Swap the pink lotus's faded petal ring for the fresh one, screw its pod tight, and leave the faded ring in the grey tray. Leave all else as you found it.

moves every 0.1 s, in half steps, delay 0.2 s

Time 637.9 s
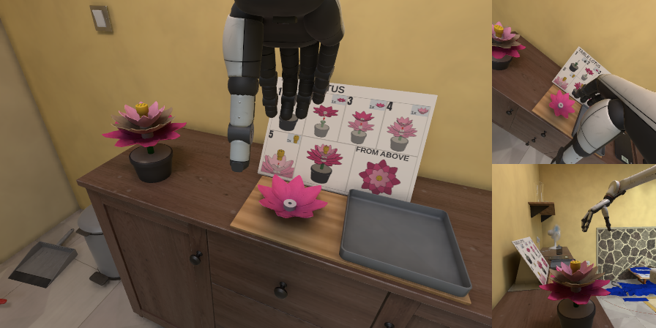C532 R507534330500600500535500594136t521485675i530648677m506649678r482650673l460647646e404460260

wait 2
Ri501500500m501500500r500485502l500497502
Ri503500500m502500500r501441491l502469509
Ri503500500m503500500r502417458l509424494
Rr503432425l510415454
Rr502471436l506448436
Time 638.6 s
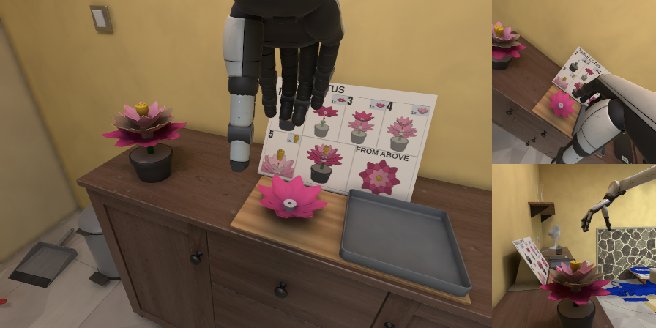C532 R507534330500600500535500594136t521485675i532648677m507649678r483605669l462624654e404460260

Rr501495468l501487452
Rl500502483
Rr501500497l501500495
Rl501500497 B505500500
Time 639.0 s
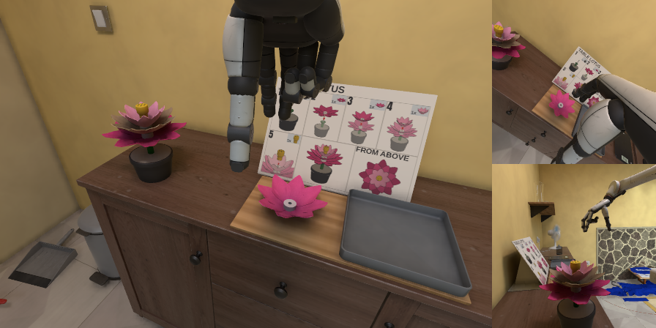C532 R507534329500600500535500594136t521484675i533648677m509649678r485557596l469554590e404460260

Rl501500497 B516501500
Rl501501498 B531503500
B545504500
Rl500501499 B553504500
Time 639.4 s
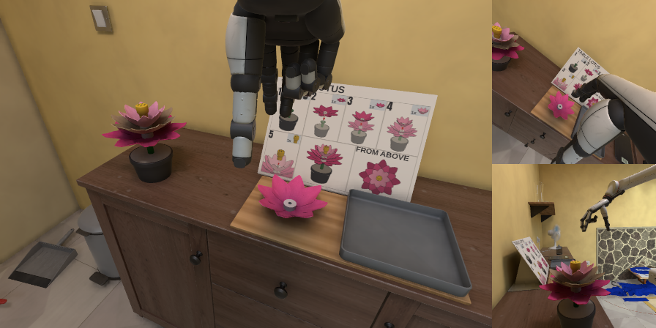C532 R508534333500600500535500594136t521484675i533648677m509649678r486557594l470554586e405460262

Rl500501499 B555504499
B553504499
B548503500
B536502500
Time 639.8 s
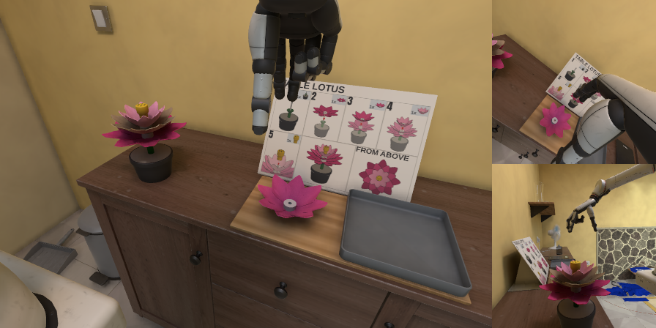C532 R515534356500600500535500594136t521484675i533648677m509649678r486557594l470555585e411460283

B521501500
hold
hold
hold
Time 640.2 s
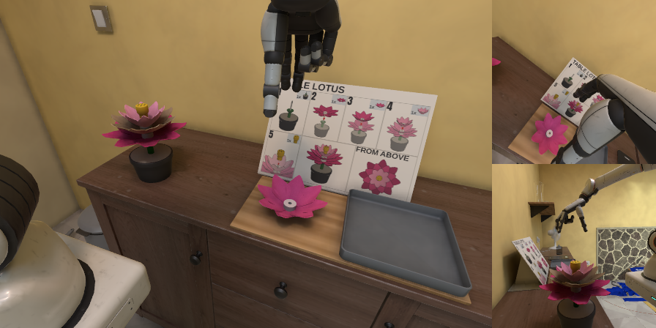C532 R519534369500600499535501594136t521484675i533648677m509649678r486557594l470556585e415460299

hold
hold
hold
hold
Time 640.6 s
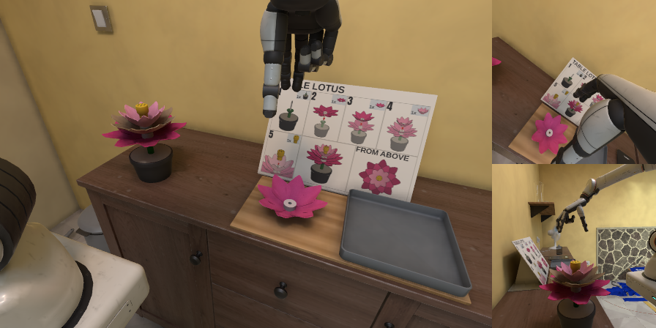C532 R518534368500600500535500594136t521484675i533648677m509649678r486557594l470556585e415460298

R484502519500520500500t500501500i501495501m500498500
R470506538500540500500t500507501i501490501m500493500
R462506541500544500500t500512501i500486500m500488500
R467504535502538499500t500515501i500488500m500488500
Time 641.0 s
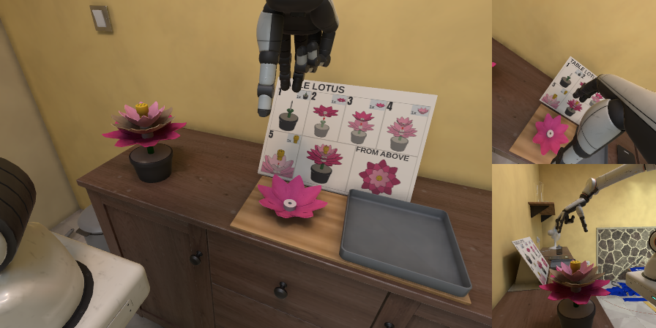C532 R516535371499600499545501589136t521485675i534644678m509648678r486557594l470556585e414460298

R468504534501538497500t500513500i500489500m500488500
R468504534499538498500t500512500i500487500m500488500
R468504534500536500500t500513500i500488500m500488500
R468504532502534499500t500513500i500488500m500488500
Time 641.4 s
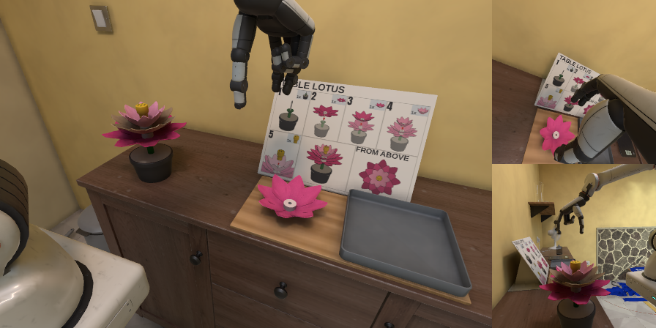C532 R509536379500600499570501572105t522503677i534628678m509632678r486557594l470556585e408462291

R468504532502536499500t500511500i500488500m500488500
R465506531500538500500t500510500i500488500m500488500
R460506535500542500500t500510500i500488500m500488500
R458506536500546500500t500509500i500495500m500488500
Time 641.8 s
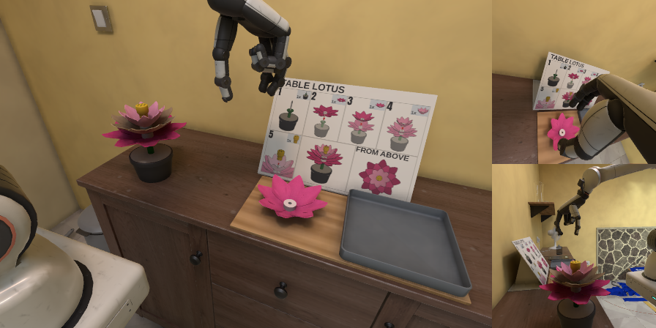C532 R502537387500600500587500550074t522518677i534611678m509616678r486557594l470556585e409462286

R449506540498554501500t500509500i500495500m500495500
R441508545499562503500t500502500m500495500
R433510548499566503500t500503500m500497500
R432510545499566503500t500501500m500499500
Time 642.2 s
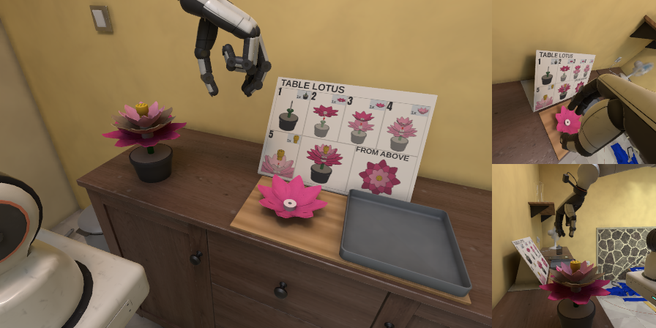C532 R492538395501600500599499513052t522530677i534602678m509604678r486557594l470556585e417461289

R429510539499566503500t500507499i500496499m500497499r499501498l500500498
R425510539497568503500t500502500i500499500m500499500r499500500l500500499
R425510534498566505500t500504500i500498500m500497500r500500499
R425510532498566505500t500499500i500502500m500500501r500500501l500500501
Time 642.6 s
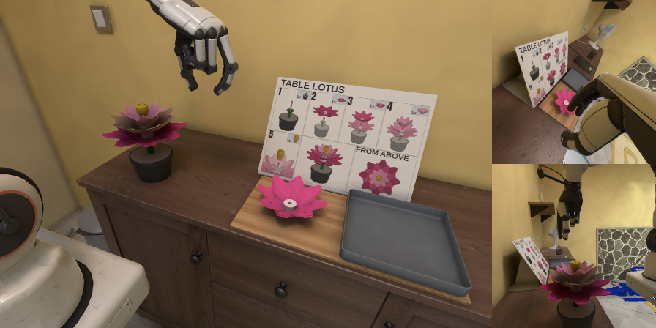C532 R477540405502600501593499463044t522534676i534598678m509600677r486557592l470556584e424460308

R422508527500566504500r500500501
R420510526500568504500i500502500m500501500
R420510521500568506500l501500500
R419508519500568506500
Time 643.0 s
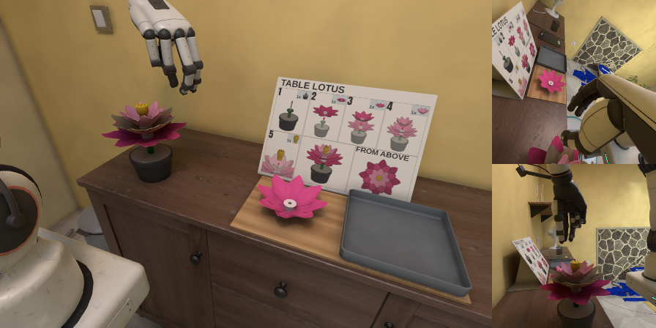C532 R460542412503600501563499423045t522533676i534600678m509600678r486557593l469556585e425464329

R420508515500566506500
R423510512500564506500
R435514509500556506500
R452518504500542506500
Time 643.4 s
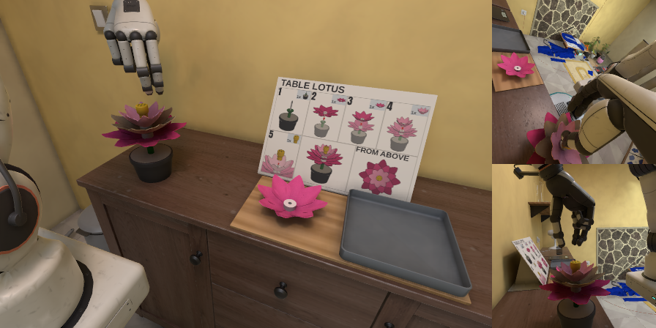C532 R440544417503600500511500401046t522533676i534600678m509600678r486557594l470556585e425472346

R474514500500524506500
R490504497
hold
hold
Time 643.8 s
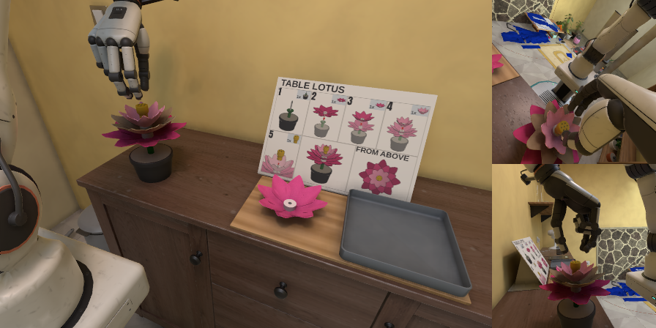C532 R433547418502600500491500400046t522533676i534600678m509600678r486557594l470556585e425473348

hold
hold
hold
R502496495
hold
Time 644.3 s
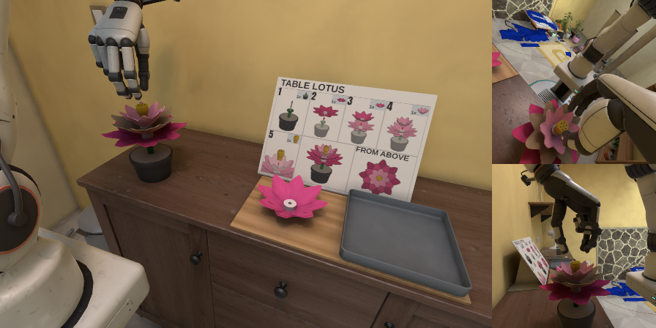C532 R433547418500600500491500400046t522533676i534600678m509600678r486557594l470556585e425473348

hold
hold
R502508495
R504520494
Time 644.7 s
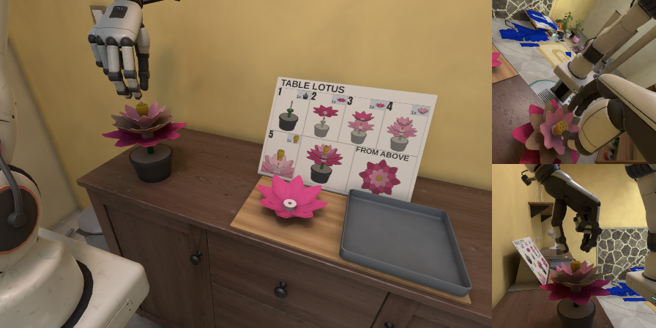C532 R433547417500600500491500400046t522533676i534600678m509600678r486557594l470556585e425473348

R504528494
R502530495
R500530496
R501528497
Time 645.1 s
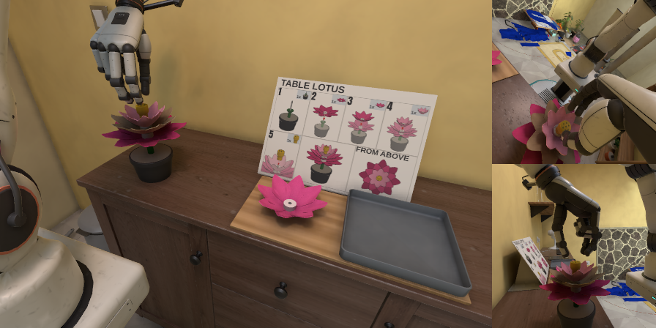C532 R434551417500600500491500400046t522533676i534600678m509600678r486557594l470556585e425473348

R501524497
R501518497
R501508497
hold
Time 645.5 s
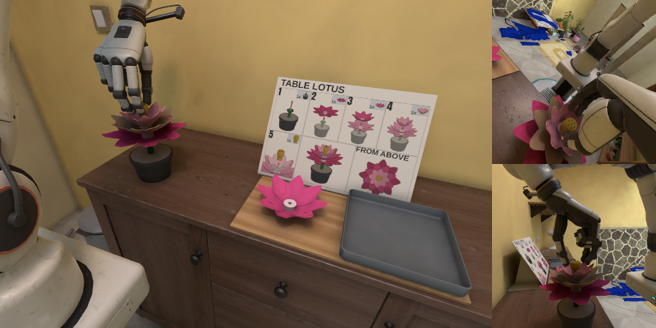C532 R434557417500600500491500400046t522533676i534600678m509600678r486557594l470556585e425473349

hold
Rt500502500i500498500m500497500
Rt500504500i500496500m500495500
Rm500495500
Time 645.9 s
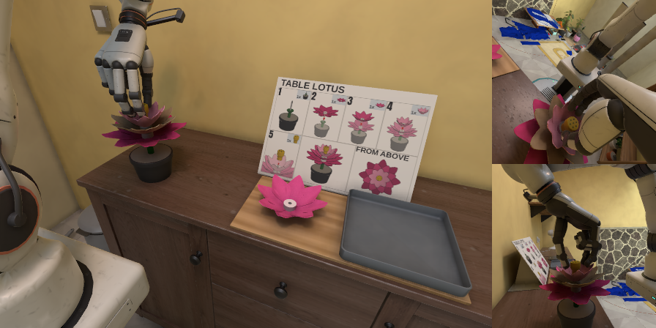C532 R434559417500600500491500400045t522533676i534600678m509600678r486557594l470556585e425474349

Rt500503500i500496500m500495500
Rt500503500i500496500m500495500
Rt500498500i500496500m500495500
Ri500496500m500495500
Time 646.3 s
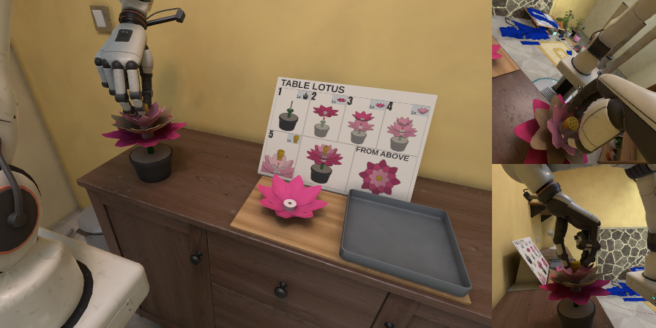C532 R434559417500600500491500400036t522537676i534595678m509593678r486557594l470556585e425474349

Ri500496500m500495500
Ri500496500m500495500
Ri500496500m500495500
Ri500496500m500495500
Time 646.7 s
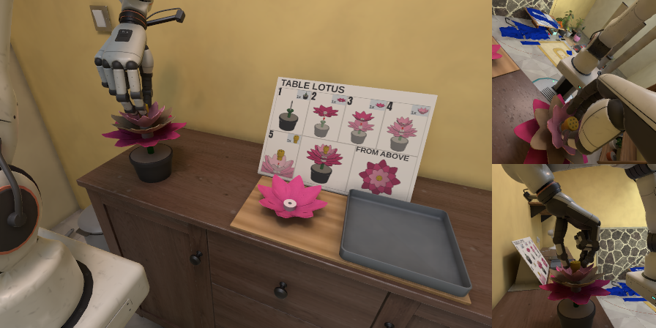C532 R434559417500600500491500400032t522535676i534590678m509587678r486557594l470556585e425474349

Ri500496500m500500499
Ri500496500m500501499
Ri500496500
Ri500495500
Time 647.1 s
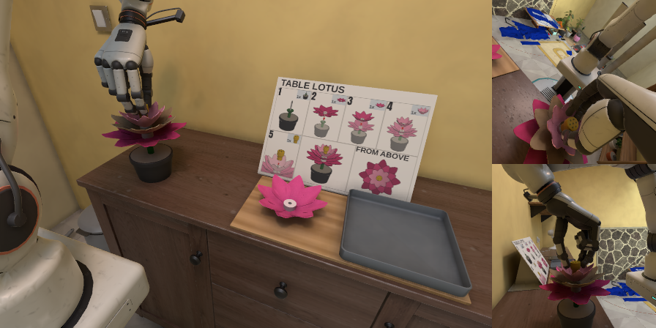C532 R434559417500600500491500400029t522535676i534585678m509585678r486557594l470556585e425473349

Ri500495500
Rt500502500i500499500
Rt500507499i499498499m500497499r500500499l500500499
Rt501513498i499496498m500495498r500500496l500500496
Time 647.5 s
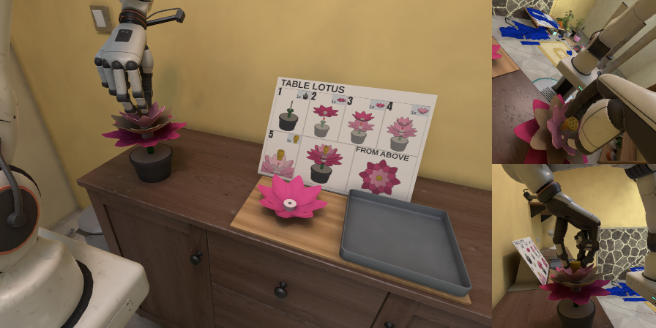C532 R434559417500600500491500400027t522535676i534580678m509586678r486557594l470556585e425474349

Rt501516497i498493497m500493497l501500496
Rt501512498i499495498m500494498r500500496l501501496
Rt501512498i499493498m500493498r500500496l501501496
Rt501513497r500501496
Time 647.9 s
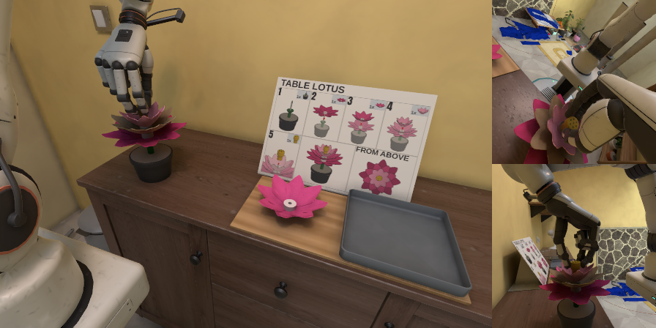C532 R434559417500600500491500400022t522539676i533580678m509585678r486557590l470556581e425474349

Rr500501496l500501497
Rm499493497r500501496l500501497
hold
R501502497r500501497l500501497
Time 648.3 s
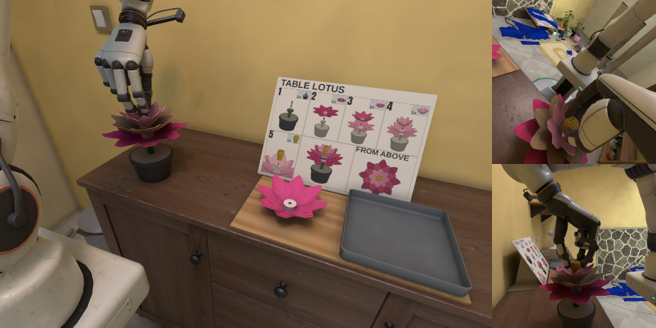C532 R434559417500600500491500400022t522539676i534580678m509584678r486557585l470557577e425474349

R501502497499494498500
R503502497499458498500t501514497m500492497r499502498l500501498
R504502499500418500500t501516496i498493497
R504502499500398500500t501518495i498492497m500491496r499502499
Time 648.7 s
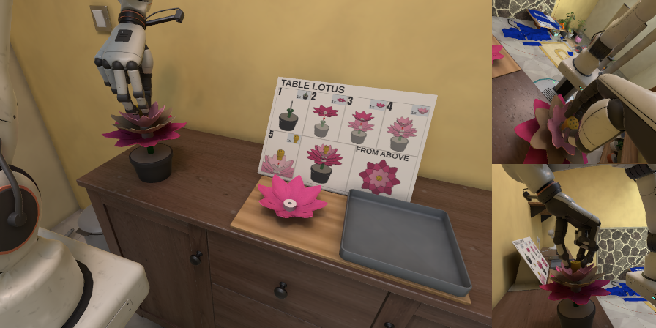C532 R434559417500600500496500400022t522539676i534579678m508584678r486558581l469559573e425474349

R506502498499396498500r500502499
R504502499499396498500
R504502499499394498500m500492497r500501499
R504502499501398497500
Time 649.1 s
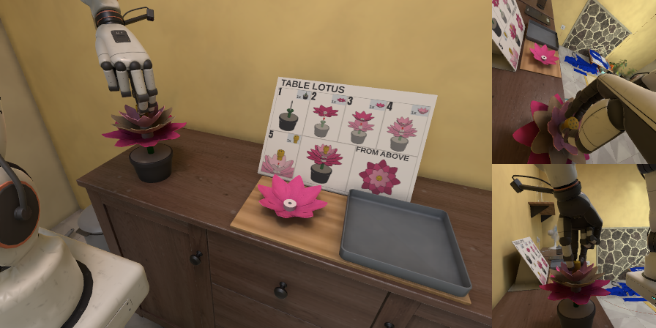C532 R434559418499600500565501424021t522538676i534579677m509583677r486561580l469559573e419469341

R504502499501396497500
R502502499501396497500
R501502497501396497500
R501502497502396499500
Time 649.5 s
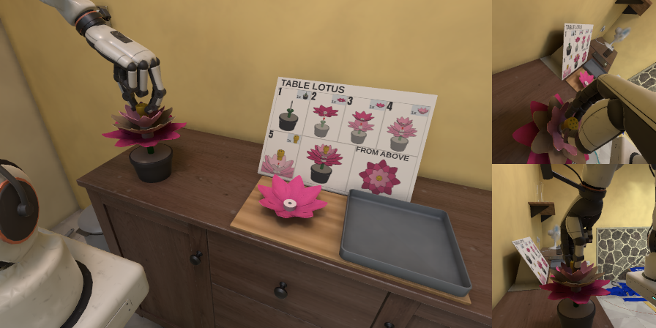C532 R434558419499600500600500492021t522538676i534578677m509583677r486561580l469559572e419462322

R501502497502398499500
R500502496502412499500
R500502496502426499500
R502502495503434501500t498519496
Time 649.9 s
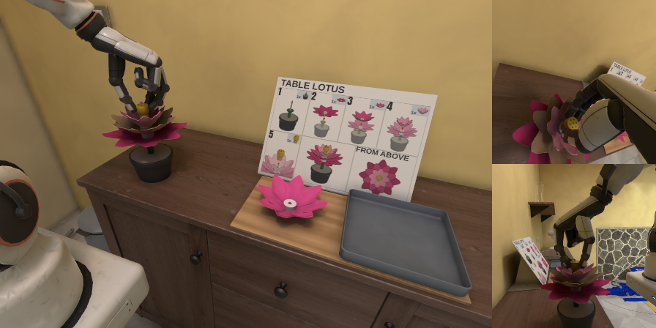C532 R433558419500600499577501563021t523538676i534579678m509583677r486561580l469559572e423460300

R502502495503446501500
R502502495503456501500
R503502497502460499500
R505502496502462499500
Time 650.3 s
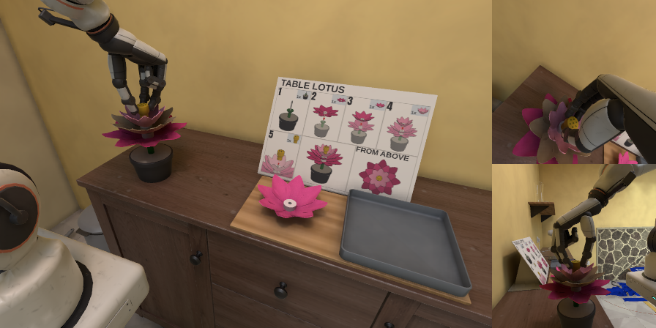C532 R433558419500600499542501591021t523539676i534580678m509584678r486561580l469559572e423461290

R503502497501462502500
R503502497501462502500
R504502499501460502500
R504502499501462502500
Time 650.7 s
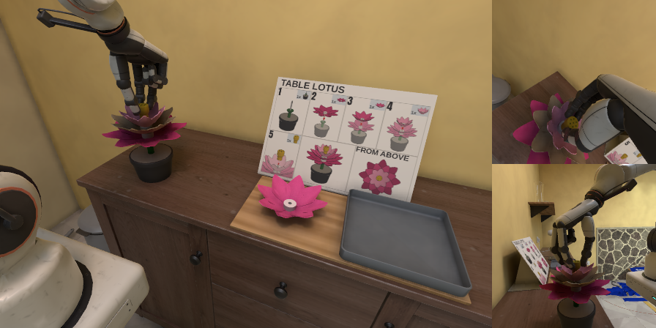C532 R432558419500600499514501599021t523540676i534580678m509584678r486561580l469559572e421461288

R504502499500462500500
R503500497500462500500
R503500497501460502500
R504500499501454502500
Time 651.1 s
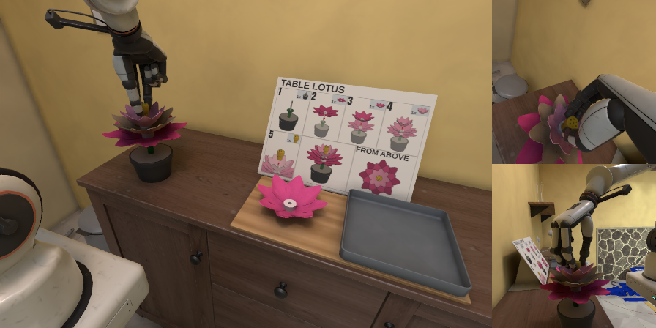C532 R432558419501600499485501599021t523540676i534580678m509584678r486561580l469559572e420461291

R504500499501446502500
R504500499501442502500
R504500499501438502500
R504500499500428500500
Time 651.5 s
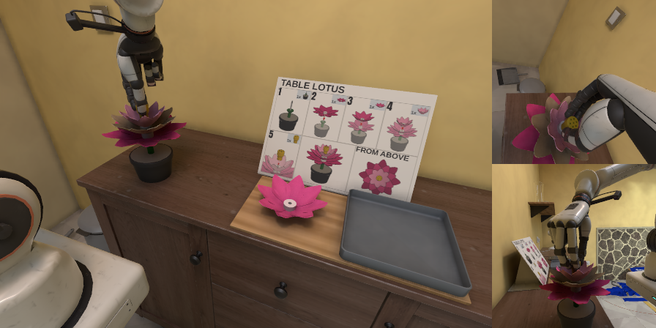C532 R432558418501600500450500587021t522540676i534580678m509585678r486561580l469559572e422460298

R504498499500418500500
R505498496498410501500
R505498496498400501500t498517495i498492497m499490496
R506498498496398501500
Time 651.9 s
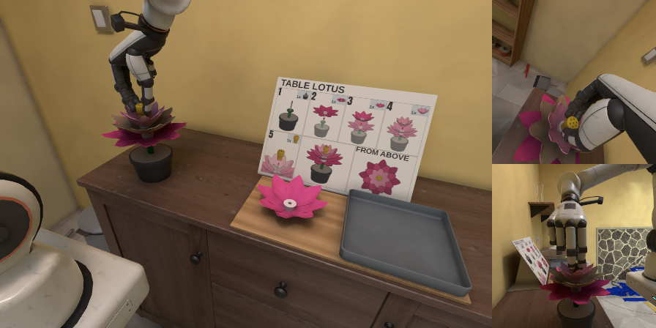C532 R432558418501600501411501546021t522540676i534580678m509585678r486561580l469559572e427461312

R506498498496402501500
R504498500496436501500
R503498501496476500500
hold
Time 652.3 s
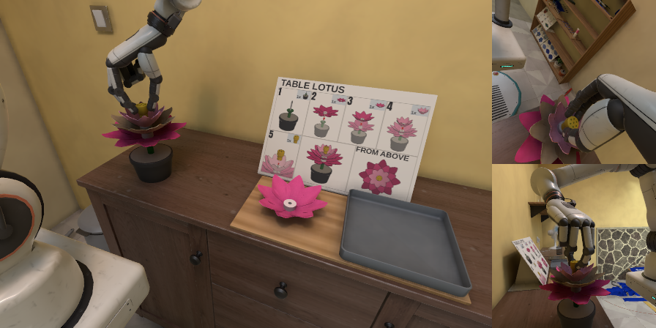C532 R432558417500600502403500476021t522540676i534580678m508585678r486561580l469559572e433466332

R500498500
Rt499513497i499493498m500491497
R502498499t499505499i500498499m500497499
R501498497502502499500t500499500i500501500m500501500
Rm500501500
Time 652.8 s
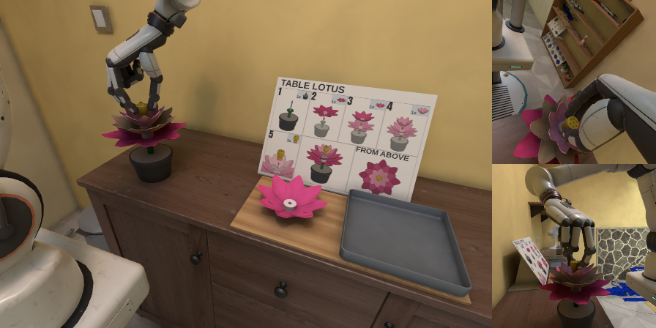C532 R432558417500600500404500472021t522540676i534580678m508585678r486561580l469559572e433468336

Rt500499500i499502500m500502500
Rt500498500i500502500m500502500
R501498497500506500500t500495500i500506500m500506500r500499501l500499501
R501496497500540500500t500494500i500513500m500509500r500496504l501497504
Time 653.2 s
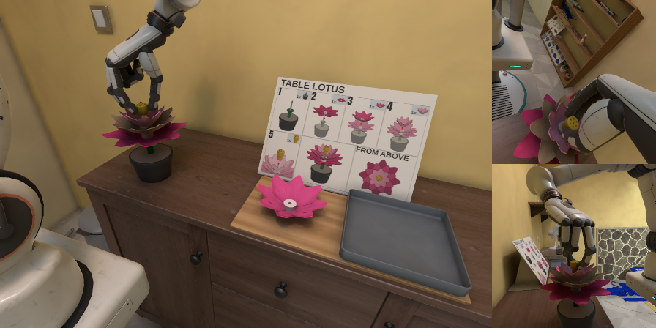C532 R432558417500600500404500472025t522538676i534582678m508587679r486561580l469559572e433467335

R501492497500580500500t500497500r500497509l501497508
R503488497500596500500t500501500r500498508l500500506
R501486497503598501500t500504500l501500503
R501490497504594500500m501500499r500500503l501500502
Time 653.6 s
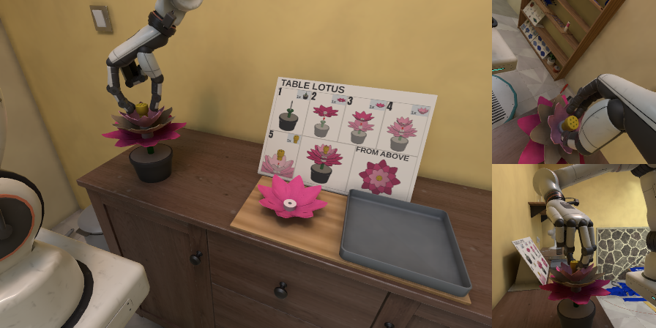C532 R433558417501600499400501503041t522533676i534594678m508596679r486557585l469556577e432464328

R500494496504590499500r500500503l501500502
R501498497504580499500r500500503l500500502
R499498498504568499500r500500503l500500503
R499498498504556499500
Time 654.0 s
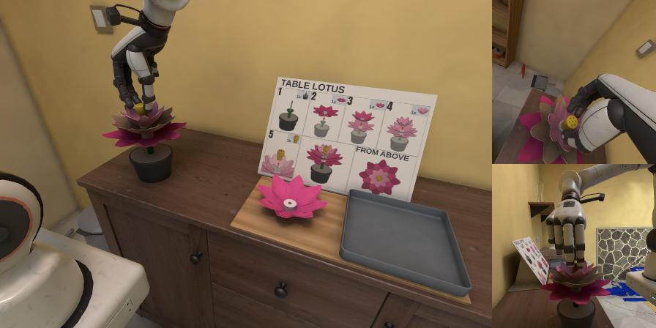C532 R433556417500600498426501567039t522536677i534596678m509596678r486557591l469556581e425460308

R501498497504554499500l501499502
R501498497503550497500
R501498497501544497500
R500498500502540499500
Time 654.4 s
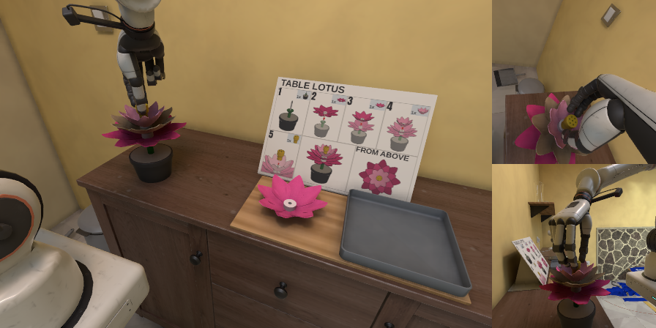C532 R433557417499600499464501593038t522537676i534596678m509596678r486557594l469556584e421460294

R500498500502538499500
R500498500501538497500
R501498497501538497500
R502498499501538497500
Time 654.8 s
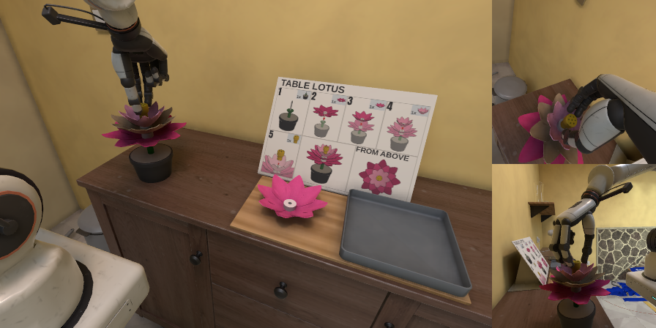C532 R433556417499600500495500600038t522537676i534596678m509596678r486557594l470555585e420461287

R502498499499538498500
R500500500499538498500
R500500500499538498500
R502500499499540498500
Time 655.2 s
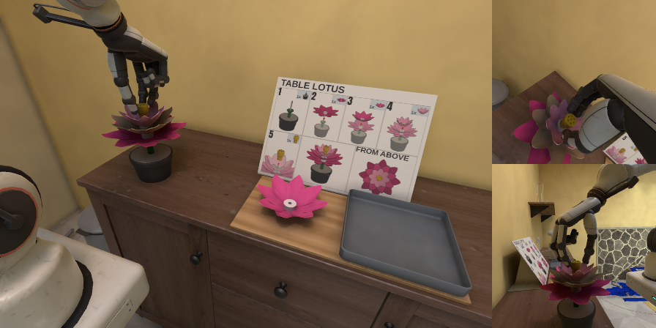C532 R433556417500600500525500597038t522537676i534596678m509596678r486557594l470555585e421461285

R502500499499548498500
R502498499499558498500
R503498501499564498500
R503500501499574498500
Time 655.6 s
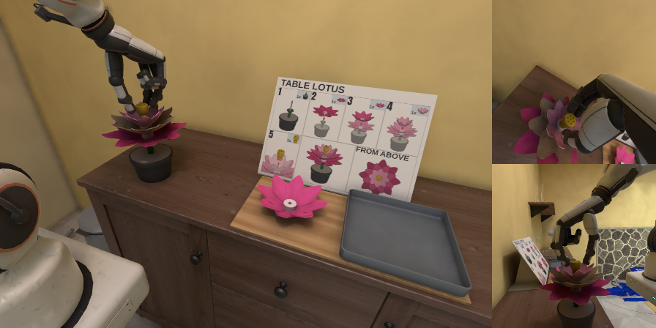C532 R433556417500600500554500584038t522537676i534596678m509596678r486557594l470555585e423461287

R502502499497590499500
R500500500497602499500
R500500500497604499500
R500502500496602501500
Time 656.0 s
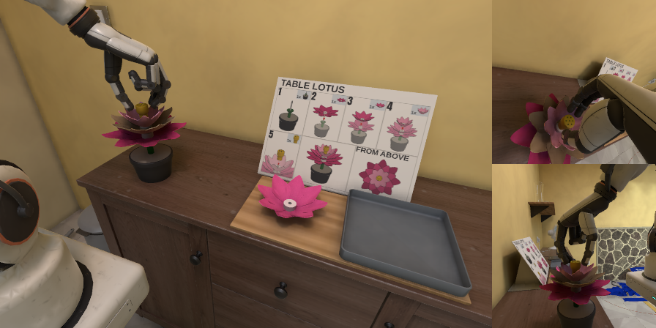C532 R433556417500600501591500541038t522537676i534596678m509596678r486557594l470555585e423460301

R500504500496602501500
R500504500496602501500
R500504500496604501500
R499506498497604503500
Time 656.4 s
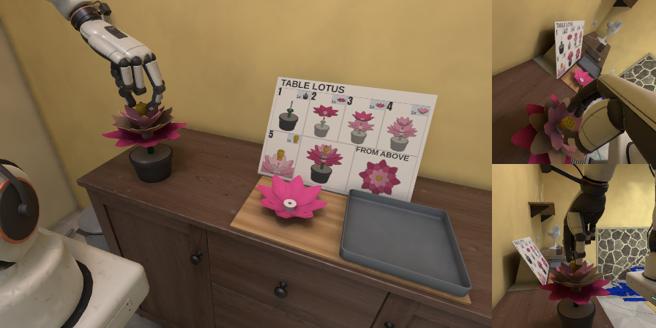C532 R433556418501600502594500465038t522537676i534596678m509596678r486557594l470555585e418463325

R501508497497602503500
R502508499499604503500
R502508499500602504500
R501504497500572504500
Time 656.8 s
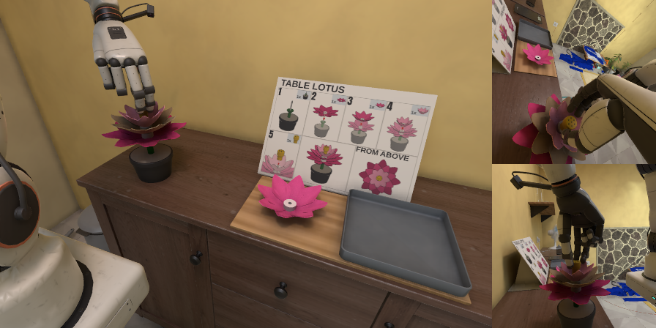C532 R433557418502600501542500409038t522537676i534596678m509596678r486557594l470555585e420471344

R500500496500530504500
R499498496
hold
Ri500498500m500499500
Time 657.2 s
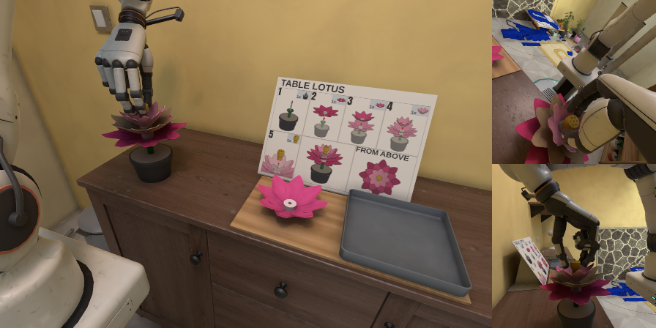C532 R434558418501600500490500400038t522537676i534596678m509596678r486557594l470555585e425474350

Rt500504500i500495500m500496500
Ri500495500m500496500
Rt500504500i500494500m500495500
Rt500504500i500494500m500496500
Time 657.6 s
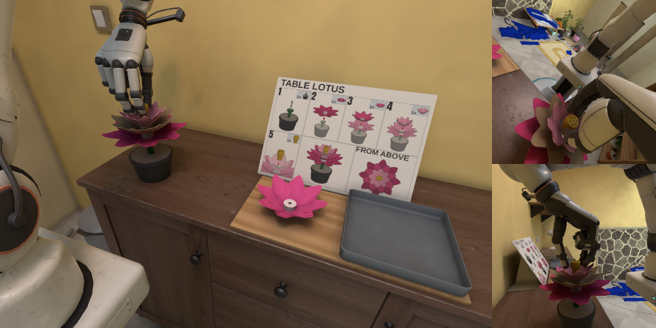C532 R433558418500600500490500400036t522537676i534594678m509595678r486557594l470555585e425474350

Rt499504500i500494500m500495500
Rt499499500i500494500m500495500
Rt500504499i499497499m500499499
Rt501511497i499495498m499496498r500501496l500501497
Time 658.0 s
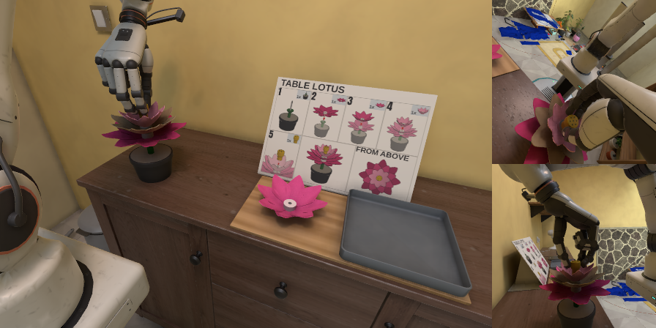C532 R433558418500600500490500400025t522542677i534587678m509590678r486557594l470555585e425474350

Rt502519495i498493497m499494497r500500496l501500496
R501498497500498500500t502519495i498492497m499493497r500500496l501501496
R501498497500468500500i498490497m500492497r500500496l501501496
R500498496500428500500r500500496
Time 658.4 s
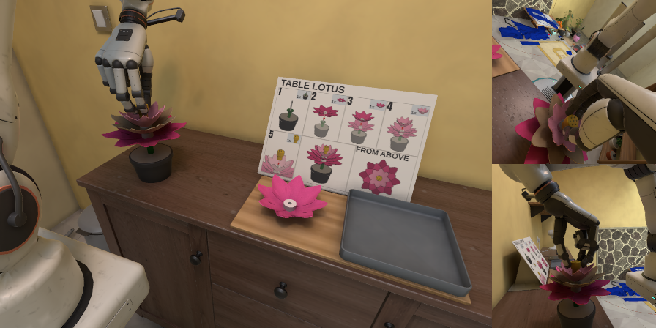C532 R433558418500600500491500400023t522543676i534586678m509589677r486557590l470556581e425474350

R500498496502404499500m500492497r500501496l500501497
R500498496501396497500t501518495r500501496l500501497
R500498496499396498500
R500498496499398498500r499501496l500501497
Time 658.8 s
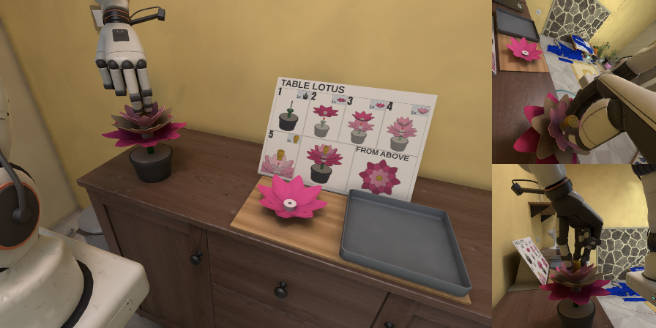C532 R433558418499600501545501411022t522543676i534585678m509588677r486558585l470557577e421472345

R502498495501398497500
R501498493502396499500r499501497l500501497
R502500495500398500500
R502500495502396499500t500518495r500502499
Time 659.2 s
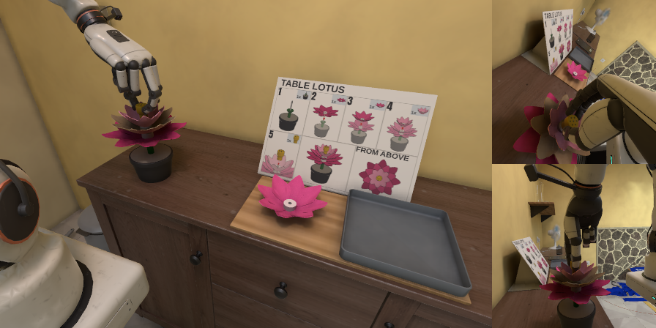C532 R433558418500600500595500468022t522543676i534585678m509588677r486559581l469559574e418464329

R502500495502400499500
R503500492502402499500
R504500494502412499500
R504500494503424501500
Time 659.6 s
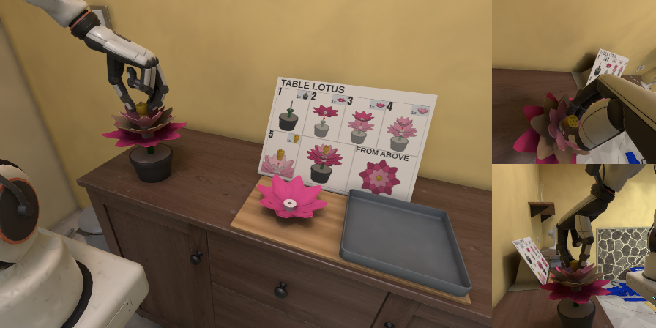C532 R433558418500600499590501543022t523543676i534585678m509588677r486560580l469559572e422460306

R502502495503436501500
R504502494503442501500
R505500496503452501500
R505500496503460501500
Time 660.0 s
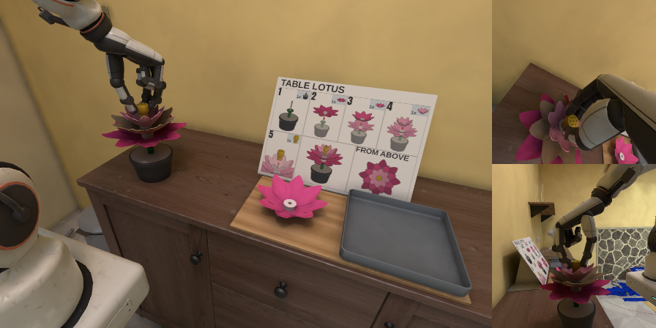C532 R432558418500600499553501585022t523543676i534585678m509588677r486560580l469559572e423461290

R505502496503462501500
R505502496501462502500
R505500496501464502500t499518495
R506500498501464502500
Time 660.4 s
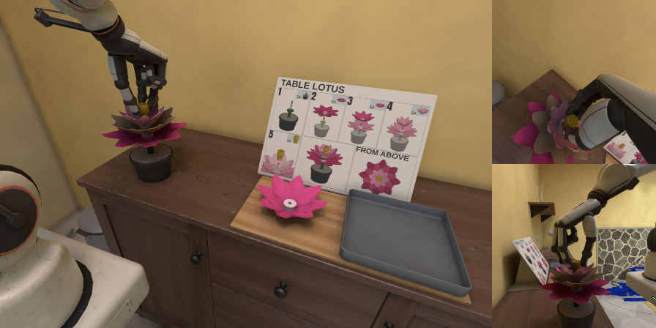C532 R433558418500600500524500597022t523543676i534585678m509588677r486560580l469559572e422461286

R506500498501462502500
R504500499501462502500
R504500499500462500500
R504500499500462500500
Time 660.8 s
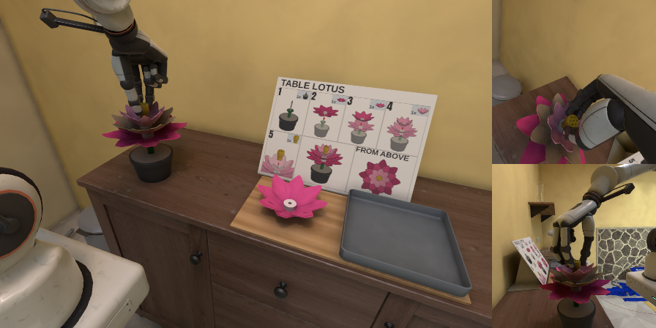C532 R433558418500600500495500600022t522544676i534586678m509588677r486560580l469559572e420461288

R504500499501458502500
R504500500501450502500
R504500500501444502500
R506498500499442503500
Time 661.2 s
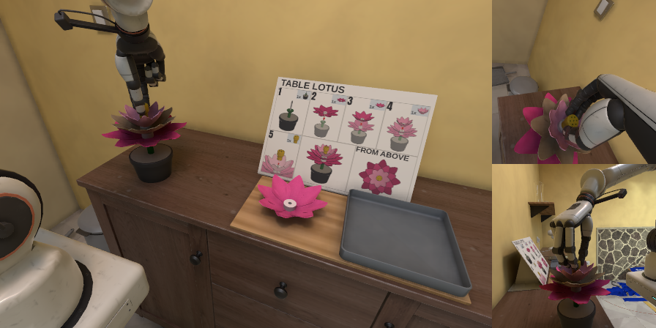C532 R432558417501600500464500593022t522544676i534586678m509589677r486560580l469559572e420460293

R506498500499434503500
R504498500498422501500
R504498500498412501500
R504498500498402501500
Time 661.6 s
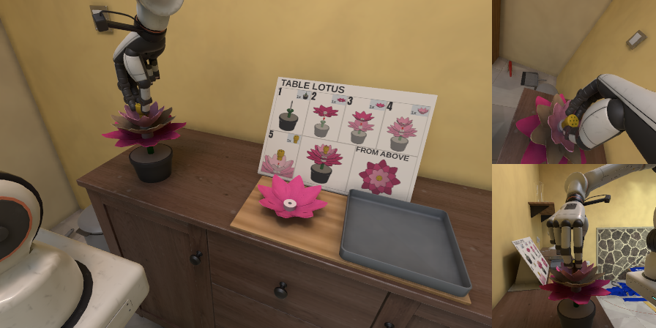C532 R433558417501600500425500566022t522544676i534586678m509589677r486560580l469559572e424460306

R503498501498400501500
R503498501496400501500
R501498504496420501500
R501498502496464501500
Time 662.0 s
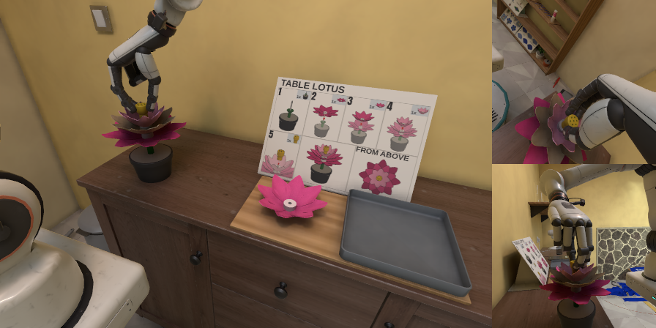C532 R433558417501600502400501497022t521544676i534586678m509589677r486560580l469559572e431464326

R500498500
hold
hold
Rt499509498i499495499m500496499
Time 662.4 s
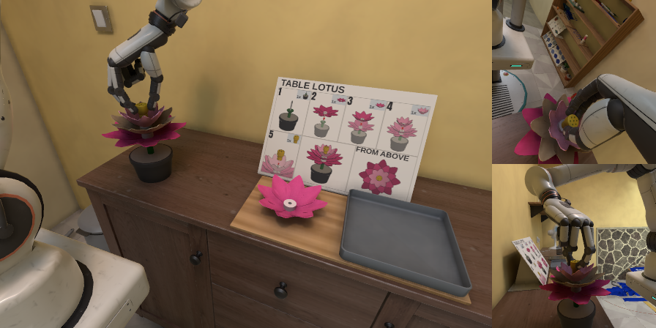C532 R433558417500600500404500472022t522544676i534586678m509589677r486560580l469559572e433468336

R501498497t501500500i500499500m500499500
Rt500499500i500501500m500501500
R501498497500502500500t500499500i500502500m500502500
Rt500498500i500502500m500502500
R501498497500508500500t500498500i500503500m500503500
R499494498500544500500t500494500i500509500m500506500r500499502l501498504
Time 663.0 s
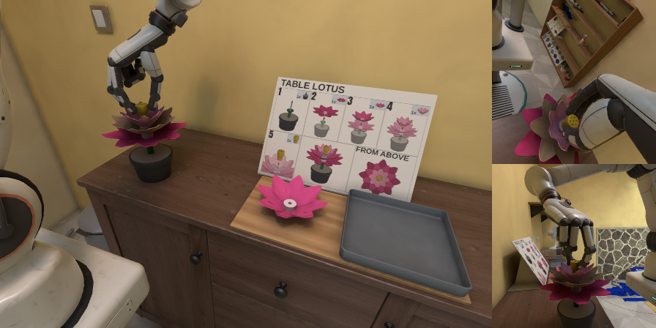C532 R433558417500600500404500473026t522542677i534588679m509591678r486560580l469559572e433468336

R501490497500582500500t500496500i500507500m500504500r500497509l500498505
R502488495502600499500i500505499l501497505
R500488496504598500500r500499504l501499506
R499490498504592500500r500500503
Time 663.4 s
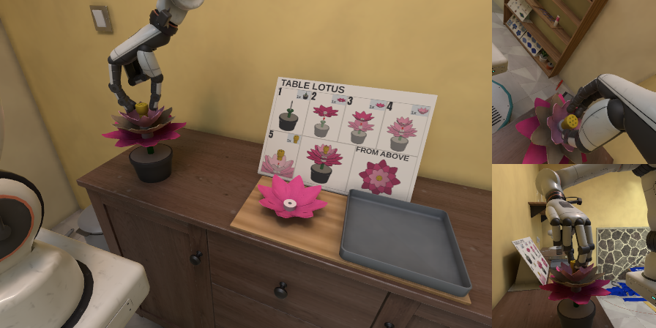C532 R433557417500600498401501514038t521537677i534596679m509596678r486558586l469557576e432465328

R501494497504588499500r500500503l500500504
R501498497504580499500
R499498498504564499500r500500503l500500502
R499498498504556499500r500500503l501500502
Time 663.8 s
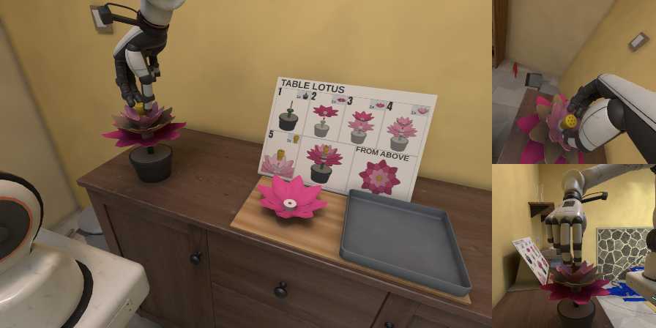C532 R433556417500600498432501574038t521536677i534597678m509596678r486557591l469556582e425460308

R501498497504556499500
R501498497502550499500
R500498500502542499500
R500498500501540497500
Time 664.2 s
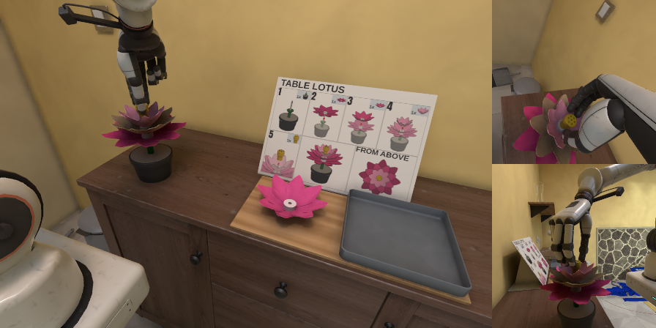C532 R433556417499600499470501595039t521536677i534597678m509596678r486557594l470556584e420460294

R499498498501538497500
R500498500501538497500
R502498499502538499500
R502498499500538500500
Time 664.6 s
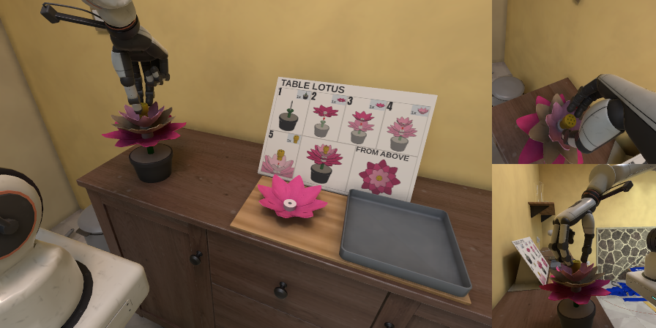C532 R433556417500600500500500600039t521536677i534597678m509596678r486557594l470556584e420461288

R500498500499538498500
R500500500499540498500
R500498500499538498500
R502498499499540498500
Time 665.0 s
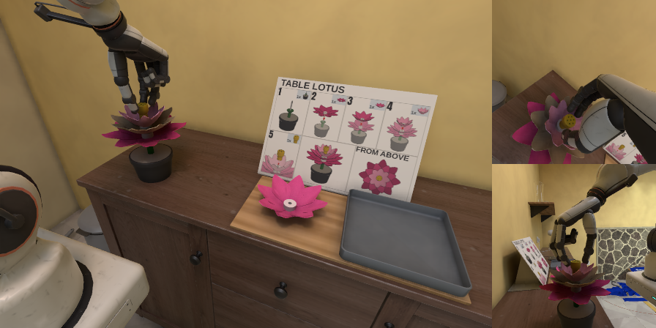C532 R433556417499600500529500596039t521536677i534597678m509596678r486557594l470556584e421461285

R502500499499548498500
R500500500499558498500
R500498500499566498500
R501498502499578498500
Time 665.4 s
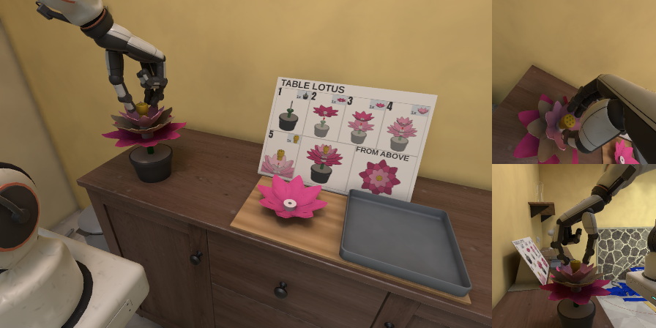C532 R433556417499600500560500580039t521536677i534597678m509596678r486557594l470556584e423461287

R502500499497592499500
R500502500496600500500
R500502500496604500500
R498502501496604500500
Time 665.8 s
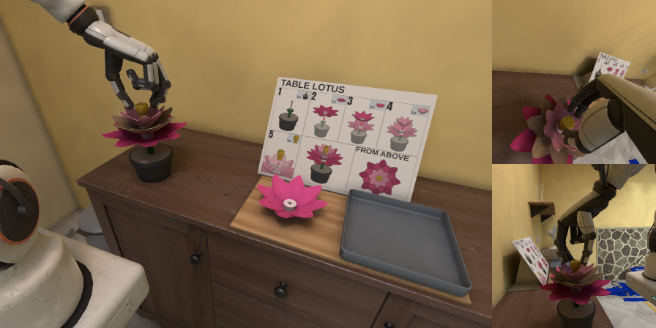C532 R433555417500600502595500530039t521536677i534597678m509596678r486557594l470556584e423460301

R498502501496602501500
R499504498496602501500
R501504497496604501500
R499506498497604503500
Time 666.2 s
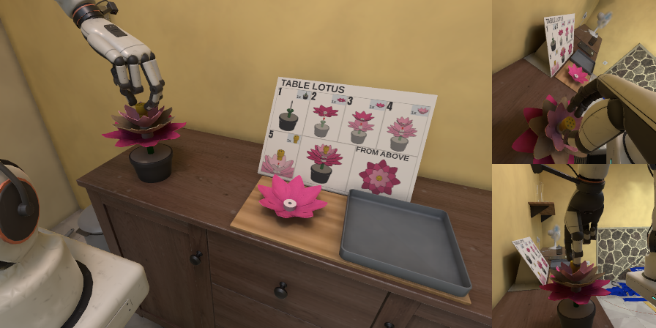C532 R433555418501600502589500454039t521536677i534597678m509596678r486557594l470556584e418463326

R500508500497602503500
R500510500499602503500
R499508498499600503500
R501504497500566504500
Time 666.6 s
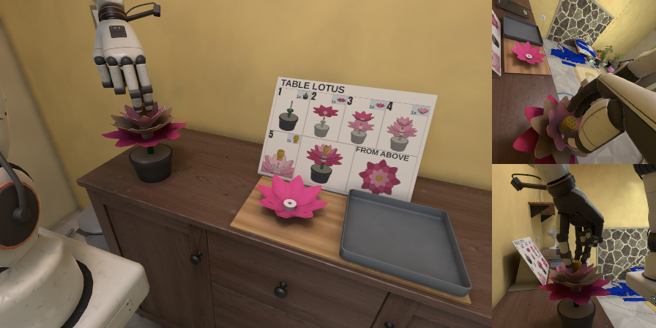C532 R433557418502600501530500405039t521536677i534597678m509596678r486557594l470556584e420471344

R501500497500528504500
hold
hold
Rt500502500m500498500
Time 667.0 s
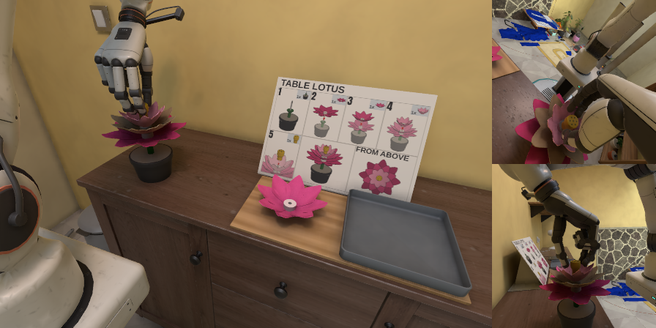C532 R433558418501600499490500401039t521536677i534597678m509596678r486557594l470556584e425474350

Rt500505500i500496500m500495500
Rt500505500m500495500
Rt500505500i500496500m500495500
Rt500504500i500496500m500495500
Rt500504500i500496500m500499500
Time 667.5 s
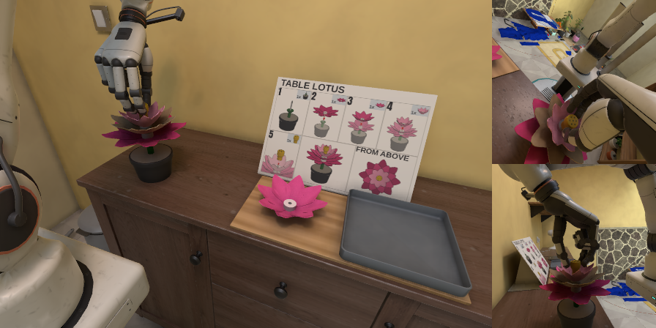C532 R433558418500600500490500400030t522541677i534593678m509591678r486557594l470556584e425474350

Rt500499500i500496501
Ri500496500
Ri500495500
Rt500504499i499498499m500498499
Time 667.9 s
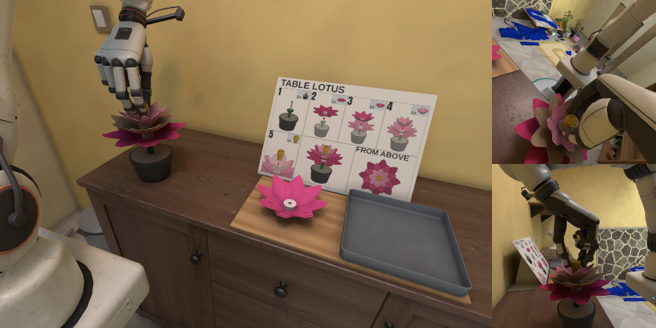C532 R433558418500600500490500400026t522542677i534589678m509590678r486557594l470556584e425474350

Rt500510498i499496499m500495498r500500497l500500498
Rt501515497i498494498m500493498r500500496l501500496
R501498497500496500500i499493498m500493498r500500496
R501498497502464499500i499492498r500500496l501501496
R500498496502424499500t501513496r500500496l501501496
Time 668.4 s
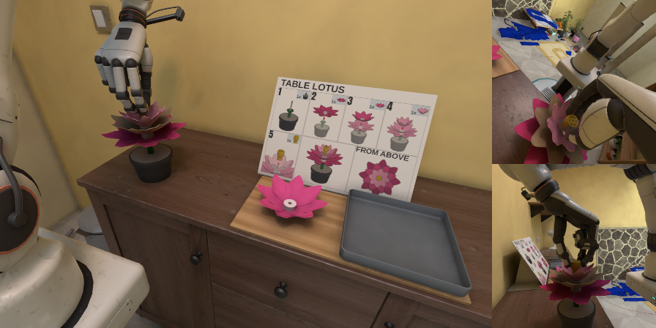C532 R433558418500600500490500400023t522544677i534587678m509589678r486557591l470556582e425474350

R500498496500402500500t501515496m500492497r500501496
R501498497500396500500t501517495i498492497r500501496l500501497
R501498497499396498500t501520494i498491497m499492496r499501496l500501497
R502498495501396497500r499501496l500501497
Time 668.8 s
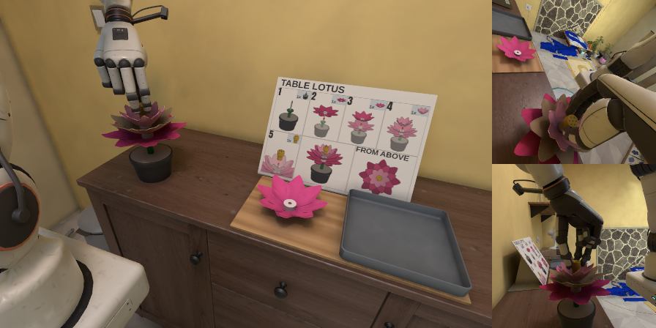C532 R433558418500600500537500407023t522543677i534586678m509588678r486557586l471557577e421471345

R502498495501398497500r499501497l500501497
R502498495502398499500m500492497r500502498l500501498
R502498495502396499500
R504498494502396499500r500502498l500501499
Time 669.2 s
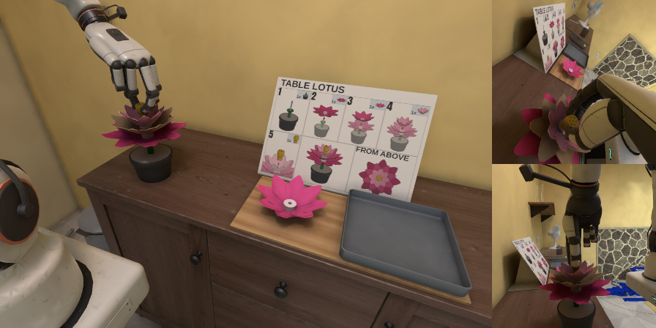C532 R433558418500600500592500460022t522543677i534586678m508588677r486559581l470558574e418464328

R504500494502400499500
R504500494502400499500
R504500494504414499500
R504500494504430500500
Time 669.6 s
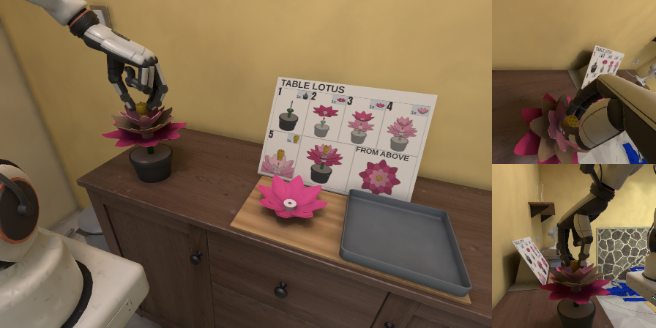C532 R433557418499600499593501537022t522543677i534586678m509588677r486561579l469560572e422460305

R505500496503438501500
R505500496501444502500
R505500496503454501500
R505500496503460501500t499519494
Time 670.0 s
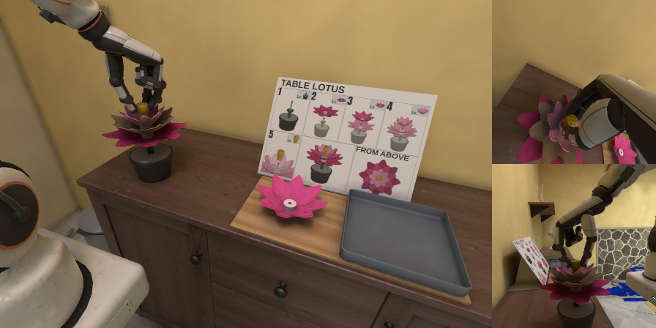C532 R432557418500600499556500583022t523544677i534586678m509588678r486561579l469560572e423461289

R505500496501462502500
R506500498501464502500
R506500498501464502500
R506500498501462502500
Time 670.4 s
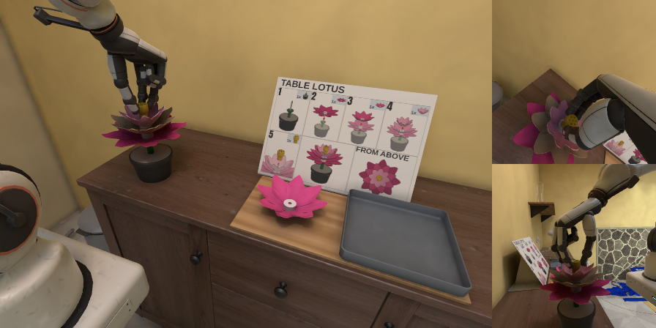C532 R432557418500600500526500597022t522544676i534587678m509588678r486561579l469560572e422461286

R506500498501462502500
R504500499501464502500
R504500499501462502500
R504498499501462502500
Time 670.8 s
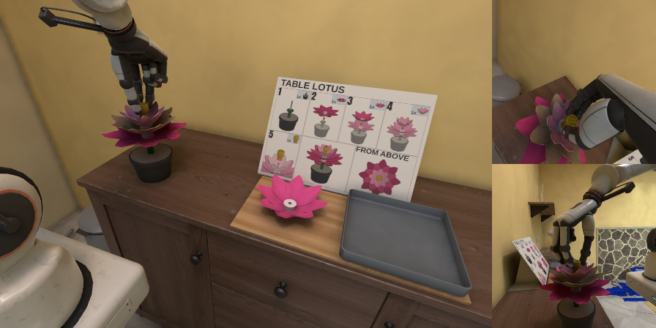C532 R433557418500600500494500600022t522544676i534587678m509588678r486561579l469560572e420461289

R504498499501458502500
R504498500501450502500
R504498500501444502500
R504498500498440501500
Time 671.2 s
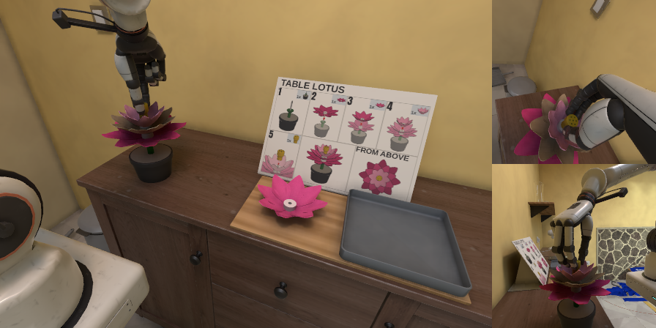C532 R433557418500600500468500595022t522544676i534587678m509589678r486561579l469560572e420460293

R503498501498430501500
R503498501499422503500
R503498501499412503500
R503496501498404501500
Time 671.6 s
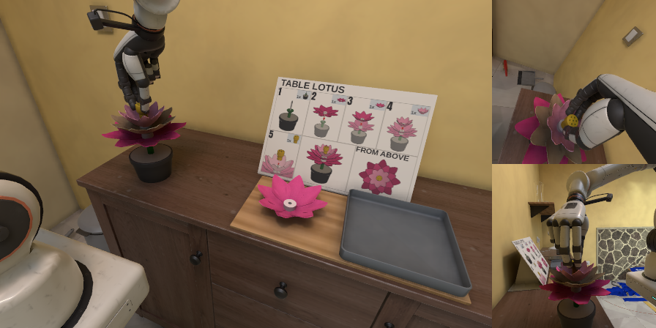C532 R433557417501600500428500570022t522544676i534586678m509588678r486561579l469560572e425460306

R503496501496398501500
R501498502496398501500t499518495
R501496502496426501500
R500496500496468501500
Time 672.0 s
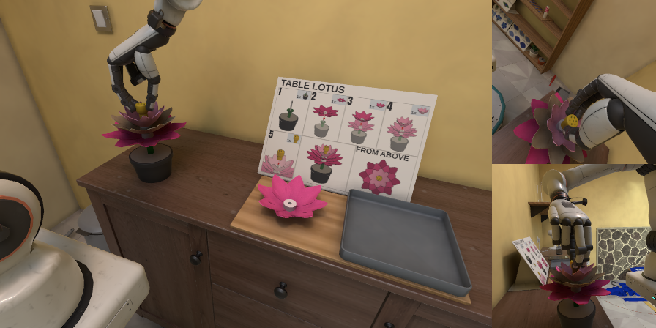C532 R433557417501600501400501505022t522544676i534586678m509589678r486561579l469560572e432464327

R500498500
hold
Ri499491497m500492497
R499496498t499508498i499496499m500496499
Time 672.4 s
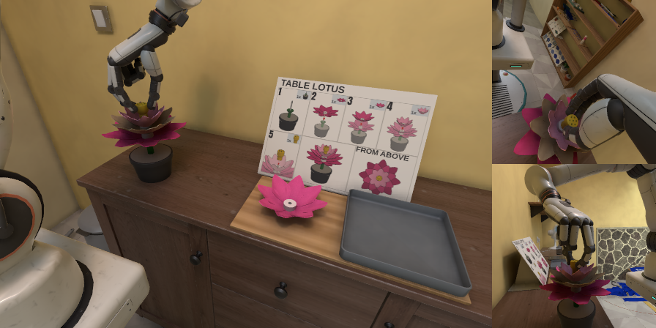C532 R433558418500600501404500471022t522544676i534586678m509589678r486561579l469560572e433468336

Rt500499500i499500500m499500500
R501498497i500501500m500501500
R501498497500502500500t500499500i500502500m500502500
Rt500499500i500502500m500502500
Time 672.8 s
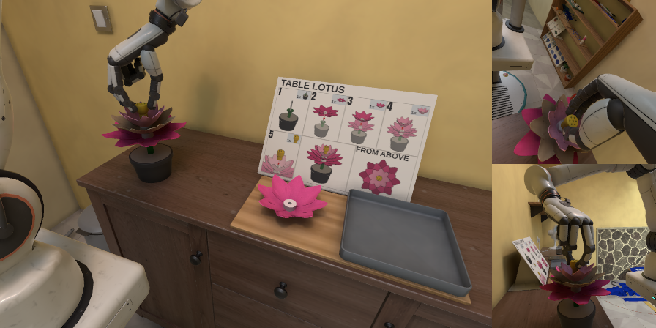C532 R433557417500600500404500472025t521542677i534587678m508589678r486561579l469560572e433468336

R501498497500502500500t500497500i500503500m500503500
R501496497500528500500t500494500i500508500m500506500r500497504l500499502
R501492497500570500500t500496500i500507500m500504500r500497509l501497507
R500488496500594500500i500504500r500498506l501498505
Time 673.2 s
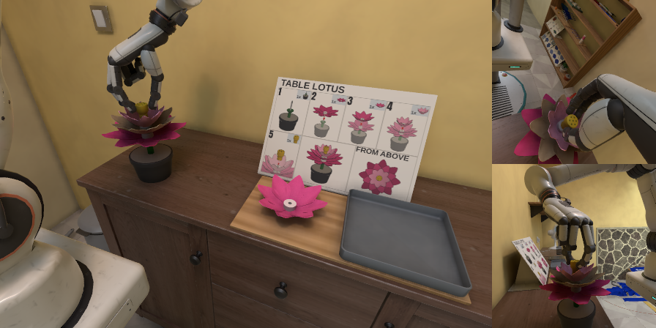C532 R433557418500600500403500475030t521540677i534590678m509593678r486561579l469560572e434468336

R500488496502600499500r500499504l501498507
R501490497504596499500r500500503l501499506
R501494497504590500500r500500503l501499505
R501496497504584500500r500500503
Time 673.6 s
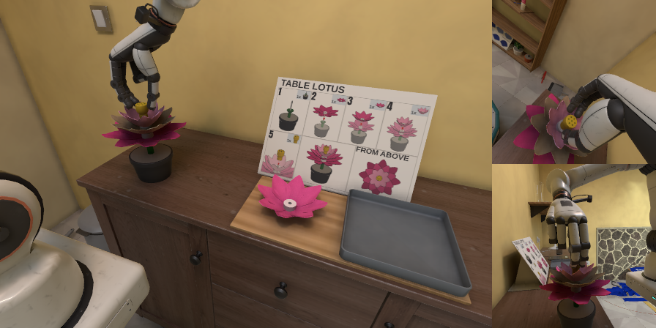C532 R433556417500600498409501542038t521537677i534596678m509596678r486557587l469556580e430462320

R501498497504570499500r500500503l500499502
R499498498504560499500r500500503
R499498498504556499500r500500503
R501498497502552499500
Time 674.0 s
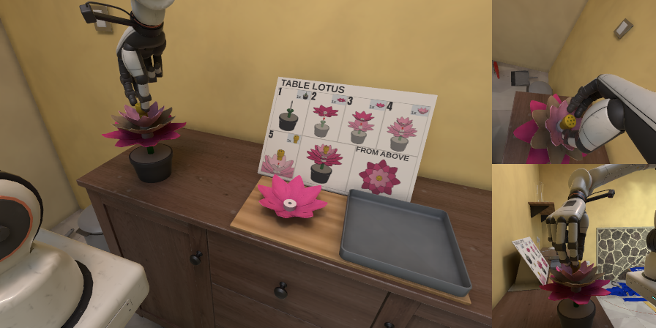C532 R433556417499600499447501585038t521537677i534596678m509596678r486557592l470555584e423460302

R501500497501546497500
R499500498501542497500
R499498498502538499500
R501498497502538499500
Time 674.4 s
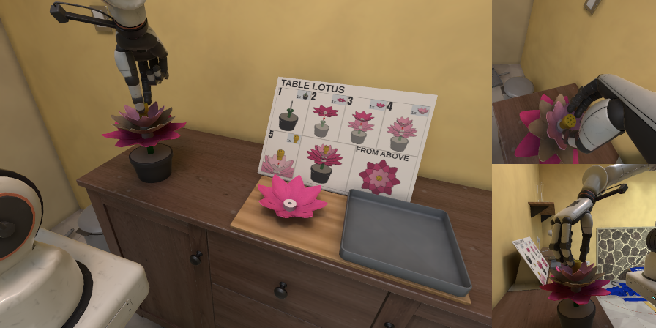C532 R433556417499600499483500598038t521537677i534596678m509596678r486557594l470555585e420461291

R500498500499540498500
R500500500499538498500
R500498500501538497500
R500498500499538498500
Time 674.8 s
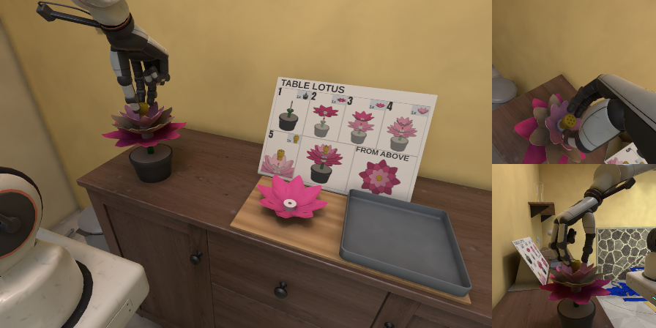C532 R433555417499600500512500599038t521537677i534596678m509596678r486557594l470555585e420461286

R502498499499538498500
R502500499499538498500
R500500500499546498500
R500500500499556498500
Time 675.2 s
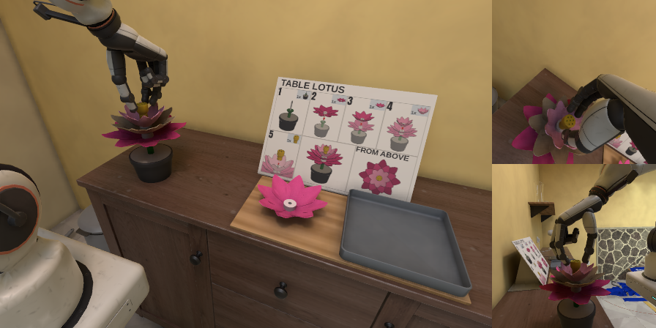C532 R433555417499600500541500591038t521537677i534596678m509596678r486557594l470555585e422461285

R502500499499562498500
R502500499498572501500
R500500500498588501500
R500502500497600499500
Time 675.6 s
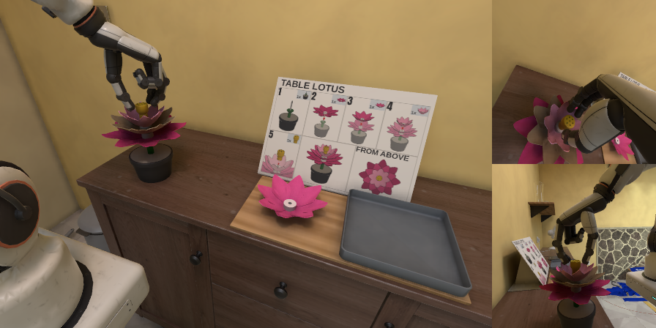C532 R433555417499600501575500566038t521537677i534596678m509596678r486557594l470555585e424461291

R500502500496604500500
R500502500496604500500
R500502500496604500500
R500504500494600502500
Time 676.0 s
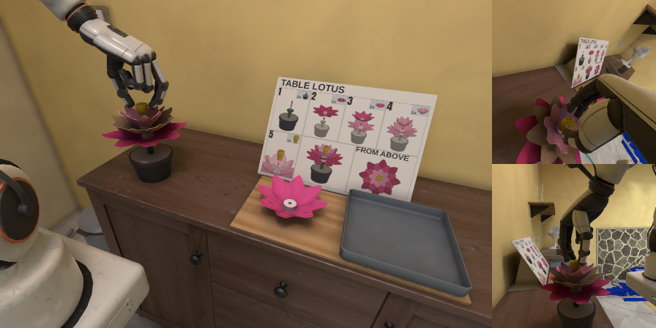C532 R433555418500600503600500496038t521537677i534596678m509596678r486557594l470555585e421460311

R499506498497604503500
R499508498497604503500
R499508498497604503500
R500508500497604503500
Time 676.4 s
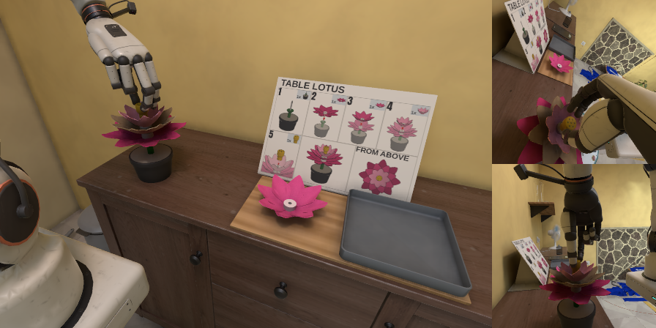C532 R433556418501600502569501428038t521537677i534596678m509596678r486557594l470555585e418466334

R499508498497604503500
R501506497500580504500
R501502497500540504500
hold
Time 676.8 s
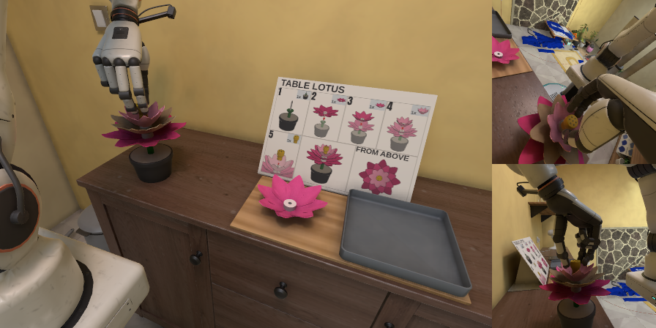C532 R433557418502600500500500400038t521537677i534596678m509596678r486557594l470555585e423474349

hold
hold
Rt500506500i500494500m500494500
hold
Rt500505500i500494500m500494500
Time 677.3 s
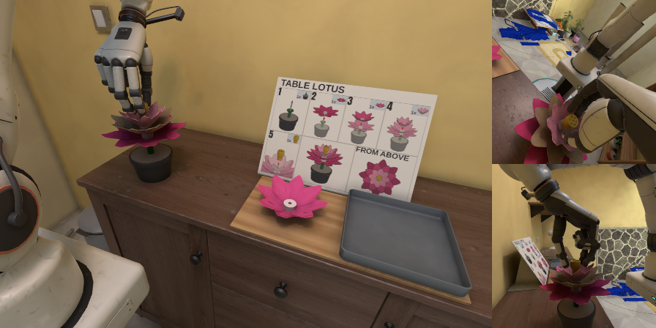C532 R433558418500600500490500400038t521537677i534596678m509596678r486557594l470555585e425474350

Rt500504500i500494500m500494500
Rt500499500i500494500m500499500
Rt500499500i500497500
Rt500508498i499496499m500495498r500500499l501501499
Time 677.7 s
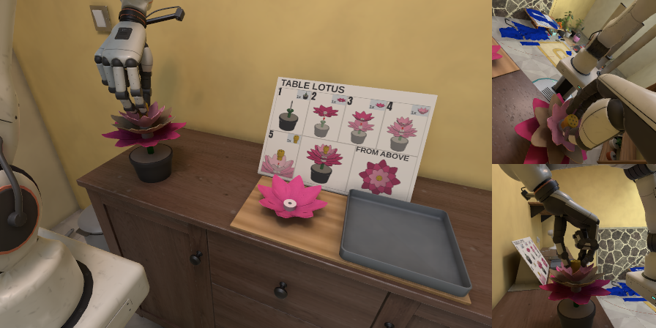C532 R433558418500600500491500400026t521542677i534589679m509590679r486557594l470555585e425474350

Rt501516496i498493497m500491497r500500496l501501496
Rt501514496
Rr500500496l501501496
R501498497502478499500r500500496l501501496
R501498497502436499500r500500496
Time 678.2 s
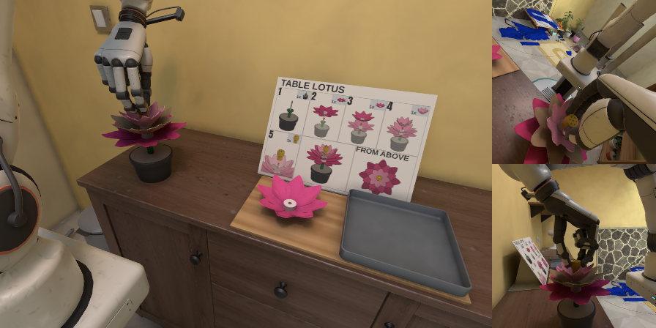C532 R433558418500600500491500400023t521544676i534587678m509588678r486557591l470556582e425474350

R501498497502406499500t501513497i499492498m500492497r500501496l500501497
R501498497499398498500t501516496r499501496l500501497
R501498497499394498500t501518495i498491497m500491496r499501496l500501497
R501498497501396497500t501519495r499501496l500501497
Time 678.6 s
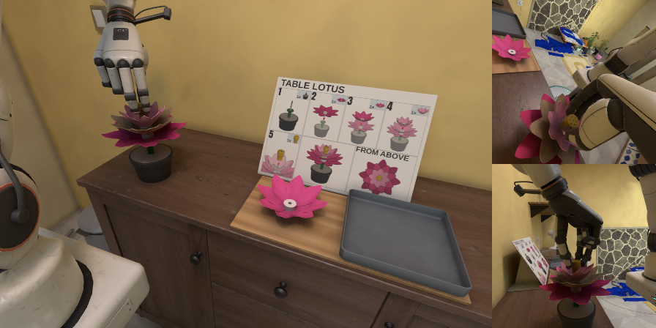C532 R433558418499600501531501405023t522543676i534587678m509588678r486557586l470557577e421472346

R502498495502396499500l500501497
R502498495502396499500r500502498l500501498
R503498497502398499500
R503498497502398499500
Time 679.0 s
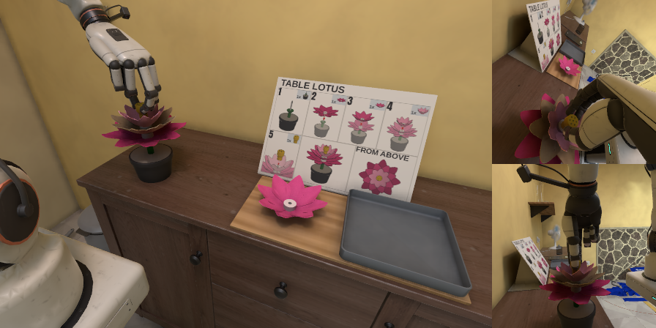C532 R433558418499600500590501455022t522543676i533586678m509588678r486558581l469559573e418465330

R502498495504398499500i499492498r499502499
R504500494504400499500
R505500496504410499500
R503500497502424499500
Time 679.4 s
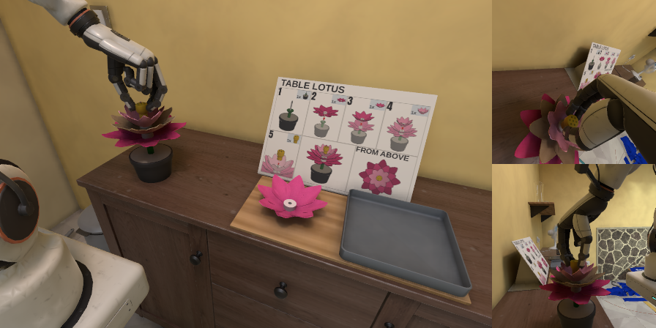C532 R433557418499600499595501532022t522543677i534586678m509587678r486560580l469560572e422460306

R503500497503436501500
R505500496503440501500
R505500496503450501500
R503500497503458501500
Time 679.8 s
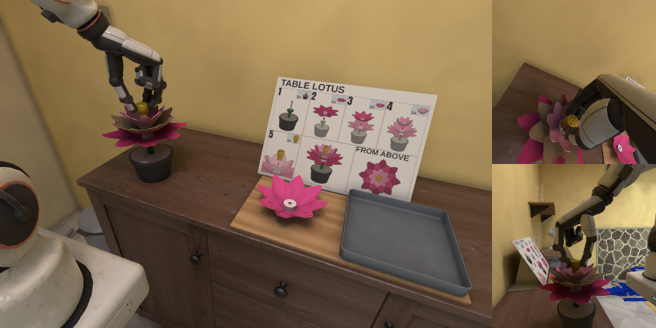C532 R432557418500600499560501580022t522543677i534586678m509588678r485561579l469560572e423461291

R504500499503462501500
R504500499501464502500
R504500499501464502500
R504500499501462502500
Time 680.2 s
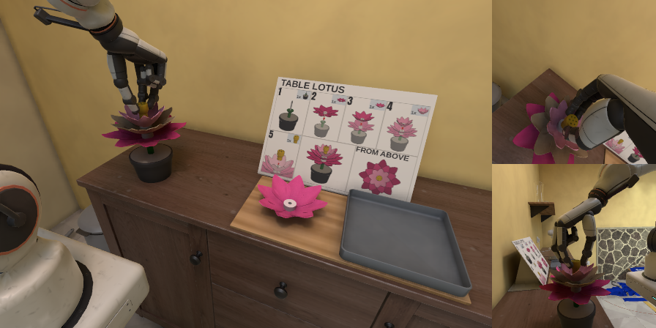C532 R432557418500600500528500596022t522544677i534586678m509588678r485561579l469560572e422461286

R504500499501462502500
R504500499501462502500
R504500499501462502500
R502500499501462502500
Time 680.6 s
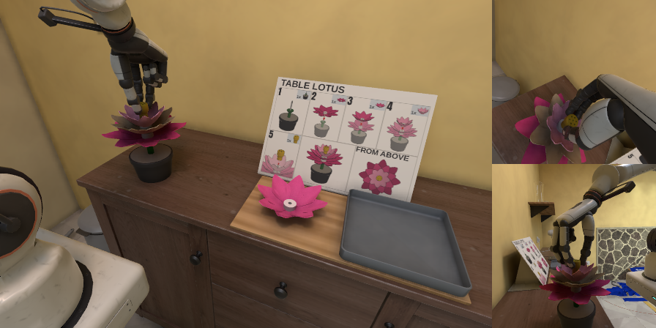C532 R433557418500600500500500600022t522544677i534586678m509588678r485561579l469560572e420461288

R502500499501460502500
R502498499501454502500t499518495
R503498501501446502500
R503498501499442503500
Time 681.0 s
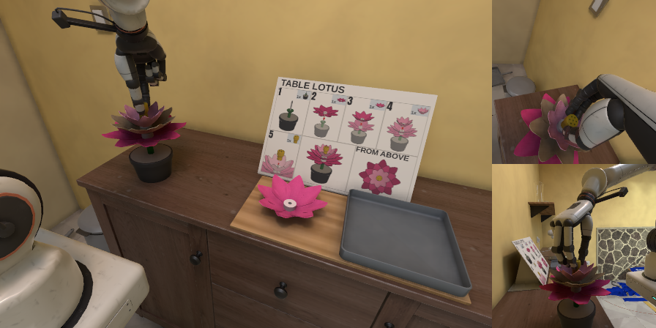C532 R433557418500600500470500595022t522544677i534586678m509588678r485561579l469560572e420460293

R502498499499434503500
R502496499499424503500
R501496502499414503500
R501498502498404501500
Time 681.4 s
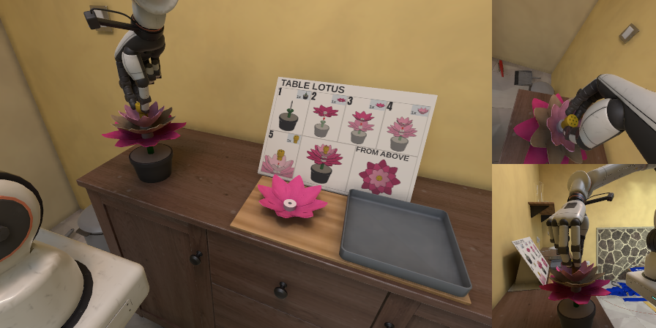C532 R433557418500600500432500573022t521544676i534586678m509588678r485561579l469560572e424460305

R502498499498398501500
R500498500496400501500
R500498500494414502500
R501498502494452502500
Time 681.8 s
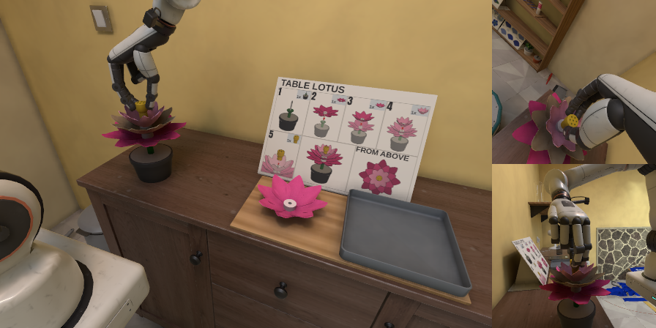C532 R433557418501600502401501511022t521544676i534586678m509588678r485561579l469560572e431463325

R500498500
hold
Rt501515496i499494498m499492497
R499498498500500500500t501513496m499493497
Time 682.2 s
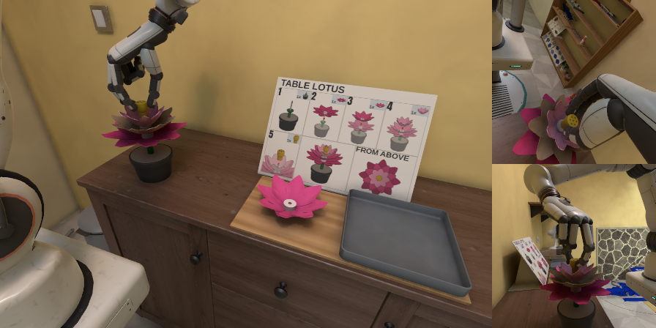C532 R433557418500600500404500472022t521544676i534586678m509588678r485561579l469560572e433468336

hold
R499480498
R501456497t501513497
R504436494502506499500
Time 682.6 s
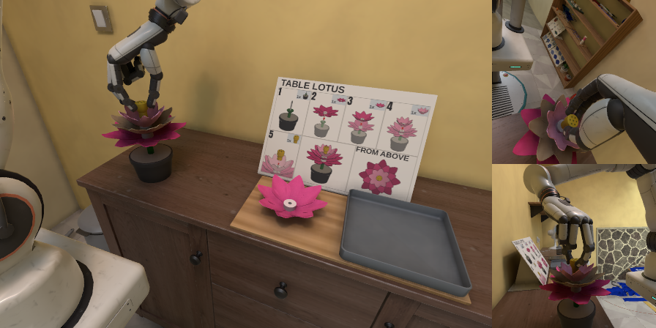C532 R433557418500600500404500472022t521544676i534586678m508588678r485561579l469560572e433468336

R511432489500516500500t501514496
R525446477500526500500t501513497m500493498
R540474467500532500500t501515496
R550498458500536500500t501517496i499493498m500492497
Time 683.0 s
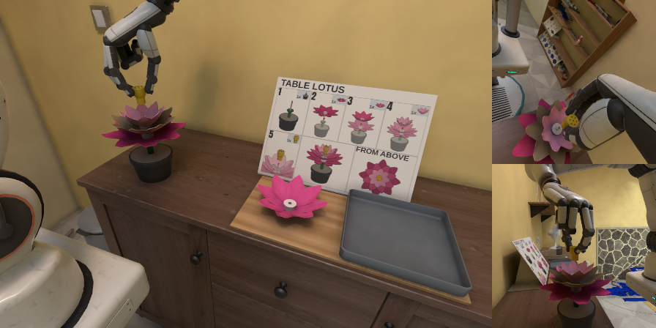C532 R434545417500600500403500477022t521543676i534586678m508588678r485561579l469560572e433466332

R558512455498538501500t501518495i498492497m500490496
R561522452500536500500t501518495
R562532451500536500500
R562540449500536500500
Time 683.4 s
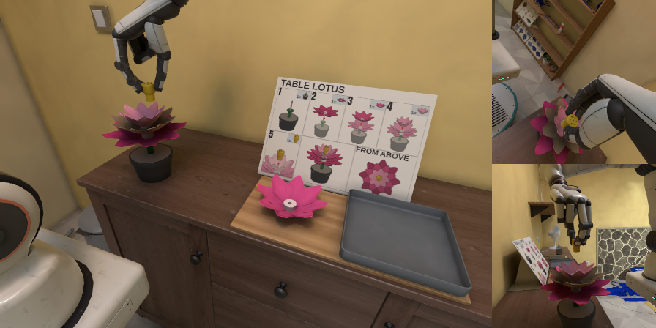C532 R444543409500600500400500504022t521544676i534586678m508588678r485561579l469560572e432463321

R564548449499538498500
R564554449499538498500
R564560451499536498500
R562570451499534498500
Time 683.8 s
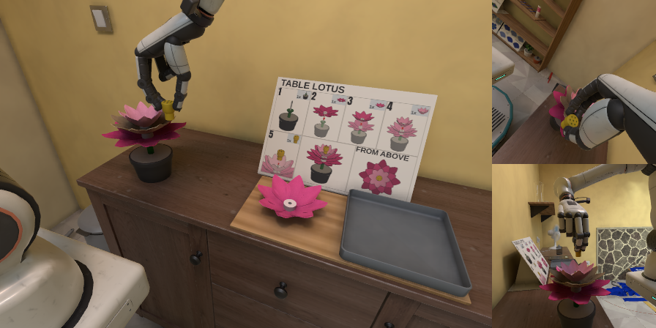C532 R458552398499600500405499532022t521544676i534587678m509588678r485561579l469560572e431461313

R558576455501534497500
R553582460501534497500
R547588462499532496500
R539594469499528496500
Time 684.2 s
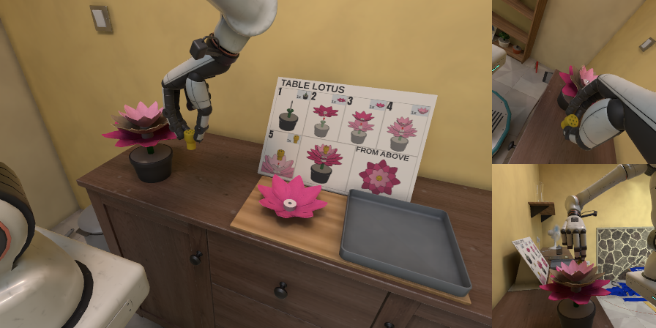C532 R471567388498600500417499556022t521544676i534587678m509588678r485561579l469560572e432461310

R530596477501524497500
R519594484501520497500
R509584490500514496500
R503568497500508496500
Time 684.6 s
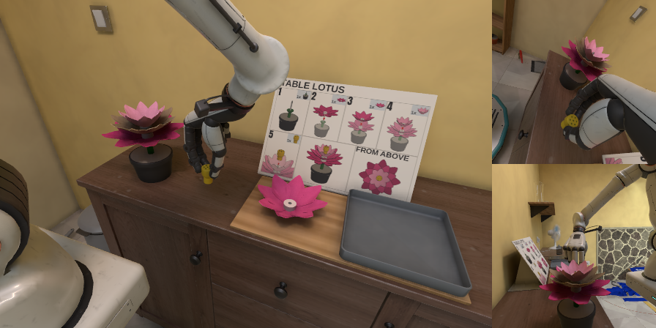C532 R480587381498600500432499573022t521544676i534587678m509588678r485561579l469560572e439462313

R500548500
R498526501
R498508501
hold
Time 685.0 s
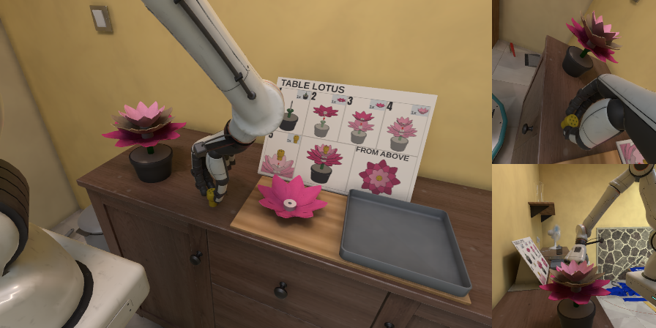C532 R481603380499600499438500578022t521544676i534587678m509588678r485561579l469560572e446465317

hold
Rt501512497i499495499m500494498
R500502500500498500500t500503500i500499500m500498500
Rt500499500i500501500m500501500
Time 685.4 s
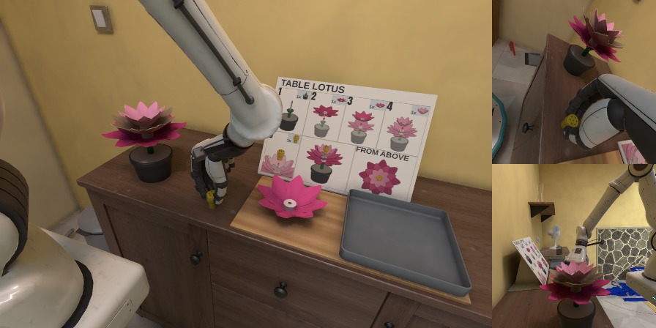C532 R481603380500600500438500578022t521544676i534586678m509588678r485561579l469560572e447465317

R500502500500498500500t500499500i500501500m500501500
Rt500498500i500502500m500502500
R500496500500498500500t500498500i500502500m500503500
R498476501t500494500i500508500m500507500r500499502l500499502
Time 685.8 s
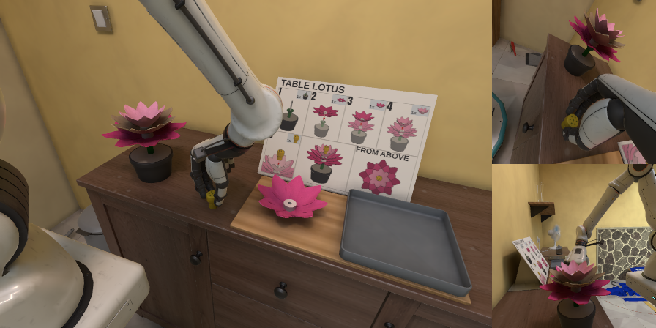C532 R481604380500600500437500578026t521542677i534588678m508590678r485561579l469560572e447465318

R498452501t500491500i500511500m500510500r500500505l500500505
R496428501500498500500t500493500m500507500r500498505l501498505
R493412505t500497500r500497509l501497508
R483406511r500498507
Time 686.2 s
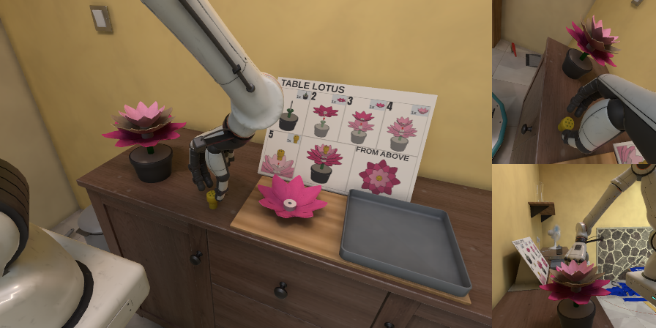C532 R481597380500600500436500577043t521534677i534598678m509599678r485560583l468559576e444464316

R475402519501498502500r500501505l500500504
R465406525r500500503l501500502
R456414530498496501500i499500500l501500502
R448418538
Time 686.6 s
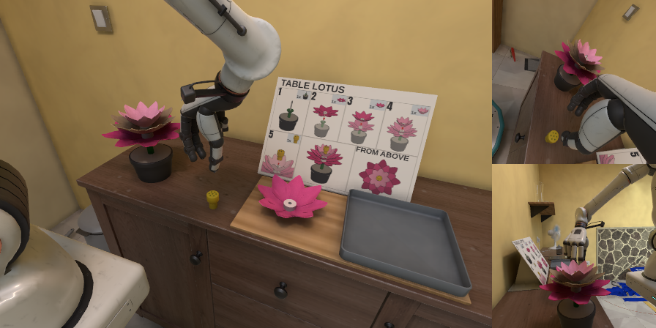C532 R477576383501600501435500576046t521533677i534600678m509600678r486559591l469556583e432461308

R444422542499498503500r500499501l501499501
R440428543501496502500
R437436547501496502500
R431444549
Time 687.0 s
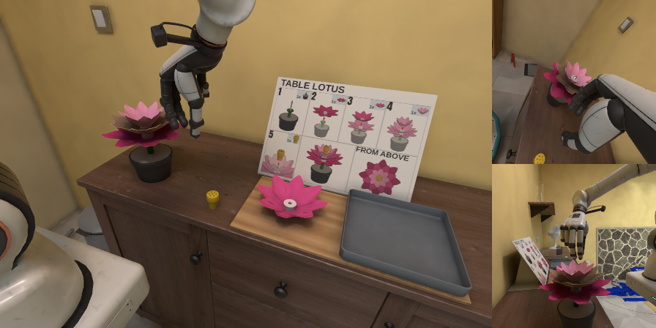C532 R466558392501600500434501575046t521533677i533600678m509600678r486557593l470555585e423460302

R429448554501496504500
R425458556
R422468557503496501500
R425488554503496501500
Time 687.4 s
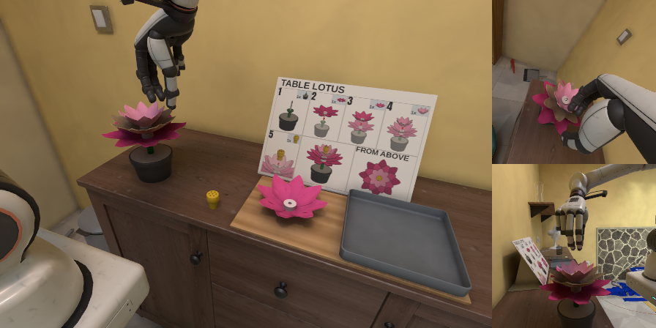C532 R451546403500600499432501573046t521533677i533600678m509600678r486557594l470555585e421460299

R433510548503496503500
R455532533
R481542516503498501500
R497530503
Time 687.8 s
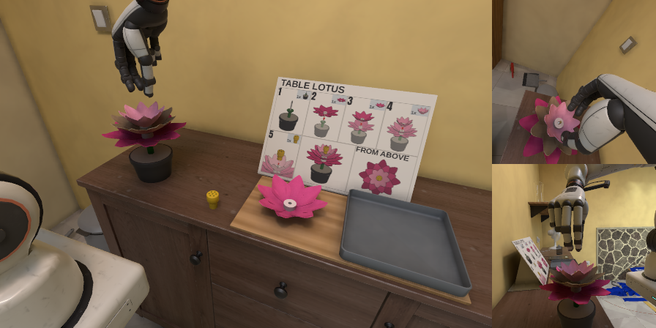C532 R435545415501600499429501571046t521533677i533600678m509600678r486557594l470555585e423460301

hold
R501500497
hold
hold
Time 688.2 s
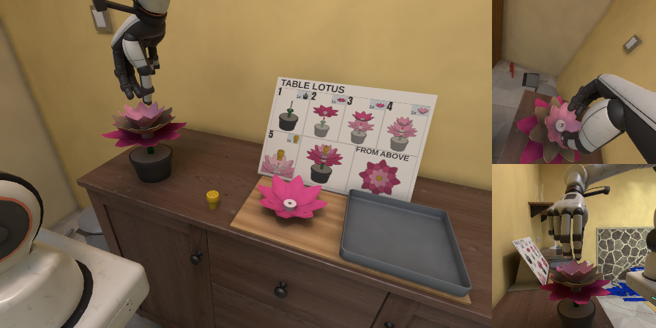C532 R434550416500600500429500570046t521533677i533600678m509600678r486557594l470555585e424460304

hold
R502500499
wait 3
Rt500499500i500502500m500499499
Rt500489502i498514503m499487492
Rt500472502i495526502m499469469
Rt500462500i493535500m500464443
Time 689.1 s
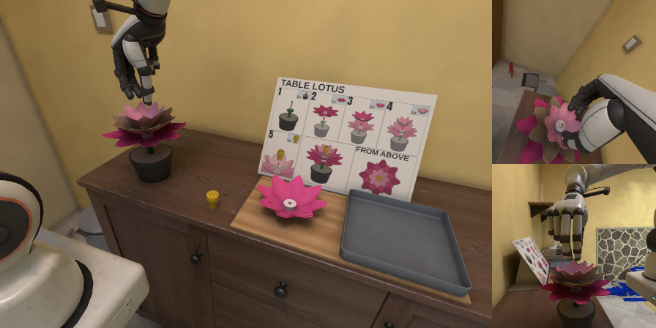C532 R434551416500600500429500571046t521533677i533601678m509600678r486557594l470555585e424460304

Rt501470498i494529497m499478446
Rt501479496i497520496m501495469
Ri495509497m501500486
Rm501500493
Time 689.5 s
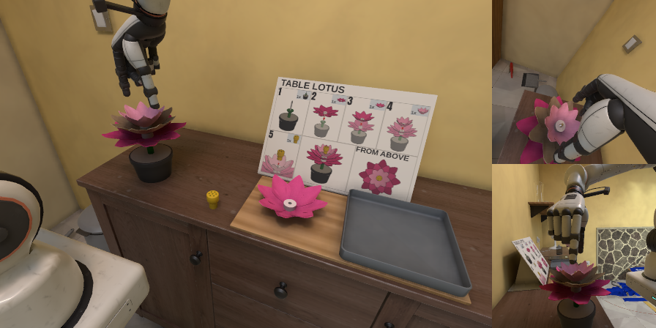C532 R434551416500600500429500571084t521494678i526640679m507561621r486557594l470555585e424460304

Rm501500495
R498504501t500509501i499495501
R497512503t500515501i500489502
R495522504t500514500i500487501
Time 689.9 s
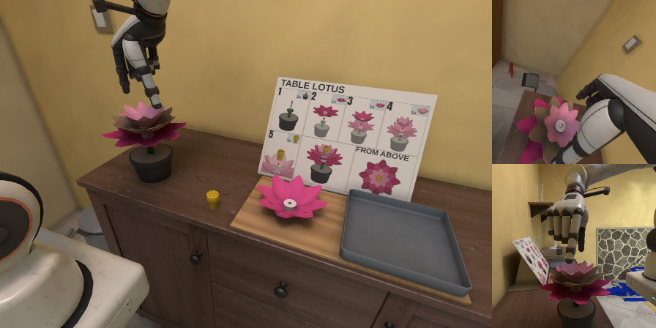C532 R434551416500600500429500571099t522485675i522648676m509561606r486557594l470555585e424460304

R496530501t500504500i500492501
R498532501t500505501i500493501m500500499r500500499l500501499
R498532501t499504500i499498500m500501500r500500501l500501500
R500530500i499498499r500500501
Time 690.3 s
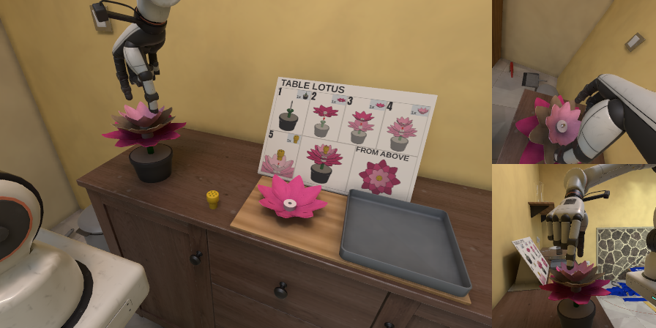C532 R433555417500600500429500570077t522500676i522634678m509562606r486557594l470555585e424460306

R501526497i500499499
R501518497t500503500i500498500r500500499
Rt500499500m500499500r500500499l501499500
Rt500499500i500499500
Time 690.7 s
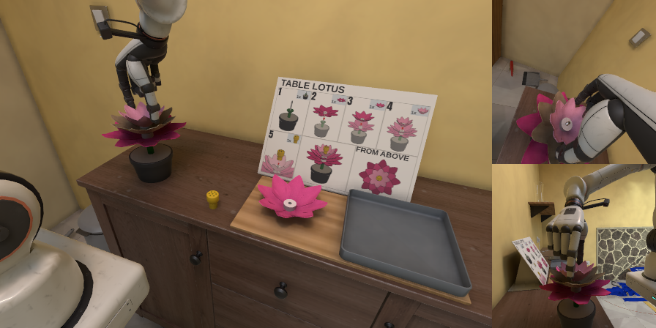C532 R433562418500600500429500570071t521504676i521631678m509562606r486557594l470556585e425460308

Rt500497500
R501502497
Rt500505500i500496500
Ri500495500
Ri500495500
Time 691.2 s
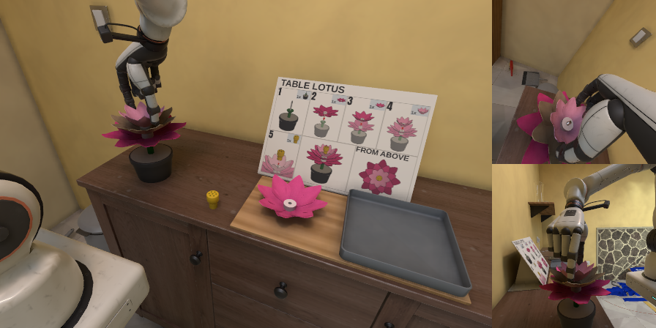C532 R433563418500600500429500570068t521505677i521628678m509562606r486557593l470555585e425460308

Rt500505500i500495500
Ri500495500
Rt500504500i500495500
Rt500501500i500499500
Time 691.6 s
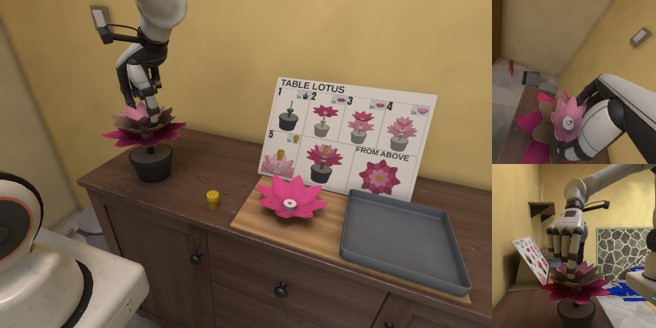C532 R433563417500600500429500570060t521511677i521622678m509562606r486557593l470555585e425460308

Rt500505500i500495500m500500497r500501498l500501498
Rt501506500i501494500m500499495r500500496l501500496
Rt501507500i501493500r500500496l501501496
Rt500507500m500500495r500500496l501501496
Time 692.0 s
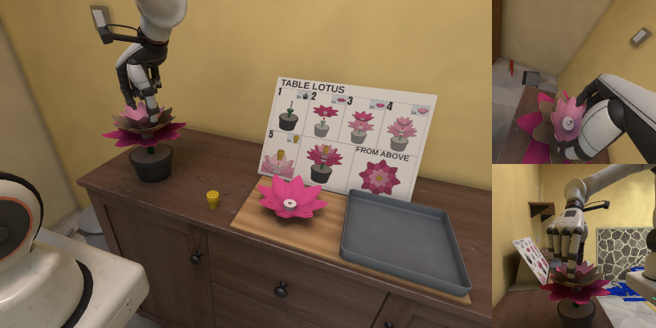C532 R433563417500600500429500570057t521513677i521620678m509562605r486557593l470555584e425460308

Ri500493500m500500495r500500496l501501496
Rm500500496r500501496l500501497
Rm500500496r500501496l500501497
hold
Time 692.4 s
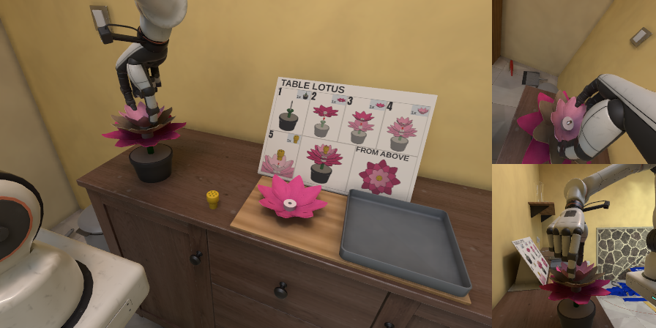C532 R433563417500600500429500570055t521513677i521619678m509561598r486557587l470557579e425460308

R501486497m500501497r499501497l500501497
R501466497
R506444498501502502500m500502498r499502498
R516428498500504500500
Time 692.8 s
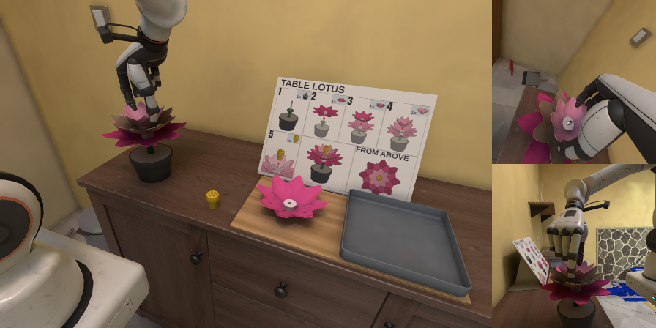C532 R433562417500600500429500570056t521513677i521619678m509561594r486558583l470558575e425460308

R542438496498508501500
R574462496498510501500
R594492497498512501500
R602510496500512500500
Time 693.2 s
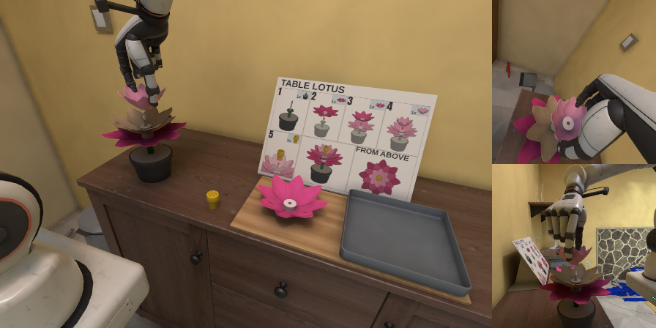C532 R437549417500600501432500573056t521513677i521619678m509563592r485559581l469559574e424460304

R597526494499510498500
R593538495499510498500
R590550494499510498500
R581558493499510498500
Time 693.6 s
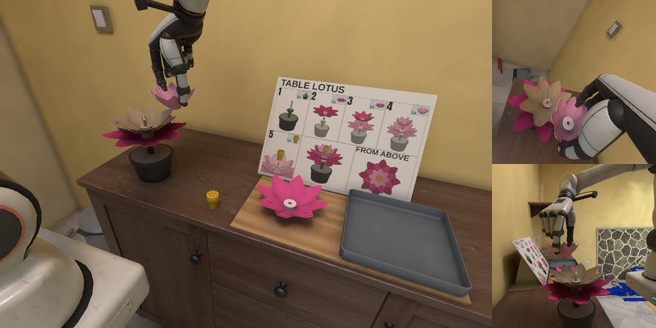C532 R458550416499600501438499578056t521513677i521619678m509563592r485559581l469559574e428460309

R573568494499510498500
R563576496499508498500
R555586497501506497500
R544592497501506497500
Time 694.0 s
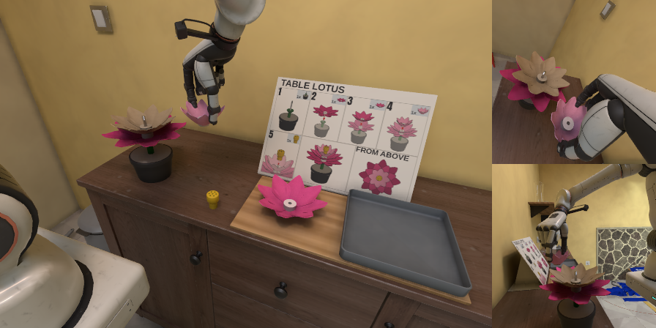C532 R476563415499600500444499583056t521513677i521619678m509563592r485559581l469559574e436462317

R531596496501506497500
R523598497501506497500
R512592497
R506584498501502497500
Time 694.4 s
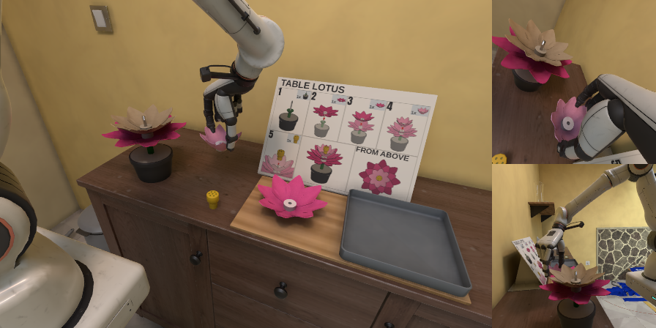C532 R486582415499600500448500585056t521513677i521619678m509563592r485559581l469559574e446466325

R501566497
R499548498
R497528499
hold
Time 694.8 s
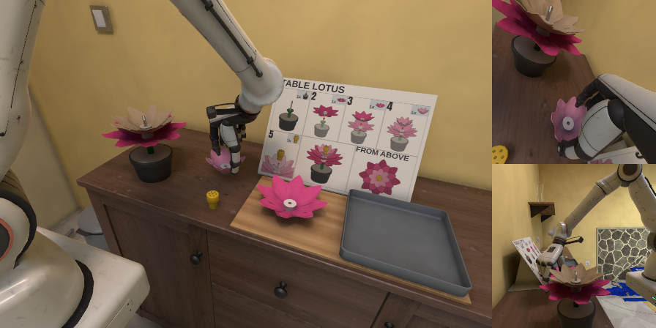C532 R488600414499600500449500586056t521513677i521619678m509563592r485559581l469559574e453471332

hold
R499500498
R499500498
hold
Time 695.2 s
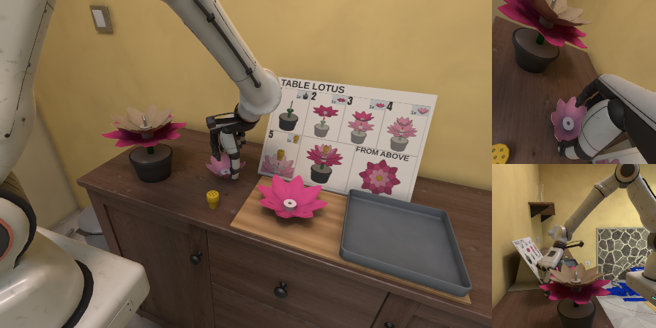C532 R488604414500600500449500586056t521514677i521619678m509563592r485559581l469559574e454472333

Rt500505500i501495500
Rt500502500i500498500
Rt500499500i500501500
R499500498500498500500t500499500i500501500
Rt500498500i500502500
Rt500497500i500502500
R499494498t500494500i500506500m500499502r500499502l500499502
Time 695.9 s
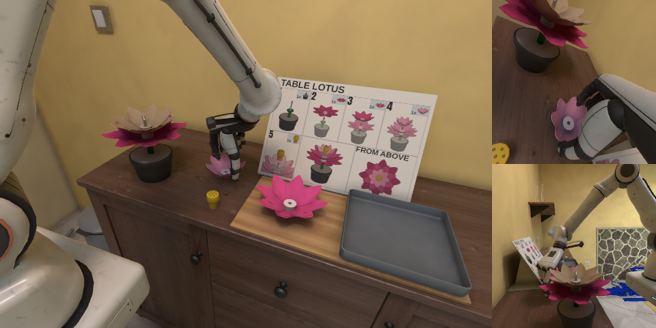C532 R488604414500600500449500586058t521512677i521620678m509563592r485559581l469559574e454472333

R499474498500498500500t500490500i500510500m500499507l501497504
R499448498t500486500i500514500m500499510r500498509l501496505
R497424499t500484500i500516500m500500508l501497504
R493408499500502500500t501485499i501515499m500500506l501500502
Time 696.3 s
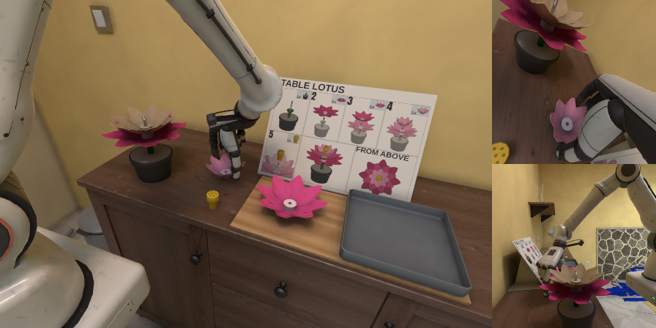C532 R488601414500600500448500585071t521504677i521629678m509562597r486558584l469556577e453471332

R482402499t501489498i501510498r500500503l501500502
R470400499498504501500m500500502r500500503l501500503
R453404501498504501500m500500501r500500503
R440412500501504502500l500500502
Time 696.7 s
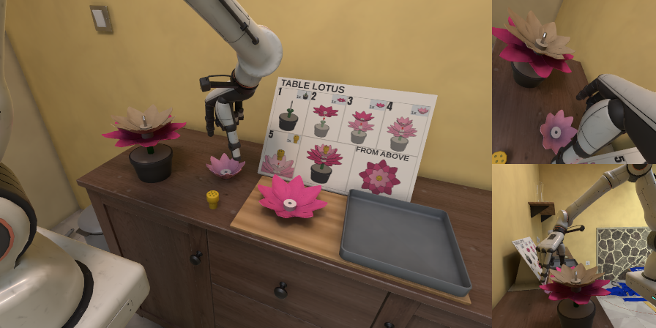C532 R485581414500600500449500586098t522485675i522648676m509562604r486557592l470554581e445466325

R429422500501506502500l500501502
R420430500498506501500
R413440503498504501500
R408450502501504502500
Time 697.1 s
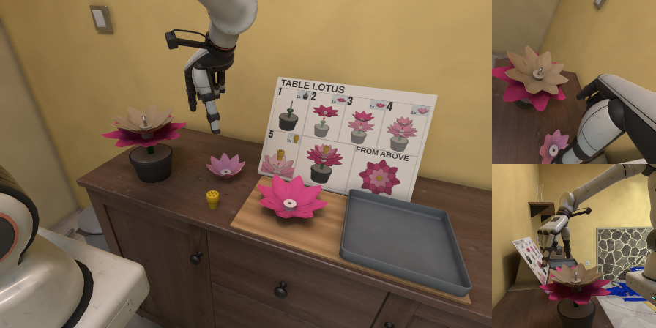C532 R472562415501600500453500588100t522484675i522649676m509562605r486557594l469555584e433461314

R404460502501506502500
R399468501499508503500
R401480501499508503500
R408494502501506502500
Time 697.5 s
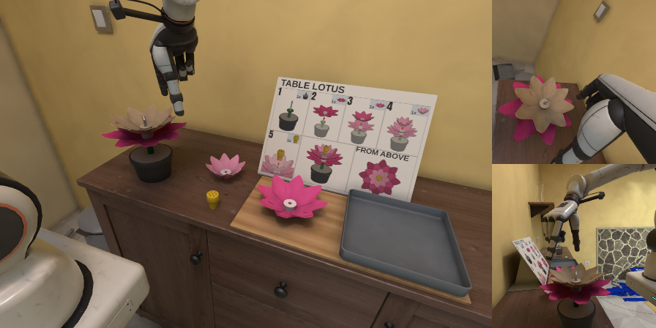C532 R451552416501600500457500590100t522484675i522649676m509562605r486557594l470555584e423460302

R434516501503504501500
R463530500501504502500
R487524499
hold
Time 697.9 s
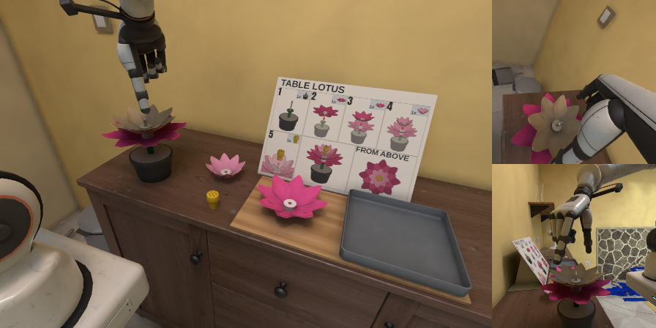C532 R434553416501600500461501592100t522484675i522649676m509562605r486557594l470555584e420460294

R502500499
hold
hold
R500506500
R500518500
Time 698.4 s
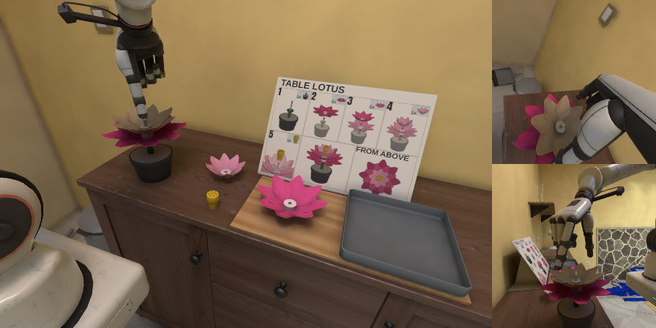C532 R433555417500600500462500592100t522484675i522649676m509562605r486557594l470555584e420460294

R500528500
R500532500
R500534500
R502536499
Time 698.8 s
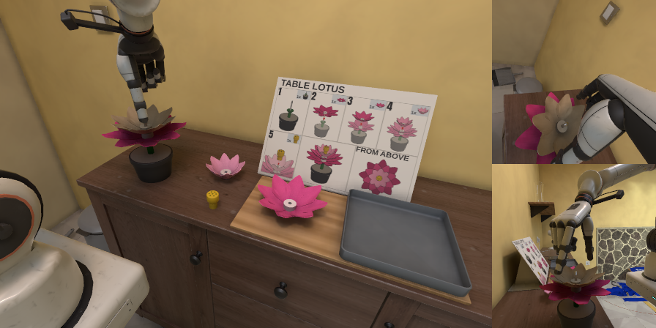C532 R433559417500600499462501592100t522484675i522649676m509562605r486557594l470555584e421460295

R501532497
R502524499503502501500
R501514497
R499504498
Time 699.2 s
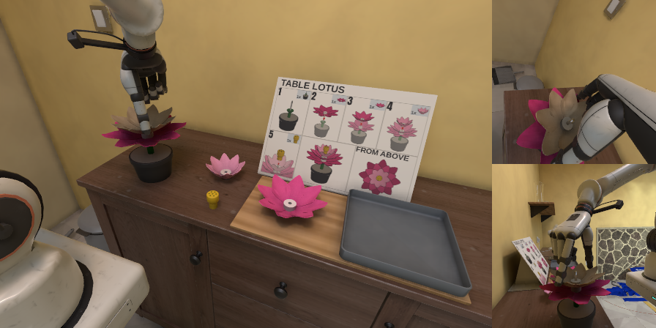C532 R433566417500600499462501592100t522484675i522649676m509562605r486557594l470555584e422460298

hold
hold
Rt500508502i500498501
Rt500511502i500495502
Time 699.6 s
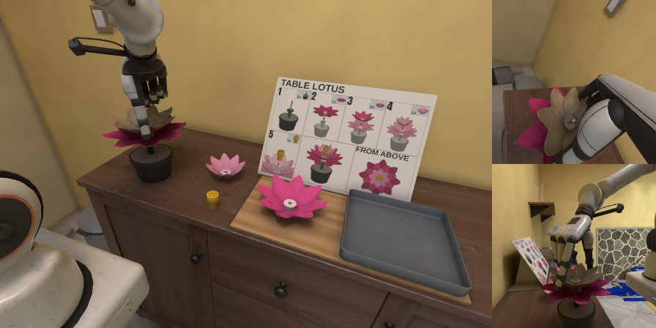C532 R432569417499600500462500593100t522484675i522649676m509562605r486557594l470555584e422460299

Rt499510501
Rt499506500i499496501
Rt500501501
Rt501505502i500496501m500500497r500500497l501501498
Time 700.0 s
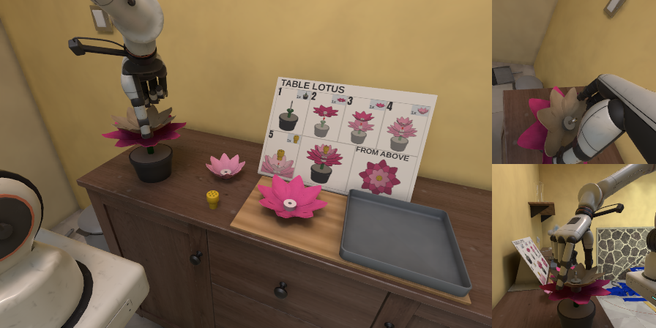C532 R433568417499600500462500593088t521494676i522644678m509562605r486557594l470555584e422460299

Rt501507502m500499495r500500496l501501496
Rr500500496
Rt500507501m500500495r500500496l501501496
Rm500500495r500500496l501501497
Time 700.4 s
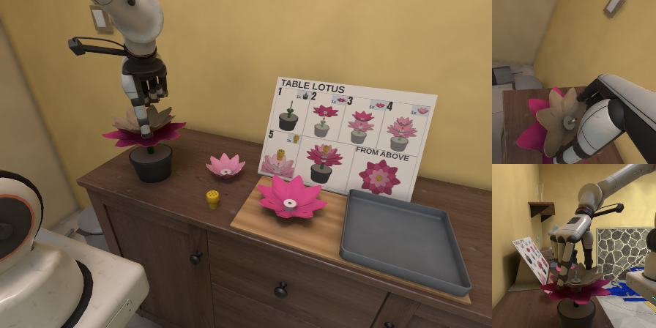C532 R433568417499600500462499593086t522494677i521641678m509561601r486557591l470556581e422460299

Rm500500496r500501496l500501497
R501498497m500500496r500501496l500501497
R501482497
R502458499m500501497r500501497l500501497
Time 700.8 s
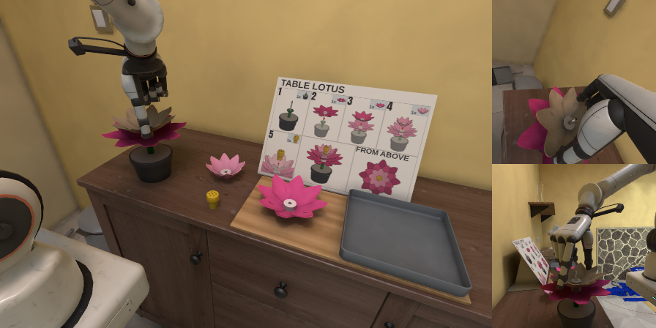C532 R433568417499600500462499593086t521494677i521641678m509561596r486558586l470557577e422460299

R504430499
R507416495499502498500m500502498r499502498
R536436483499508498500
R574470468498514501500
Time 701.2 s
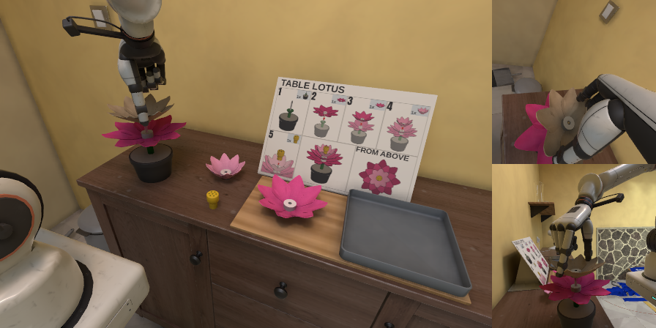C532 R433558417500600501463499593085t521495677i522641678m509562592r486559583l469559574e421460295

R594496460498514501500
R598504459498514501500
R598508459498512501500
R598512461497510499500
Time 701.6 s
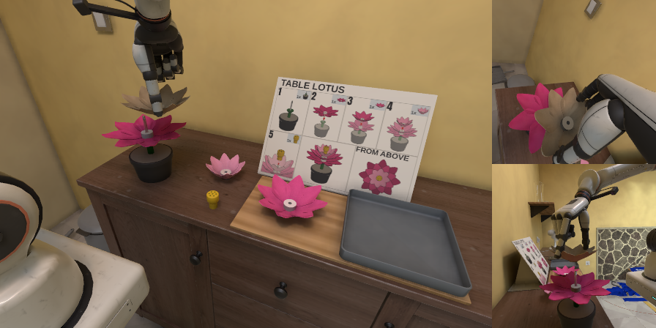C532 R449552410500600501472499596085t522495677i522640679m509564591r485560582l469559574e417461291

R598514461497510499500
R598514459499512498500
R596516460499512496500
R596516460497510497500
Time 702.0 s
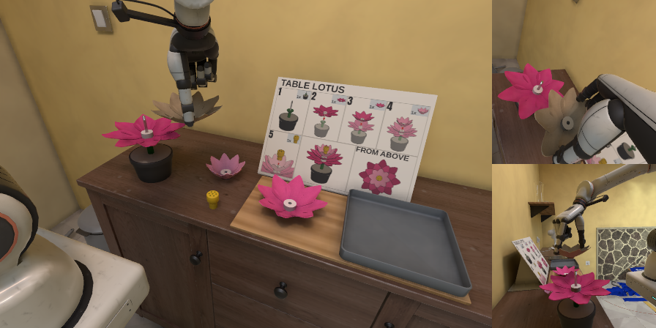C532 R469554401498600501480499598085t522495677i522640679m509564591r485560582l469559574e417460294

R597516461497510499500
R598518461499510498500
R596518460499510498500
R596518460497510499500
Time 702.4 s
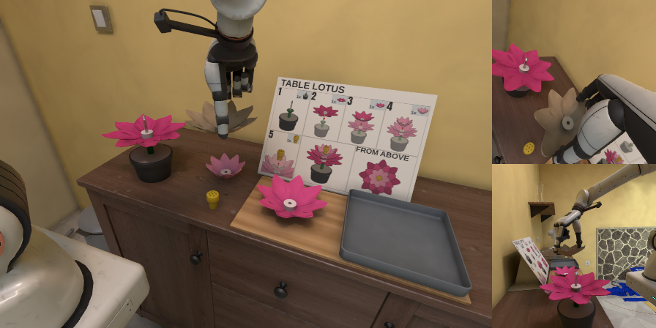C532 R490557393499600501488499599085t522495677i522640679m509564591r485560582l469559574e421460300

R597518461497510497500
R596520460499510496500
R594520460499510498500
R594520460499510498500
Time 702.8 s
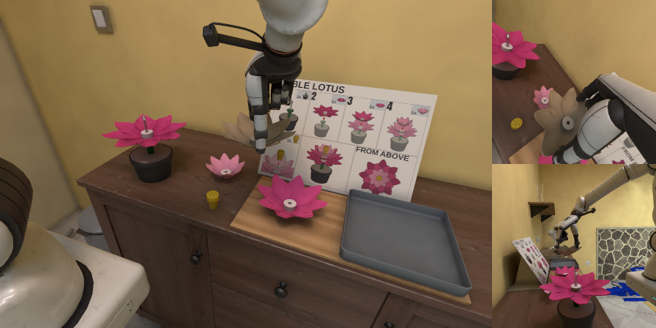C532 R511561384499600500495500600085t522495677i522640679m509564591r485560582l469559574e431460306

R596522460499510498500
R594522460499510498500
R594522460499510496500
R592522461499510496500
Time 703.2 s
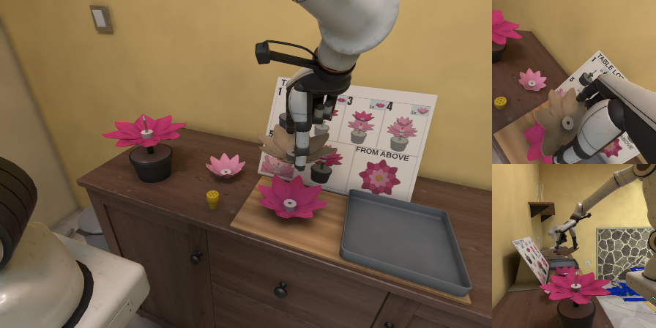C532 R532565375498600501502499600085t522495677i522640679m509564591r485560582l469559574e444463309

R592522461499510498500
R593524463499510498500
R591526464500512496500
R588528462500512496500
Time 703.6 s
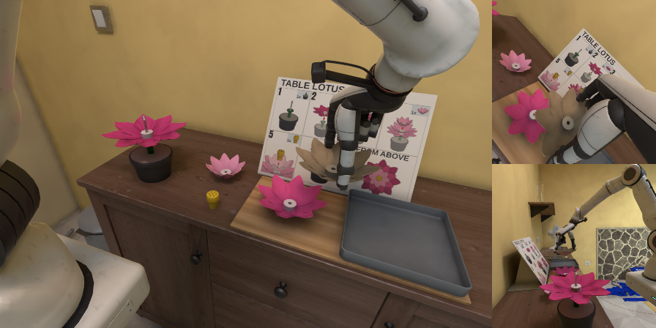C532 R552570366498600500510500600085t522495677i522640679m509564591r485560582l469559574e459468311

R592532461499512498500
R591534464499512498500
R585538466499512496500
R579542466500512496500
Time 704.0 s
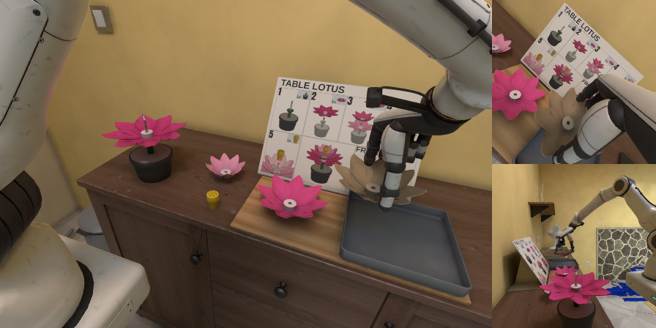C532 R572577358498600500518500598085t522495677i522640679m509564591r485560582l469559574e474477310

R561546474500512496500
R535546486500510496500
R514530497
R504510499499502498500
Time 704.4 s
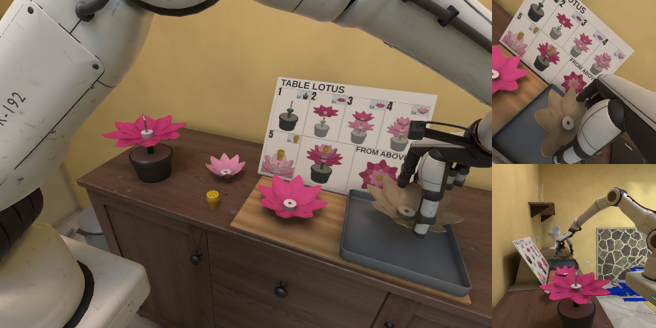C532 R588587351498600500527500596085t522495677i522640679m509564591r485560582l469559574e487487308

hold
hold
R496498501501500497500
hold
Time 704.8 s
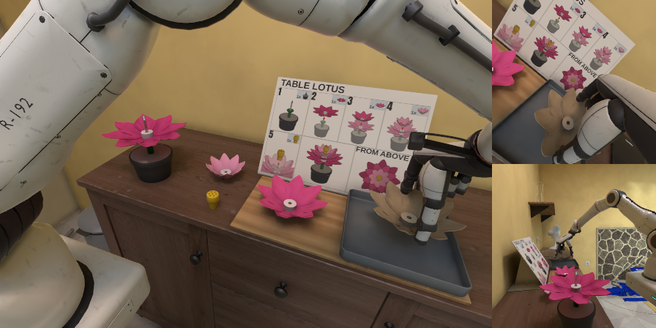C532 R589590351499600500528500596085t522495677i522640679m509564591r485560582l469559574e489489308

R496502500
R490508502
R486518501
R486524501
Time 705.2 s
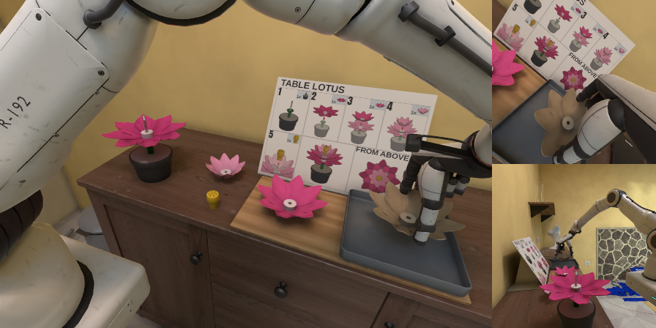C532 R589590351500600500528500596085t522495677i522640679m509564591r485560582l469559574e488489308

R490530502
R494530502
R498528501
R497522499
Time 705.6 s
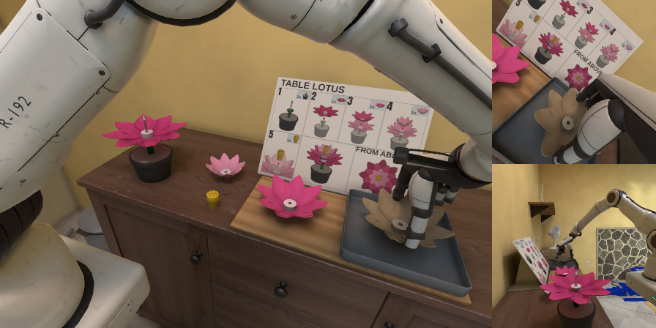C532 R587596351500600500528500596085t522495677i522640679m509564591r485560582l469559574e488489308

R497514499
R497506499
hold
hold
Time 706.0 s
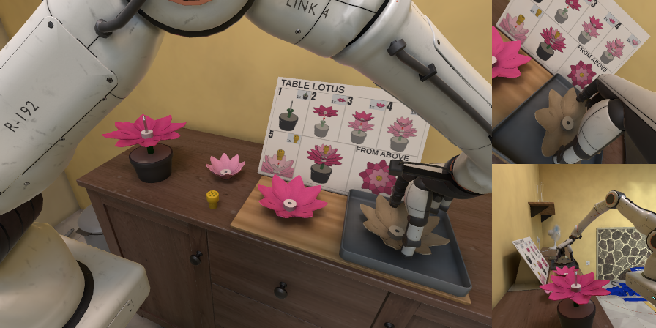C532 R587601351500600500528500596085t522495677i522640679m509564591r485560582l469559574e490491309

Rt501505501
Rt501502500i499500500
R498502501500498500500t500499500i500501500
hold
Rt500498500i501502499
R497494499500498500500t500498500i500503499
R497476499t500495500i500505499m500500501r500500501l500500501
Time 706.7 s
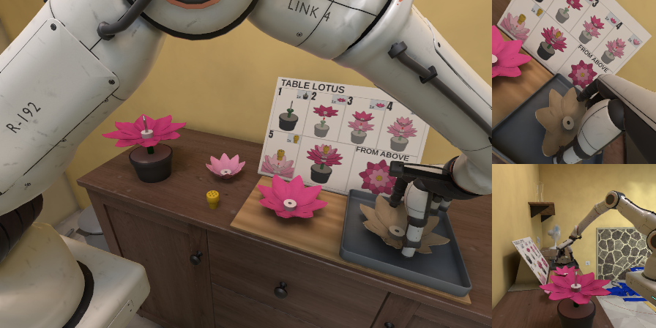C532 R587601352500600500527500596087t522494677i521641679m509564591r485560582l469559574e490491309

R497454499t500492498i500508497m500499507r500500504l501497504
R486434503500498500500i500506498m500500508r500499505l501497505
R472430511500494500500m500500508r500500505l500499503
R445444524500490500500t500499500m500499507r500501505l500500502
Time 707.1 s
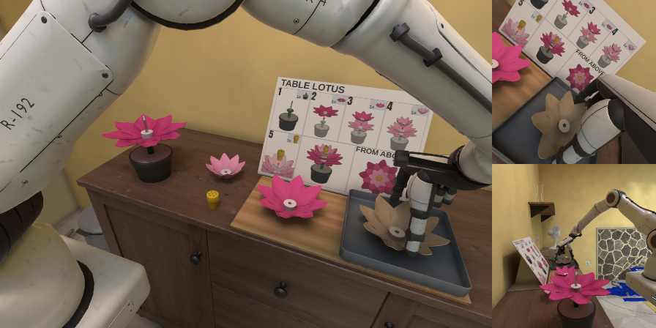C532 R586595351500600500526500596097t521487676i522646677m509563596r485559585l469557577e489490308

R421462534500488500500r500500503l501500502
R410476538498488501500m500499503r500500503l501500502
R408482539499490503500m500500502r500499502l501500502
R406490540501490502500r500499502l500500502
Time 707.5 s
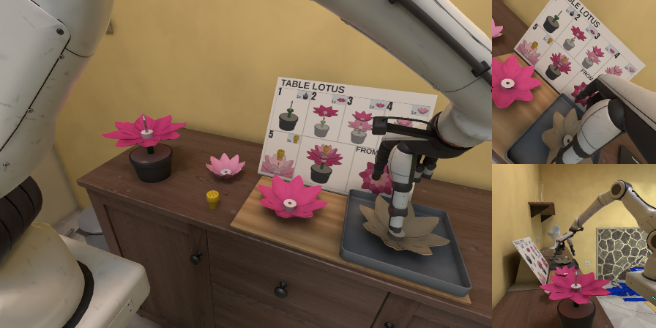C532 R573584357501600500519499598100t521484675i522648676m509562604r486559590l469556580e479480309

R408494539501488502500l500500503
R409498541499488503500r500499502
R409502541499488503500l501500502
R412508538501488502500r500499501
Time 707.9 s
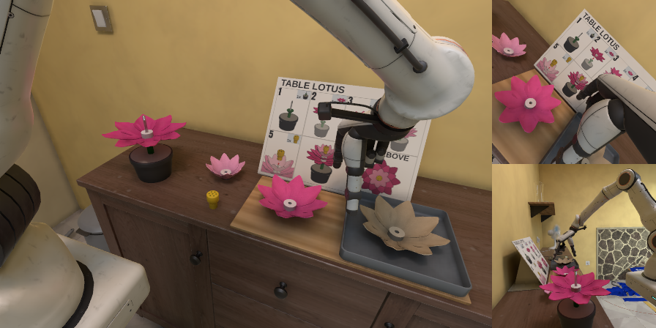C532 R554582366501600500511500599099t521484675i522648676m509562606r486558592l469556583e466472311

R421516534501490502500
R442528523501492502500
R470534512501494502500
R489522504
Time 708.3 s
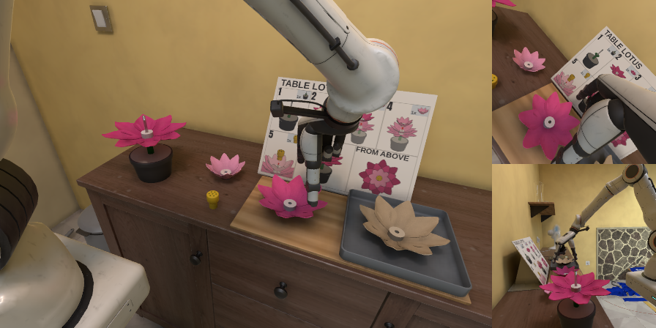C532 R536585374501600500503500600099t521484675i522648676m509562606r486557594l470556584e456467313

R498508501501498502500
R499498498
hold
hold
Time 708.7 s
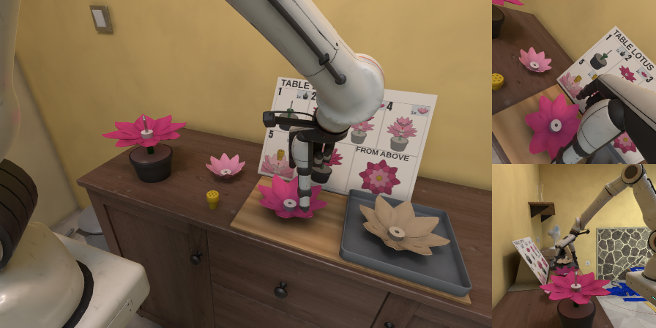C532 R534589375500600500501500600099t521484675i522648676m509562606r486557594l470556584e457468314

hold
R498498501
hold
hold
R497498499
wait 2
R493508499
R487518499
R484526498
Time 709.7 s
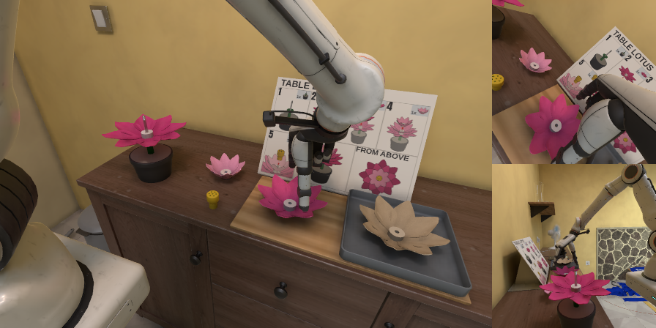C532 R533589375500600500501500600099t521484675i522648676m509562606r486557594l470556584e457468314

R486532497
R491536499
R496538500
R498532501
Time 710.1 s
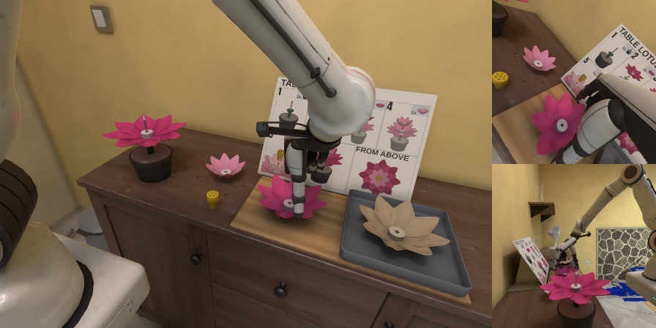C532 R531594375500600500501500600099t521484675i522648676m509562606r486557594l470556584e458468314

R500524500
R499512498
hold
R497498499
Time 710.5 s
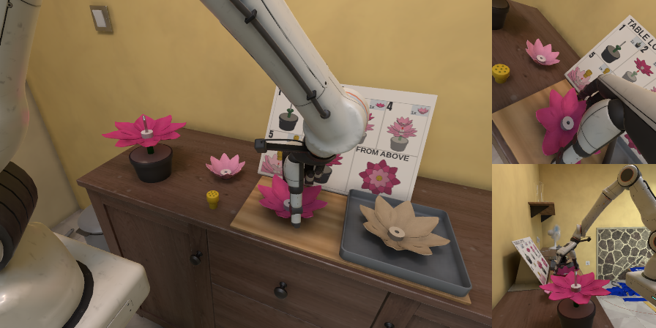C532 R530602375499600500501500600099t521484675i522648676m509562606r486557594l470556584e462470316

hold
Rt500502501i500492502
R500498500t500504501i500489502
Rt500505501
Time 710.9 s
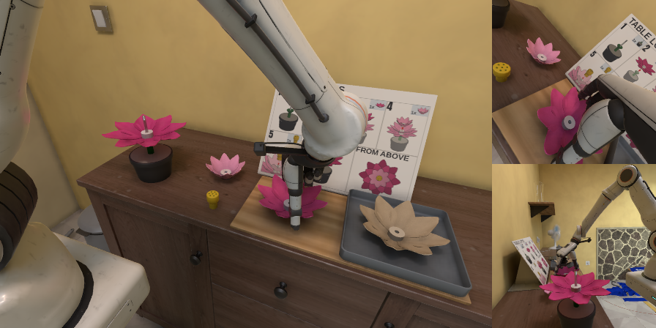C532 R530602375500600500501500600099t521484675i522648676m509562606r486557594l470556584e462470316

Rt500507501i499500500
Ri500501500
Rt500500501i500498500
Rt500501501i501492501m500500498r500500498l500500499
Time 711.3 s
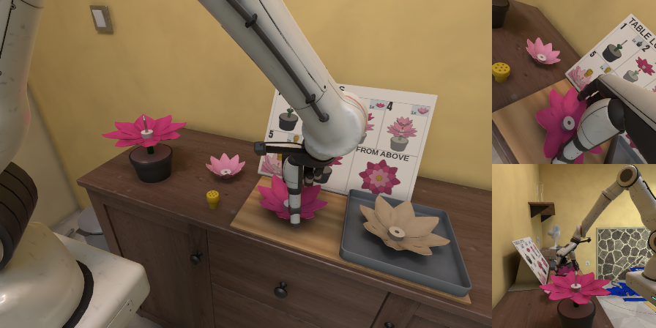C532 R530602375500600500501500600091t521489676i521640678m509562606r486557594l470556584e462470316

Rt500503502i500491502m500499495r500500496l501500496
Rt500505501r500500496
Ri500493501m500500495r500500496l501501496
Rm500500495r500500496l501501496
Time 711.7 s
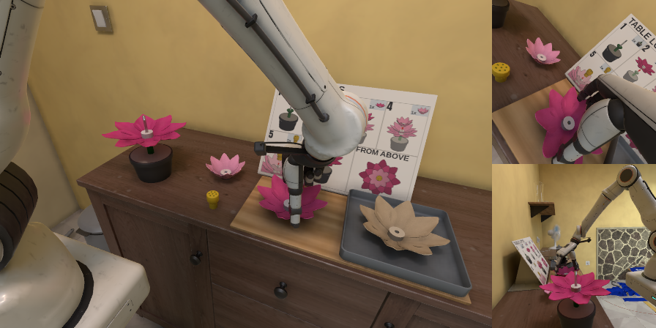C532 R530602375500600500501500600087t521491677i521638678m509562603r486557592l470556583e462470316

Rr500501496
Ri500495501m500500496r500501496l500501497
R499496498m500500496r500501496l500501497
R499476498t500505501m500501496
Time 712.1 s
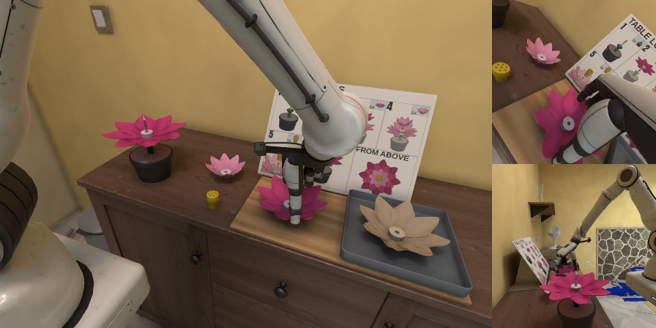C532 R530602375500600500501500600086t521492677i521636678m509561597r486557586l470557578e462470316

R497452499r499502498l500501498
R485430506500498500500m500502498
R470420512500494500500m500501499r499502499
R452420519500492500500r500501499
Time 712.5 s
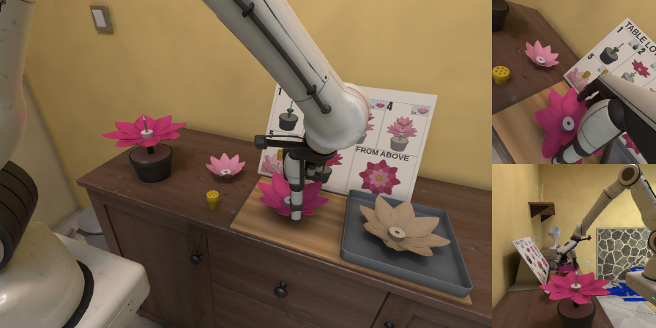C532 R530597375500600500501500600086t521492677i521636678m509562592r486558583l470558575e459469315

R435426526500492500500
R422434531499490503500
R416442533499490503500
R415448534501490502500
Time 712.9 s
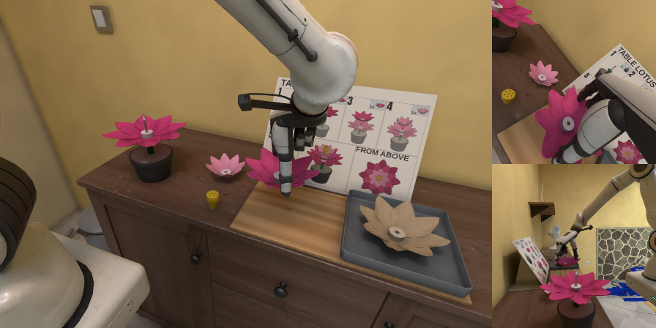C532 R521581379501600500496500600087t521492677i521636678m509563591r486560582l469559574e445463311

R412450538501490502500
R411456536499492503500
R410458538501492502500
R409462536501490502500
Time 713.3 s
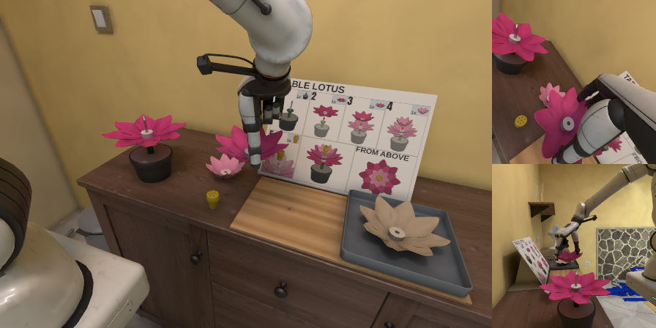C532 R503569387501600500489500599087t521492677i521636678m509563591r486560582l469559574e431460306

R407464537501490504500
R409466536501492504500
R408466539501492502500
R408470539501490502500
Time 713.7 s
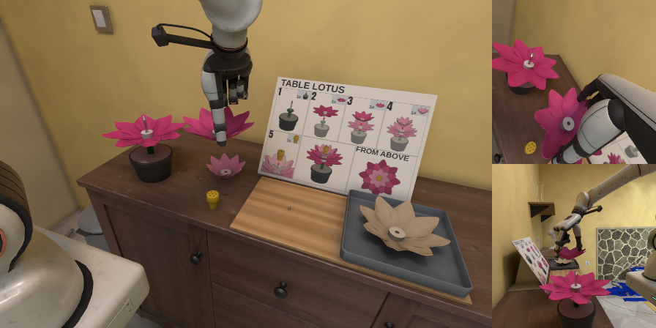C532 R483560395501600500482500598087t521492677i521636678m509563591r486560582l469559574e421460300

R408472539501490504500
R408474539501490504500
R405476538501490502500
R403478539501490502500t499505501
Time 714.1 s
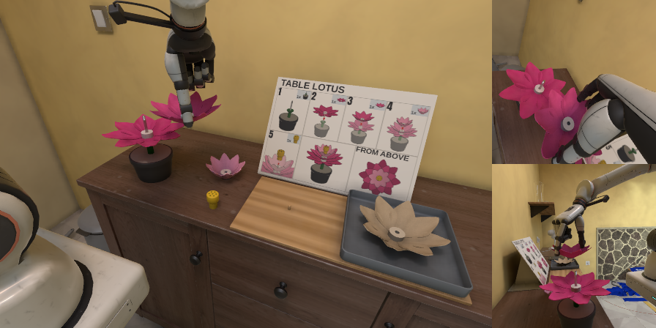C532 R463554404501600500476501597087t521492677i521636678m509563591r486560582l469559574e417460293

R406482540501490504500
R413492537501488504500
R426506532503488503500
R454522520503492501500
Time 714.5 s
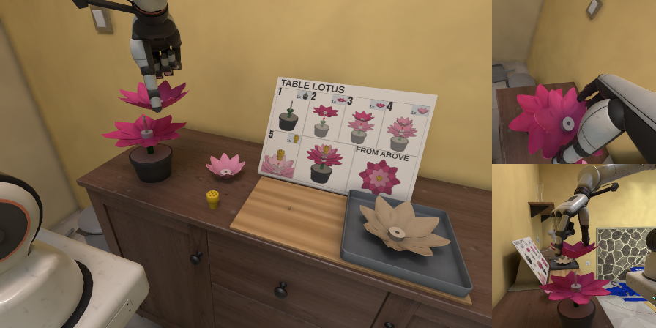C532 R442549413501600499469501595087t521492677i521636678m509563591r486560582l469559574e418461291

R485532506
R500524500
hold
hold
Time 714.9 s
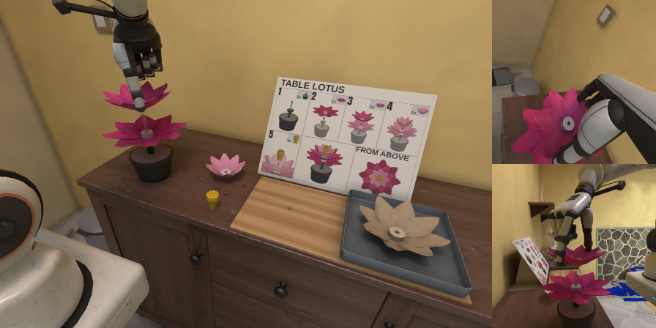C532 R432553418501600499463501593087t521492677i521636678m509563591r486560582l469559574e420460293

R501498497501500502500
hold
hold
hold
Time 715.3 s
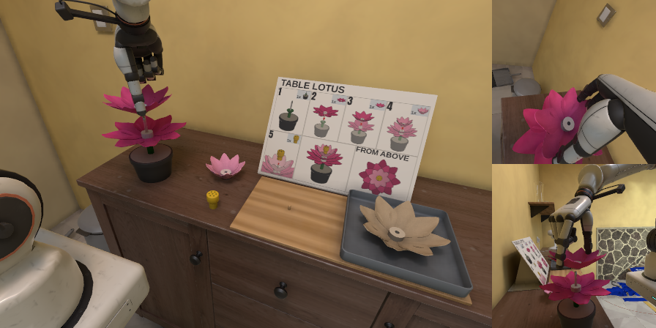C532 R432554418500600500463500593087t521492677i521636678m509563591r486560582l469559574e420460294

hold
R502500499
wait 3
R504502499501500502500
R506504500500498504500
R504506500
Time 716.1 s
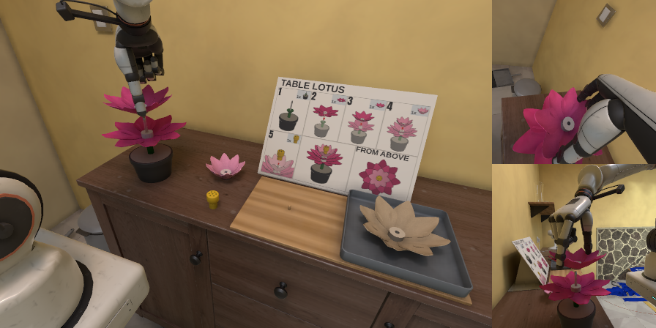C532 R432554418500600500463500593087t521492677i521636678m509563591r486560582l469559574e420460294

R502506499
R501506497
R501506497
R502506499
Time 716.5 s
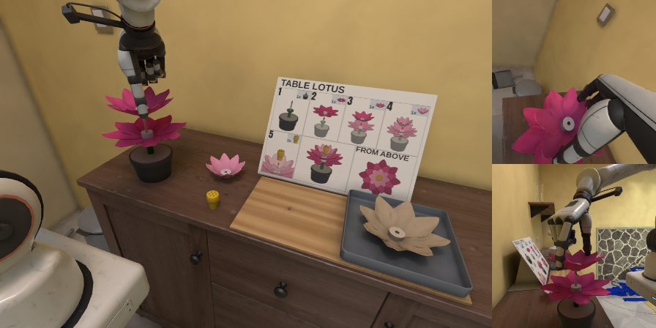C532 R433556418498600500462499593087t521492677i521636678m509563591r486560582l469559574e421460296

R500506500
R499504498
hold
hold
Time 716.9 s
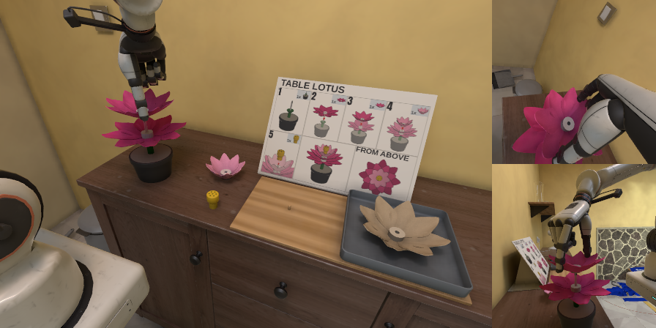C532 R433557418498600500462499593087t521492677i521636678m509563591r486560582l469559574e421460296

Rt501506502
R502500499
hold
R502504499
R501514497
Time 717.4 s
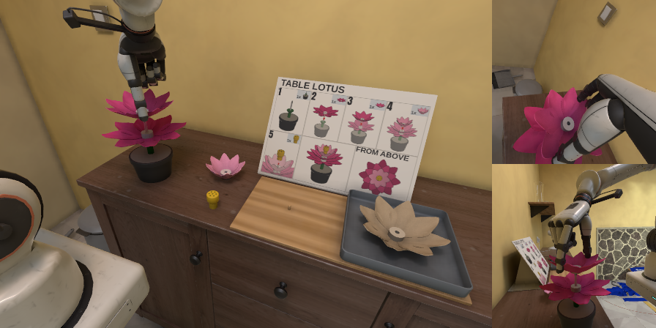C532 R433557418498600500462499593087t521492677i521636678m509563591r486560582l469559574e421460296

R501524497
R502528499
R502528499
R500526500
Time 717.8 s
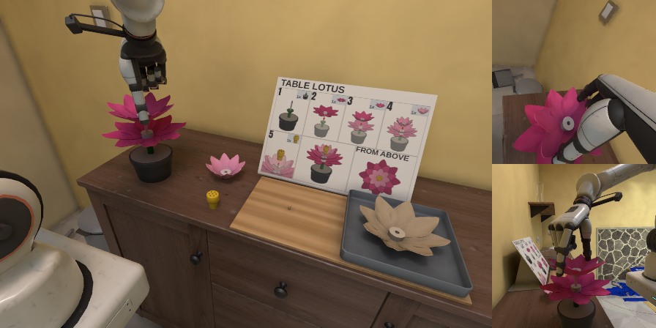C532 R433561418498600500462500593086t522492678i521637678m509563591r486560582l469559574e421460297

R499526498t499505501
R499520498
R501510497
R502502499
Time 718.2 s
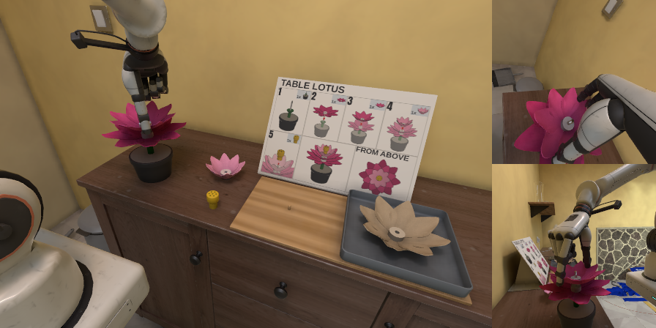C532 R433567418498600499462500593086t522492678i521636678m509563591r486560582l469559574e422460300

hold
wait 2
Rt500503500i500497500
Rt500501500i500499500
Rt500499500i500501500
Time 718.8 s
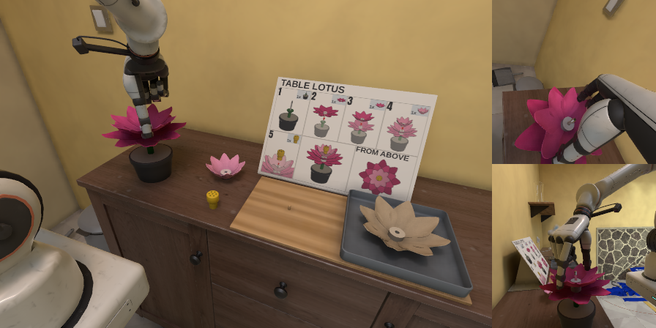C532 R433568418498600500462499593086t521492677i521636678m509563591r486560582l469559574e422460301

R499500498500498500500t500498500i500502500
Rt500498500i500502501
R502496499t500498499i500503500
R501476497501500497500t500497499i500508498m500499505r500498503l500499502
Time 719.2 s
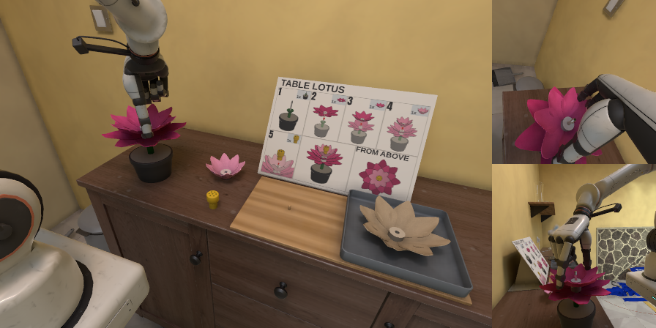C532 R433569418498600500462499592089t521490677i521638678m509563591r486560582l469559574e422460301

R501452497500500496500t500497499m500499508r500498506l500500505
R510430498501498497500t500497499i500510497m500500509r500499505l500499505
R525422499t500497499i500506498m500500508r500500503l500500504
R557444497500496500500m500499506r500500503
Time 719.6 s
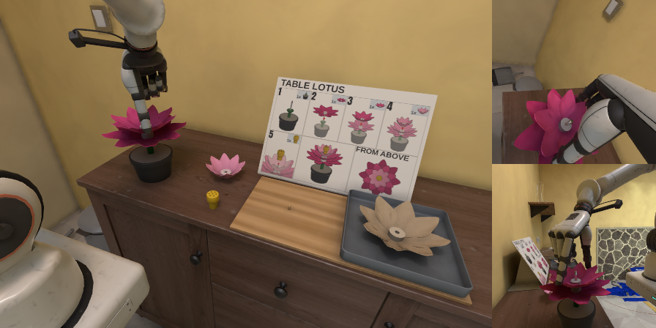C532 R433564418500600500462500592094t521488676i521643678m509562596r486558585l469558576e422460298

R586478494498494501500l500500502
R601508494498494501500r500500503l500500502
R604524495498494501500r500500503
R597538494r500500503l501499502
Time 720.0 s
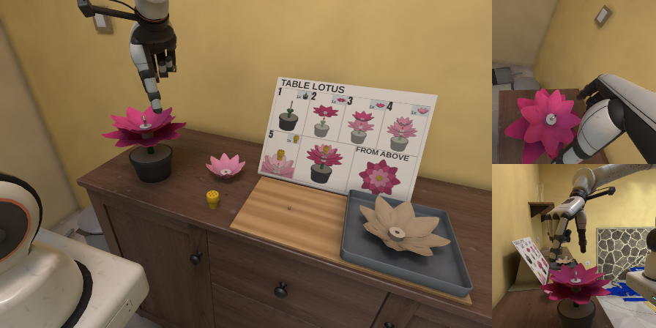C532 R444552417500600501459499591099t521485675i521649676m509561605r486558589l469558580e421460298

R595546494499496498500
R588554495499496498500r500499502
R586562494499496498500l501499501
R578570495499496498500
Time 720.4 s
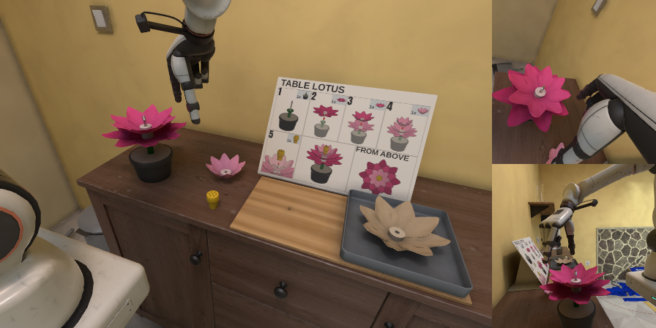C532 R465559416499600500455499589099t521485675i521649676m509561605r486558593l469557583e428460309

R567574495499496498500l501499501
R552578496
R539582495501498497500
R521572498
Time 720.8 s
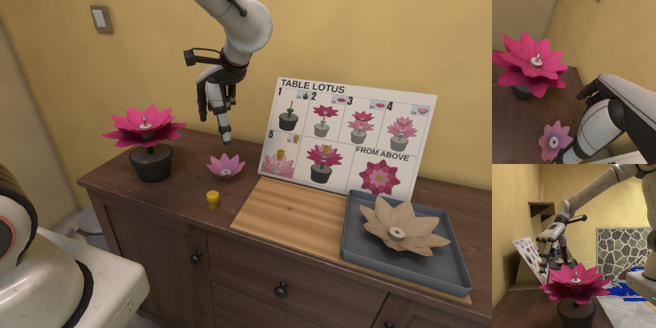C532 R482574415499600500452500588099t521485675i521649676m509561605r486557594l470556584e440464320

R507556497501498497500
R499530498
hold
hold
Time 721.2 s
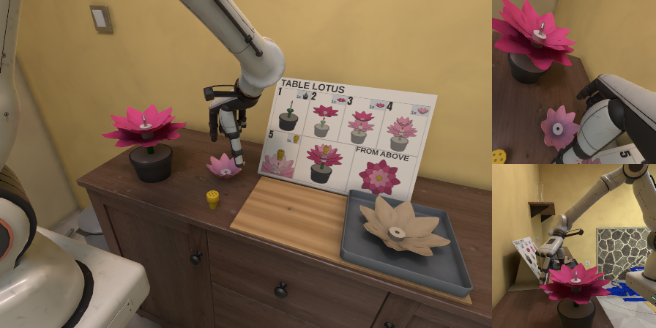C532 R488590414499600500451500587099t521485675i521649676m509561605r486557594l470556584e449468328

hold
R499498498
hold
R499504498t500509501i500489502
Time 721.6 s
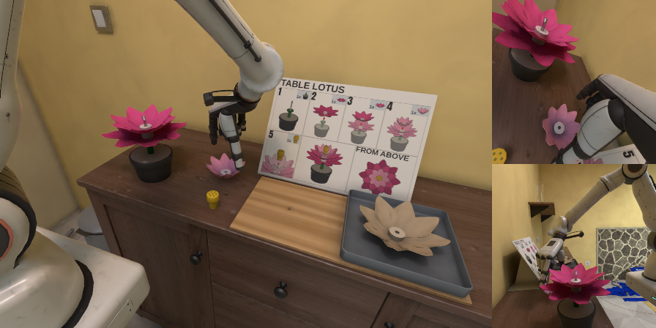C532 R488591414500600500451500587099t521485675i521649676m509561605r486557594l470556584e449468328

R499516496t500515501i500483502
R498530494500498500500t500515501i500484501
R499538496t500503500i500498500
R499540498t500509501i500492501m500500498r500501498l500500499
R499536498t500503500i500499500m500501501r500501500l500500501
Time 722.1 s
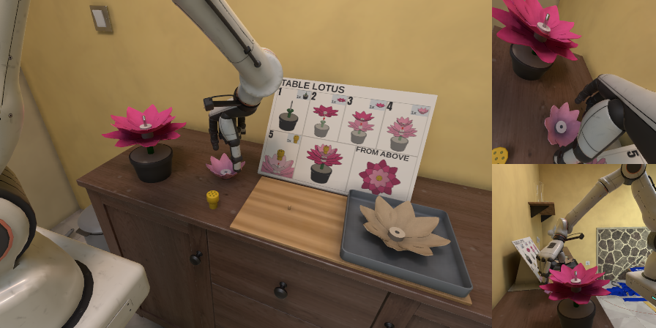C532 R488595414500600500450500587076t521499676i521632678m509561605r486557594l470556584e450469329

R501526497t500509501i500492501m500500499r500500498l500500499
R499512498t501513500i501488500m500500496r500500496l501500496
R499502498t500499500i500501500m500500501r500500501l500500501
Rt500494499i500507499r500500502l500500502
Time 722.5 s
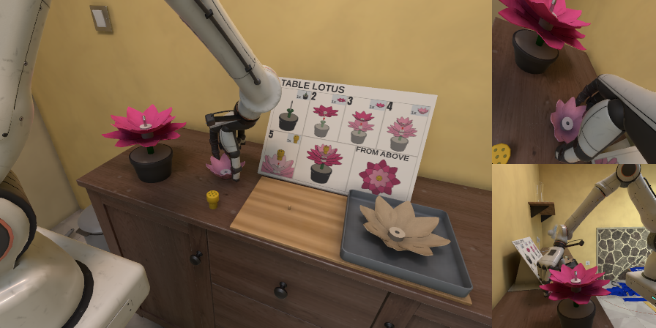C532 R488603414500600500450500587069t521505677i521627679m509562605r486557593l470556584e453471332

Rt500492499i500509499
Ri500503499
Rt500499500
hold
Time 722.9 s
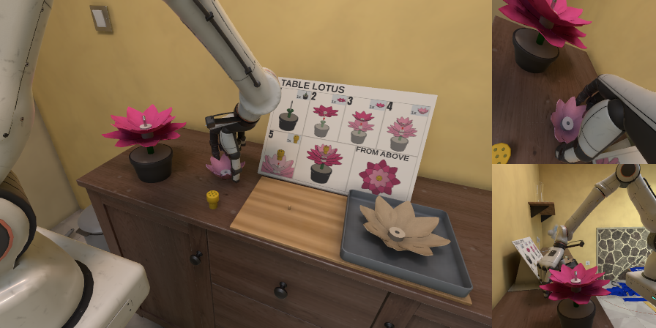C532 R488603414500600500450500587070t521504677i521629678m509562605r486557594l470556584e454471332

R497498499
hold
R499498498
hold
Rt500502500i500497500
R499498498t500505500i500494500
Rt500505500i500493500
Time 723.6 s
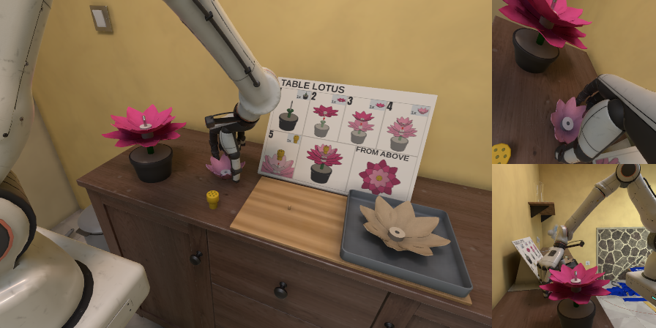C532 R488603414500600500450500587071t521503677i521629678m509562606r486557594l470556584e453471332

Rt500505500i500494500
Rt500505500i500494500
Rt500505500i500494500
Rt500505500i500494500
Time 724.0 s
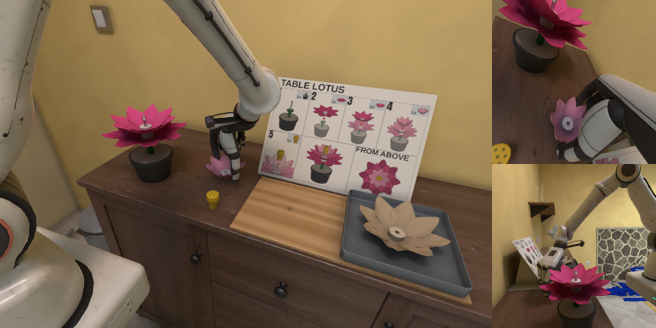C532 R488603414500600500450500587062t521508677i521622678m509562606r486557594l470556584e453471332

Rt500503500i500496500m500500499
Rt500506500i501494500m500500495r500500496l501501496
hold
Rt500507500i501492500m500500495r500500496l501501496
Rt500507500m500500496r500500496l500501497
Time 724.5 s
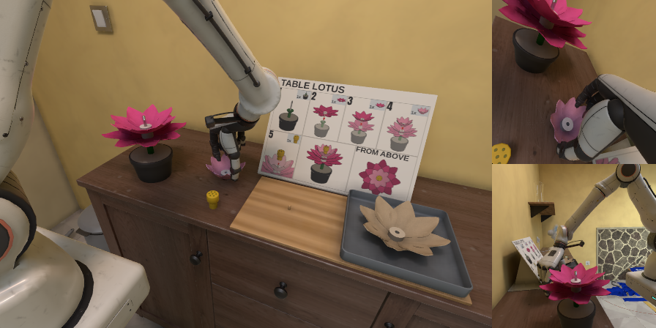C532 R488603414500600500450500587058t522511676i521619678m509562604r486557593l470556583e453471332

Ri500493500m500500496r500500496l500501497
R499496498m500500496r500501496l500501497
R499480498m500500496r500501496l500501497
R499456498m500500496l500501497
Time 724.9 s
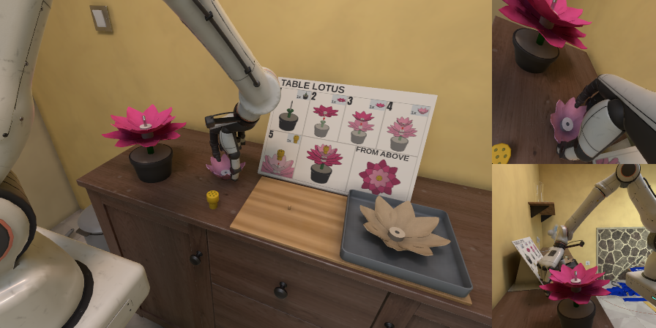C532 R488603414500600500450500587057t521511676i522618678m509562597r486557587l470557578e453471332

R497430499500498500500m500501497r499501497
R493410499
R487400499500496500500m500501499r499502499
R478398500
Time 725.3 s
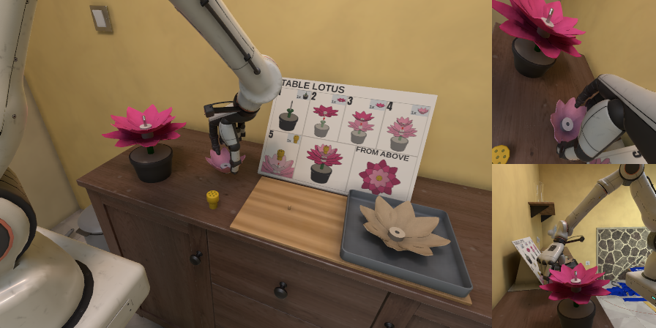C532 R488595414500600500450500586058t521511676i521618678m509562592r486558583l469559575e450469329

R468402502498494501500
R456404503498492501500
R445410503499492503500
R434416503499492503500
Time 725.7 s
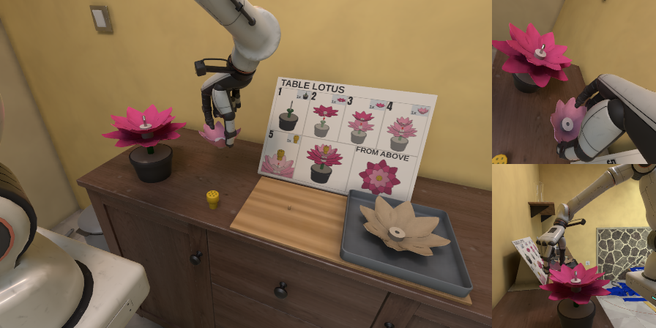C532 R483573414501600501447500585058t521511676i521618678m509563592r485560582l469559574e441464321

R424424504499492503500
R416436506499490503500
R410448506499488503500
R406460507501488502500
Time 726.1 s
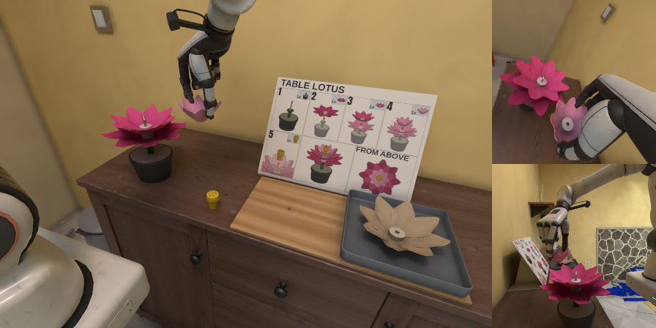C532 R470555415501600500442500582058t521511676i521618678m509563592r485560582l469559574e431461313

R402474507501488502500
R397484507499488503500
R407502505499488503500
R424520504501488502500
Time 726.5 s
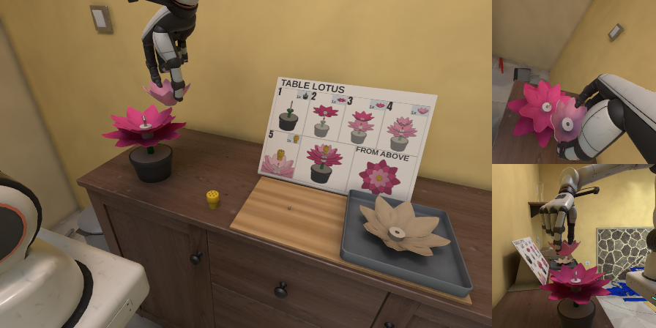C532 R449546417501600500435500576058t521511676i521618678m509563592r485560582l469559574e425460306

R451534502
R483538500501496504500
R499528498
R502510499501500502500
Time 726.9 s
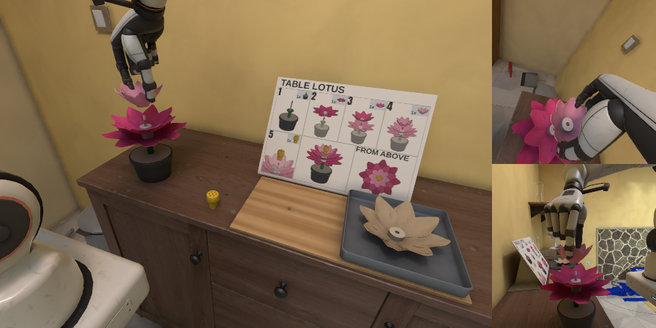C532 R433549418501600500430501571058t521511676i521618678m509563592r485560582l469559574e424460304

hold
hold
R503504497
R504508494
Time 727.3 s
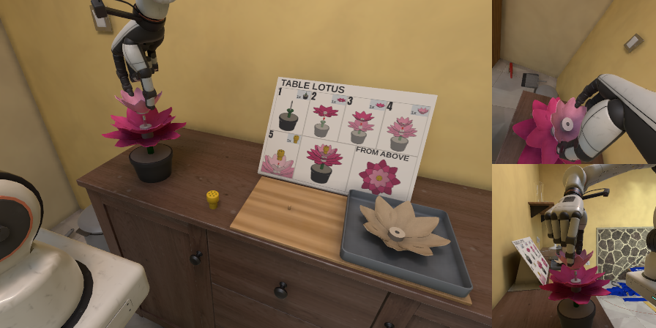C532 R432553419500600500429500571058t521511676i521618678m509563592r485560582l469559574e424460306

R502508495
R501506497
R499506498
R499506498
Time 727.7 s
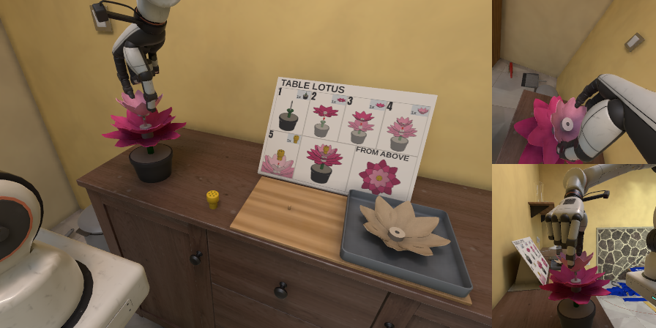C532 R433555418500600500429500571058t521511676i521618678m509563592r485560582l469559574e424460306

R501508497
R501508497
hold
hold
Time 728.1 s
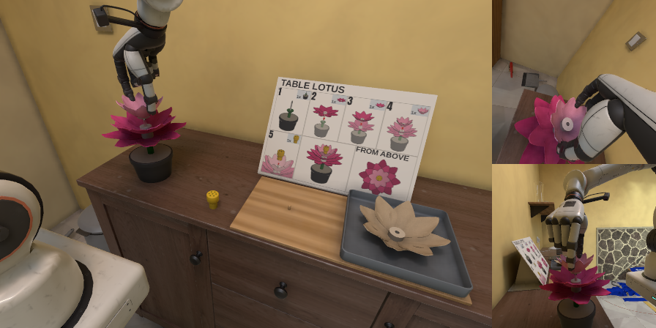C532 R433557418500600500429500571058t521511676i521618678m509563592r485560582l469559574e425460306

hold
R500500500
R500504500
R502510499
R501518497
R499522498
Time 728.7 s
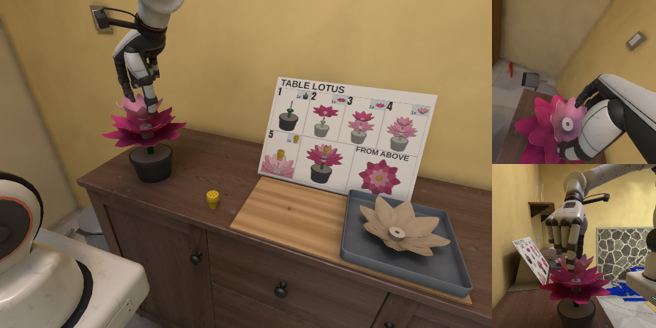C532 R432557418500600500429500571058t521511676i521618678m509563592r485560582l469559574e425460307

R499520498
R501514497
R501508497
R502504499
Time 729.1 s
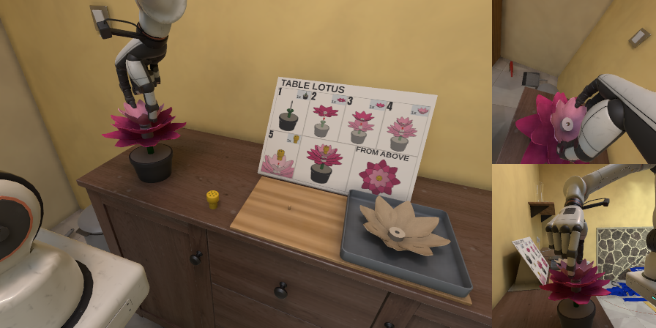C532 R432562418500600500429500571058t521511676i521618678m509563592r485560582l469559574e425460308

hold
hold
R499500498
Rt501505500i500495500
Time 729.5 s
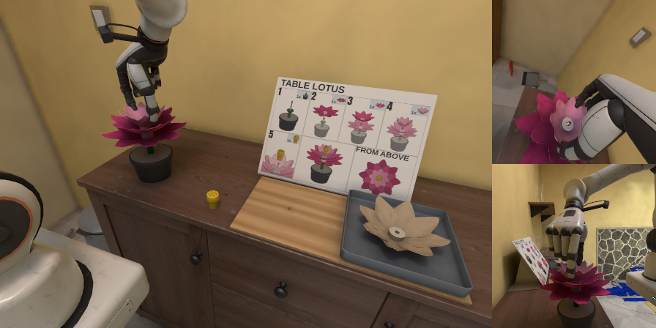C532 R433563418500600500429500571058t521511676i521618678m509563592r485560582l469559574e425460309

R499500498500498500500t500502500i500498500
Rt500499500i500501500
Rt500499500i500501500
Rt500498500i500502500
R502500499500498500500t500497500i500503500
R502496499t500495500i500507500m500499502r500499502l500499502
R501476497t500494500i500508500m500499507r500500504l501497504
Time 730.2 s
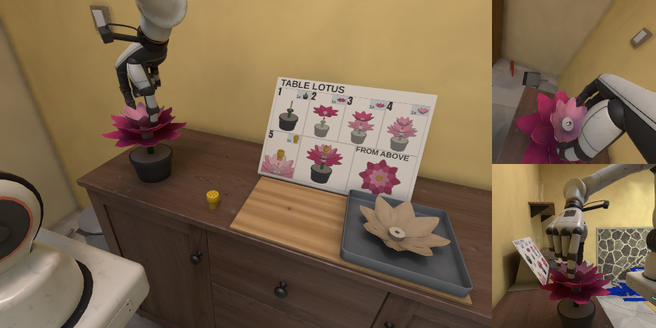C532 R432563418500600500429500570060t521510676i521620678m509563592r485560582l469559574e426460309

R501454497500502500500t500496500m500499510r500500505l500499503
R501442497m500500509r500500505l500500502
R499442498500502500500m500500506r500500505l501500502
R499464498r500500503l501500503
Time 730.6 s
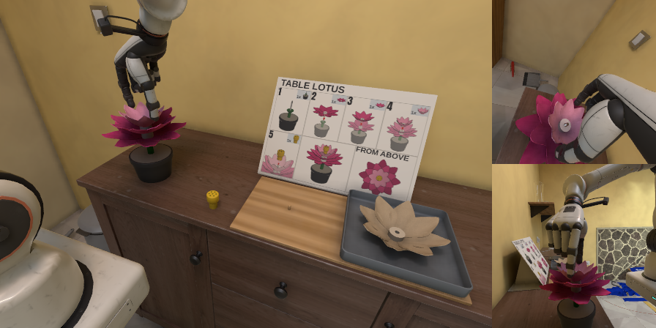C532 R433559418500600500428500570070t521504676i521628678m509562599r486559586l469557578e425460307

R500488500m500500502r500500503
Rr500499502l500500502
Rt500501500r500499502l500500502
R501500497l500500502
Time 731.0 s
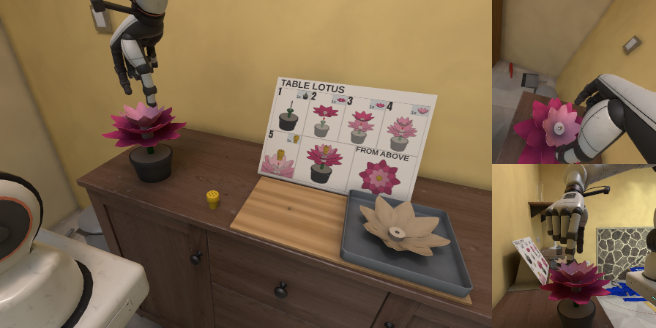C532 R432551418500600500429500570071t521503676i521629678m509562605r486559591l469557581e424460305

Rr500499502
R501500497l501499501
Rr500499501l501499501
Rl501499501
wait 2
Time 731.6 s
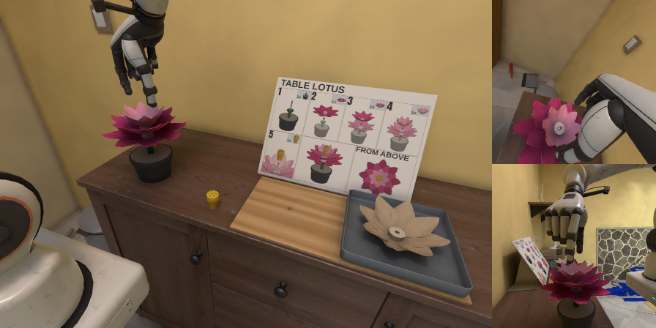C532 R433551418500600500429500570070t521504676i521629678m509562605r486557594l470556584e424460305

Rt500499500i501502500m500500501
Rt500495501i503507501m499501516
Rt500488501i508513501m498516546
Rt500485499i508513500m499558565
Rt500487498i509508500m501575552
Ri505506498m502559521
Rm501534502
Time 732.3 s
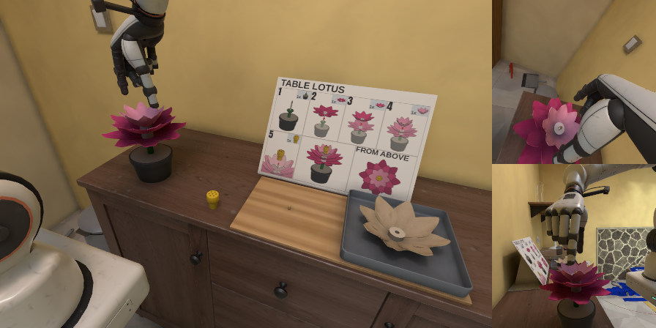C532 R433551418500600500429500570099t521492677i528643679m507582656r486557594l470556584e424460305

hold
hold
R508480493t500510501i501499499m500491500
R518462486500502500500t500515501i501494499m500487500
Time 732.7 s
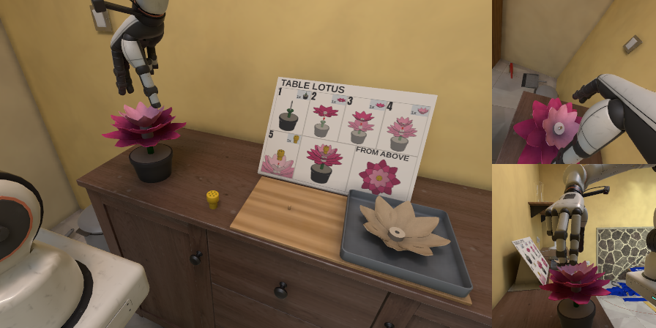C532 R433551418500600500429500570136t521484675i533643679m509647678r486557594l470556584e424460305

R539462469500504500500t500515501i501494499m500487500
R559476455500504500500t500512500i500496498m500488500
R575490444500504500500t500513500i500493499m500487500
R579502440498504501500t500513500i500490500m500488500
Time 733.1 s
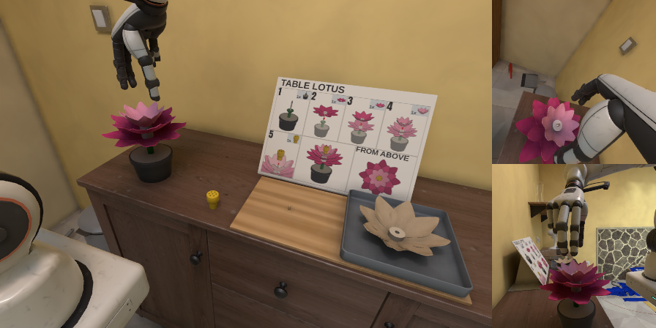C532 R437545415500600500430500571116t521499676i534636679m509636678r486557594l470556584e423460302

R579514440498506501500t500512500i500489500m500488500
R579524440497506499500t500511500i500489500m500488500
R576536442t500510500i500489500m500488500
R573544445497504497500t500509500i500488500m500488500
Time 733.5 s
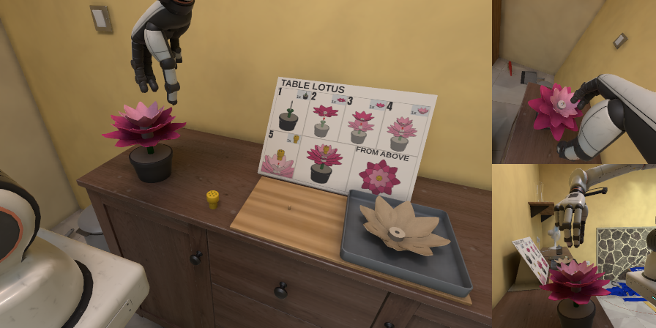C532 R453545402499600502433498574087t521514677i534625678m508620678r486557594l470556584e420460298

R568556449497504499500t500509500i500488500m500495500
R561566454497502499500t500507500i500488500m500495500
R553576460497502499500t500502500i500495500
R546584464497504499500t500498500m501500500
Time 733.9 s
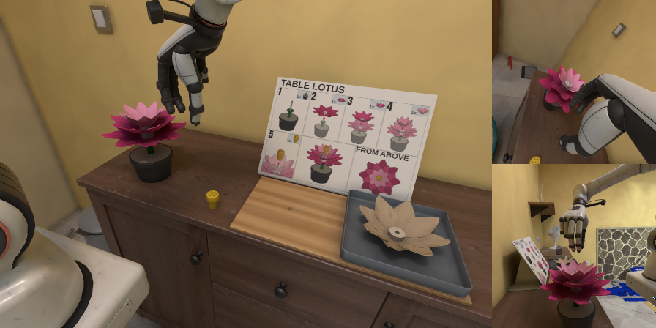C532 R469554390499600501435498576060t521526677i534610678m508605678r486557594l470556584e422460301

R536590473t500503499i500498499m500498499r500500499
R528594478499502496500t500501500i500498500m500499500
R518590486t500503500i500498500
R509586490t501508499i499495500m500496500r500501497l500500497
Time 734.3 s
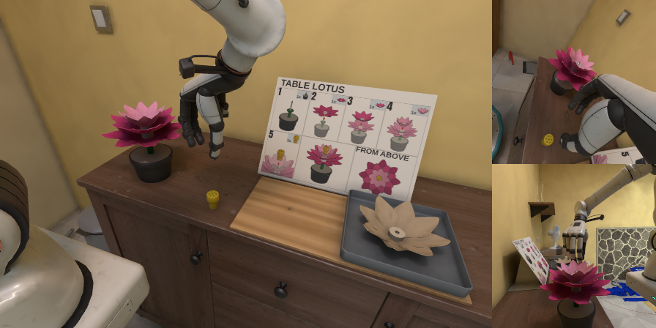C532 R479572382498600501437499577053t521529676i534604678m509604677r486557594l470556584e430460307

R505570496t500502500i500499500m500499500r500500501l501500500
R501552497t500498500i500501500m500501500r500500501l500500501
R499526498
R499508498l500500501
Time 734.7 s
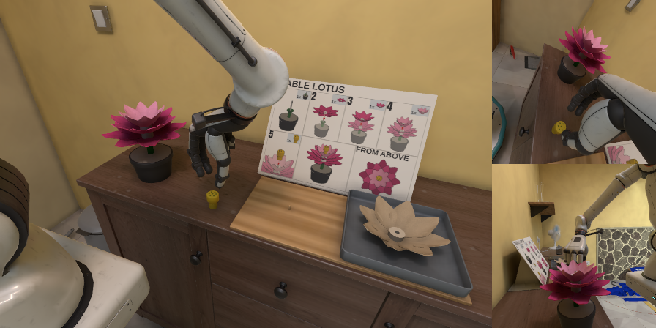C532 R482590380499600500437500578043t522535676i533599678m509600677r486557592l470556583e440462313

R497500499500502500500
hold
R500498500
R500500500t500502500i500497500m500498500
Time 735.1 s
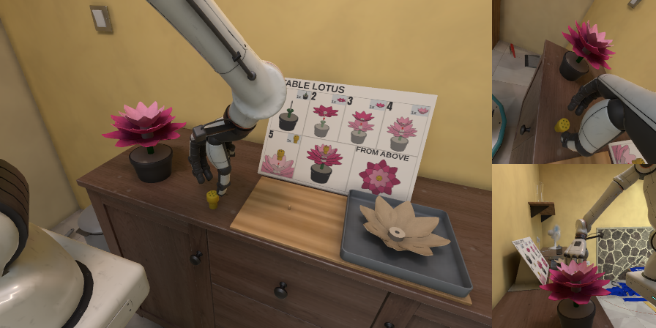C532 R482594380500600500438500578050t521531676i533602678m509602678r486557594l470555585e441463314

R499510498t500504500i500495500m500496500
R499522496i500496500m500496500
R499530498t500499500i500499500m500501500
R499532498t500504500i500498500m500498500r500500499l501500499
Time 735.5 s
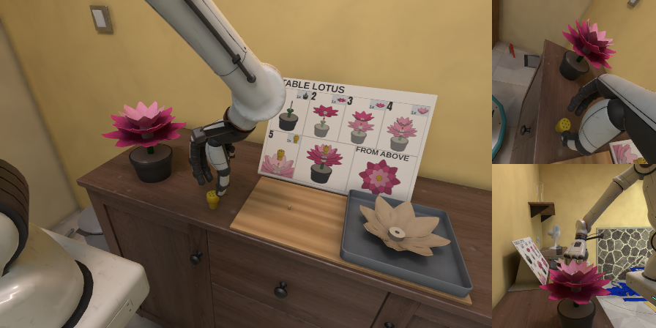C532 R482595380499600500438500578044t522534676i533598678m509600678r486557594l470555585e442463314

R499528498t500500501i501500500r500500501l501500500
R499522498t500502500i500498500m500499500r500500499
R499512498t500509498i499496499m500496499r500500497l500501497
Rt500501500i500501500m500500501r499500500l500500501
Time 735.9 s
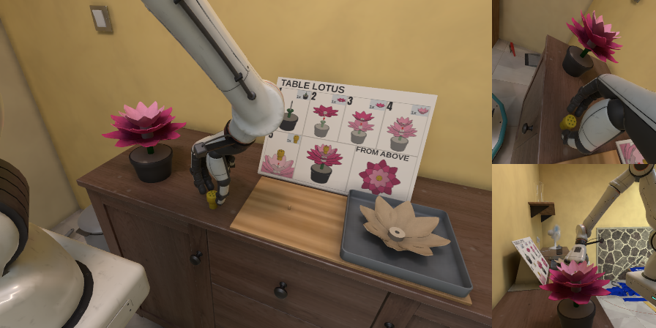C532 R482602380499600500438500578040t522535677i534597678m509597677r486557594l470555584e446464317

R500498500r500500501l500500501
Rm500501501
hold
Rt500499500
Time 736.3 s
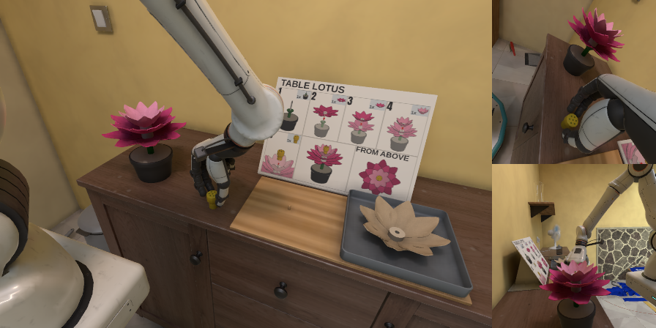C532 R482603380500600500438500578039t521537677i534597678m509597678r486557593l470556584e447465318

R498498501
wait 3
Rt500505500i500495500m500494500
hold
Rt500505500i500495500m500494499
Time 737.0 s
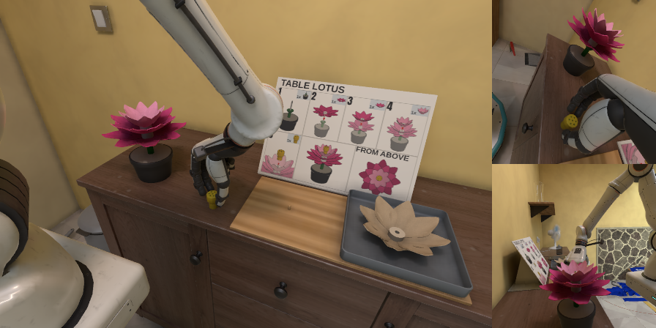C532 R482603380500600500438500578039t521536677i534597678m509597678r486557594l470556584e447465318

Rt500504500i500495500m500494499
Rt500504500i500495500m500495500
Rt500499500i500495500m500501500
Rt500501500i500499500m500499500
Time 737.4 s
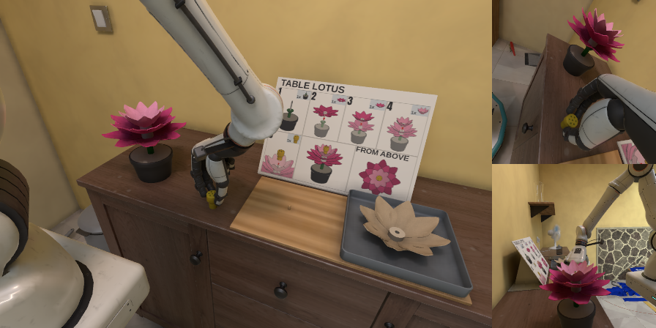C532 R482603380500600500438500578026t522542677i534590678m509589678r486557594l470556584e447465318

Rt500508498i499497499m500496498r500500499l500500499
Rt501515496i499495498m500493498r500500496l501500496
Rt501513497m500495498l501501496
Rt501513497i499494498m500494498r500500496l501501496
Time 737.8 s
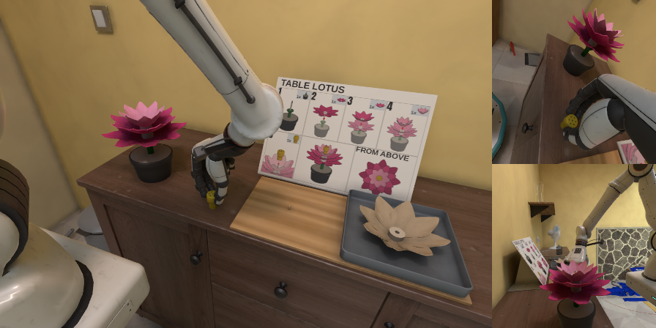C532 R482603380500600500438500578024t521542677i534588678m509588678r486557593l470556584e447465318

Rr500500496l501501496
Rr500500496
Rr500501496l500501497
Rr500501496l500501497
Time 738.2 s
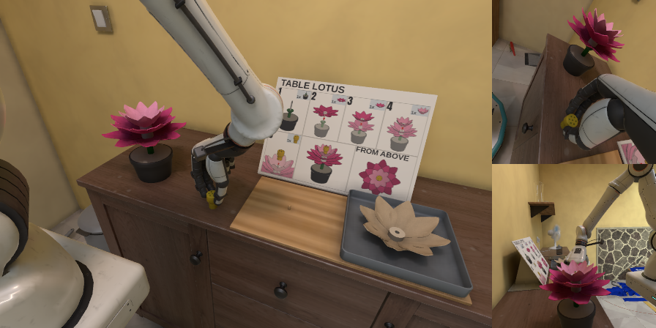C532 R482603380500600500438500578023t522544676i534588678m509588678r486557587l470557578e447465318

R500486500
R500462500r499501496l500501497
R496436501502494499500
R491418504500486500500t501513496m500493497r499502498l500501498
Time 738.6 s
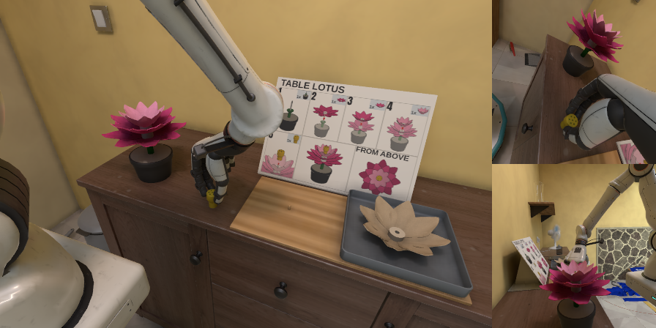C532 R482601380500600500438500578023t522544676i534588678m509588678r486558583l470558575e446464317

R483408511498482501500t501515496i499493498r500502499
R475404519498478501500t501517495i498492498m499491497r500502499
R463404526498472501500t501518495r500502499
R457410532499468503500
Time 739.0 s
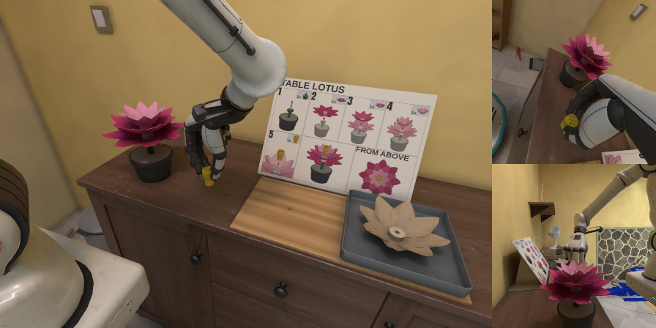C532 R479583382501600501430500571023t522544676i534588678m509588678r486560580l469559572e437462312

R450416537499466503500i499491497
R444420542499466503500
R437424547499464503500
R434430550499462503500
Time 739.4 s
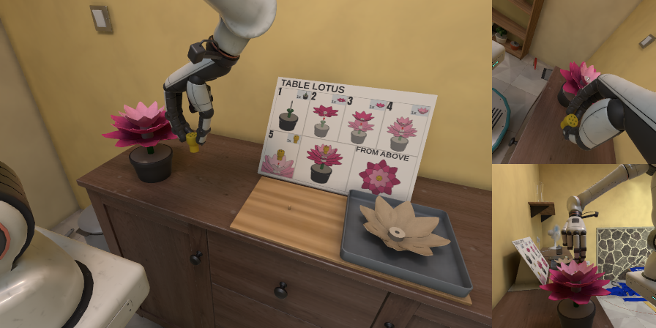C532 R468561391501600501413501550022t522544676i534588678m508587678r486561579l469559572e431461309

R431440553499460503500
R427444555499458503500
R427452555499458503500
R425460556501456502500
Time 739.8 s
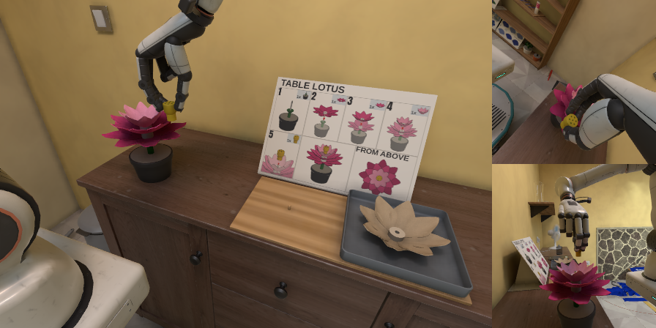C532 R455549401501600500403501526022t522544676i534588678m508587678r486561579l469559572e431461313

R429476554501456502500
R434492550499456503500
R448516538499460503500
R467542524501468502500
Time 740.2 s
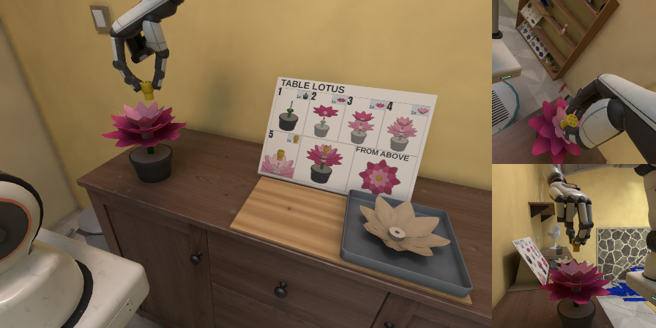C532 R439542413501600500400501493022t522544676i534588678m508587678r486561579l469559572e432463324

R483554511501480502500
R494548502501492502500
R499530498
R501512497
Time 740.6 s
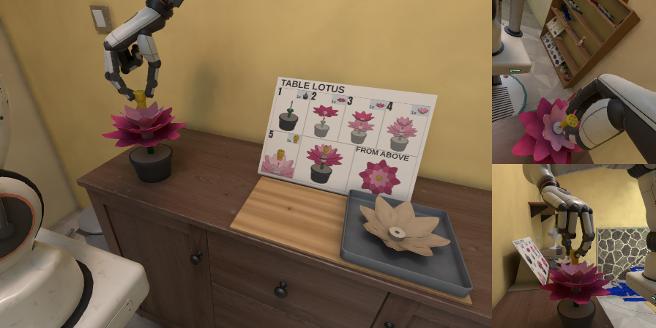C532 R433551418501600499404501472022t522544676i534588678m508587678r486561579l469559572e433467335

Rt501515496i499493498m500493497
Rt501512497i499495498m500494497
hold
hold
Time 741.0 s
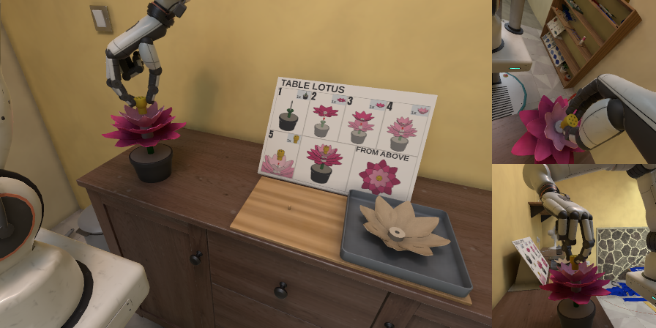C532 R433554418500600500404500472022t522544676i534588678m508587678r486561579l469559572e433468336

hold
R502498495
hold
hold
hold
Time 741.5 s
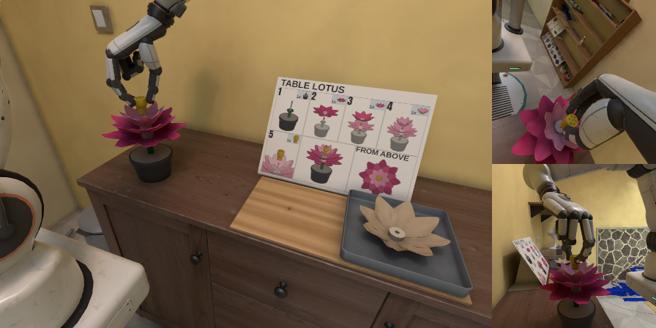C532 R433554418500600500404500472023t522544676i534588677m508587678r486561579l469559572e433467336

R499502498
R499504498
R499504498
R499504496
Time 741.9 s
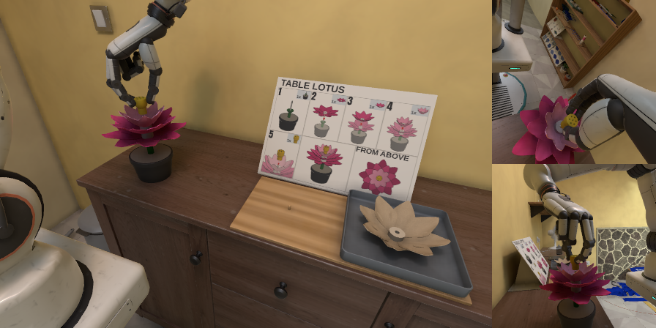C532 R433554418500600500404500472023t522544676i534588677m508587678r486561579l469559572e433467336

R500504496
R501506497
R502506499
R499506498
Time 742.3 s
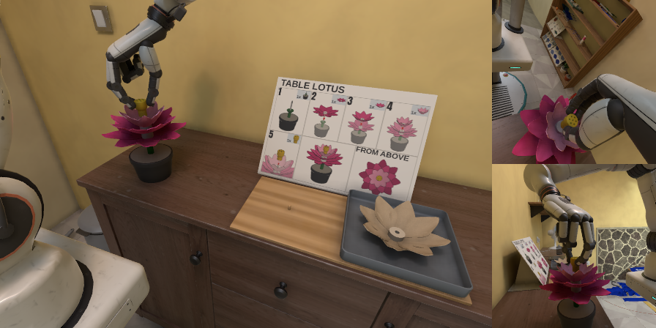C532 R433555418500600500404500472023t522544676i534588677m508587678r486561579l469559572e433467336

hold
hold
R501498497
hold
hold
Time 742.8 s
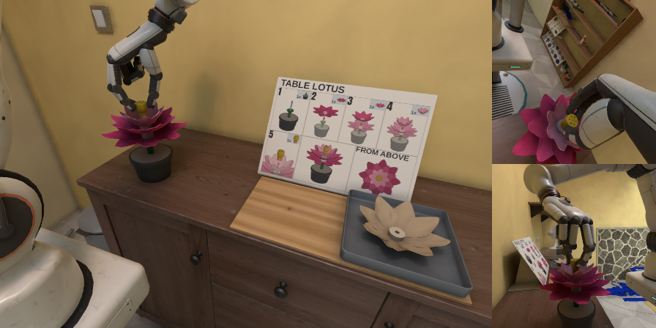C532 R433557418500600500404500472023t522544676i534588677m508587678r486561579l469559572e433468336

R501500497
R501504497
R499506498
R499504498500506500500
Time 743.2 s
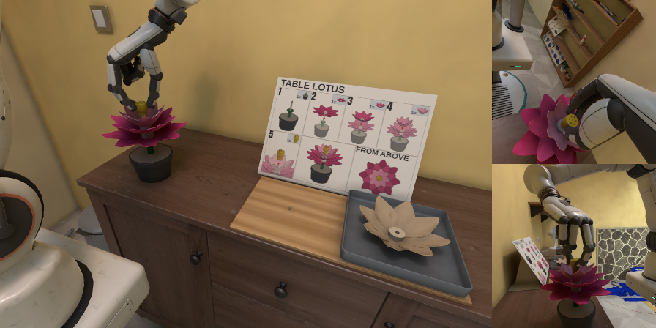C532 R433557418500600500404500472023t522544676i534588677m508587677r486561579l469559572e433468336

R499500498500542500500t500513497i499494499
R501502497500582500500t500515496i499493499m500493498
R501502497503602501500t500517495i498492498m500492497
R501502497504602500500t500518495
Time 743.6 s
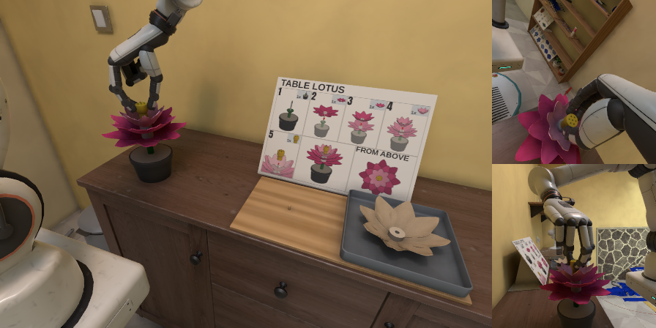C532 R433558418501600499400501494023t522544676i534588678m508587677r486561579l469559572e433467334

R503502497504598500500
R503502497502590499500
R501502497502580499500
R501502497504566499500
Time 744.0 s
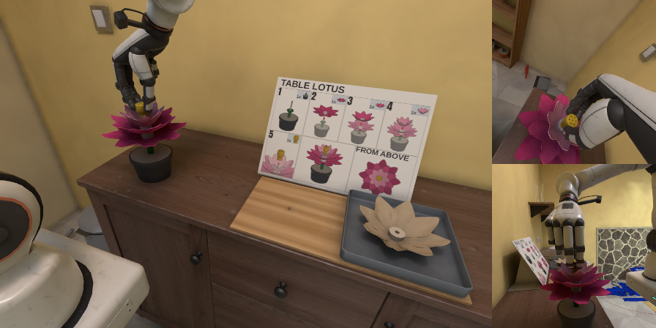C532 R433558418500600499422500563022t521544676i533588678m509587677r486561579l469559572e427461313

R501502497504558499500
R503504497501556497500
R503504497501550497500
R503504497501544497500
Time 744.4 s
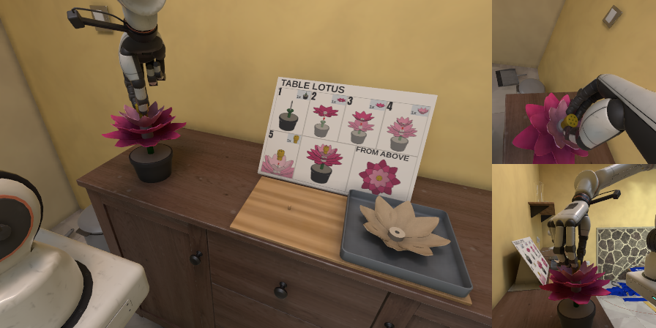C532 R433558418499600499461500592022t521544676i533588678m509587677r486561579l469559572e421460298

R504504499501538497500
R504504499501536497500
R503504497499536498500
R503504497499538498500
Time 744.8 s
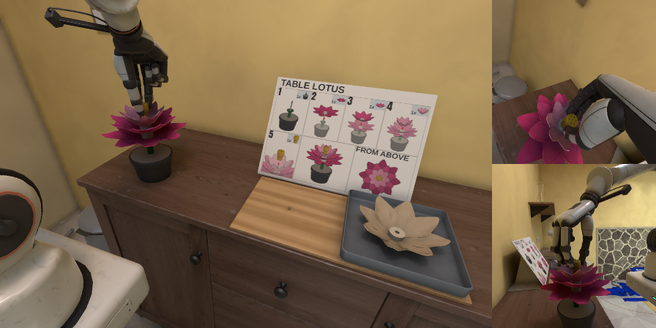C532 R433558418499600500493500600022t522544676i533588678m509587677r486561579l469559572e420461290

R504504499499538498500
R504504499499538498500
R505504496499538498500
R505504496499538498500
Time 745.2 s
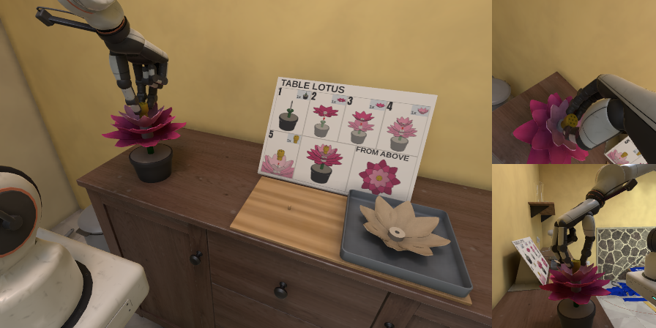C532 R433557418499600500521500598022t522544676i534588678m509587677r486561579l469559572e421461286

R506504498499540498500
R504504499497548499500
R504504499497558499500
R506504498499562498500
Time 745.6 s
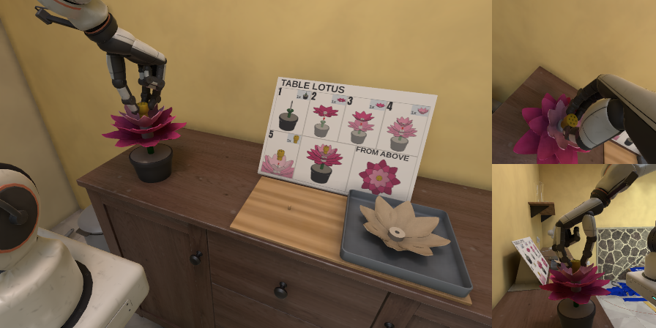C532 R433557418499600501550500587022t522544676i534588678m509587677r486561579l469559572e423461287

R505504496499574498500
R504504499497588499500
R504504499496596500500
R504504499496602500500
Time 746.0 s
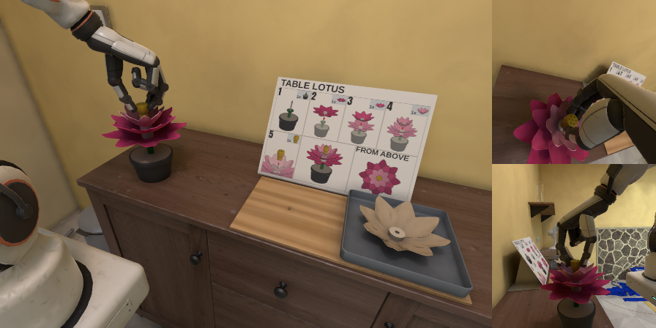C532 R433557418499600502586500551022t522544676i534588678m509587677r486561579l469559572e424460296

R502504499496604500500
R502504499496606500500
R502502499496604500500
R503502497496604501500
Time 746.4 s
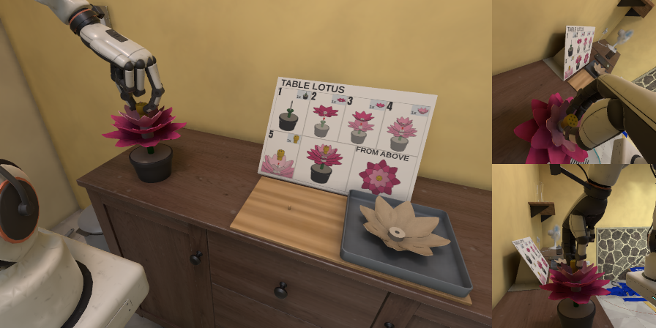C532 R433558418500600502597501476022t521544676i533588678m509587677r486561579l469559572e419462319

R504502499498604501500
R502502499498602501500
R502502499499602503500
R502502499499604503500
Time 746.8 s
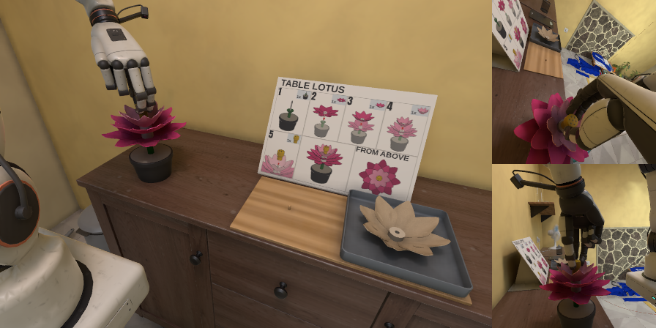C532 R433558418501600501552500415022t521544676i533588678m509587677r486561579l469559572e418469340

R502502499499576503500
R502502499499536503500
hold
hold
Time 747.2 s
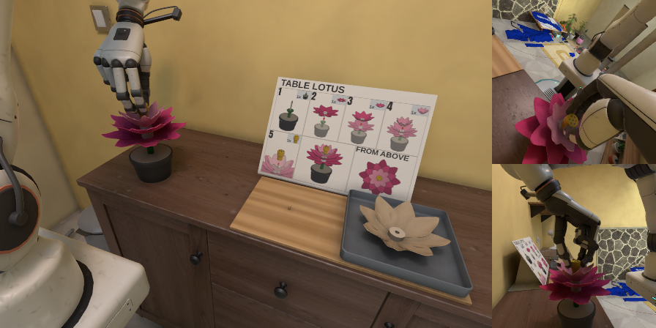C532 R433558418501600500492500400022t520544676i533588678m509588677r486561579l469559572e424474350

R501498497t501512497i499494498m500494498
R501496497501498502500t500503499i500498499m500498499
Rt500499500i500501500m500501500
Rt500499500i500501500m500501500
R501498497500498500500t500498500i500502500m500502500
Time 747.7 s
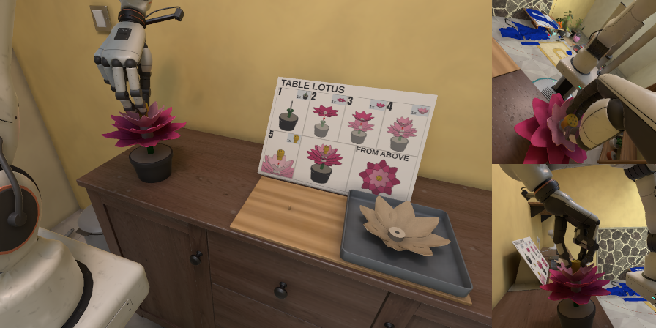C532 R433558418500600500491500400023t521544676i534588678m509588678r486561579l469559572e425474350

R501498497500490500500t500498500i500502500m500502500
R501494497500456500500t500494500i500506500m500506500r500499502l500499502
R501490497502418499500t500496500m500506500r500496505l500498505
R500488496502402499500t501497500r500497509l501496506
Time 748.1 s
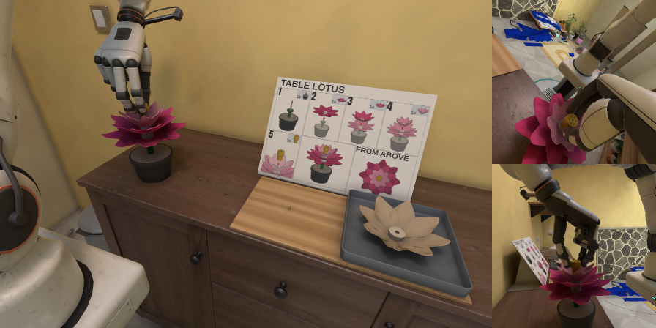C532 R433558418500600500499500400029t520541677i534591678m509591678r486561580l469559572e425474350

R500488496499398498500r500500506l501498507
R501492497499396498500r500500504
R501496497501396497500r500500503l500501504
R502498495502398499500r500500503l501500503
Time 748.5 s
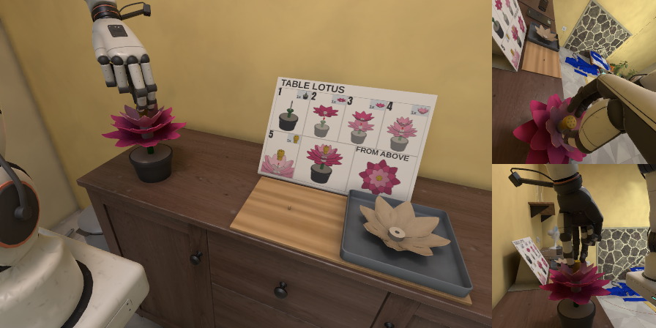C532 R433556418499600500566500425038t521537677i534596678m509596678r486558588l469556580e419469341

R500498496502396499500r500500503
R500496496502396499500r500500503l501499502
R500496496502396499500r500499502
R500498496502398499500
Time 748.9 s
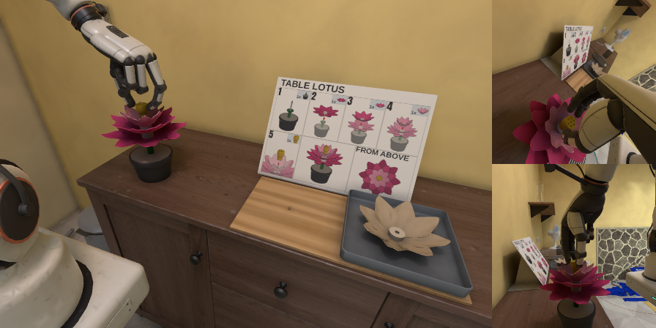C532 R433556418499600499600501494038t521537677i534596678m509596678r486558592l470556584e419462321

R501498497504400500500
R503498497504416500500
R503498497503430501500
R501498497503436501500
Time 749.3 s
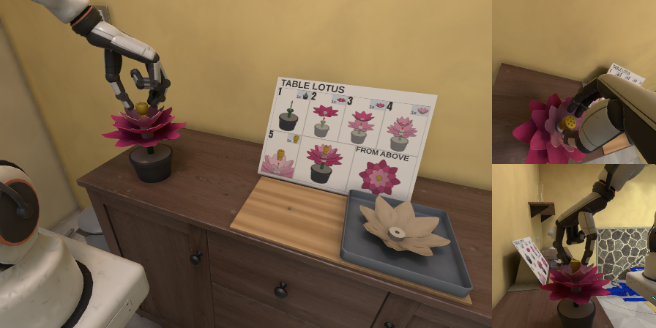C532 R433556418500600499577501564038t521537677i534596678m509596678r486557593l470555585e423460298

R501496497503446501500
R501496497503454501500
R502498499503460503500
R502500499503462503500
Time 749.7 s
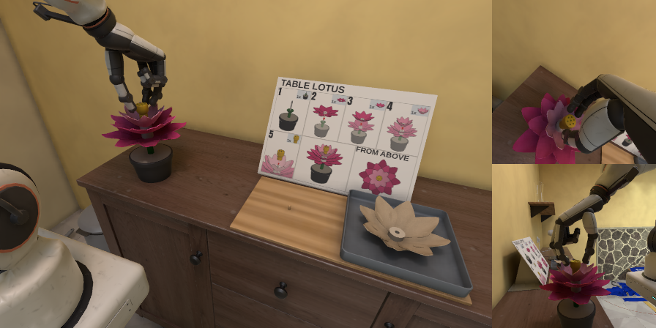C532 R433555418501600499541501591038t521537677i534596678m509596678r486557593l470555585e423461287

R502498499503462501500
R502498499501462502500
R502498499501462502500
R502498499501460502500
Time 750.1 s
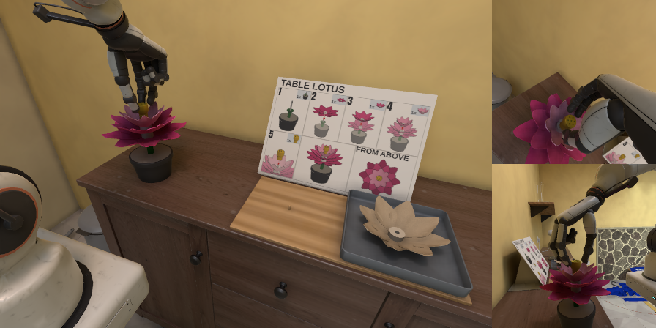C532 R433556418501600500512500599038t521537677i534596678m509596678r486557593l470555585e421461286

R502498499501460502500
R502498499501462502500
R502498499501458502500
R502498499501452502500
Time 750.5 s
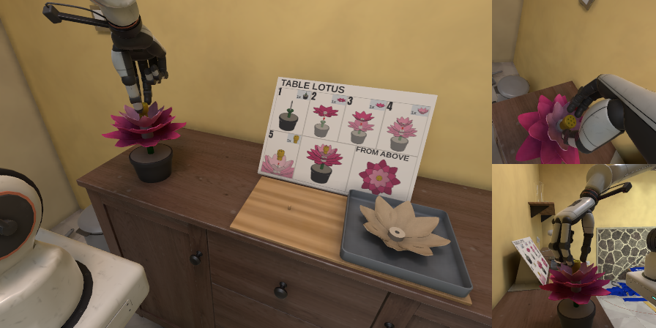C532 R433555417501600500482500598038t521537677i534596678m509596678r486557593l470555585e420461289

R500500500501446502500
R500500500499444503500
R502500499499436503500
R502500499499426503500
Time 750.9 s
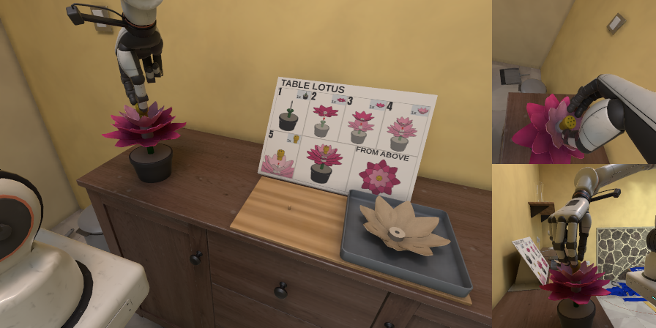C532 R433555417501600501447500585038t521537677i534596678m509596678r486557593l470555585e421460297

R502502499496418501500
R502506499496410501500
R502508499496404501500
R502508499496402501500
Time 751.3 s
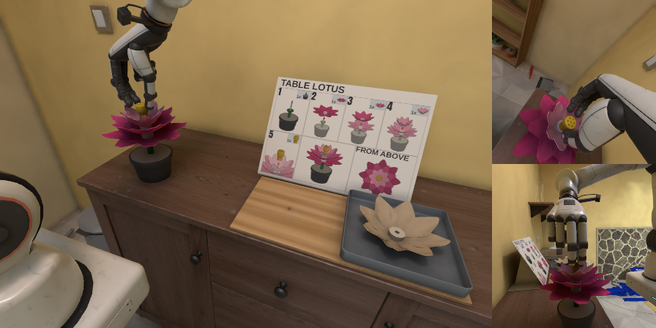C532 R433555418501600501409500541038t521537677i534596678m509596678r486557593l470555585e427461313

R502506499496410500500
R501504497496446500500
R499502498496484500500
hold
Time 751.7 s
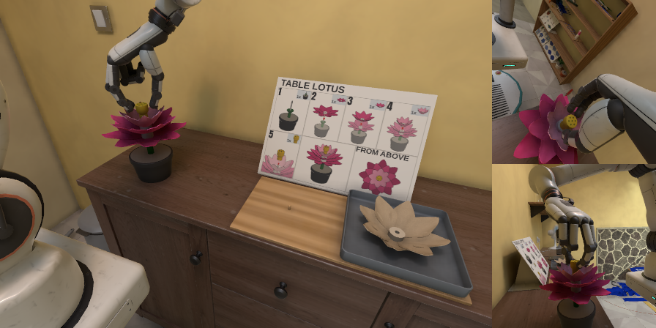C532 R433557418500600502403500474038t521537677i534596678m509596678r486557593l470555585e433466333

hold
hold
hold
Rt500505500i500495500m500495500
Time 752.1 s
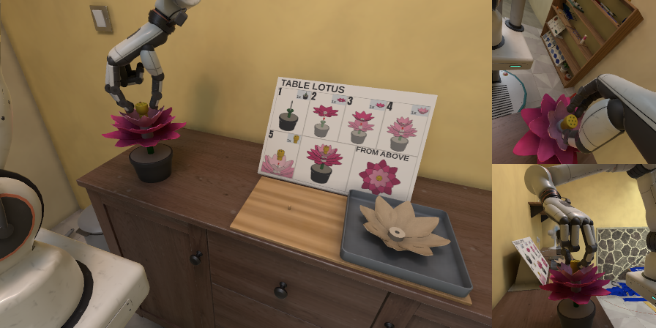C532 R433557418500600500404500472038t521537677i534596678m509596678r486557593l470555585e433468336

hold
Ri500495500m500495500
Rt500504500i500495500m500495500
Rt500499500i500495500m500495500
Ri500495500m500495500
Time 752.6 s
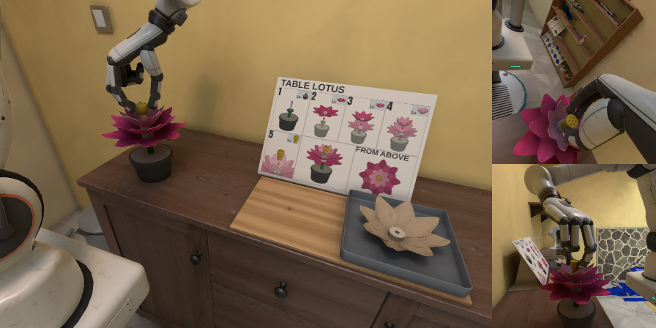C532 R433557418500600500404500472029t521541677i534591678m509591678r486557593l470555585e433468336

Rt500501500i500499500m500499500
Rt500509498i499497499m500497498r500500499l500501498
Rt501516496i498494498m500494497r500500496l501500496
Rt502520495i498491497m500491496l501501496
R501498497500526500500t502518495r500500496l501501496
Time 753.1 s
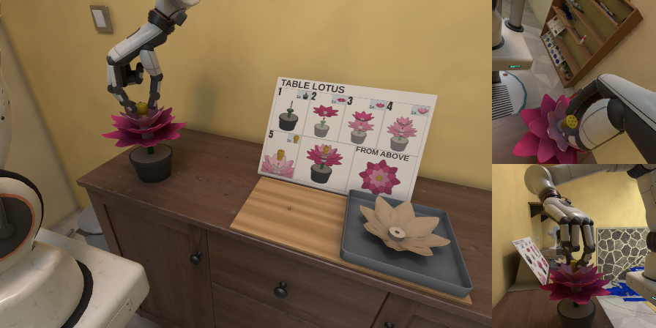C532 R433557418500600500404500472025t521541677i534587678m509588678r486557593l470555584e433468336

R501498497500568500500i499491497r500500496l501501496
R501498497502594499500t501518495r500500496
R500498496502604499500r499501496l500501497
R501500497503602501500r499501496l500501497
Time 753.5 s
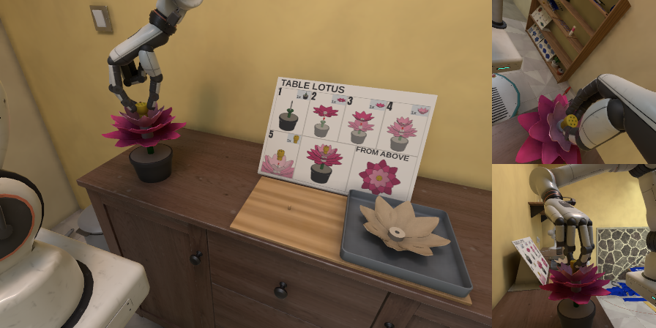C532 R433557418500600499400500495022t522543676i534586678m509587677r486557588l470557579e433465331

R501500497504592500500
R501500497504584499500t502518495r500501497l500501497
R501500497504572499500
R501500497504560499500
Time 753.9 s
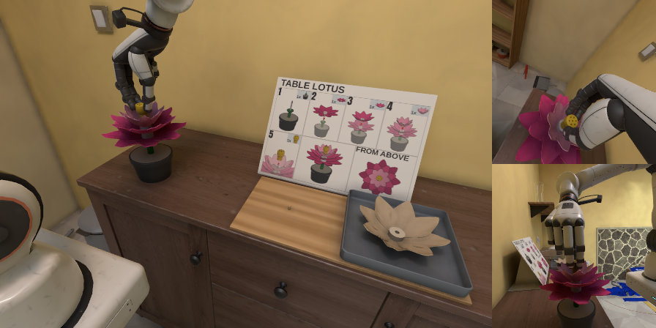C532 R433557418499600498423501564022t521543676i534586678m509587677r486558583l470558575e426460310

R501500497504556499500r500502498l500501499
R501502497501550497500
R503502497501544497500
R503502497501540497500
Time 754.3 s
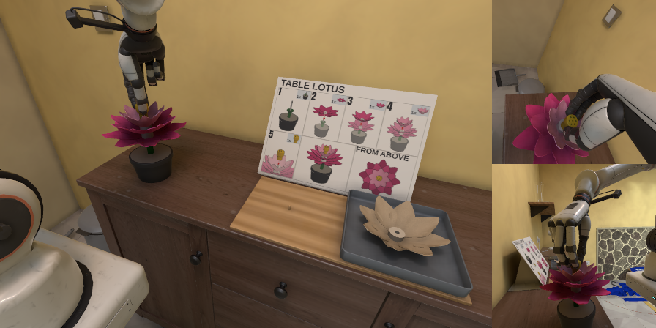C532 R433557418499600500462500593022t521543676i534586678m509587677r486559581l469559573e421460296

R501502497501538497500
R501502497499538498500
R503502497499536498500
R503502497499538498500
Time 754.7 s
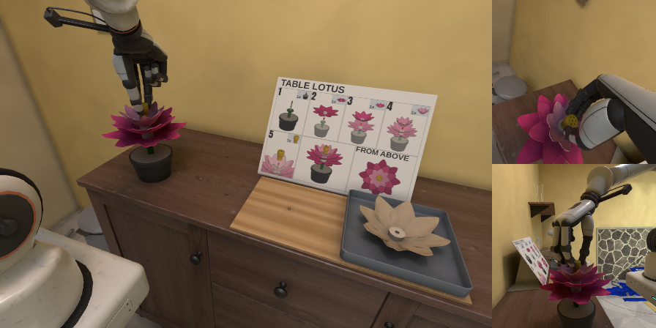C532 R433557418500600500494500600022t521544676i534587678m509588677r486560580l469560572e420461289

R503502497499538498500
R503502497499538498500
R504502499499538498500
R504502499499538498500
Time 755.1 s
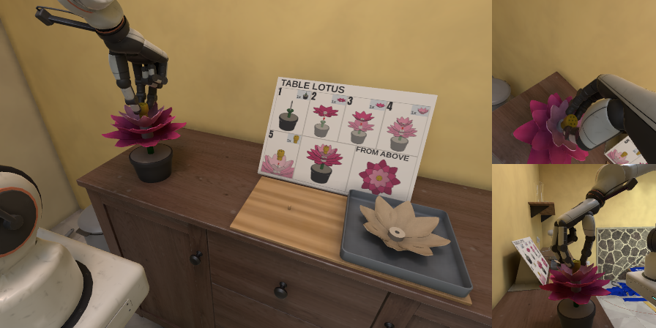C532 R433557418499600500522500598022t521544676i534587678m509588677r486560580l469560572e421461286

R503504497499544498500
R504504499499554498500
R504502499499560498500
R504502499497568499500
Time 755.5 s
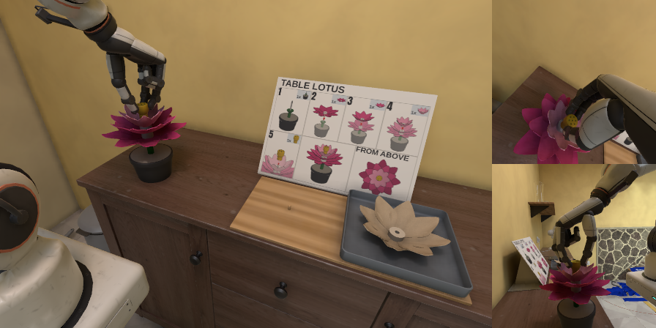C532 R433557418499600501551500586022t522544676i534587678m509588677r486560580l469560572e423461288

R504504499497584499500
R504504499497596499500
R504502499497602499500
R504502499496604500500
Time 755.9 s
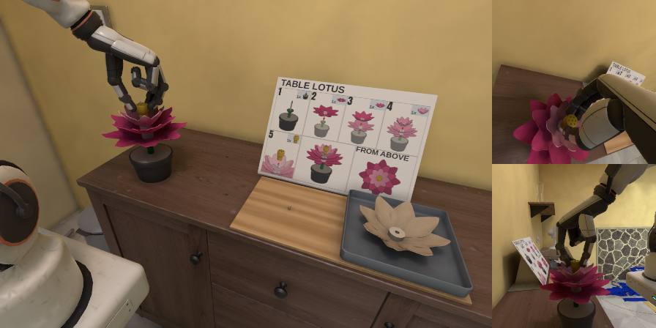C532 R433557418499600501587500549022t522543676i534586678m509587677r486560580l469560572e423460299

R502504499496604500500
R502504499496604500500
R504502499496604501500
R504502499498602501500
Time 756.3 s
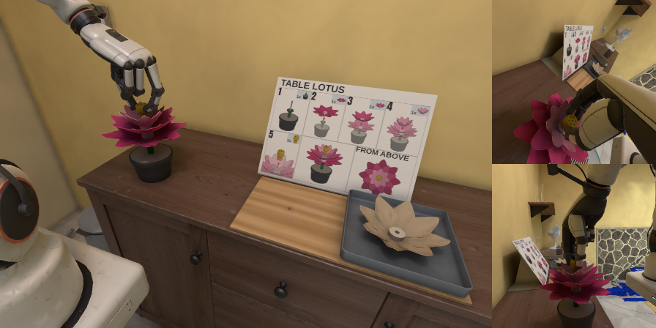C532 R433557418500600501597500474022t522543676i534586678m509587677r486560580l469560572e418463323

R504504499498604501500
R502504499499604503500
R502504499499604503500
R502502499499592503500
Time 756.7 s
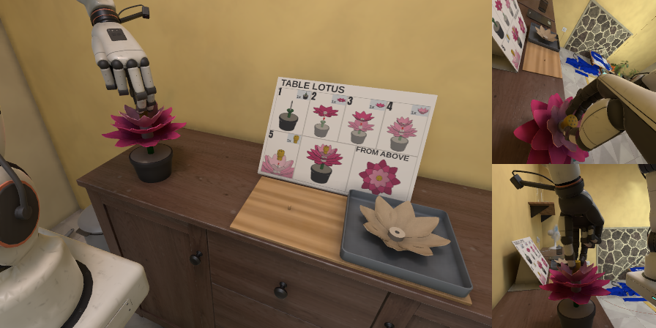C532 R433558418501600501550500413022t521543676i534586678m509587677r486560580l469560572e419470343

R502502499499552503500
hold
R502502499
Rt504518495r499501499
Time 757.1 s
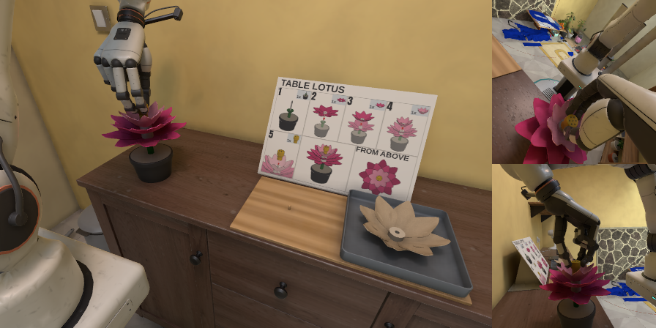C532 R433558418501600500491500400022t520544676i534586678m509588677r486560580l469560572e425474350

Rt502512497i499494498m500494498
R501500497t500503500i500499500m500499500r501500500
R501498497t500499500i500501500m500501500r501499500
R501498497501498502500t500499500i500501500m500501500
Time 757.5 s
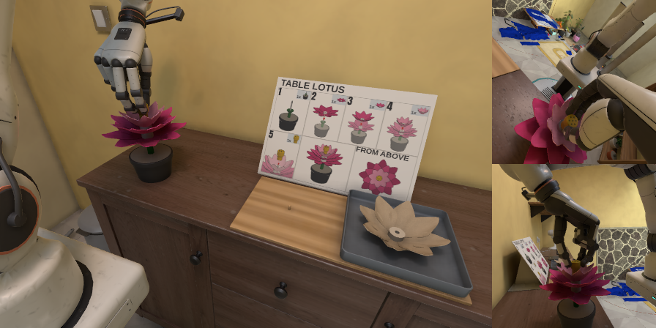C532 R433558418501600500490500400022t521544676i534586678m509588677r486561579l469560572e425474350

Rt500498500i500502500m500502500
R501498497500498500500t500498500i500502500m500502500
R501498497500486500500t500494500i500508500m500507500r499499502l500499502
R501494497500448500500t500496500i499507500r499499505l501496504
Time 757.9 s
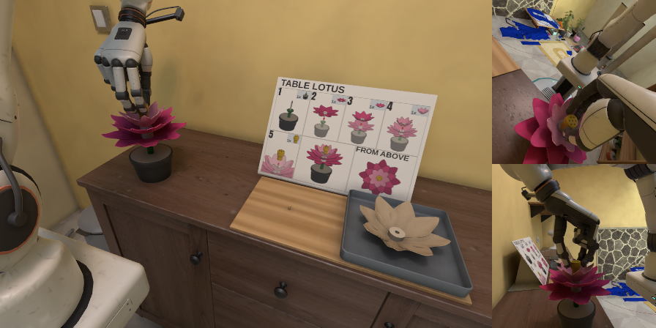C532 R433558418500600500491500400027t521541677i534589678m509590678r487560580l469560572e425474350

R500490496502412499500t501498500m500504500r499499505l500499506
R499488496502396499500r500499509l501499504
R501490497499398498500r500499507l501499507
R501494497499398498500r500499506
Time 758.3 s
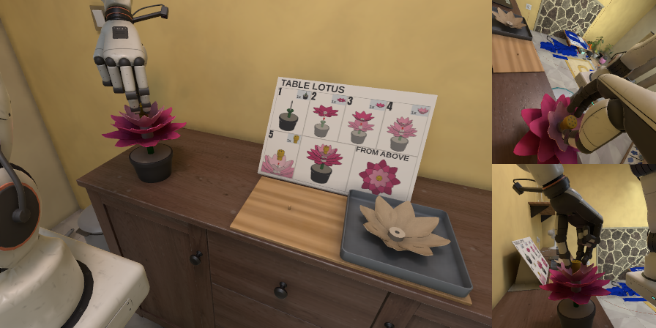C532 R433557418499600501537501407038t521537677i534596678m509596678r486558585l469557577e421472346

R501496497501396497500l501499504
R500496496502396499500r500500502l501500502
R500496496502398499500
R501496497502398499500r500500501l500500501
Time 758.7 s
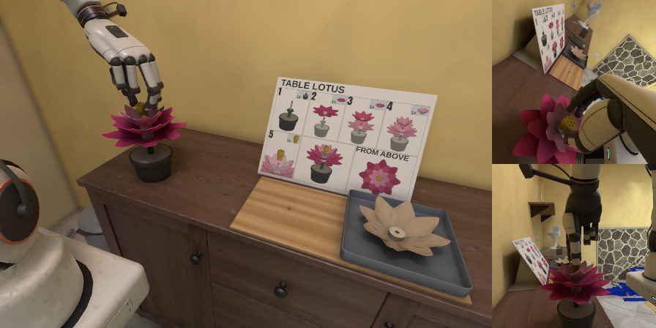C532 R433556418499600500592500460038t521537677i533596678m509596678r486557592l470555584e418465331

R501498497502398499500
R500498496504400500500
R500498496504402500500
R500496496504418500500
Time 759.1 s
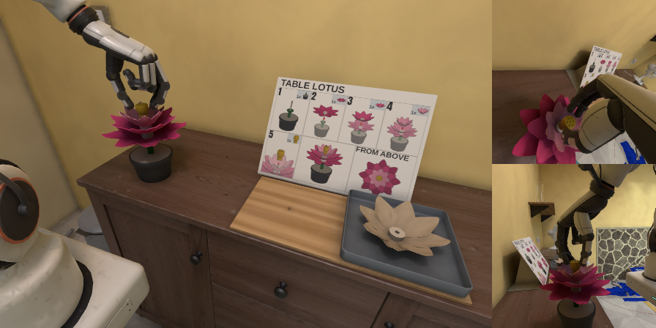C532 R433556418500600498593501536038t521537677i533596678m509596678r486557594l470555585e421460308

R501496497503434501500
R501498497503438501500
R502498499503446501500
R502496499503456501500
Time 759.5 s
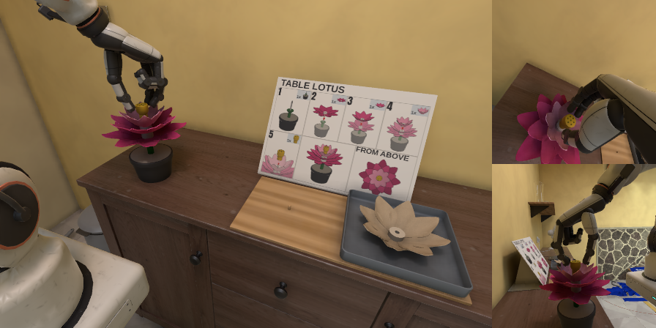C532 R433556417500600498557501582038t521537677i533596678m509596678r486557594l470555585e424461290

R502498499503462501500
R502498499503462503500
R502496499503462503500
R502496499501462502500
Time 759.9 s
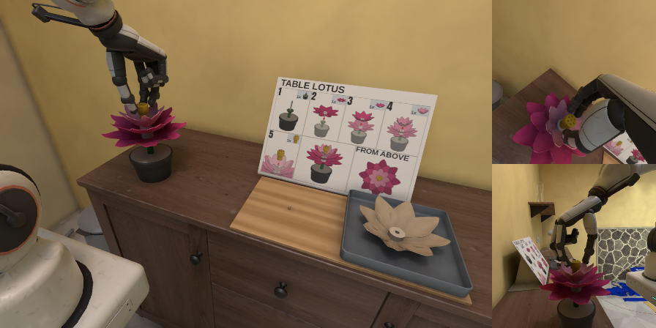C532 R433556417501600499526501597038t521537677i533596678m509596678r486557594l470555585e422461286

R502498499501462502500
R502498499501462502500
R502498499501460502500
R500498500501462502500
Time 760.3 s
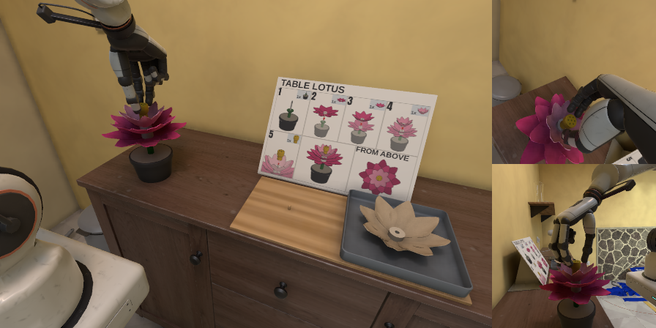C532 R433556417501600500496500600038t521537677i533596678m509596678r486557594l470555585e420461287

R503498501501458502500
R502498499501450502500
R500500500501446502500
R500500500499444503500
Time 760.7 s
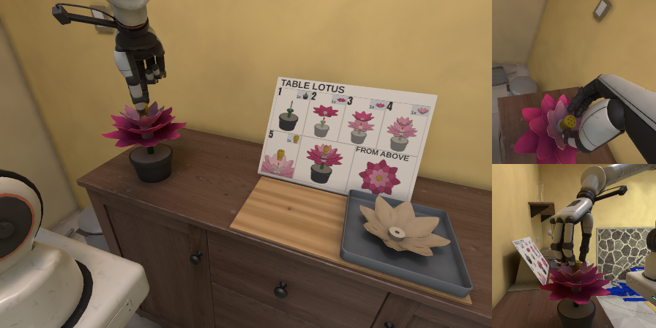C532 R433556417501600500465500594038t521537677i533596678m509596678r486557594l470555585e420460292

R502500499499436503500
R502502499498426501500
R502504499498416501500
R502506499496406501500
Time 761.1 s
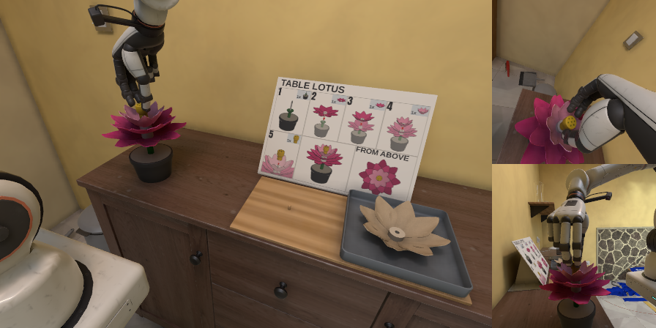C532 R433556417501600501426500568038t521537677i533596678m509596678r486557594l470555585e424460304

R502506499496400501500
R502508499496398501500
R502506499496414500500
R500504500496454500500
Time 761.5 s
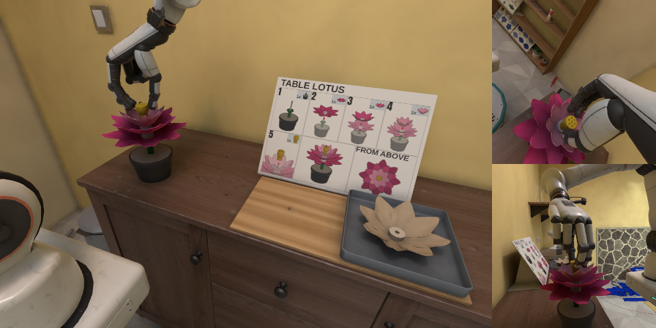C532 R433557417500600502400500501038t521537677i533596678m509596678r486557594l470555585e431463324

hold
hold
hold
hold
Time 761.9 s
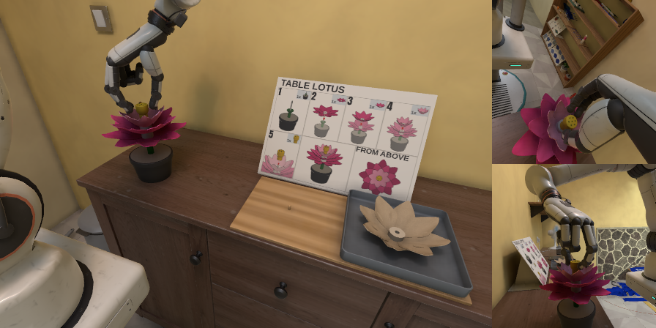C532 R433558418500600501404500471038t521537677i533596678m509596678r486557594l470555585e433467335

Rt500502500i500499500m500498500
Rt500505500i500495500m500495500
Rm500495500
Rt500504500i500495500m500495500
Rt500499500i500495500m500495500
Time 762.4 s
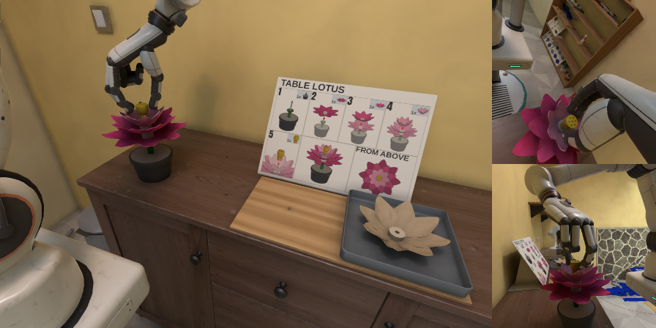C532 R433558418500600500404500472034t521539677i533594678m509594678r486557594l470555585e433468336

R500498496i500495500m500495500
Ri500495500m500495500
Ri500495500m500500499
Ri500494500m500501500
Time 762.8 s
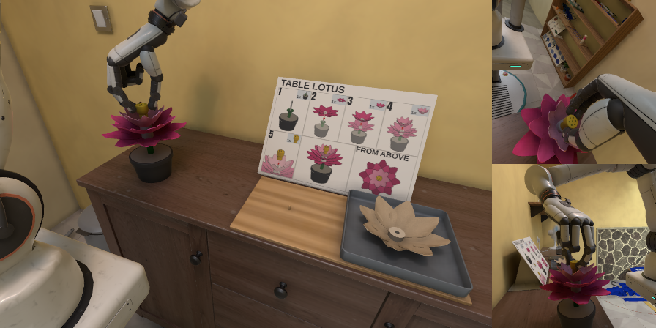C532 R433558417500600500404500472027t521540677i533588678m509588678r486557594l470555585e433467336

Rt500507499i500497499m500496499r500500499l501500499
Rt501513497i499495498m500493498r500500496l501500496
Rt501517496i498494497m500491497
R501498497500502500500t501513496m500493497r500500496l501501496
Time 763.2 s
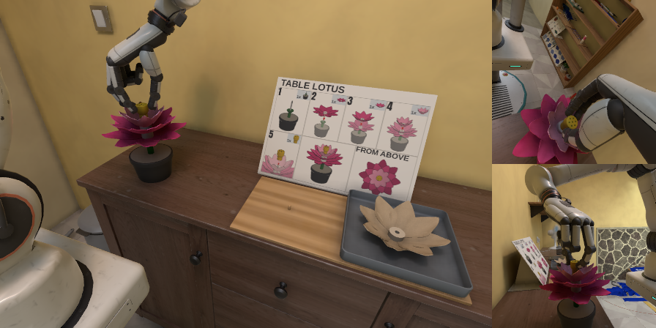C532 R432558417500600500404500472025t521540677i534584679m509587678r486557593l470555585e433467336

R501498497500534500500t501512497r500500496l501501496
R501500497500576500500r500500496
R501498497500600500500t501514497i499493498m499492497r500501496l500501497
R501498497502606499500t502516496i499492497m499491497r500501496l500501497
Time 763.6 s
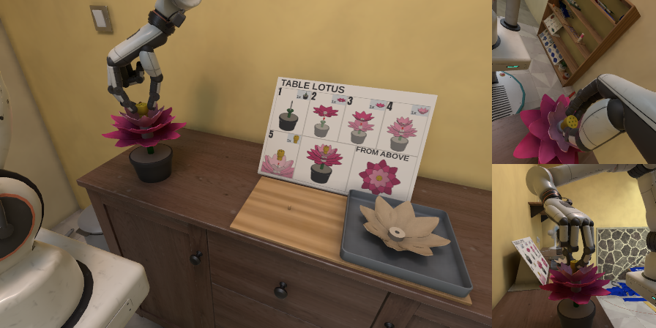C532 R433558417500600500402500481023t521541676i533585678m509586678r486557588l470556579e433467334

R503500497504600499500t502518495i499491497m499490496r500501496l500501497
R503500497504590499500r499501496l500501497
R503500497504582500500
R502500495504566499500r499502498l500501498
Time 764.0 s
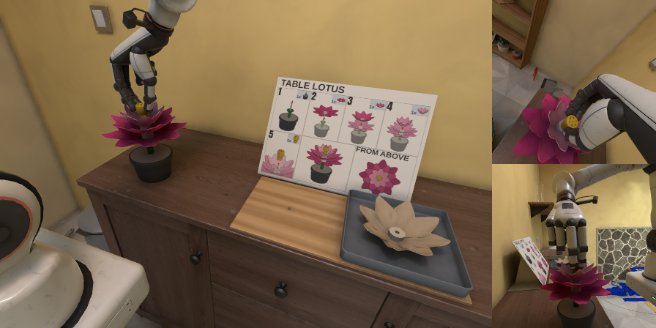C532 R432558418500600499415501553022t521542676i534585678m509586678r486558583l470558575e427461314

R502500495502558499500
R502502495502556499500
R502502495501550497500r500502499
R502502495501544497500
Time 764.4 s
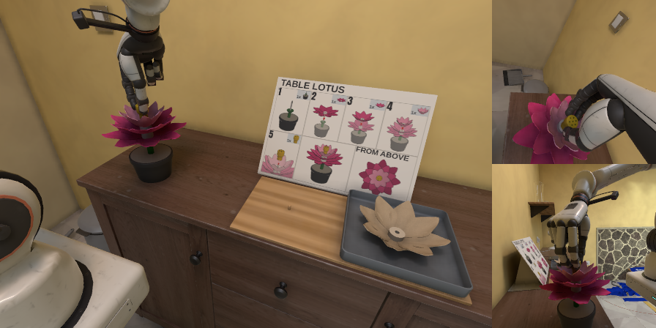C532 R433558418499600499455500589022t521542676i534585678m509586678r486559580l469559572e422460298

R500502496499538498500
R500502496499538498500
R501504497499538498500
R502502495499538498500
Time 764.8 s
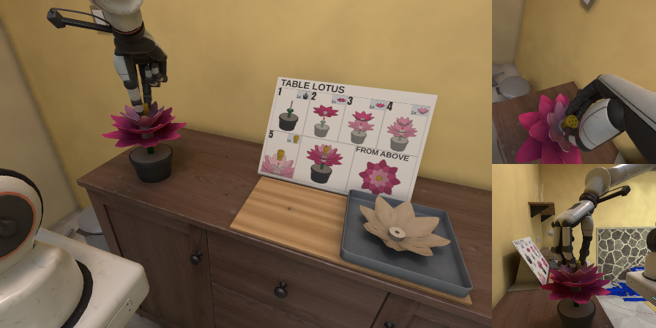C532 R433558418499600500488500599022t521542676i534585678m509587678r486561579l469559572e420461290

R502504495499538498500
R500504496499538498500
R500504496499538498500
R502504495500538500500
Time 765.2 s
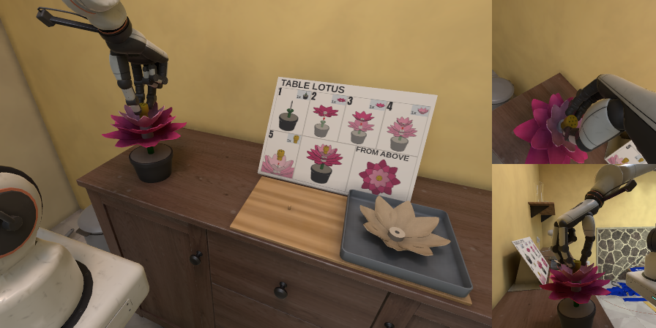C532 R433558418500600500516500599022t522542676i534585678m509586678r486561579l469559572e421461286

R502504495498538501500
R502504495497546499500
R500504496497556499500
R501504497499562498500
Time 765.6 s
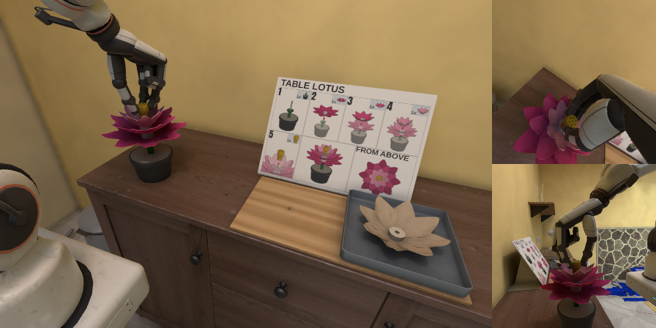C532 R433558418499600501547500588022t522542676i534585678m509586678r486561579l469559572e423461288

R501504497497572499500
R501504497497586499500
R501504497497596499500
R501504497496602500500t500517496
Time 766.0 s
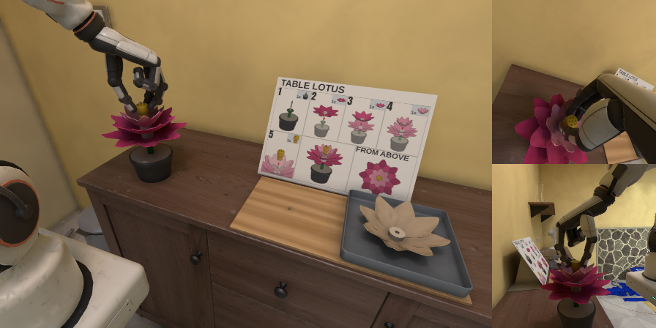C532 R433558418499600501580500560022t522542676i534585678m509586678r486561579l469559572e424460296

R501504497496602500500
R499502496496604501500
R499504496496602501500
R499504498496602501500
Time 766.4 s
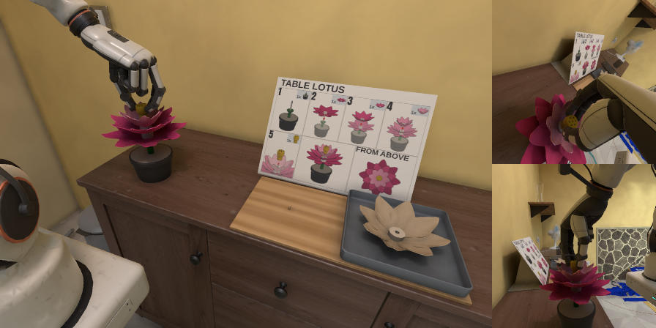C532 R433558418500600502598500479022t522542676i534585678m508586678r486561579l469559572e418463324

R499504498496604501500
R499504498498602501500
R497504499499604503500
R497504499499604503500
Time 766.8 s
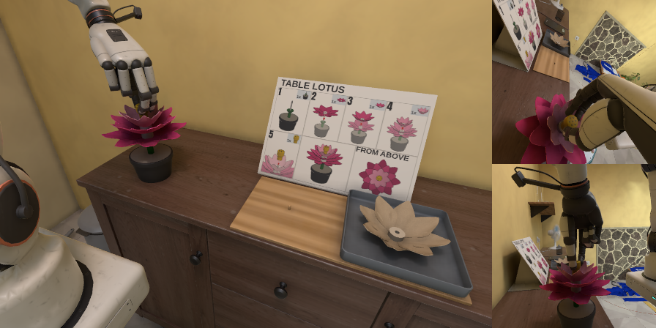C532 R433558418501600501563500422022t521542676i534585678m508586678r486561579l469559572e418469340

R498504501499584503500
R500502500499542503500
hold
hold
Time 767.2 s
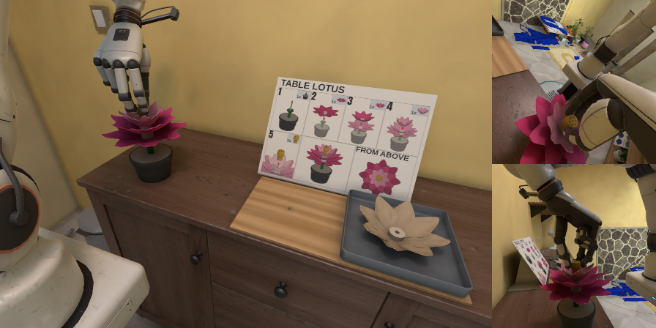C532 R433558418501600500496500400022t521543676i534585678m508587678r486561579l469559572e424474350

R499500498t501513497i498493498m500491497
R501500497t500505499i499497499m500497499
R501500497501498502500t500499500i500501500m500501500
Rt500499500m500501500
Rt500498500i500502500m500502500
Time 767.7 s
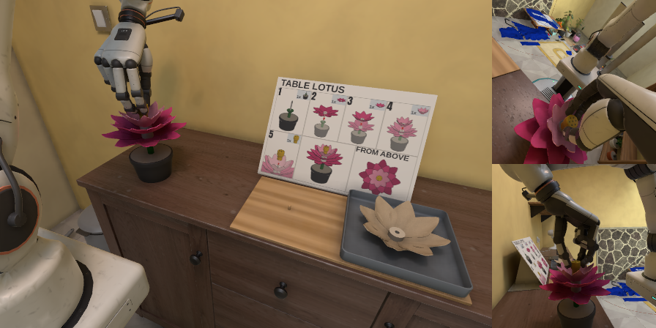C532 R433558418500600500490500400023t521542676i534585678m509587678r486561579l469559572e425474350

R501498497500492500500t500498500i500502500m500502500
R501496497500456500500t500495500i500506500m500506500r500499501l500499501
R499492498502416499500i500509500m500507500r500498506l501498505
R499488496502400499500t500498500i500507500r500498505l501498505
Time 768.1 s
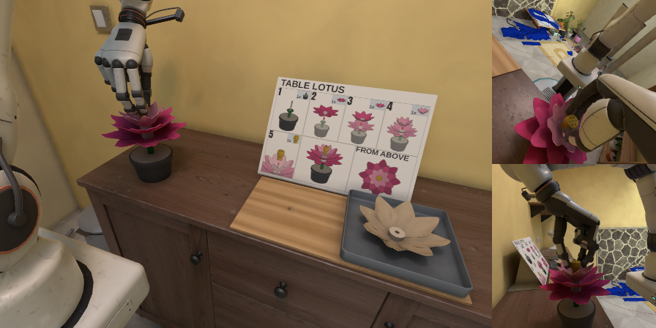C532 R433558418500600500493500400028t521540677i534588678m509590678r486561579l469559572e425474350

R500488496499396498500r500498509l501498508
R501492497499396498500
R501496497501396497500i499500500r500499506l501499505
R501496497502396499500
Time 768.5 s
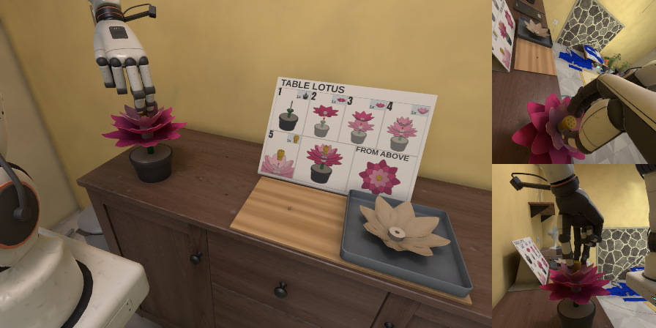C532 R433557418499600500558500419039t521536677i534596678m509597678r486558586l469556578e419469341

R500496496502396499500r500500503l500500502
R501496497502396499500l500500502
R501496497502396499500
R500498496502396499500
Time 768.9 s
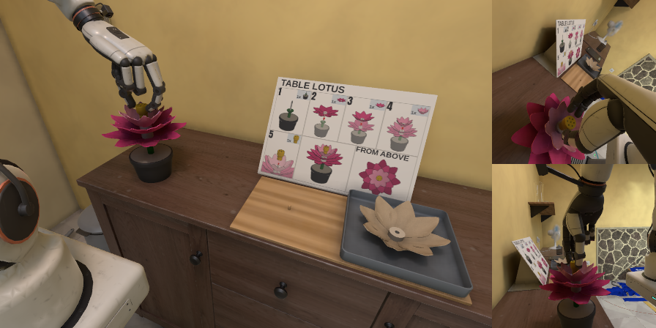C532 R433556418499600499599501484039t521536677i533596678m509597678r486557592l470555583e419462321

R500498496504398500500
R501496497504414500500
R501496497504430500500
R501498497503438501500
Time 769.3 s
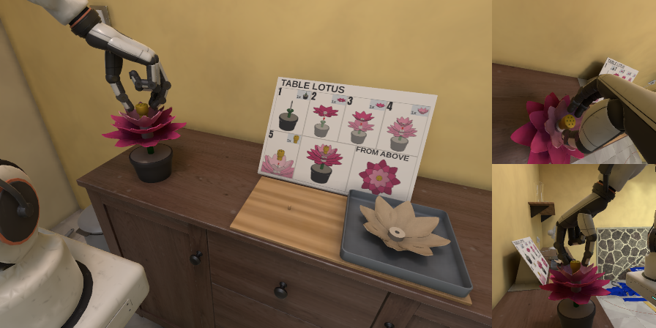C532 R433557417500600498582501558039t521536677i533596678m509597678r486557594l470555585e423460298

R501496497503444503500
R502496499503454503500
R502498499503462501500
R502498499503462501500
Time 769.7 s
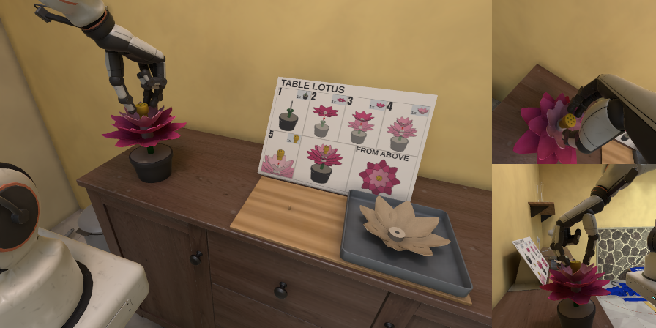C532 R433556417500600499544501590039t521536677i533596678m509597678r486557594l470555585e423461287

R502496499503462501500
R502496499501462502500
R502498499501462502500
R503498501501462502500
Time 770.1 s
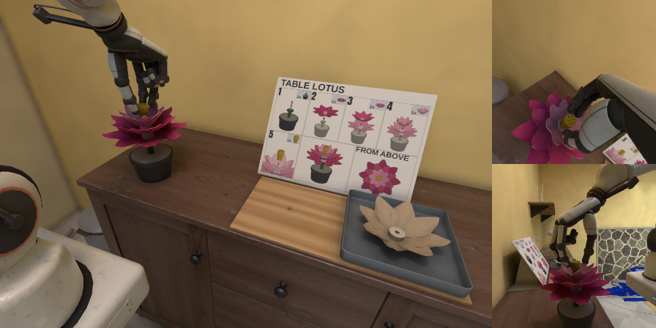C532 R433556417501600500516500599039t521536677i533596678m509597678r486557594l470555585e421461285

R503498501501462502500
R500498500501462502500
R500498500501460502500
R502498499501454502500
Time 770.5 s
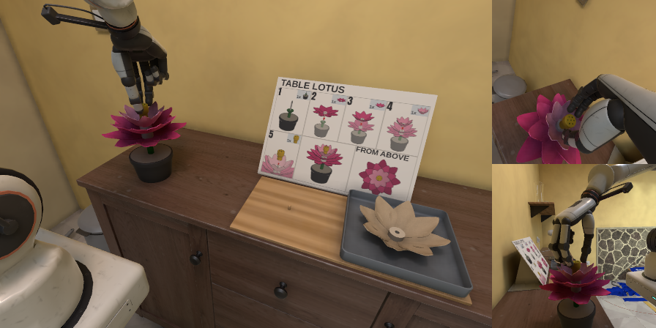C532 R433556417501600500487501599039t521536677i533596678m509597678r486557594l470555585e420461289

R502500499501448502500
R502498499499444503500
R502500499499438503500
R502502499499428503500
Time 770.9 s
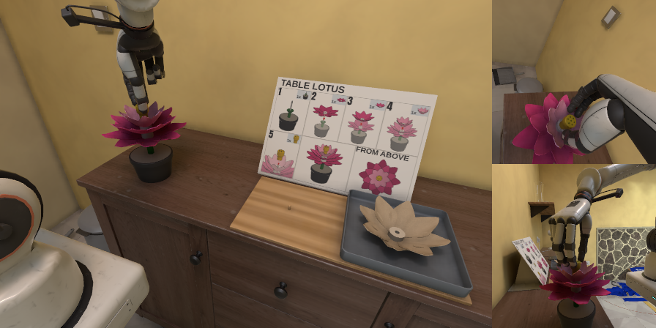C532 R433556417501600501454500589039t521536677i533596678m509597678r486557594l470555585e421460296

R500502500498418501500
R502504499498410501500
R501508497496402501500
R502508499496398500500
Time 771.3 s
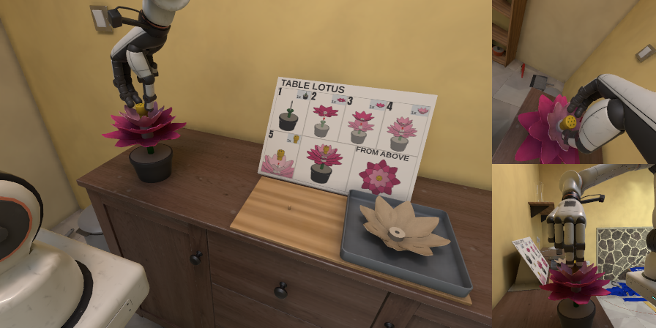C532 R433556417501600502414500551039t521536677i533596678m509597678r486557594l470555585e427461312

R502508499496404500500
R501504497496444500500
R499502498496480500500
hold
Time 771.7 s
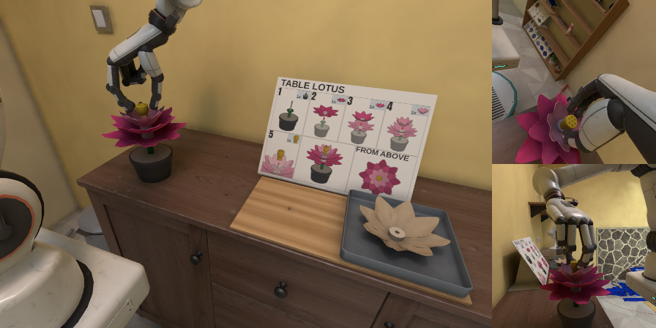C532 R433558418500600502402500481039t521536677i533596678m509597678r486557594l470555585e433466332

hold
hold
hold
Rt500505500i500495500m500494500
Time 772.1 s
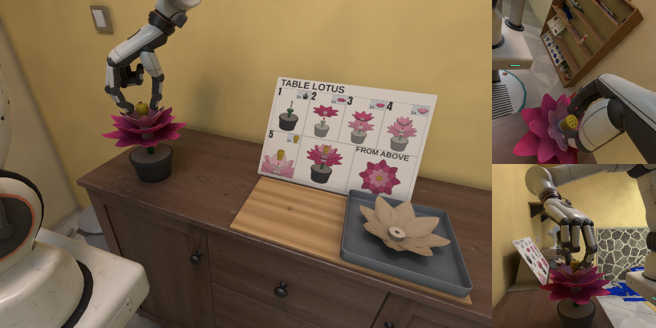C532 R433558418500600501404500472039t521536677i533596678m509597678r486557594l470555585e433467336

hold
Rt500505500i500495500m500494500
Rt500504500i500495500m500494500
Rt500499500i500495500m500494500
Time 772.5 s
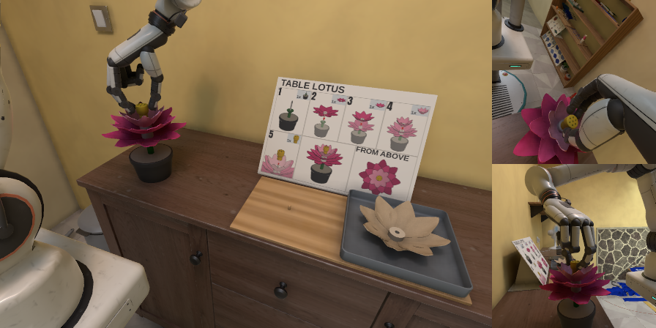C532 R433558417500600500404500472030t521540677i533592678m509591678r486557594l470555585e433468336

Ri500494500m500499500
Ri500494500
Rt501505499i500499499m500496498
Rt501512498i499496498m500493498r500500497l501501497
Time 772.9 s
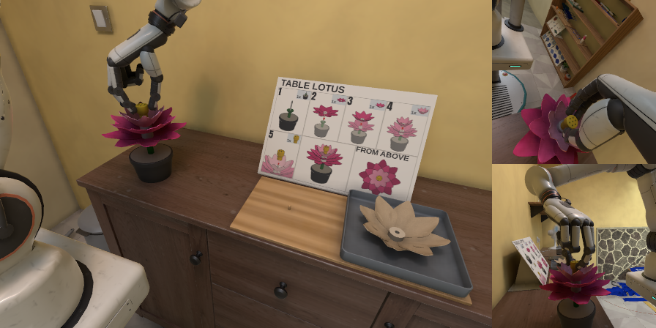C532 R433558417500600500404500472026t521540677i534586679m509588679r486557594l470555585e433467336

Rt502517496i499493497m500490497r500500496l501501496
R501498497500522500500t501513497i499493498m500492497r500500496
R501500497500562500500r500500496l501501496
R503500497500590500500t501513497r500500496
R503500497502602499500t501515496i498493498m499491497r500501496l501501497
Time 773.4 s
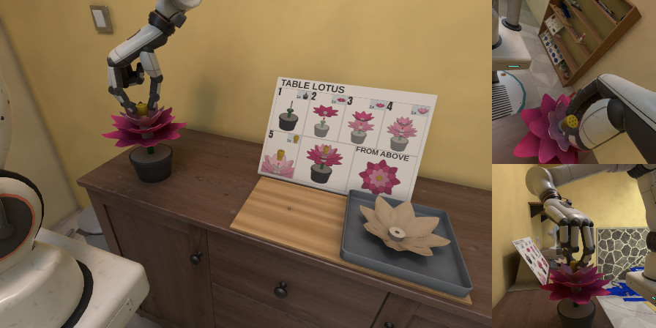C532 R433558418500600500402500479023t521542677i534586678m509587679r486557590l470556581e433467334

R503500497502600499500t501517495i498492497m499490496r500501496l500501497
R502500495504592500500t501518495i498491497r499501496l500501497
R503500497504584500500m500489496r499501496l500501497
R503500497504574499500r499501497l500501497
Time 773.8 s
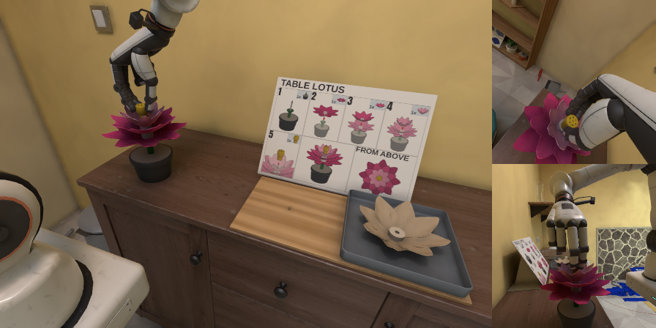C532 R433558418500600498412501547022t521543676i533586678m508587678r486558585l470558577e428461316

R503502497501564497500
R503502497501560497500r500502498l500501498
R503502497502554499500
R502502495502544499500
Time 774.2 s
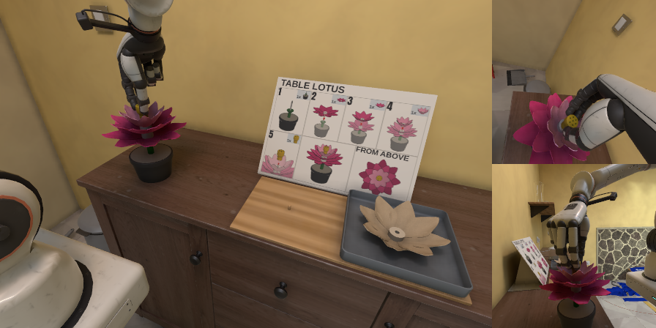C532 R433558418499600499451501587022t521543676i533586678m509587678r486559581l469559573e422460299

R502502495501538497500
R502504495499538498500
R503504497499540498500
R503504497499538498500
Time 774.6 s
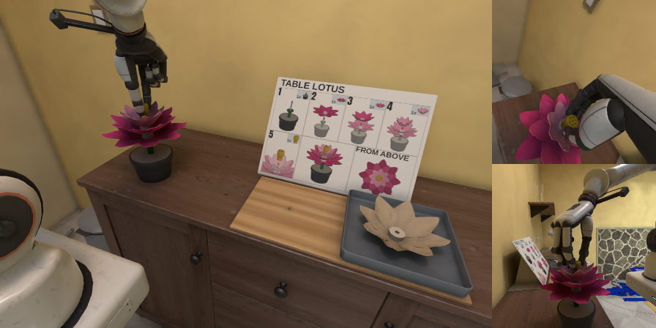C532 R433558418499600500484500599022t521543676i533586678m509587678r486560580l469560572e420461290

R500504496499536498500
R502504495499536498500
R502504495499538498500
R502504495498538501500
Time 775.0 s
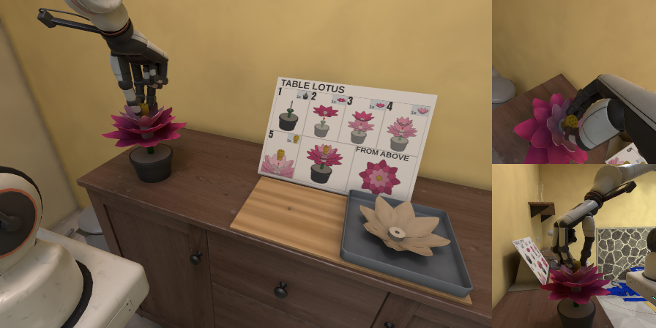C532 R433558418500600500513500599022t521543676i533586678m509587678r486560580l469560572e421461287

R503504497498540501500
R503504497497546499500
R503504497499554498500
R503504497499558498500
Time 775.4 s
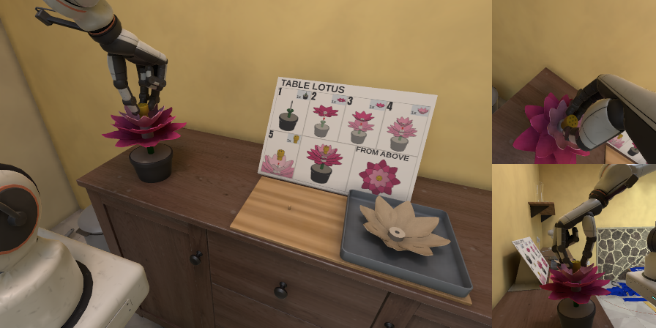C532 R433558418499600500541500591022t522543676i533586678m509587678r486560580l469560572e422461287

R503504497497570499500
R503504497497586499500
R501504497497596499500
R501504497496600500500
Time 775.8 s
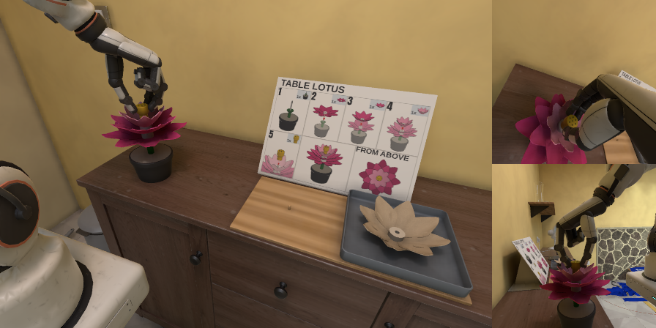C532 R433558418499600501577500564022t522543676i533586678m509587678r486560580l469560572e424460295

R501504497496602500500
R501504497496602500500t499518495i499492498
R501504497496604501500
R501504497498602501500
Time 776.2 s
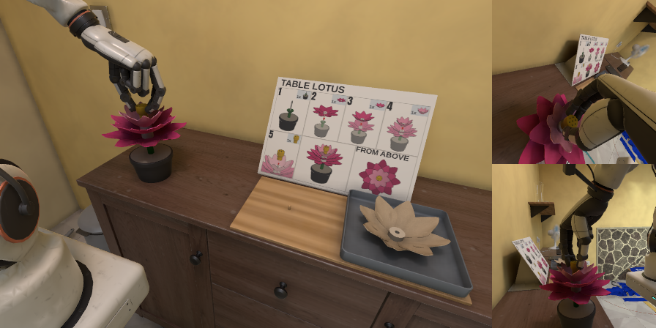C532 R433558418500600501600500496022t522542676i533586678m509586678r486560580l469560572e419461317

R501504497498602501500
R499504498496602501500
R499504498497578503500
R499504498499540503500
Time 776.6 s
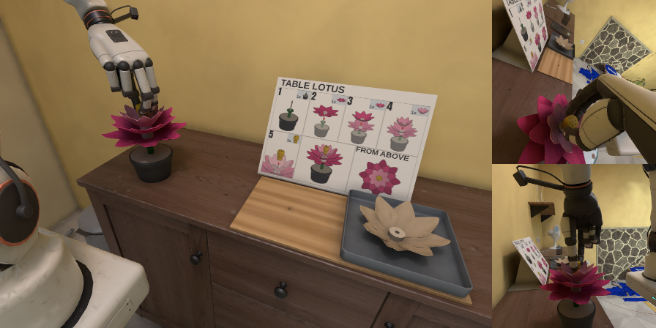C532 R433558418501600501568500426022t520543676i534585678m509587678r486560580l469560572e418468338

Rt504517495m499488494
hold
hold
R499502498t502509498i499497499m500494498
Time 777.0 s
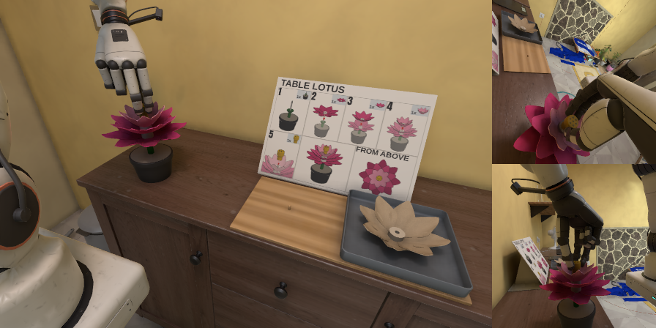C532 R433558418501600500538500408022t518543676i534585678m509587678r486560580l469560572e420472346

R501500497t499500500i500499500m500500501
Rt500499500i500501500m500501500
R501500497500498500500t500499500i500502500m500501500
Rt500498500i500503500m500502500
R501496497t500498500i500503500m500503500
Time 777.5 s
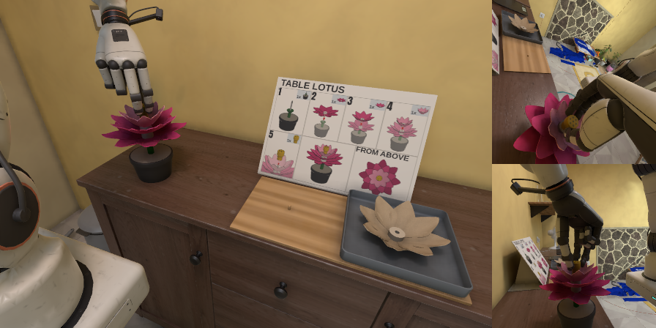C532 R433558418500600500538500408025t518541676i534585678m508589679r486560580l469560572e420472345

R501476497t502492500i500510500m500510500r500500504l501498504
R500454496t502492500i500512500m500510499r500498505l500498504
R501444491501490502500t502495500r500496506l501497508
R500446483500476500500r500498508l500499505
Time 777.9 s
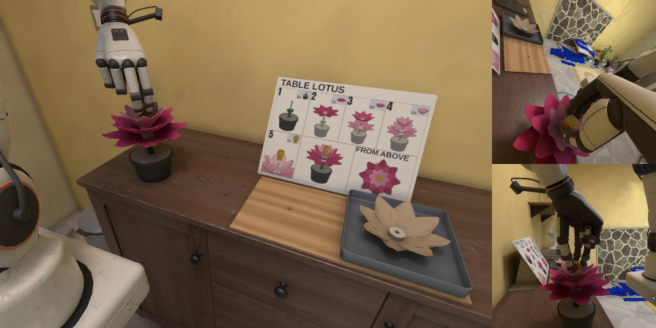C532 R433557418500600500539500408033t519538676i534591678m508594678r486560581l469559573e420471345

R497450465500468500500t501500500l500500504
R496456448500466500500r500501505l500500502
R496462431499466498500r500500503l501500502
R495468422499470498500l501500502
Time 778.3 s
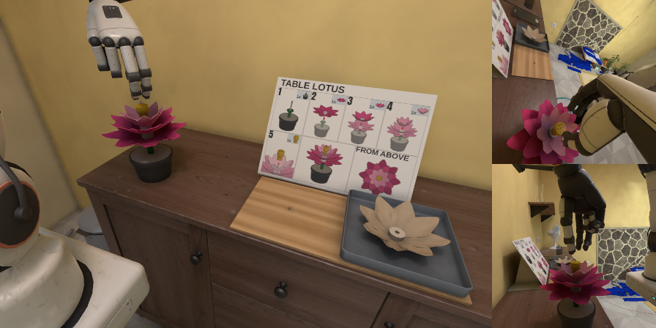C532 R433545414500600500553500415047t520532676i534600678m509601678r486557590l469557580e420467337

R495478429499476498500r500500502l501500502
R499486442497482499500r500500501l500499502
R499494466
R500498489498498501500
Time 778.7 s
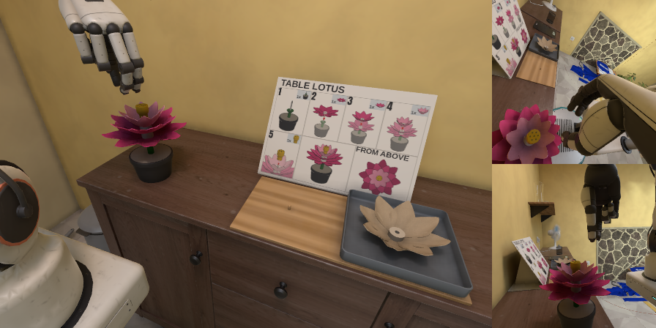C532 R432538400500600501571501429047t521532676i534600678m509601678r486557593l470557583e420461317

hold
Rl501500500
hold
R501500497
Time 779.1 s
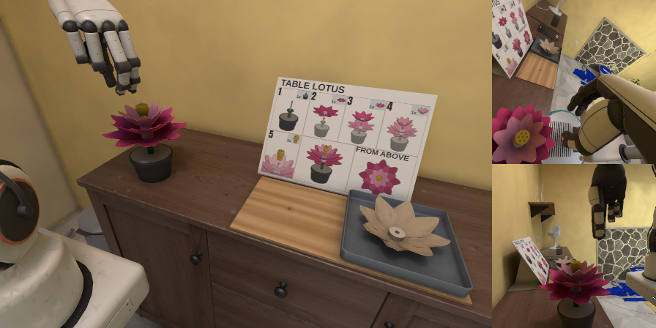C532 R431537396500600501574500433047t521532676i534600678m509601678r486557594l469556584e421461312

hold
hold
hold
hold
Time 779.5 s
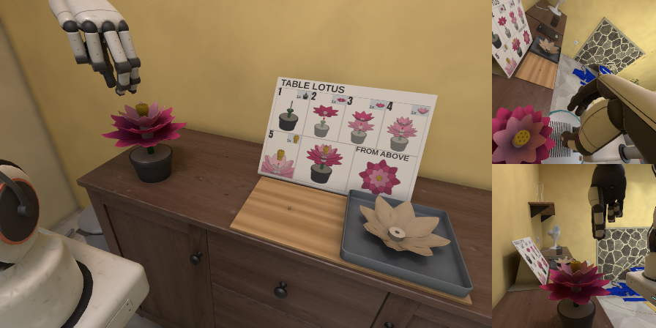C532 R431537395500600500574500432047t521532676i534600678m509601678r486557594l470556584e421461313

hold
hold
hold
hold
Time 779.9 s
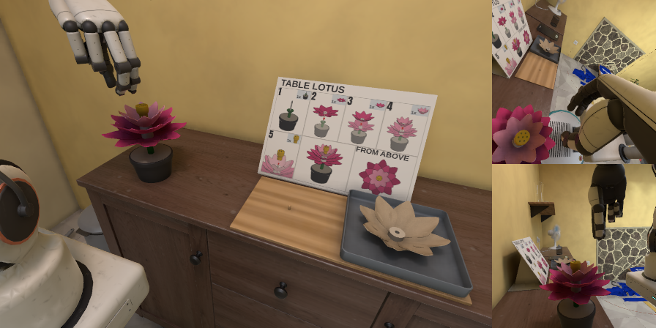C532 R431537395500600500574500432047t521532676i534600678m509601678r486557594l470556584e421461313

done
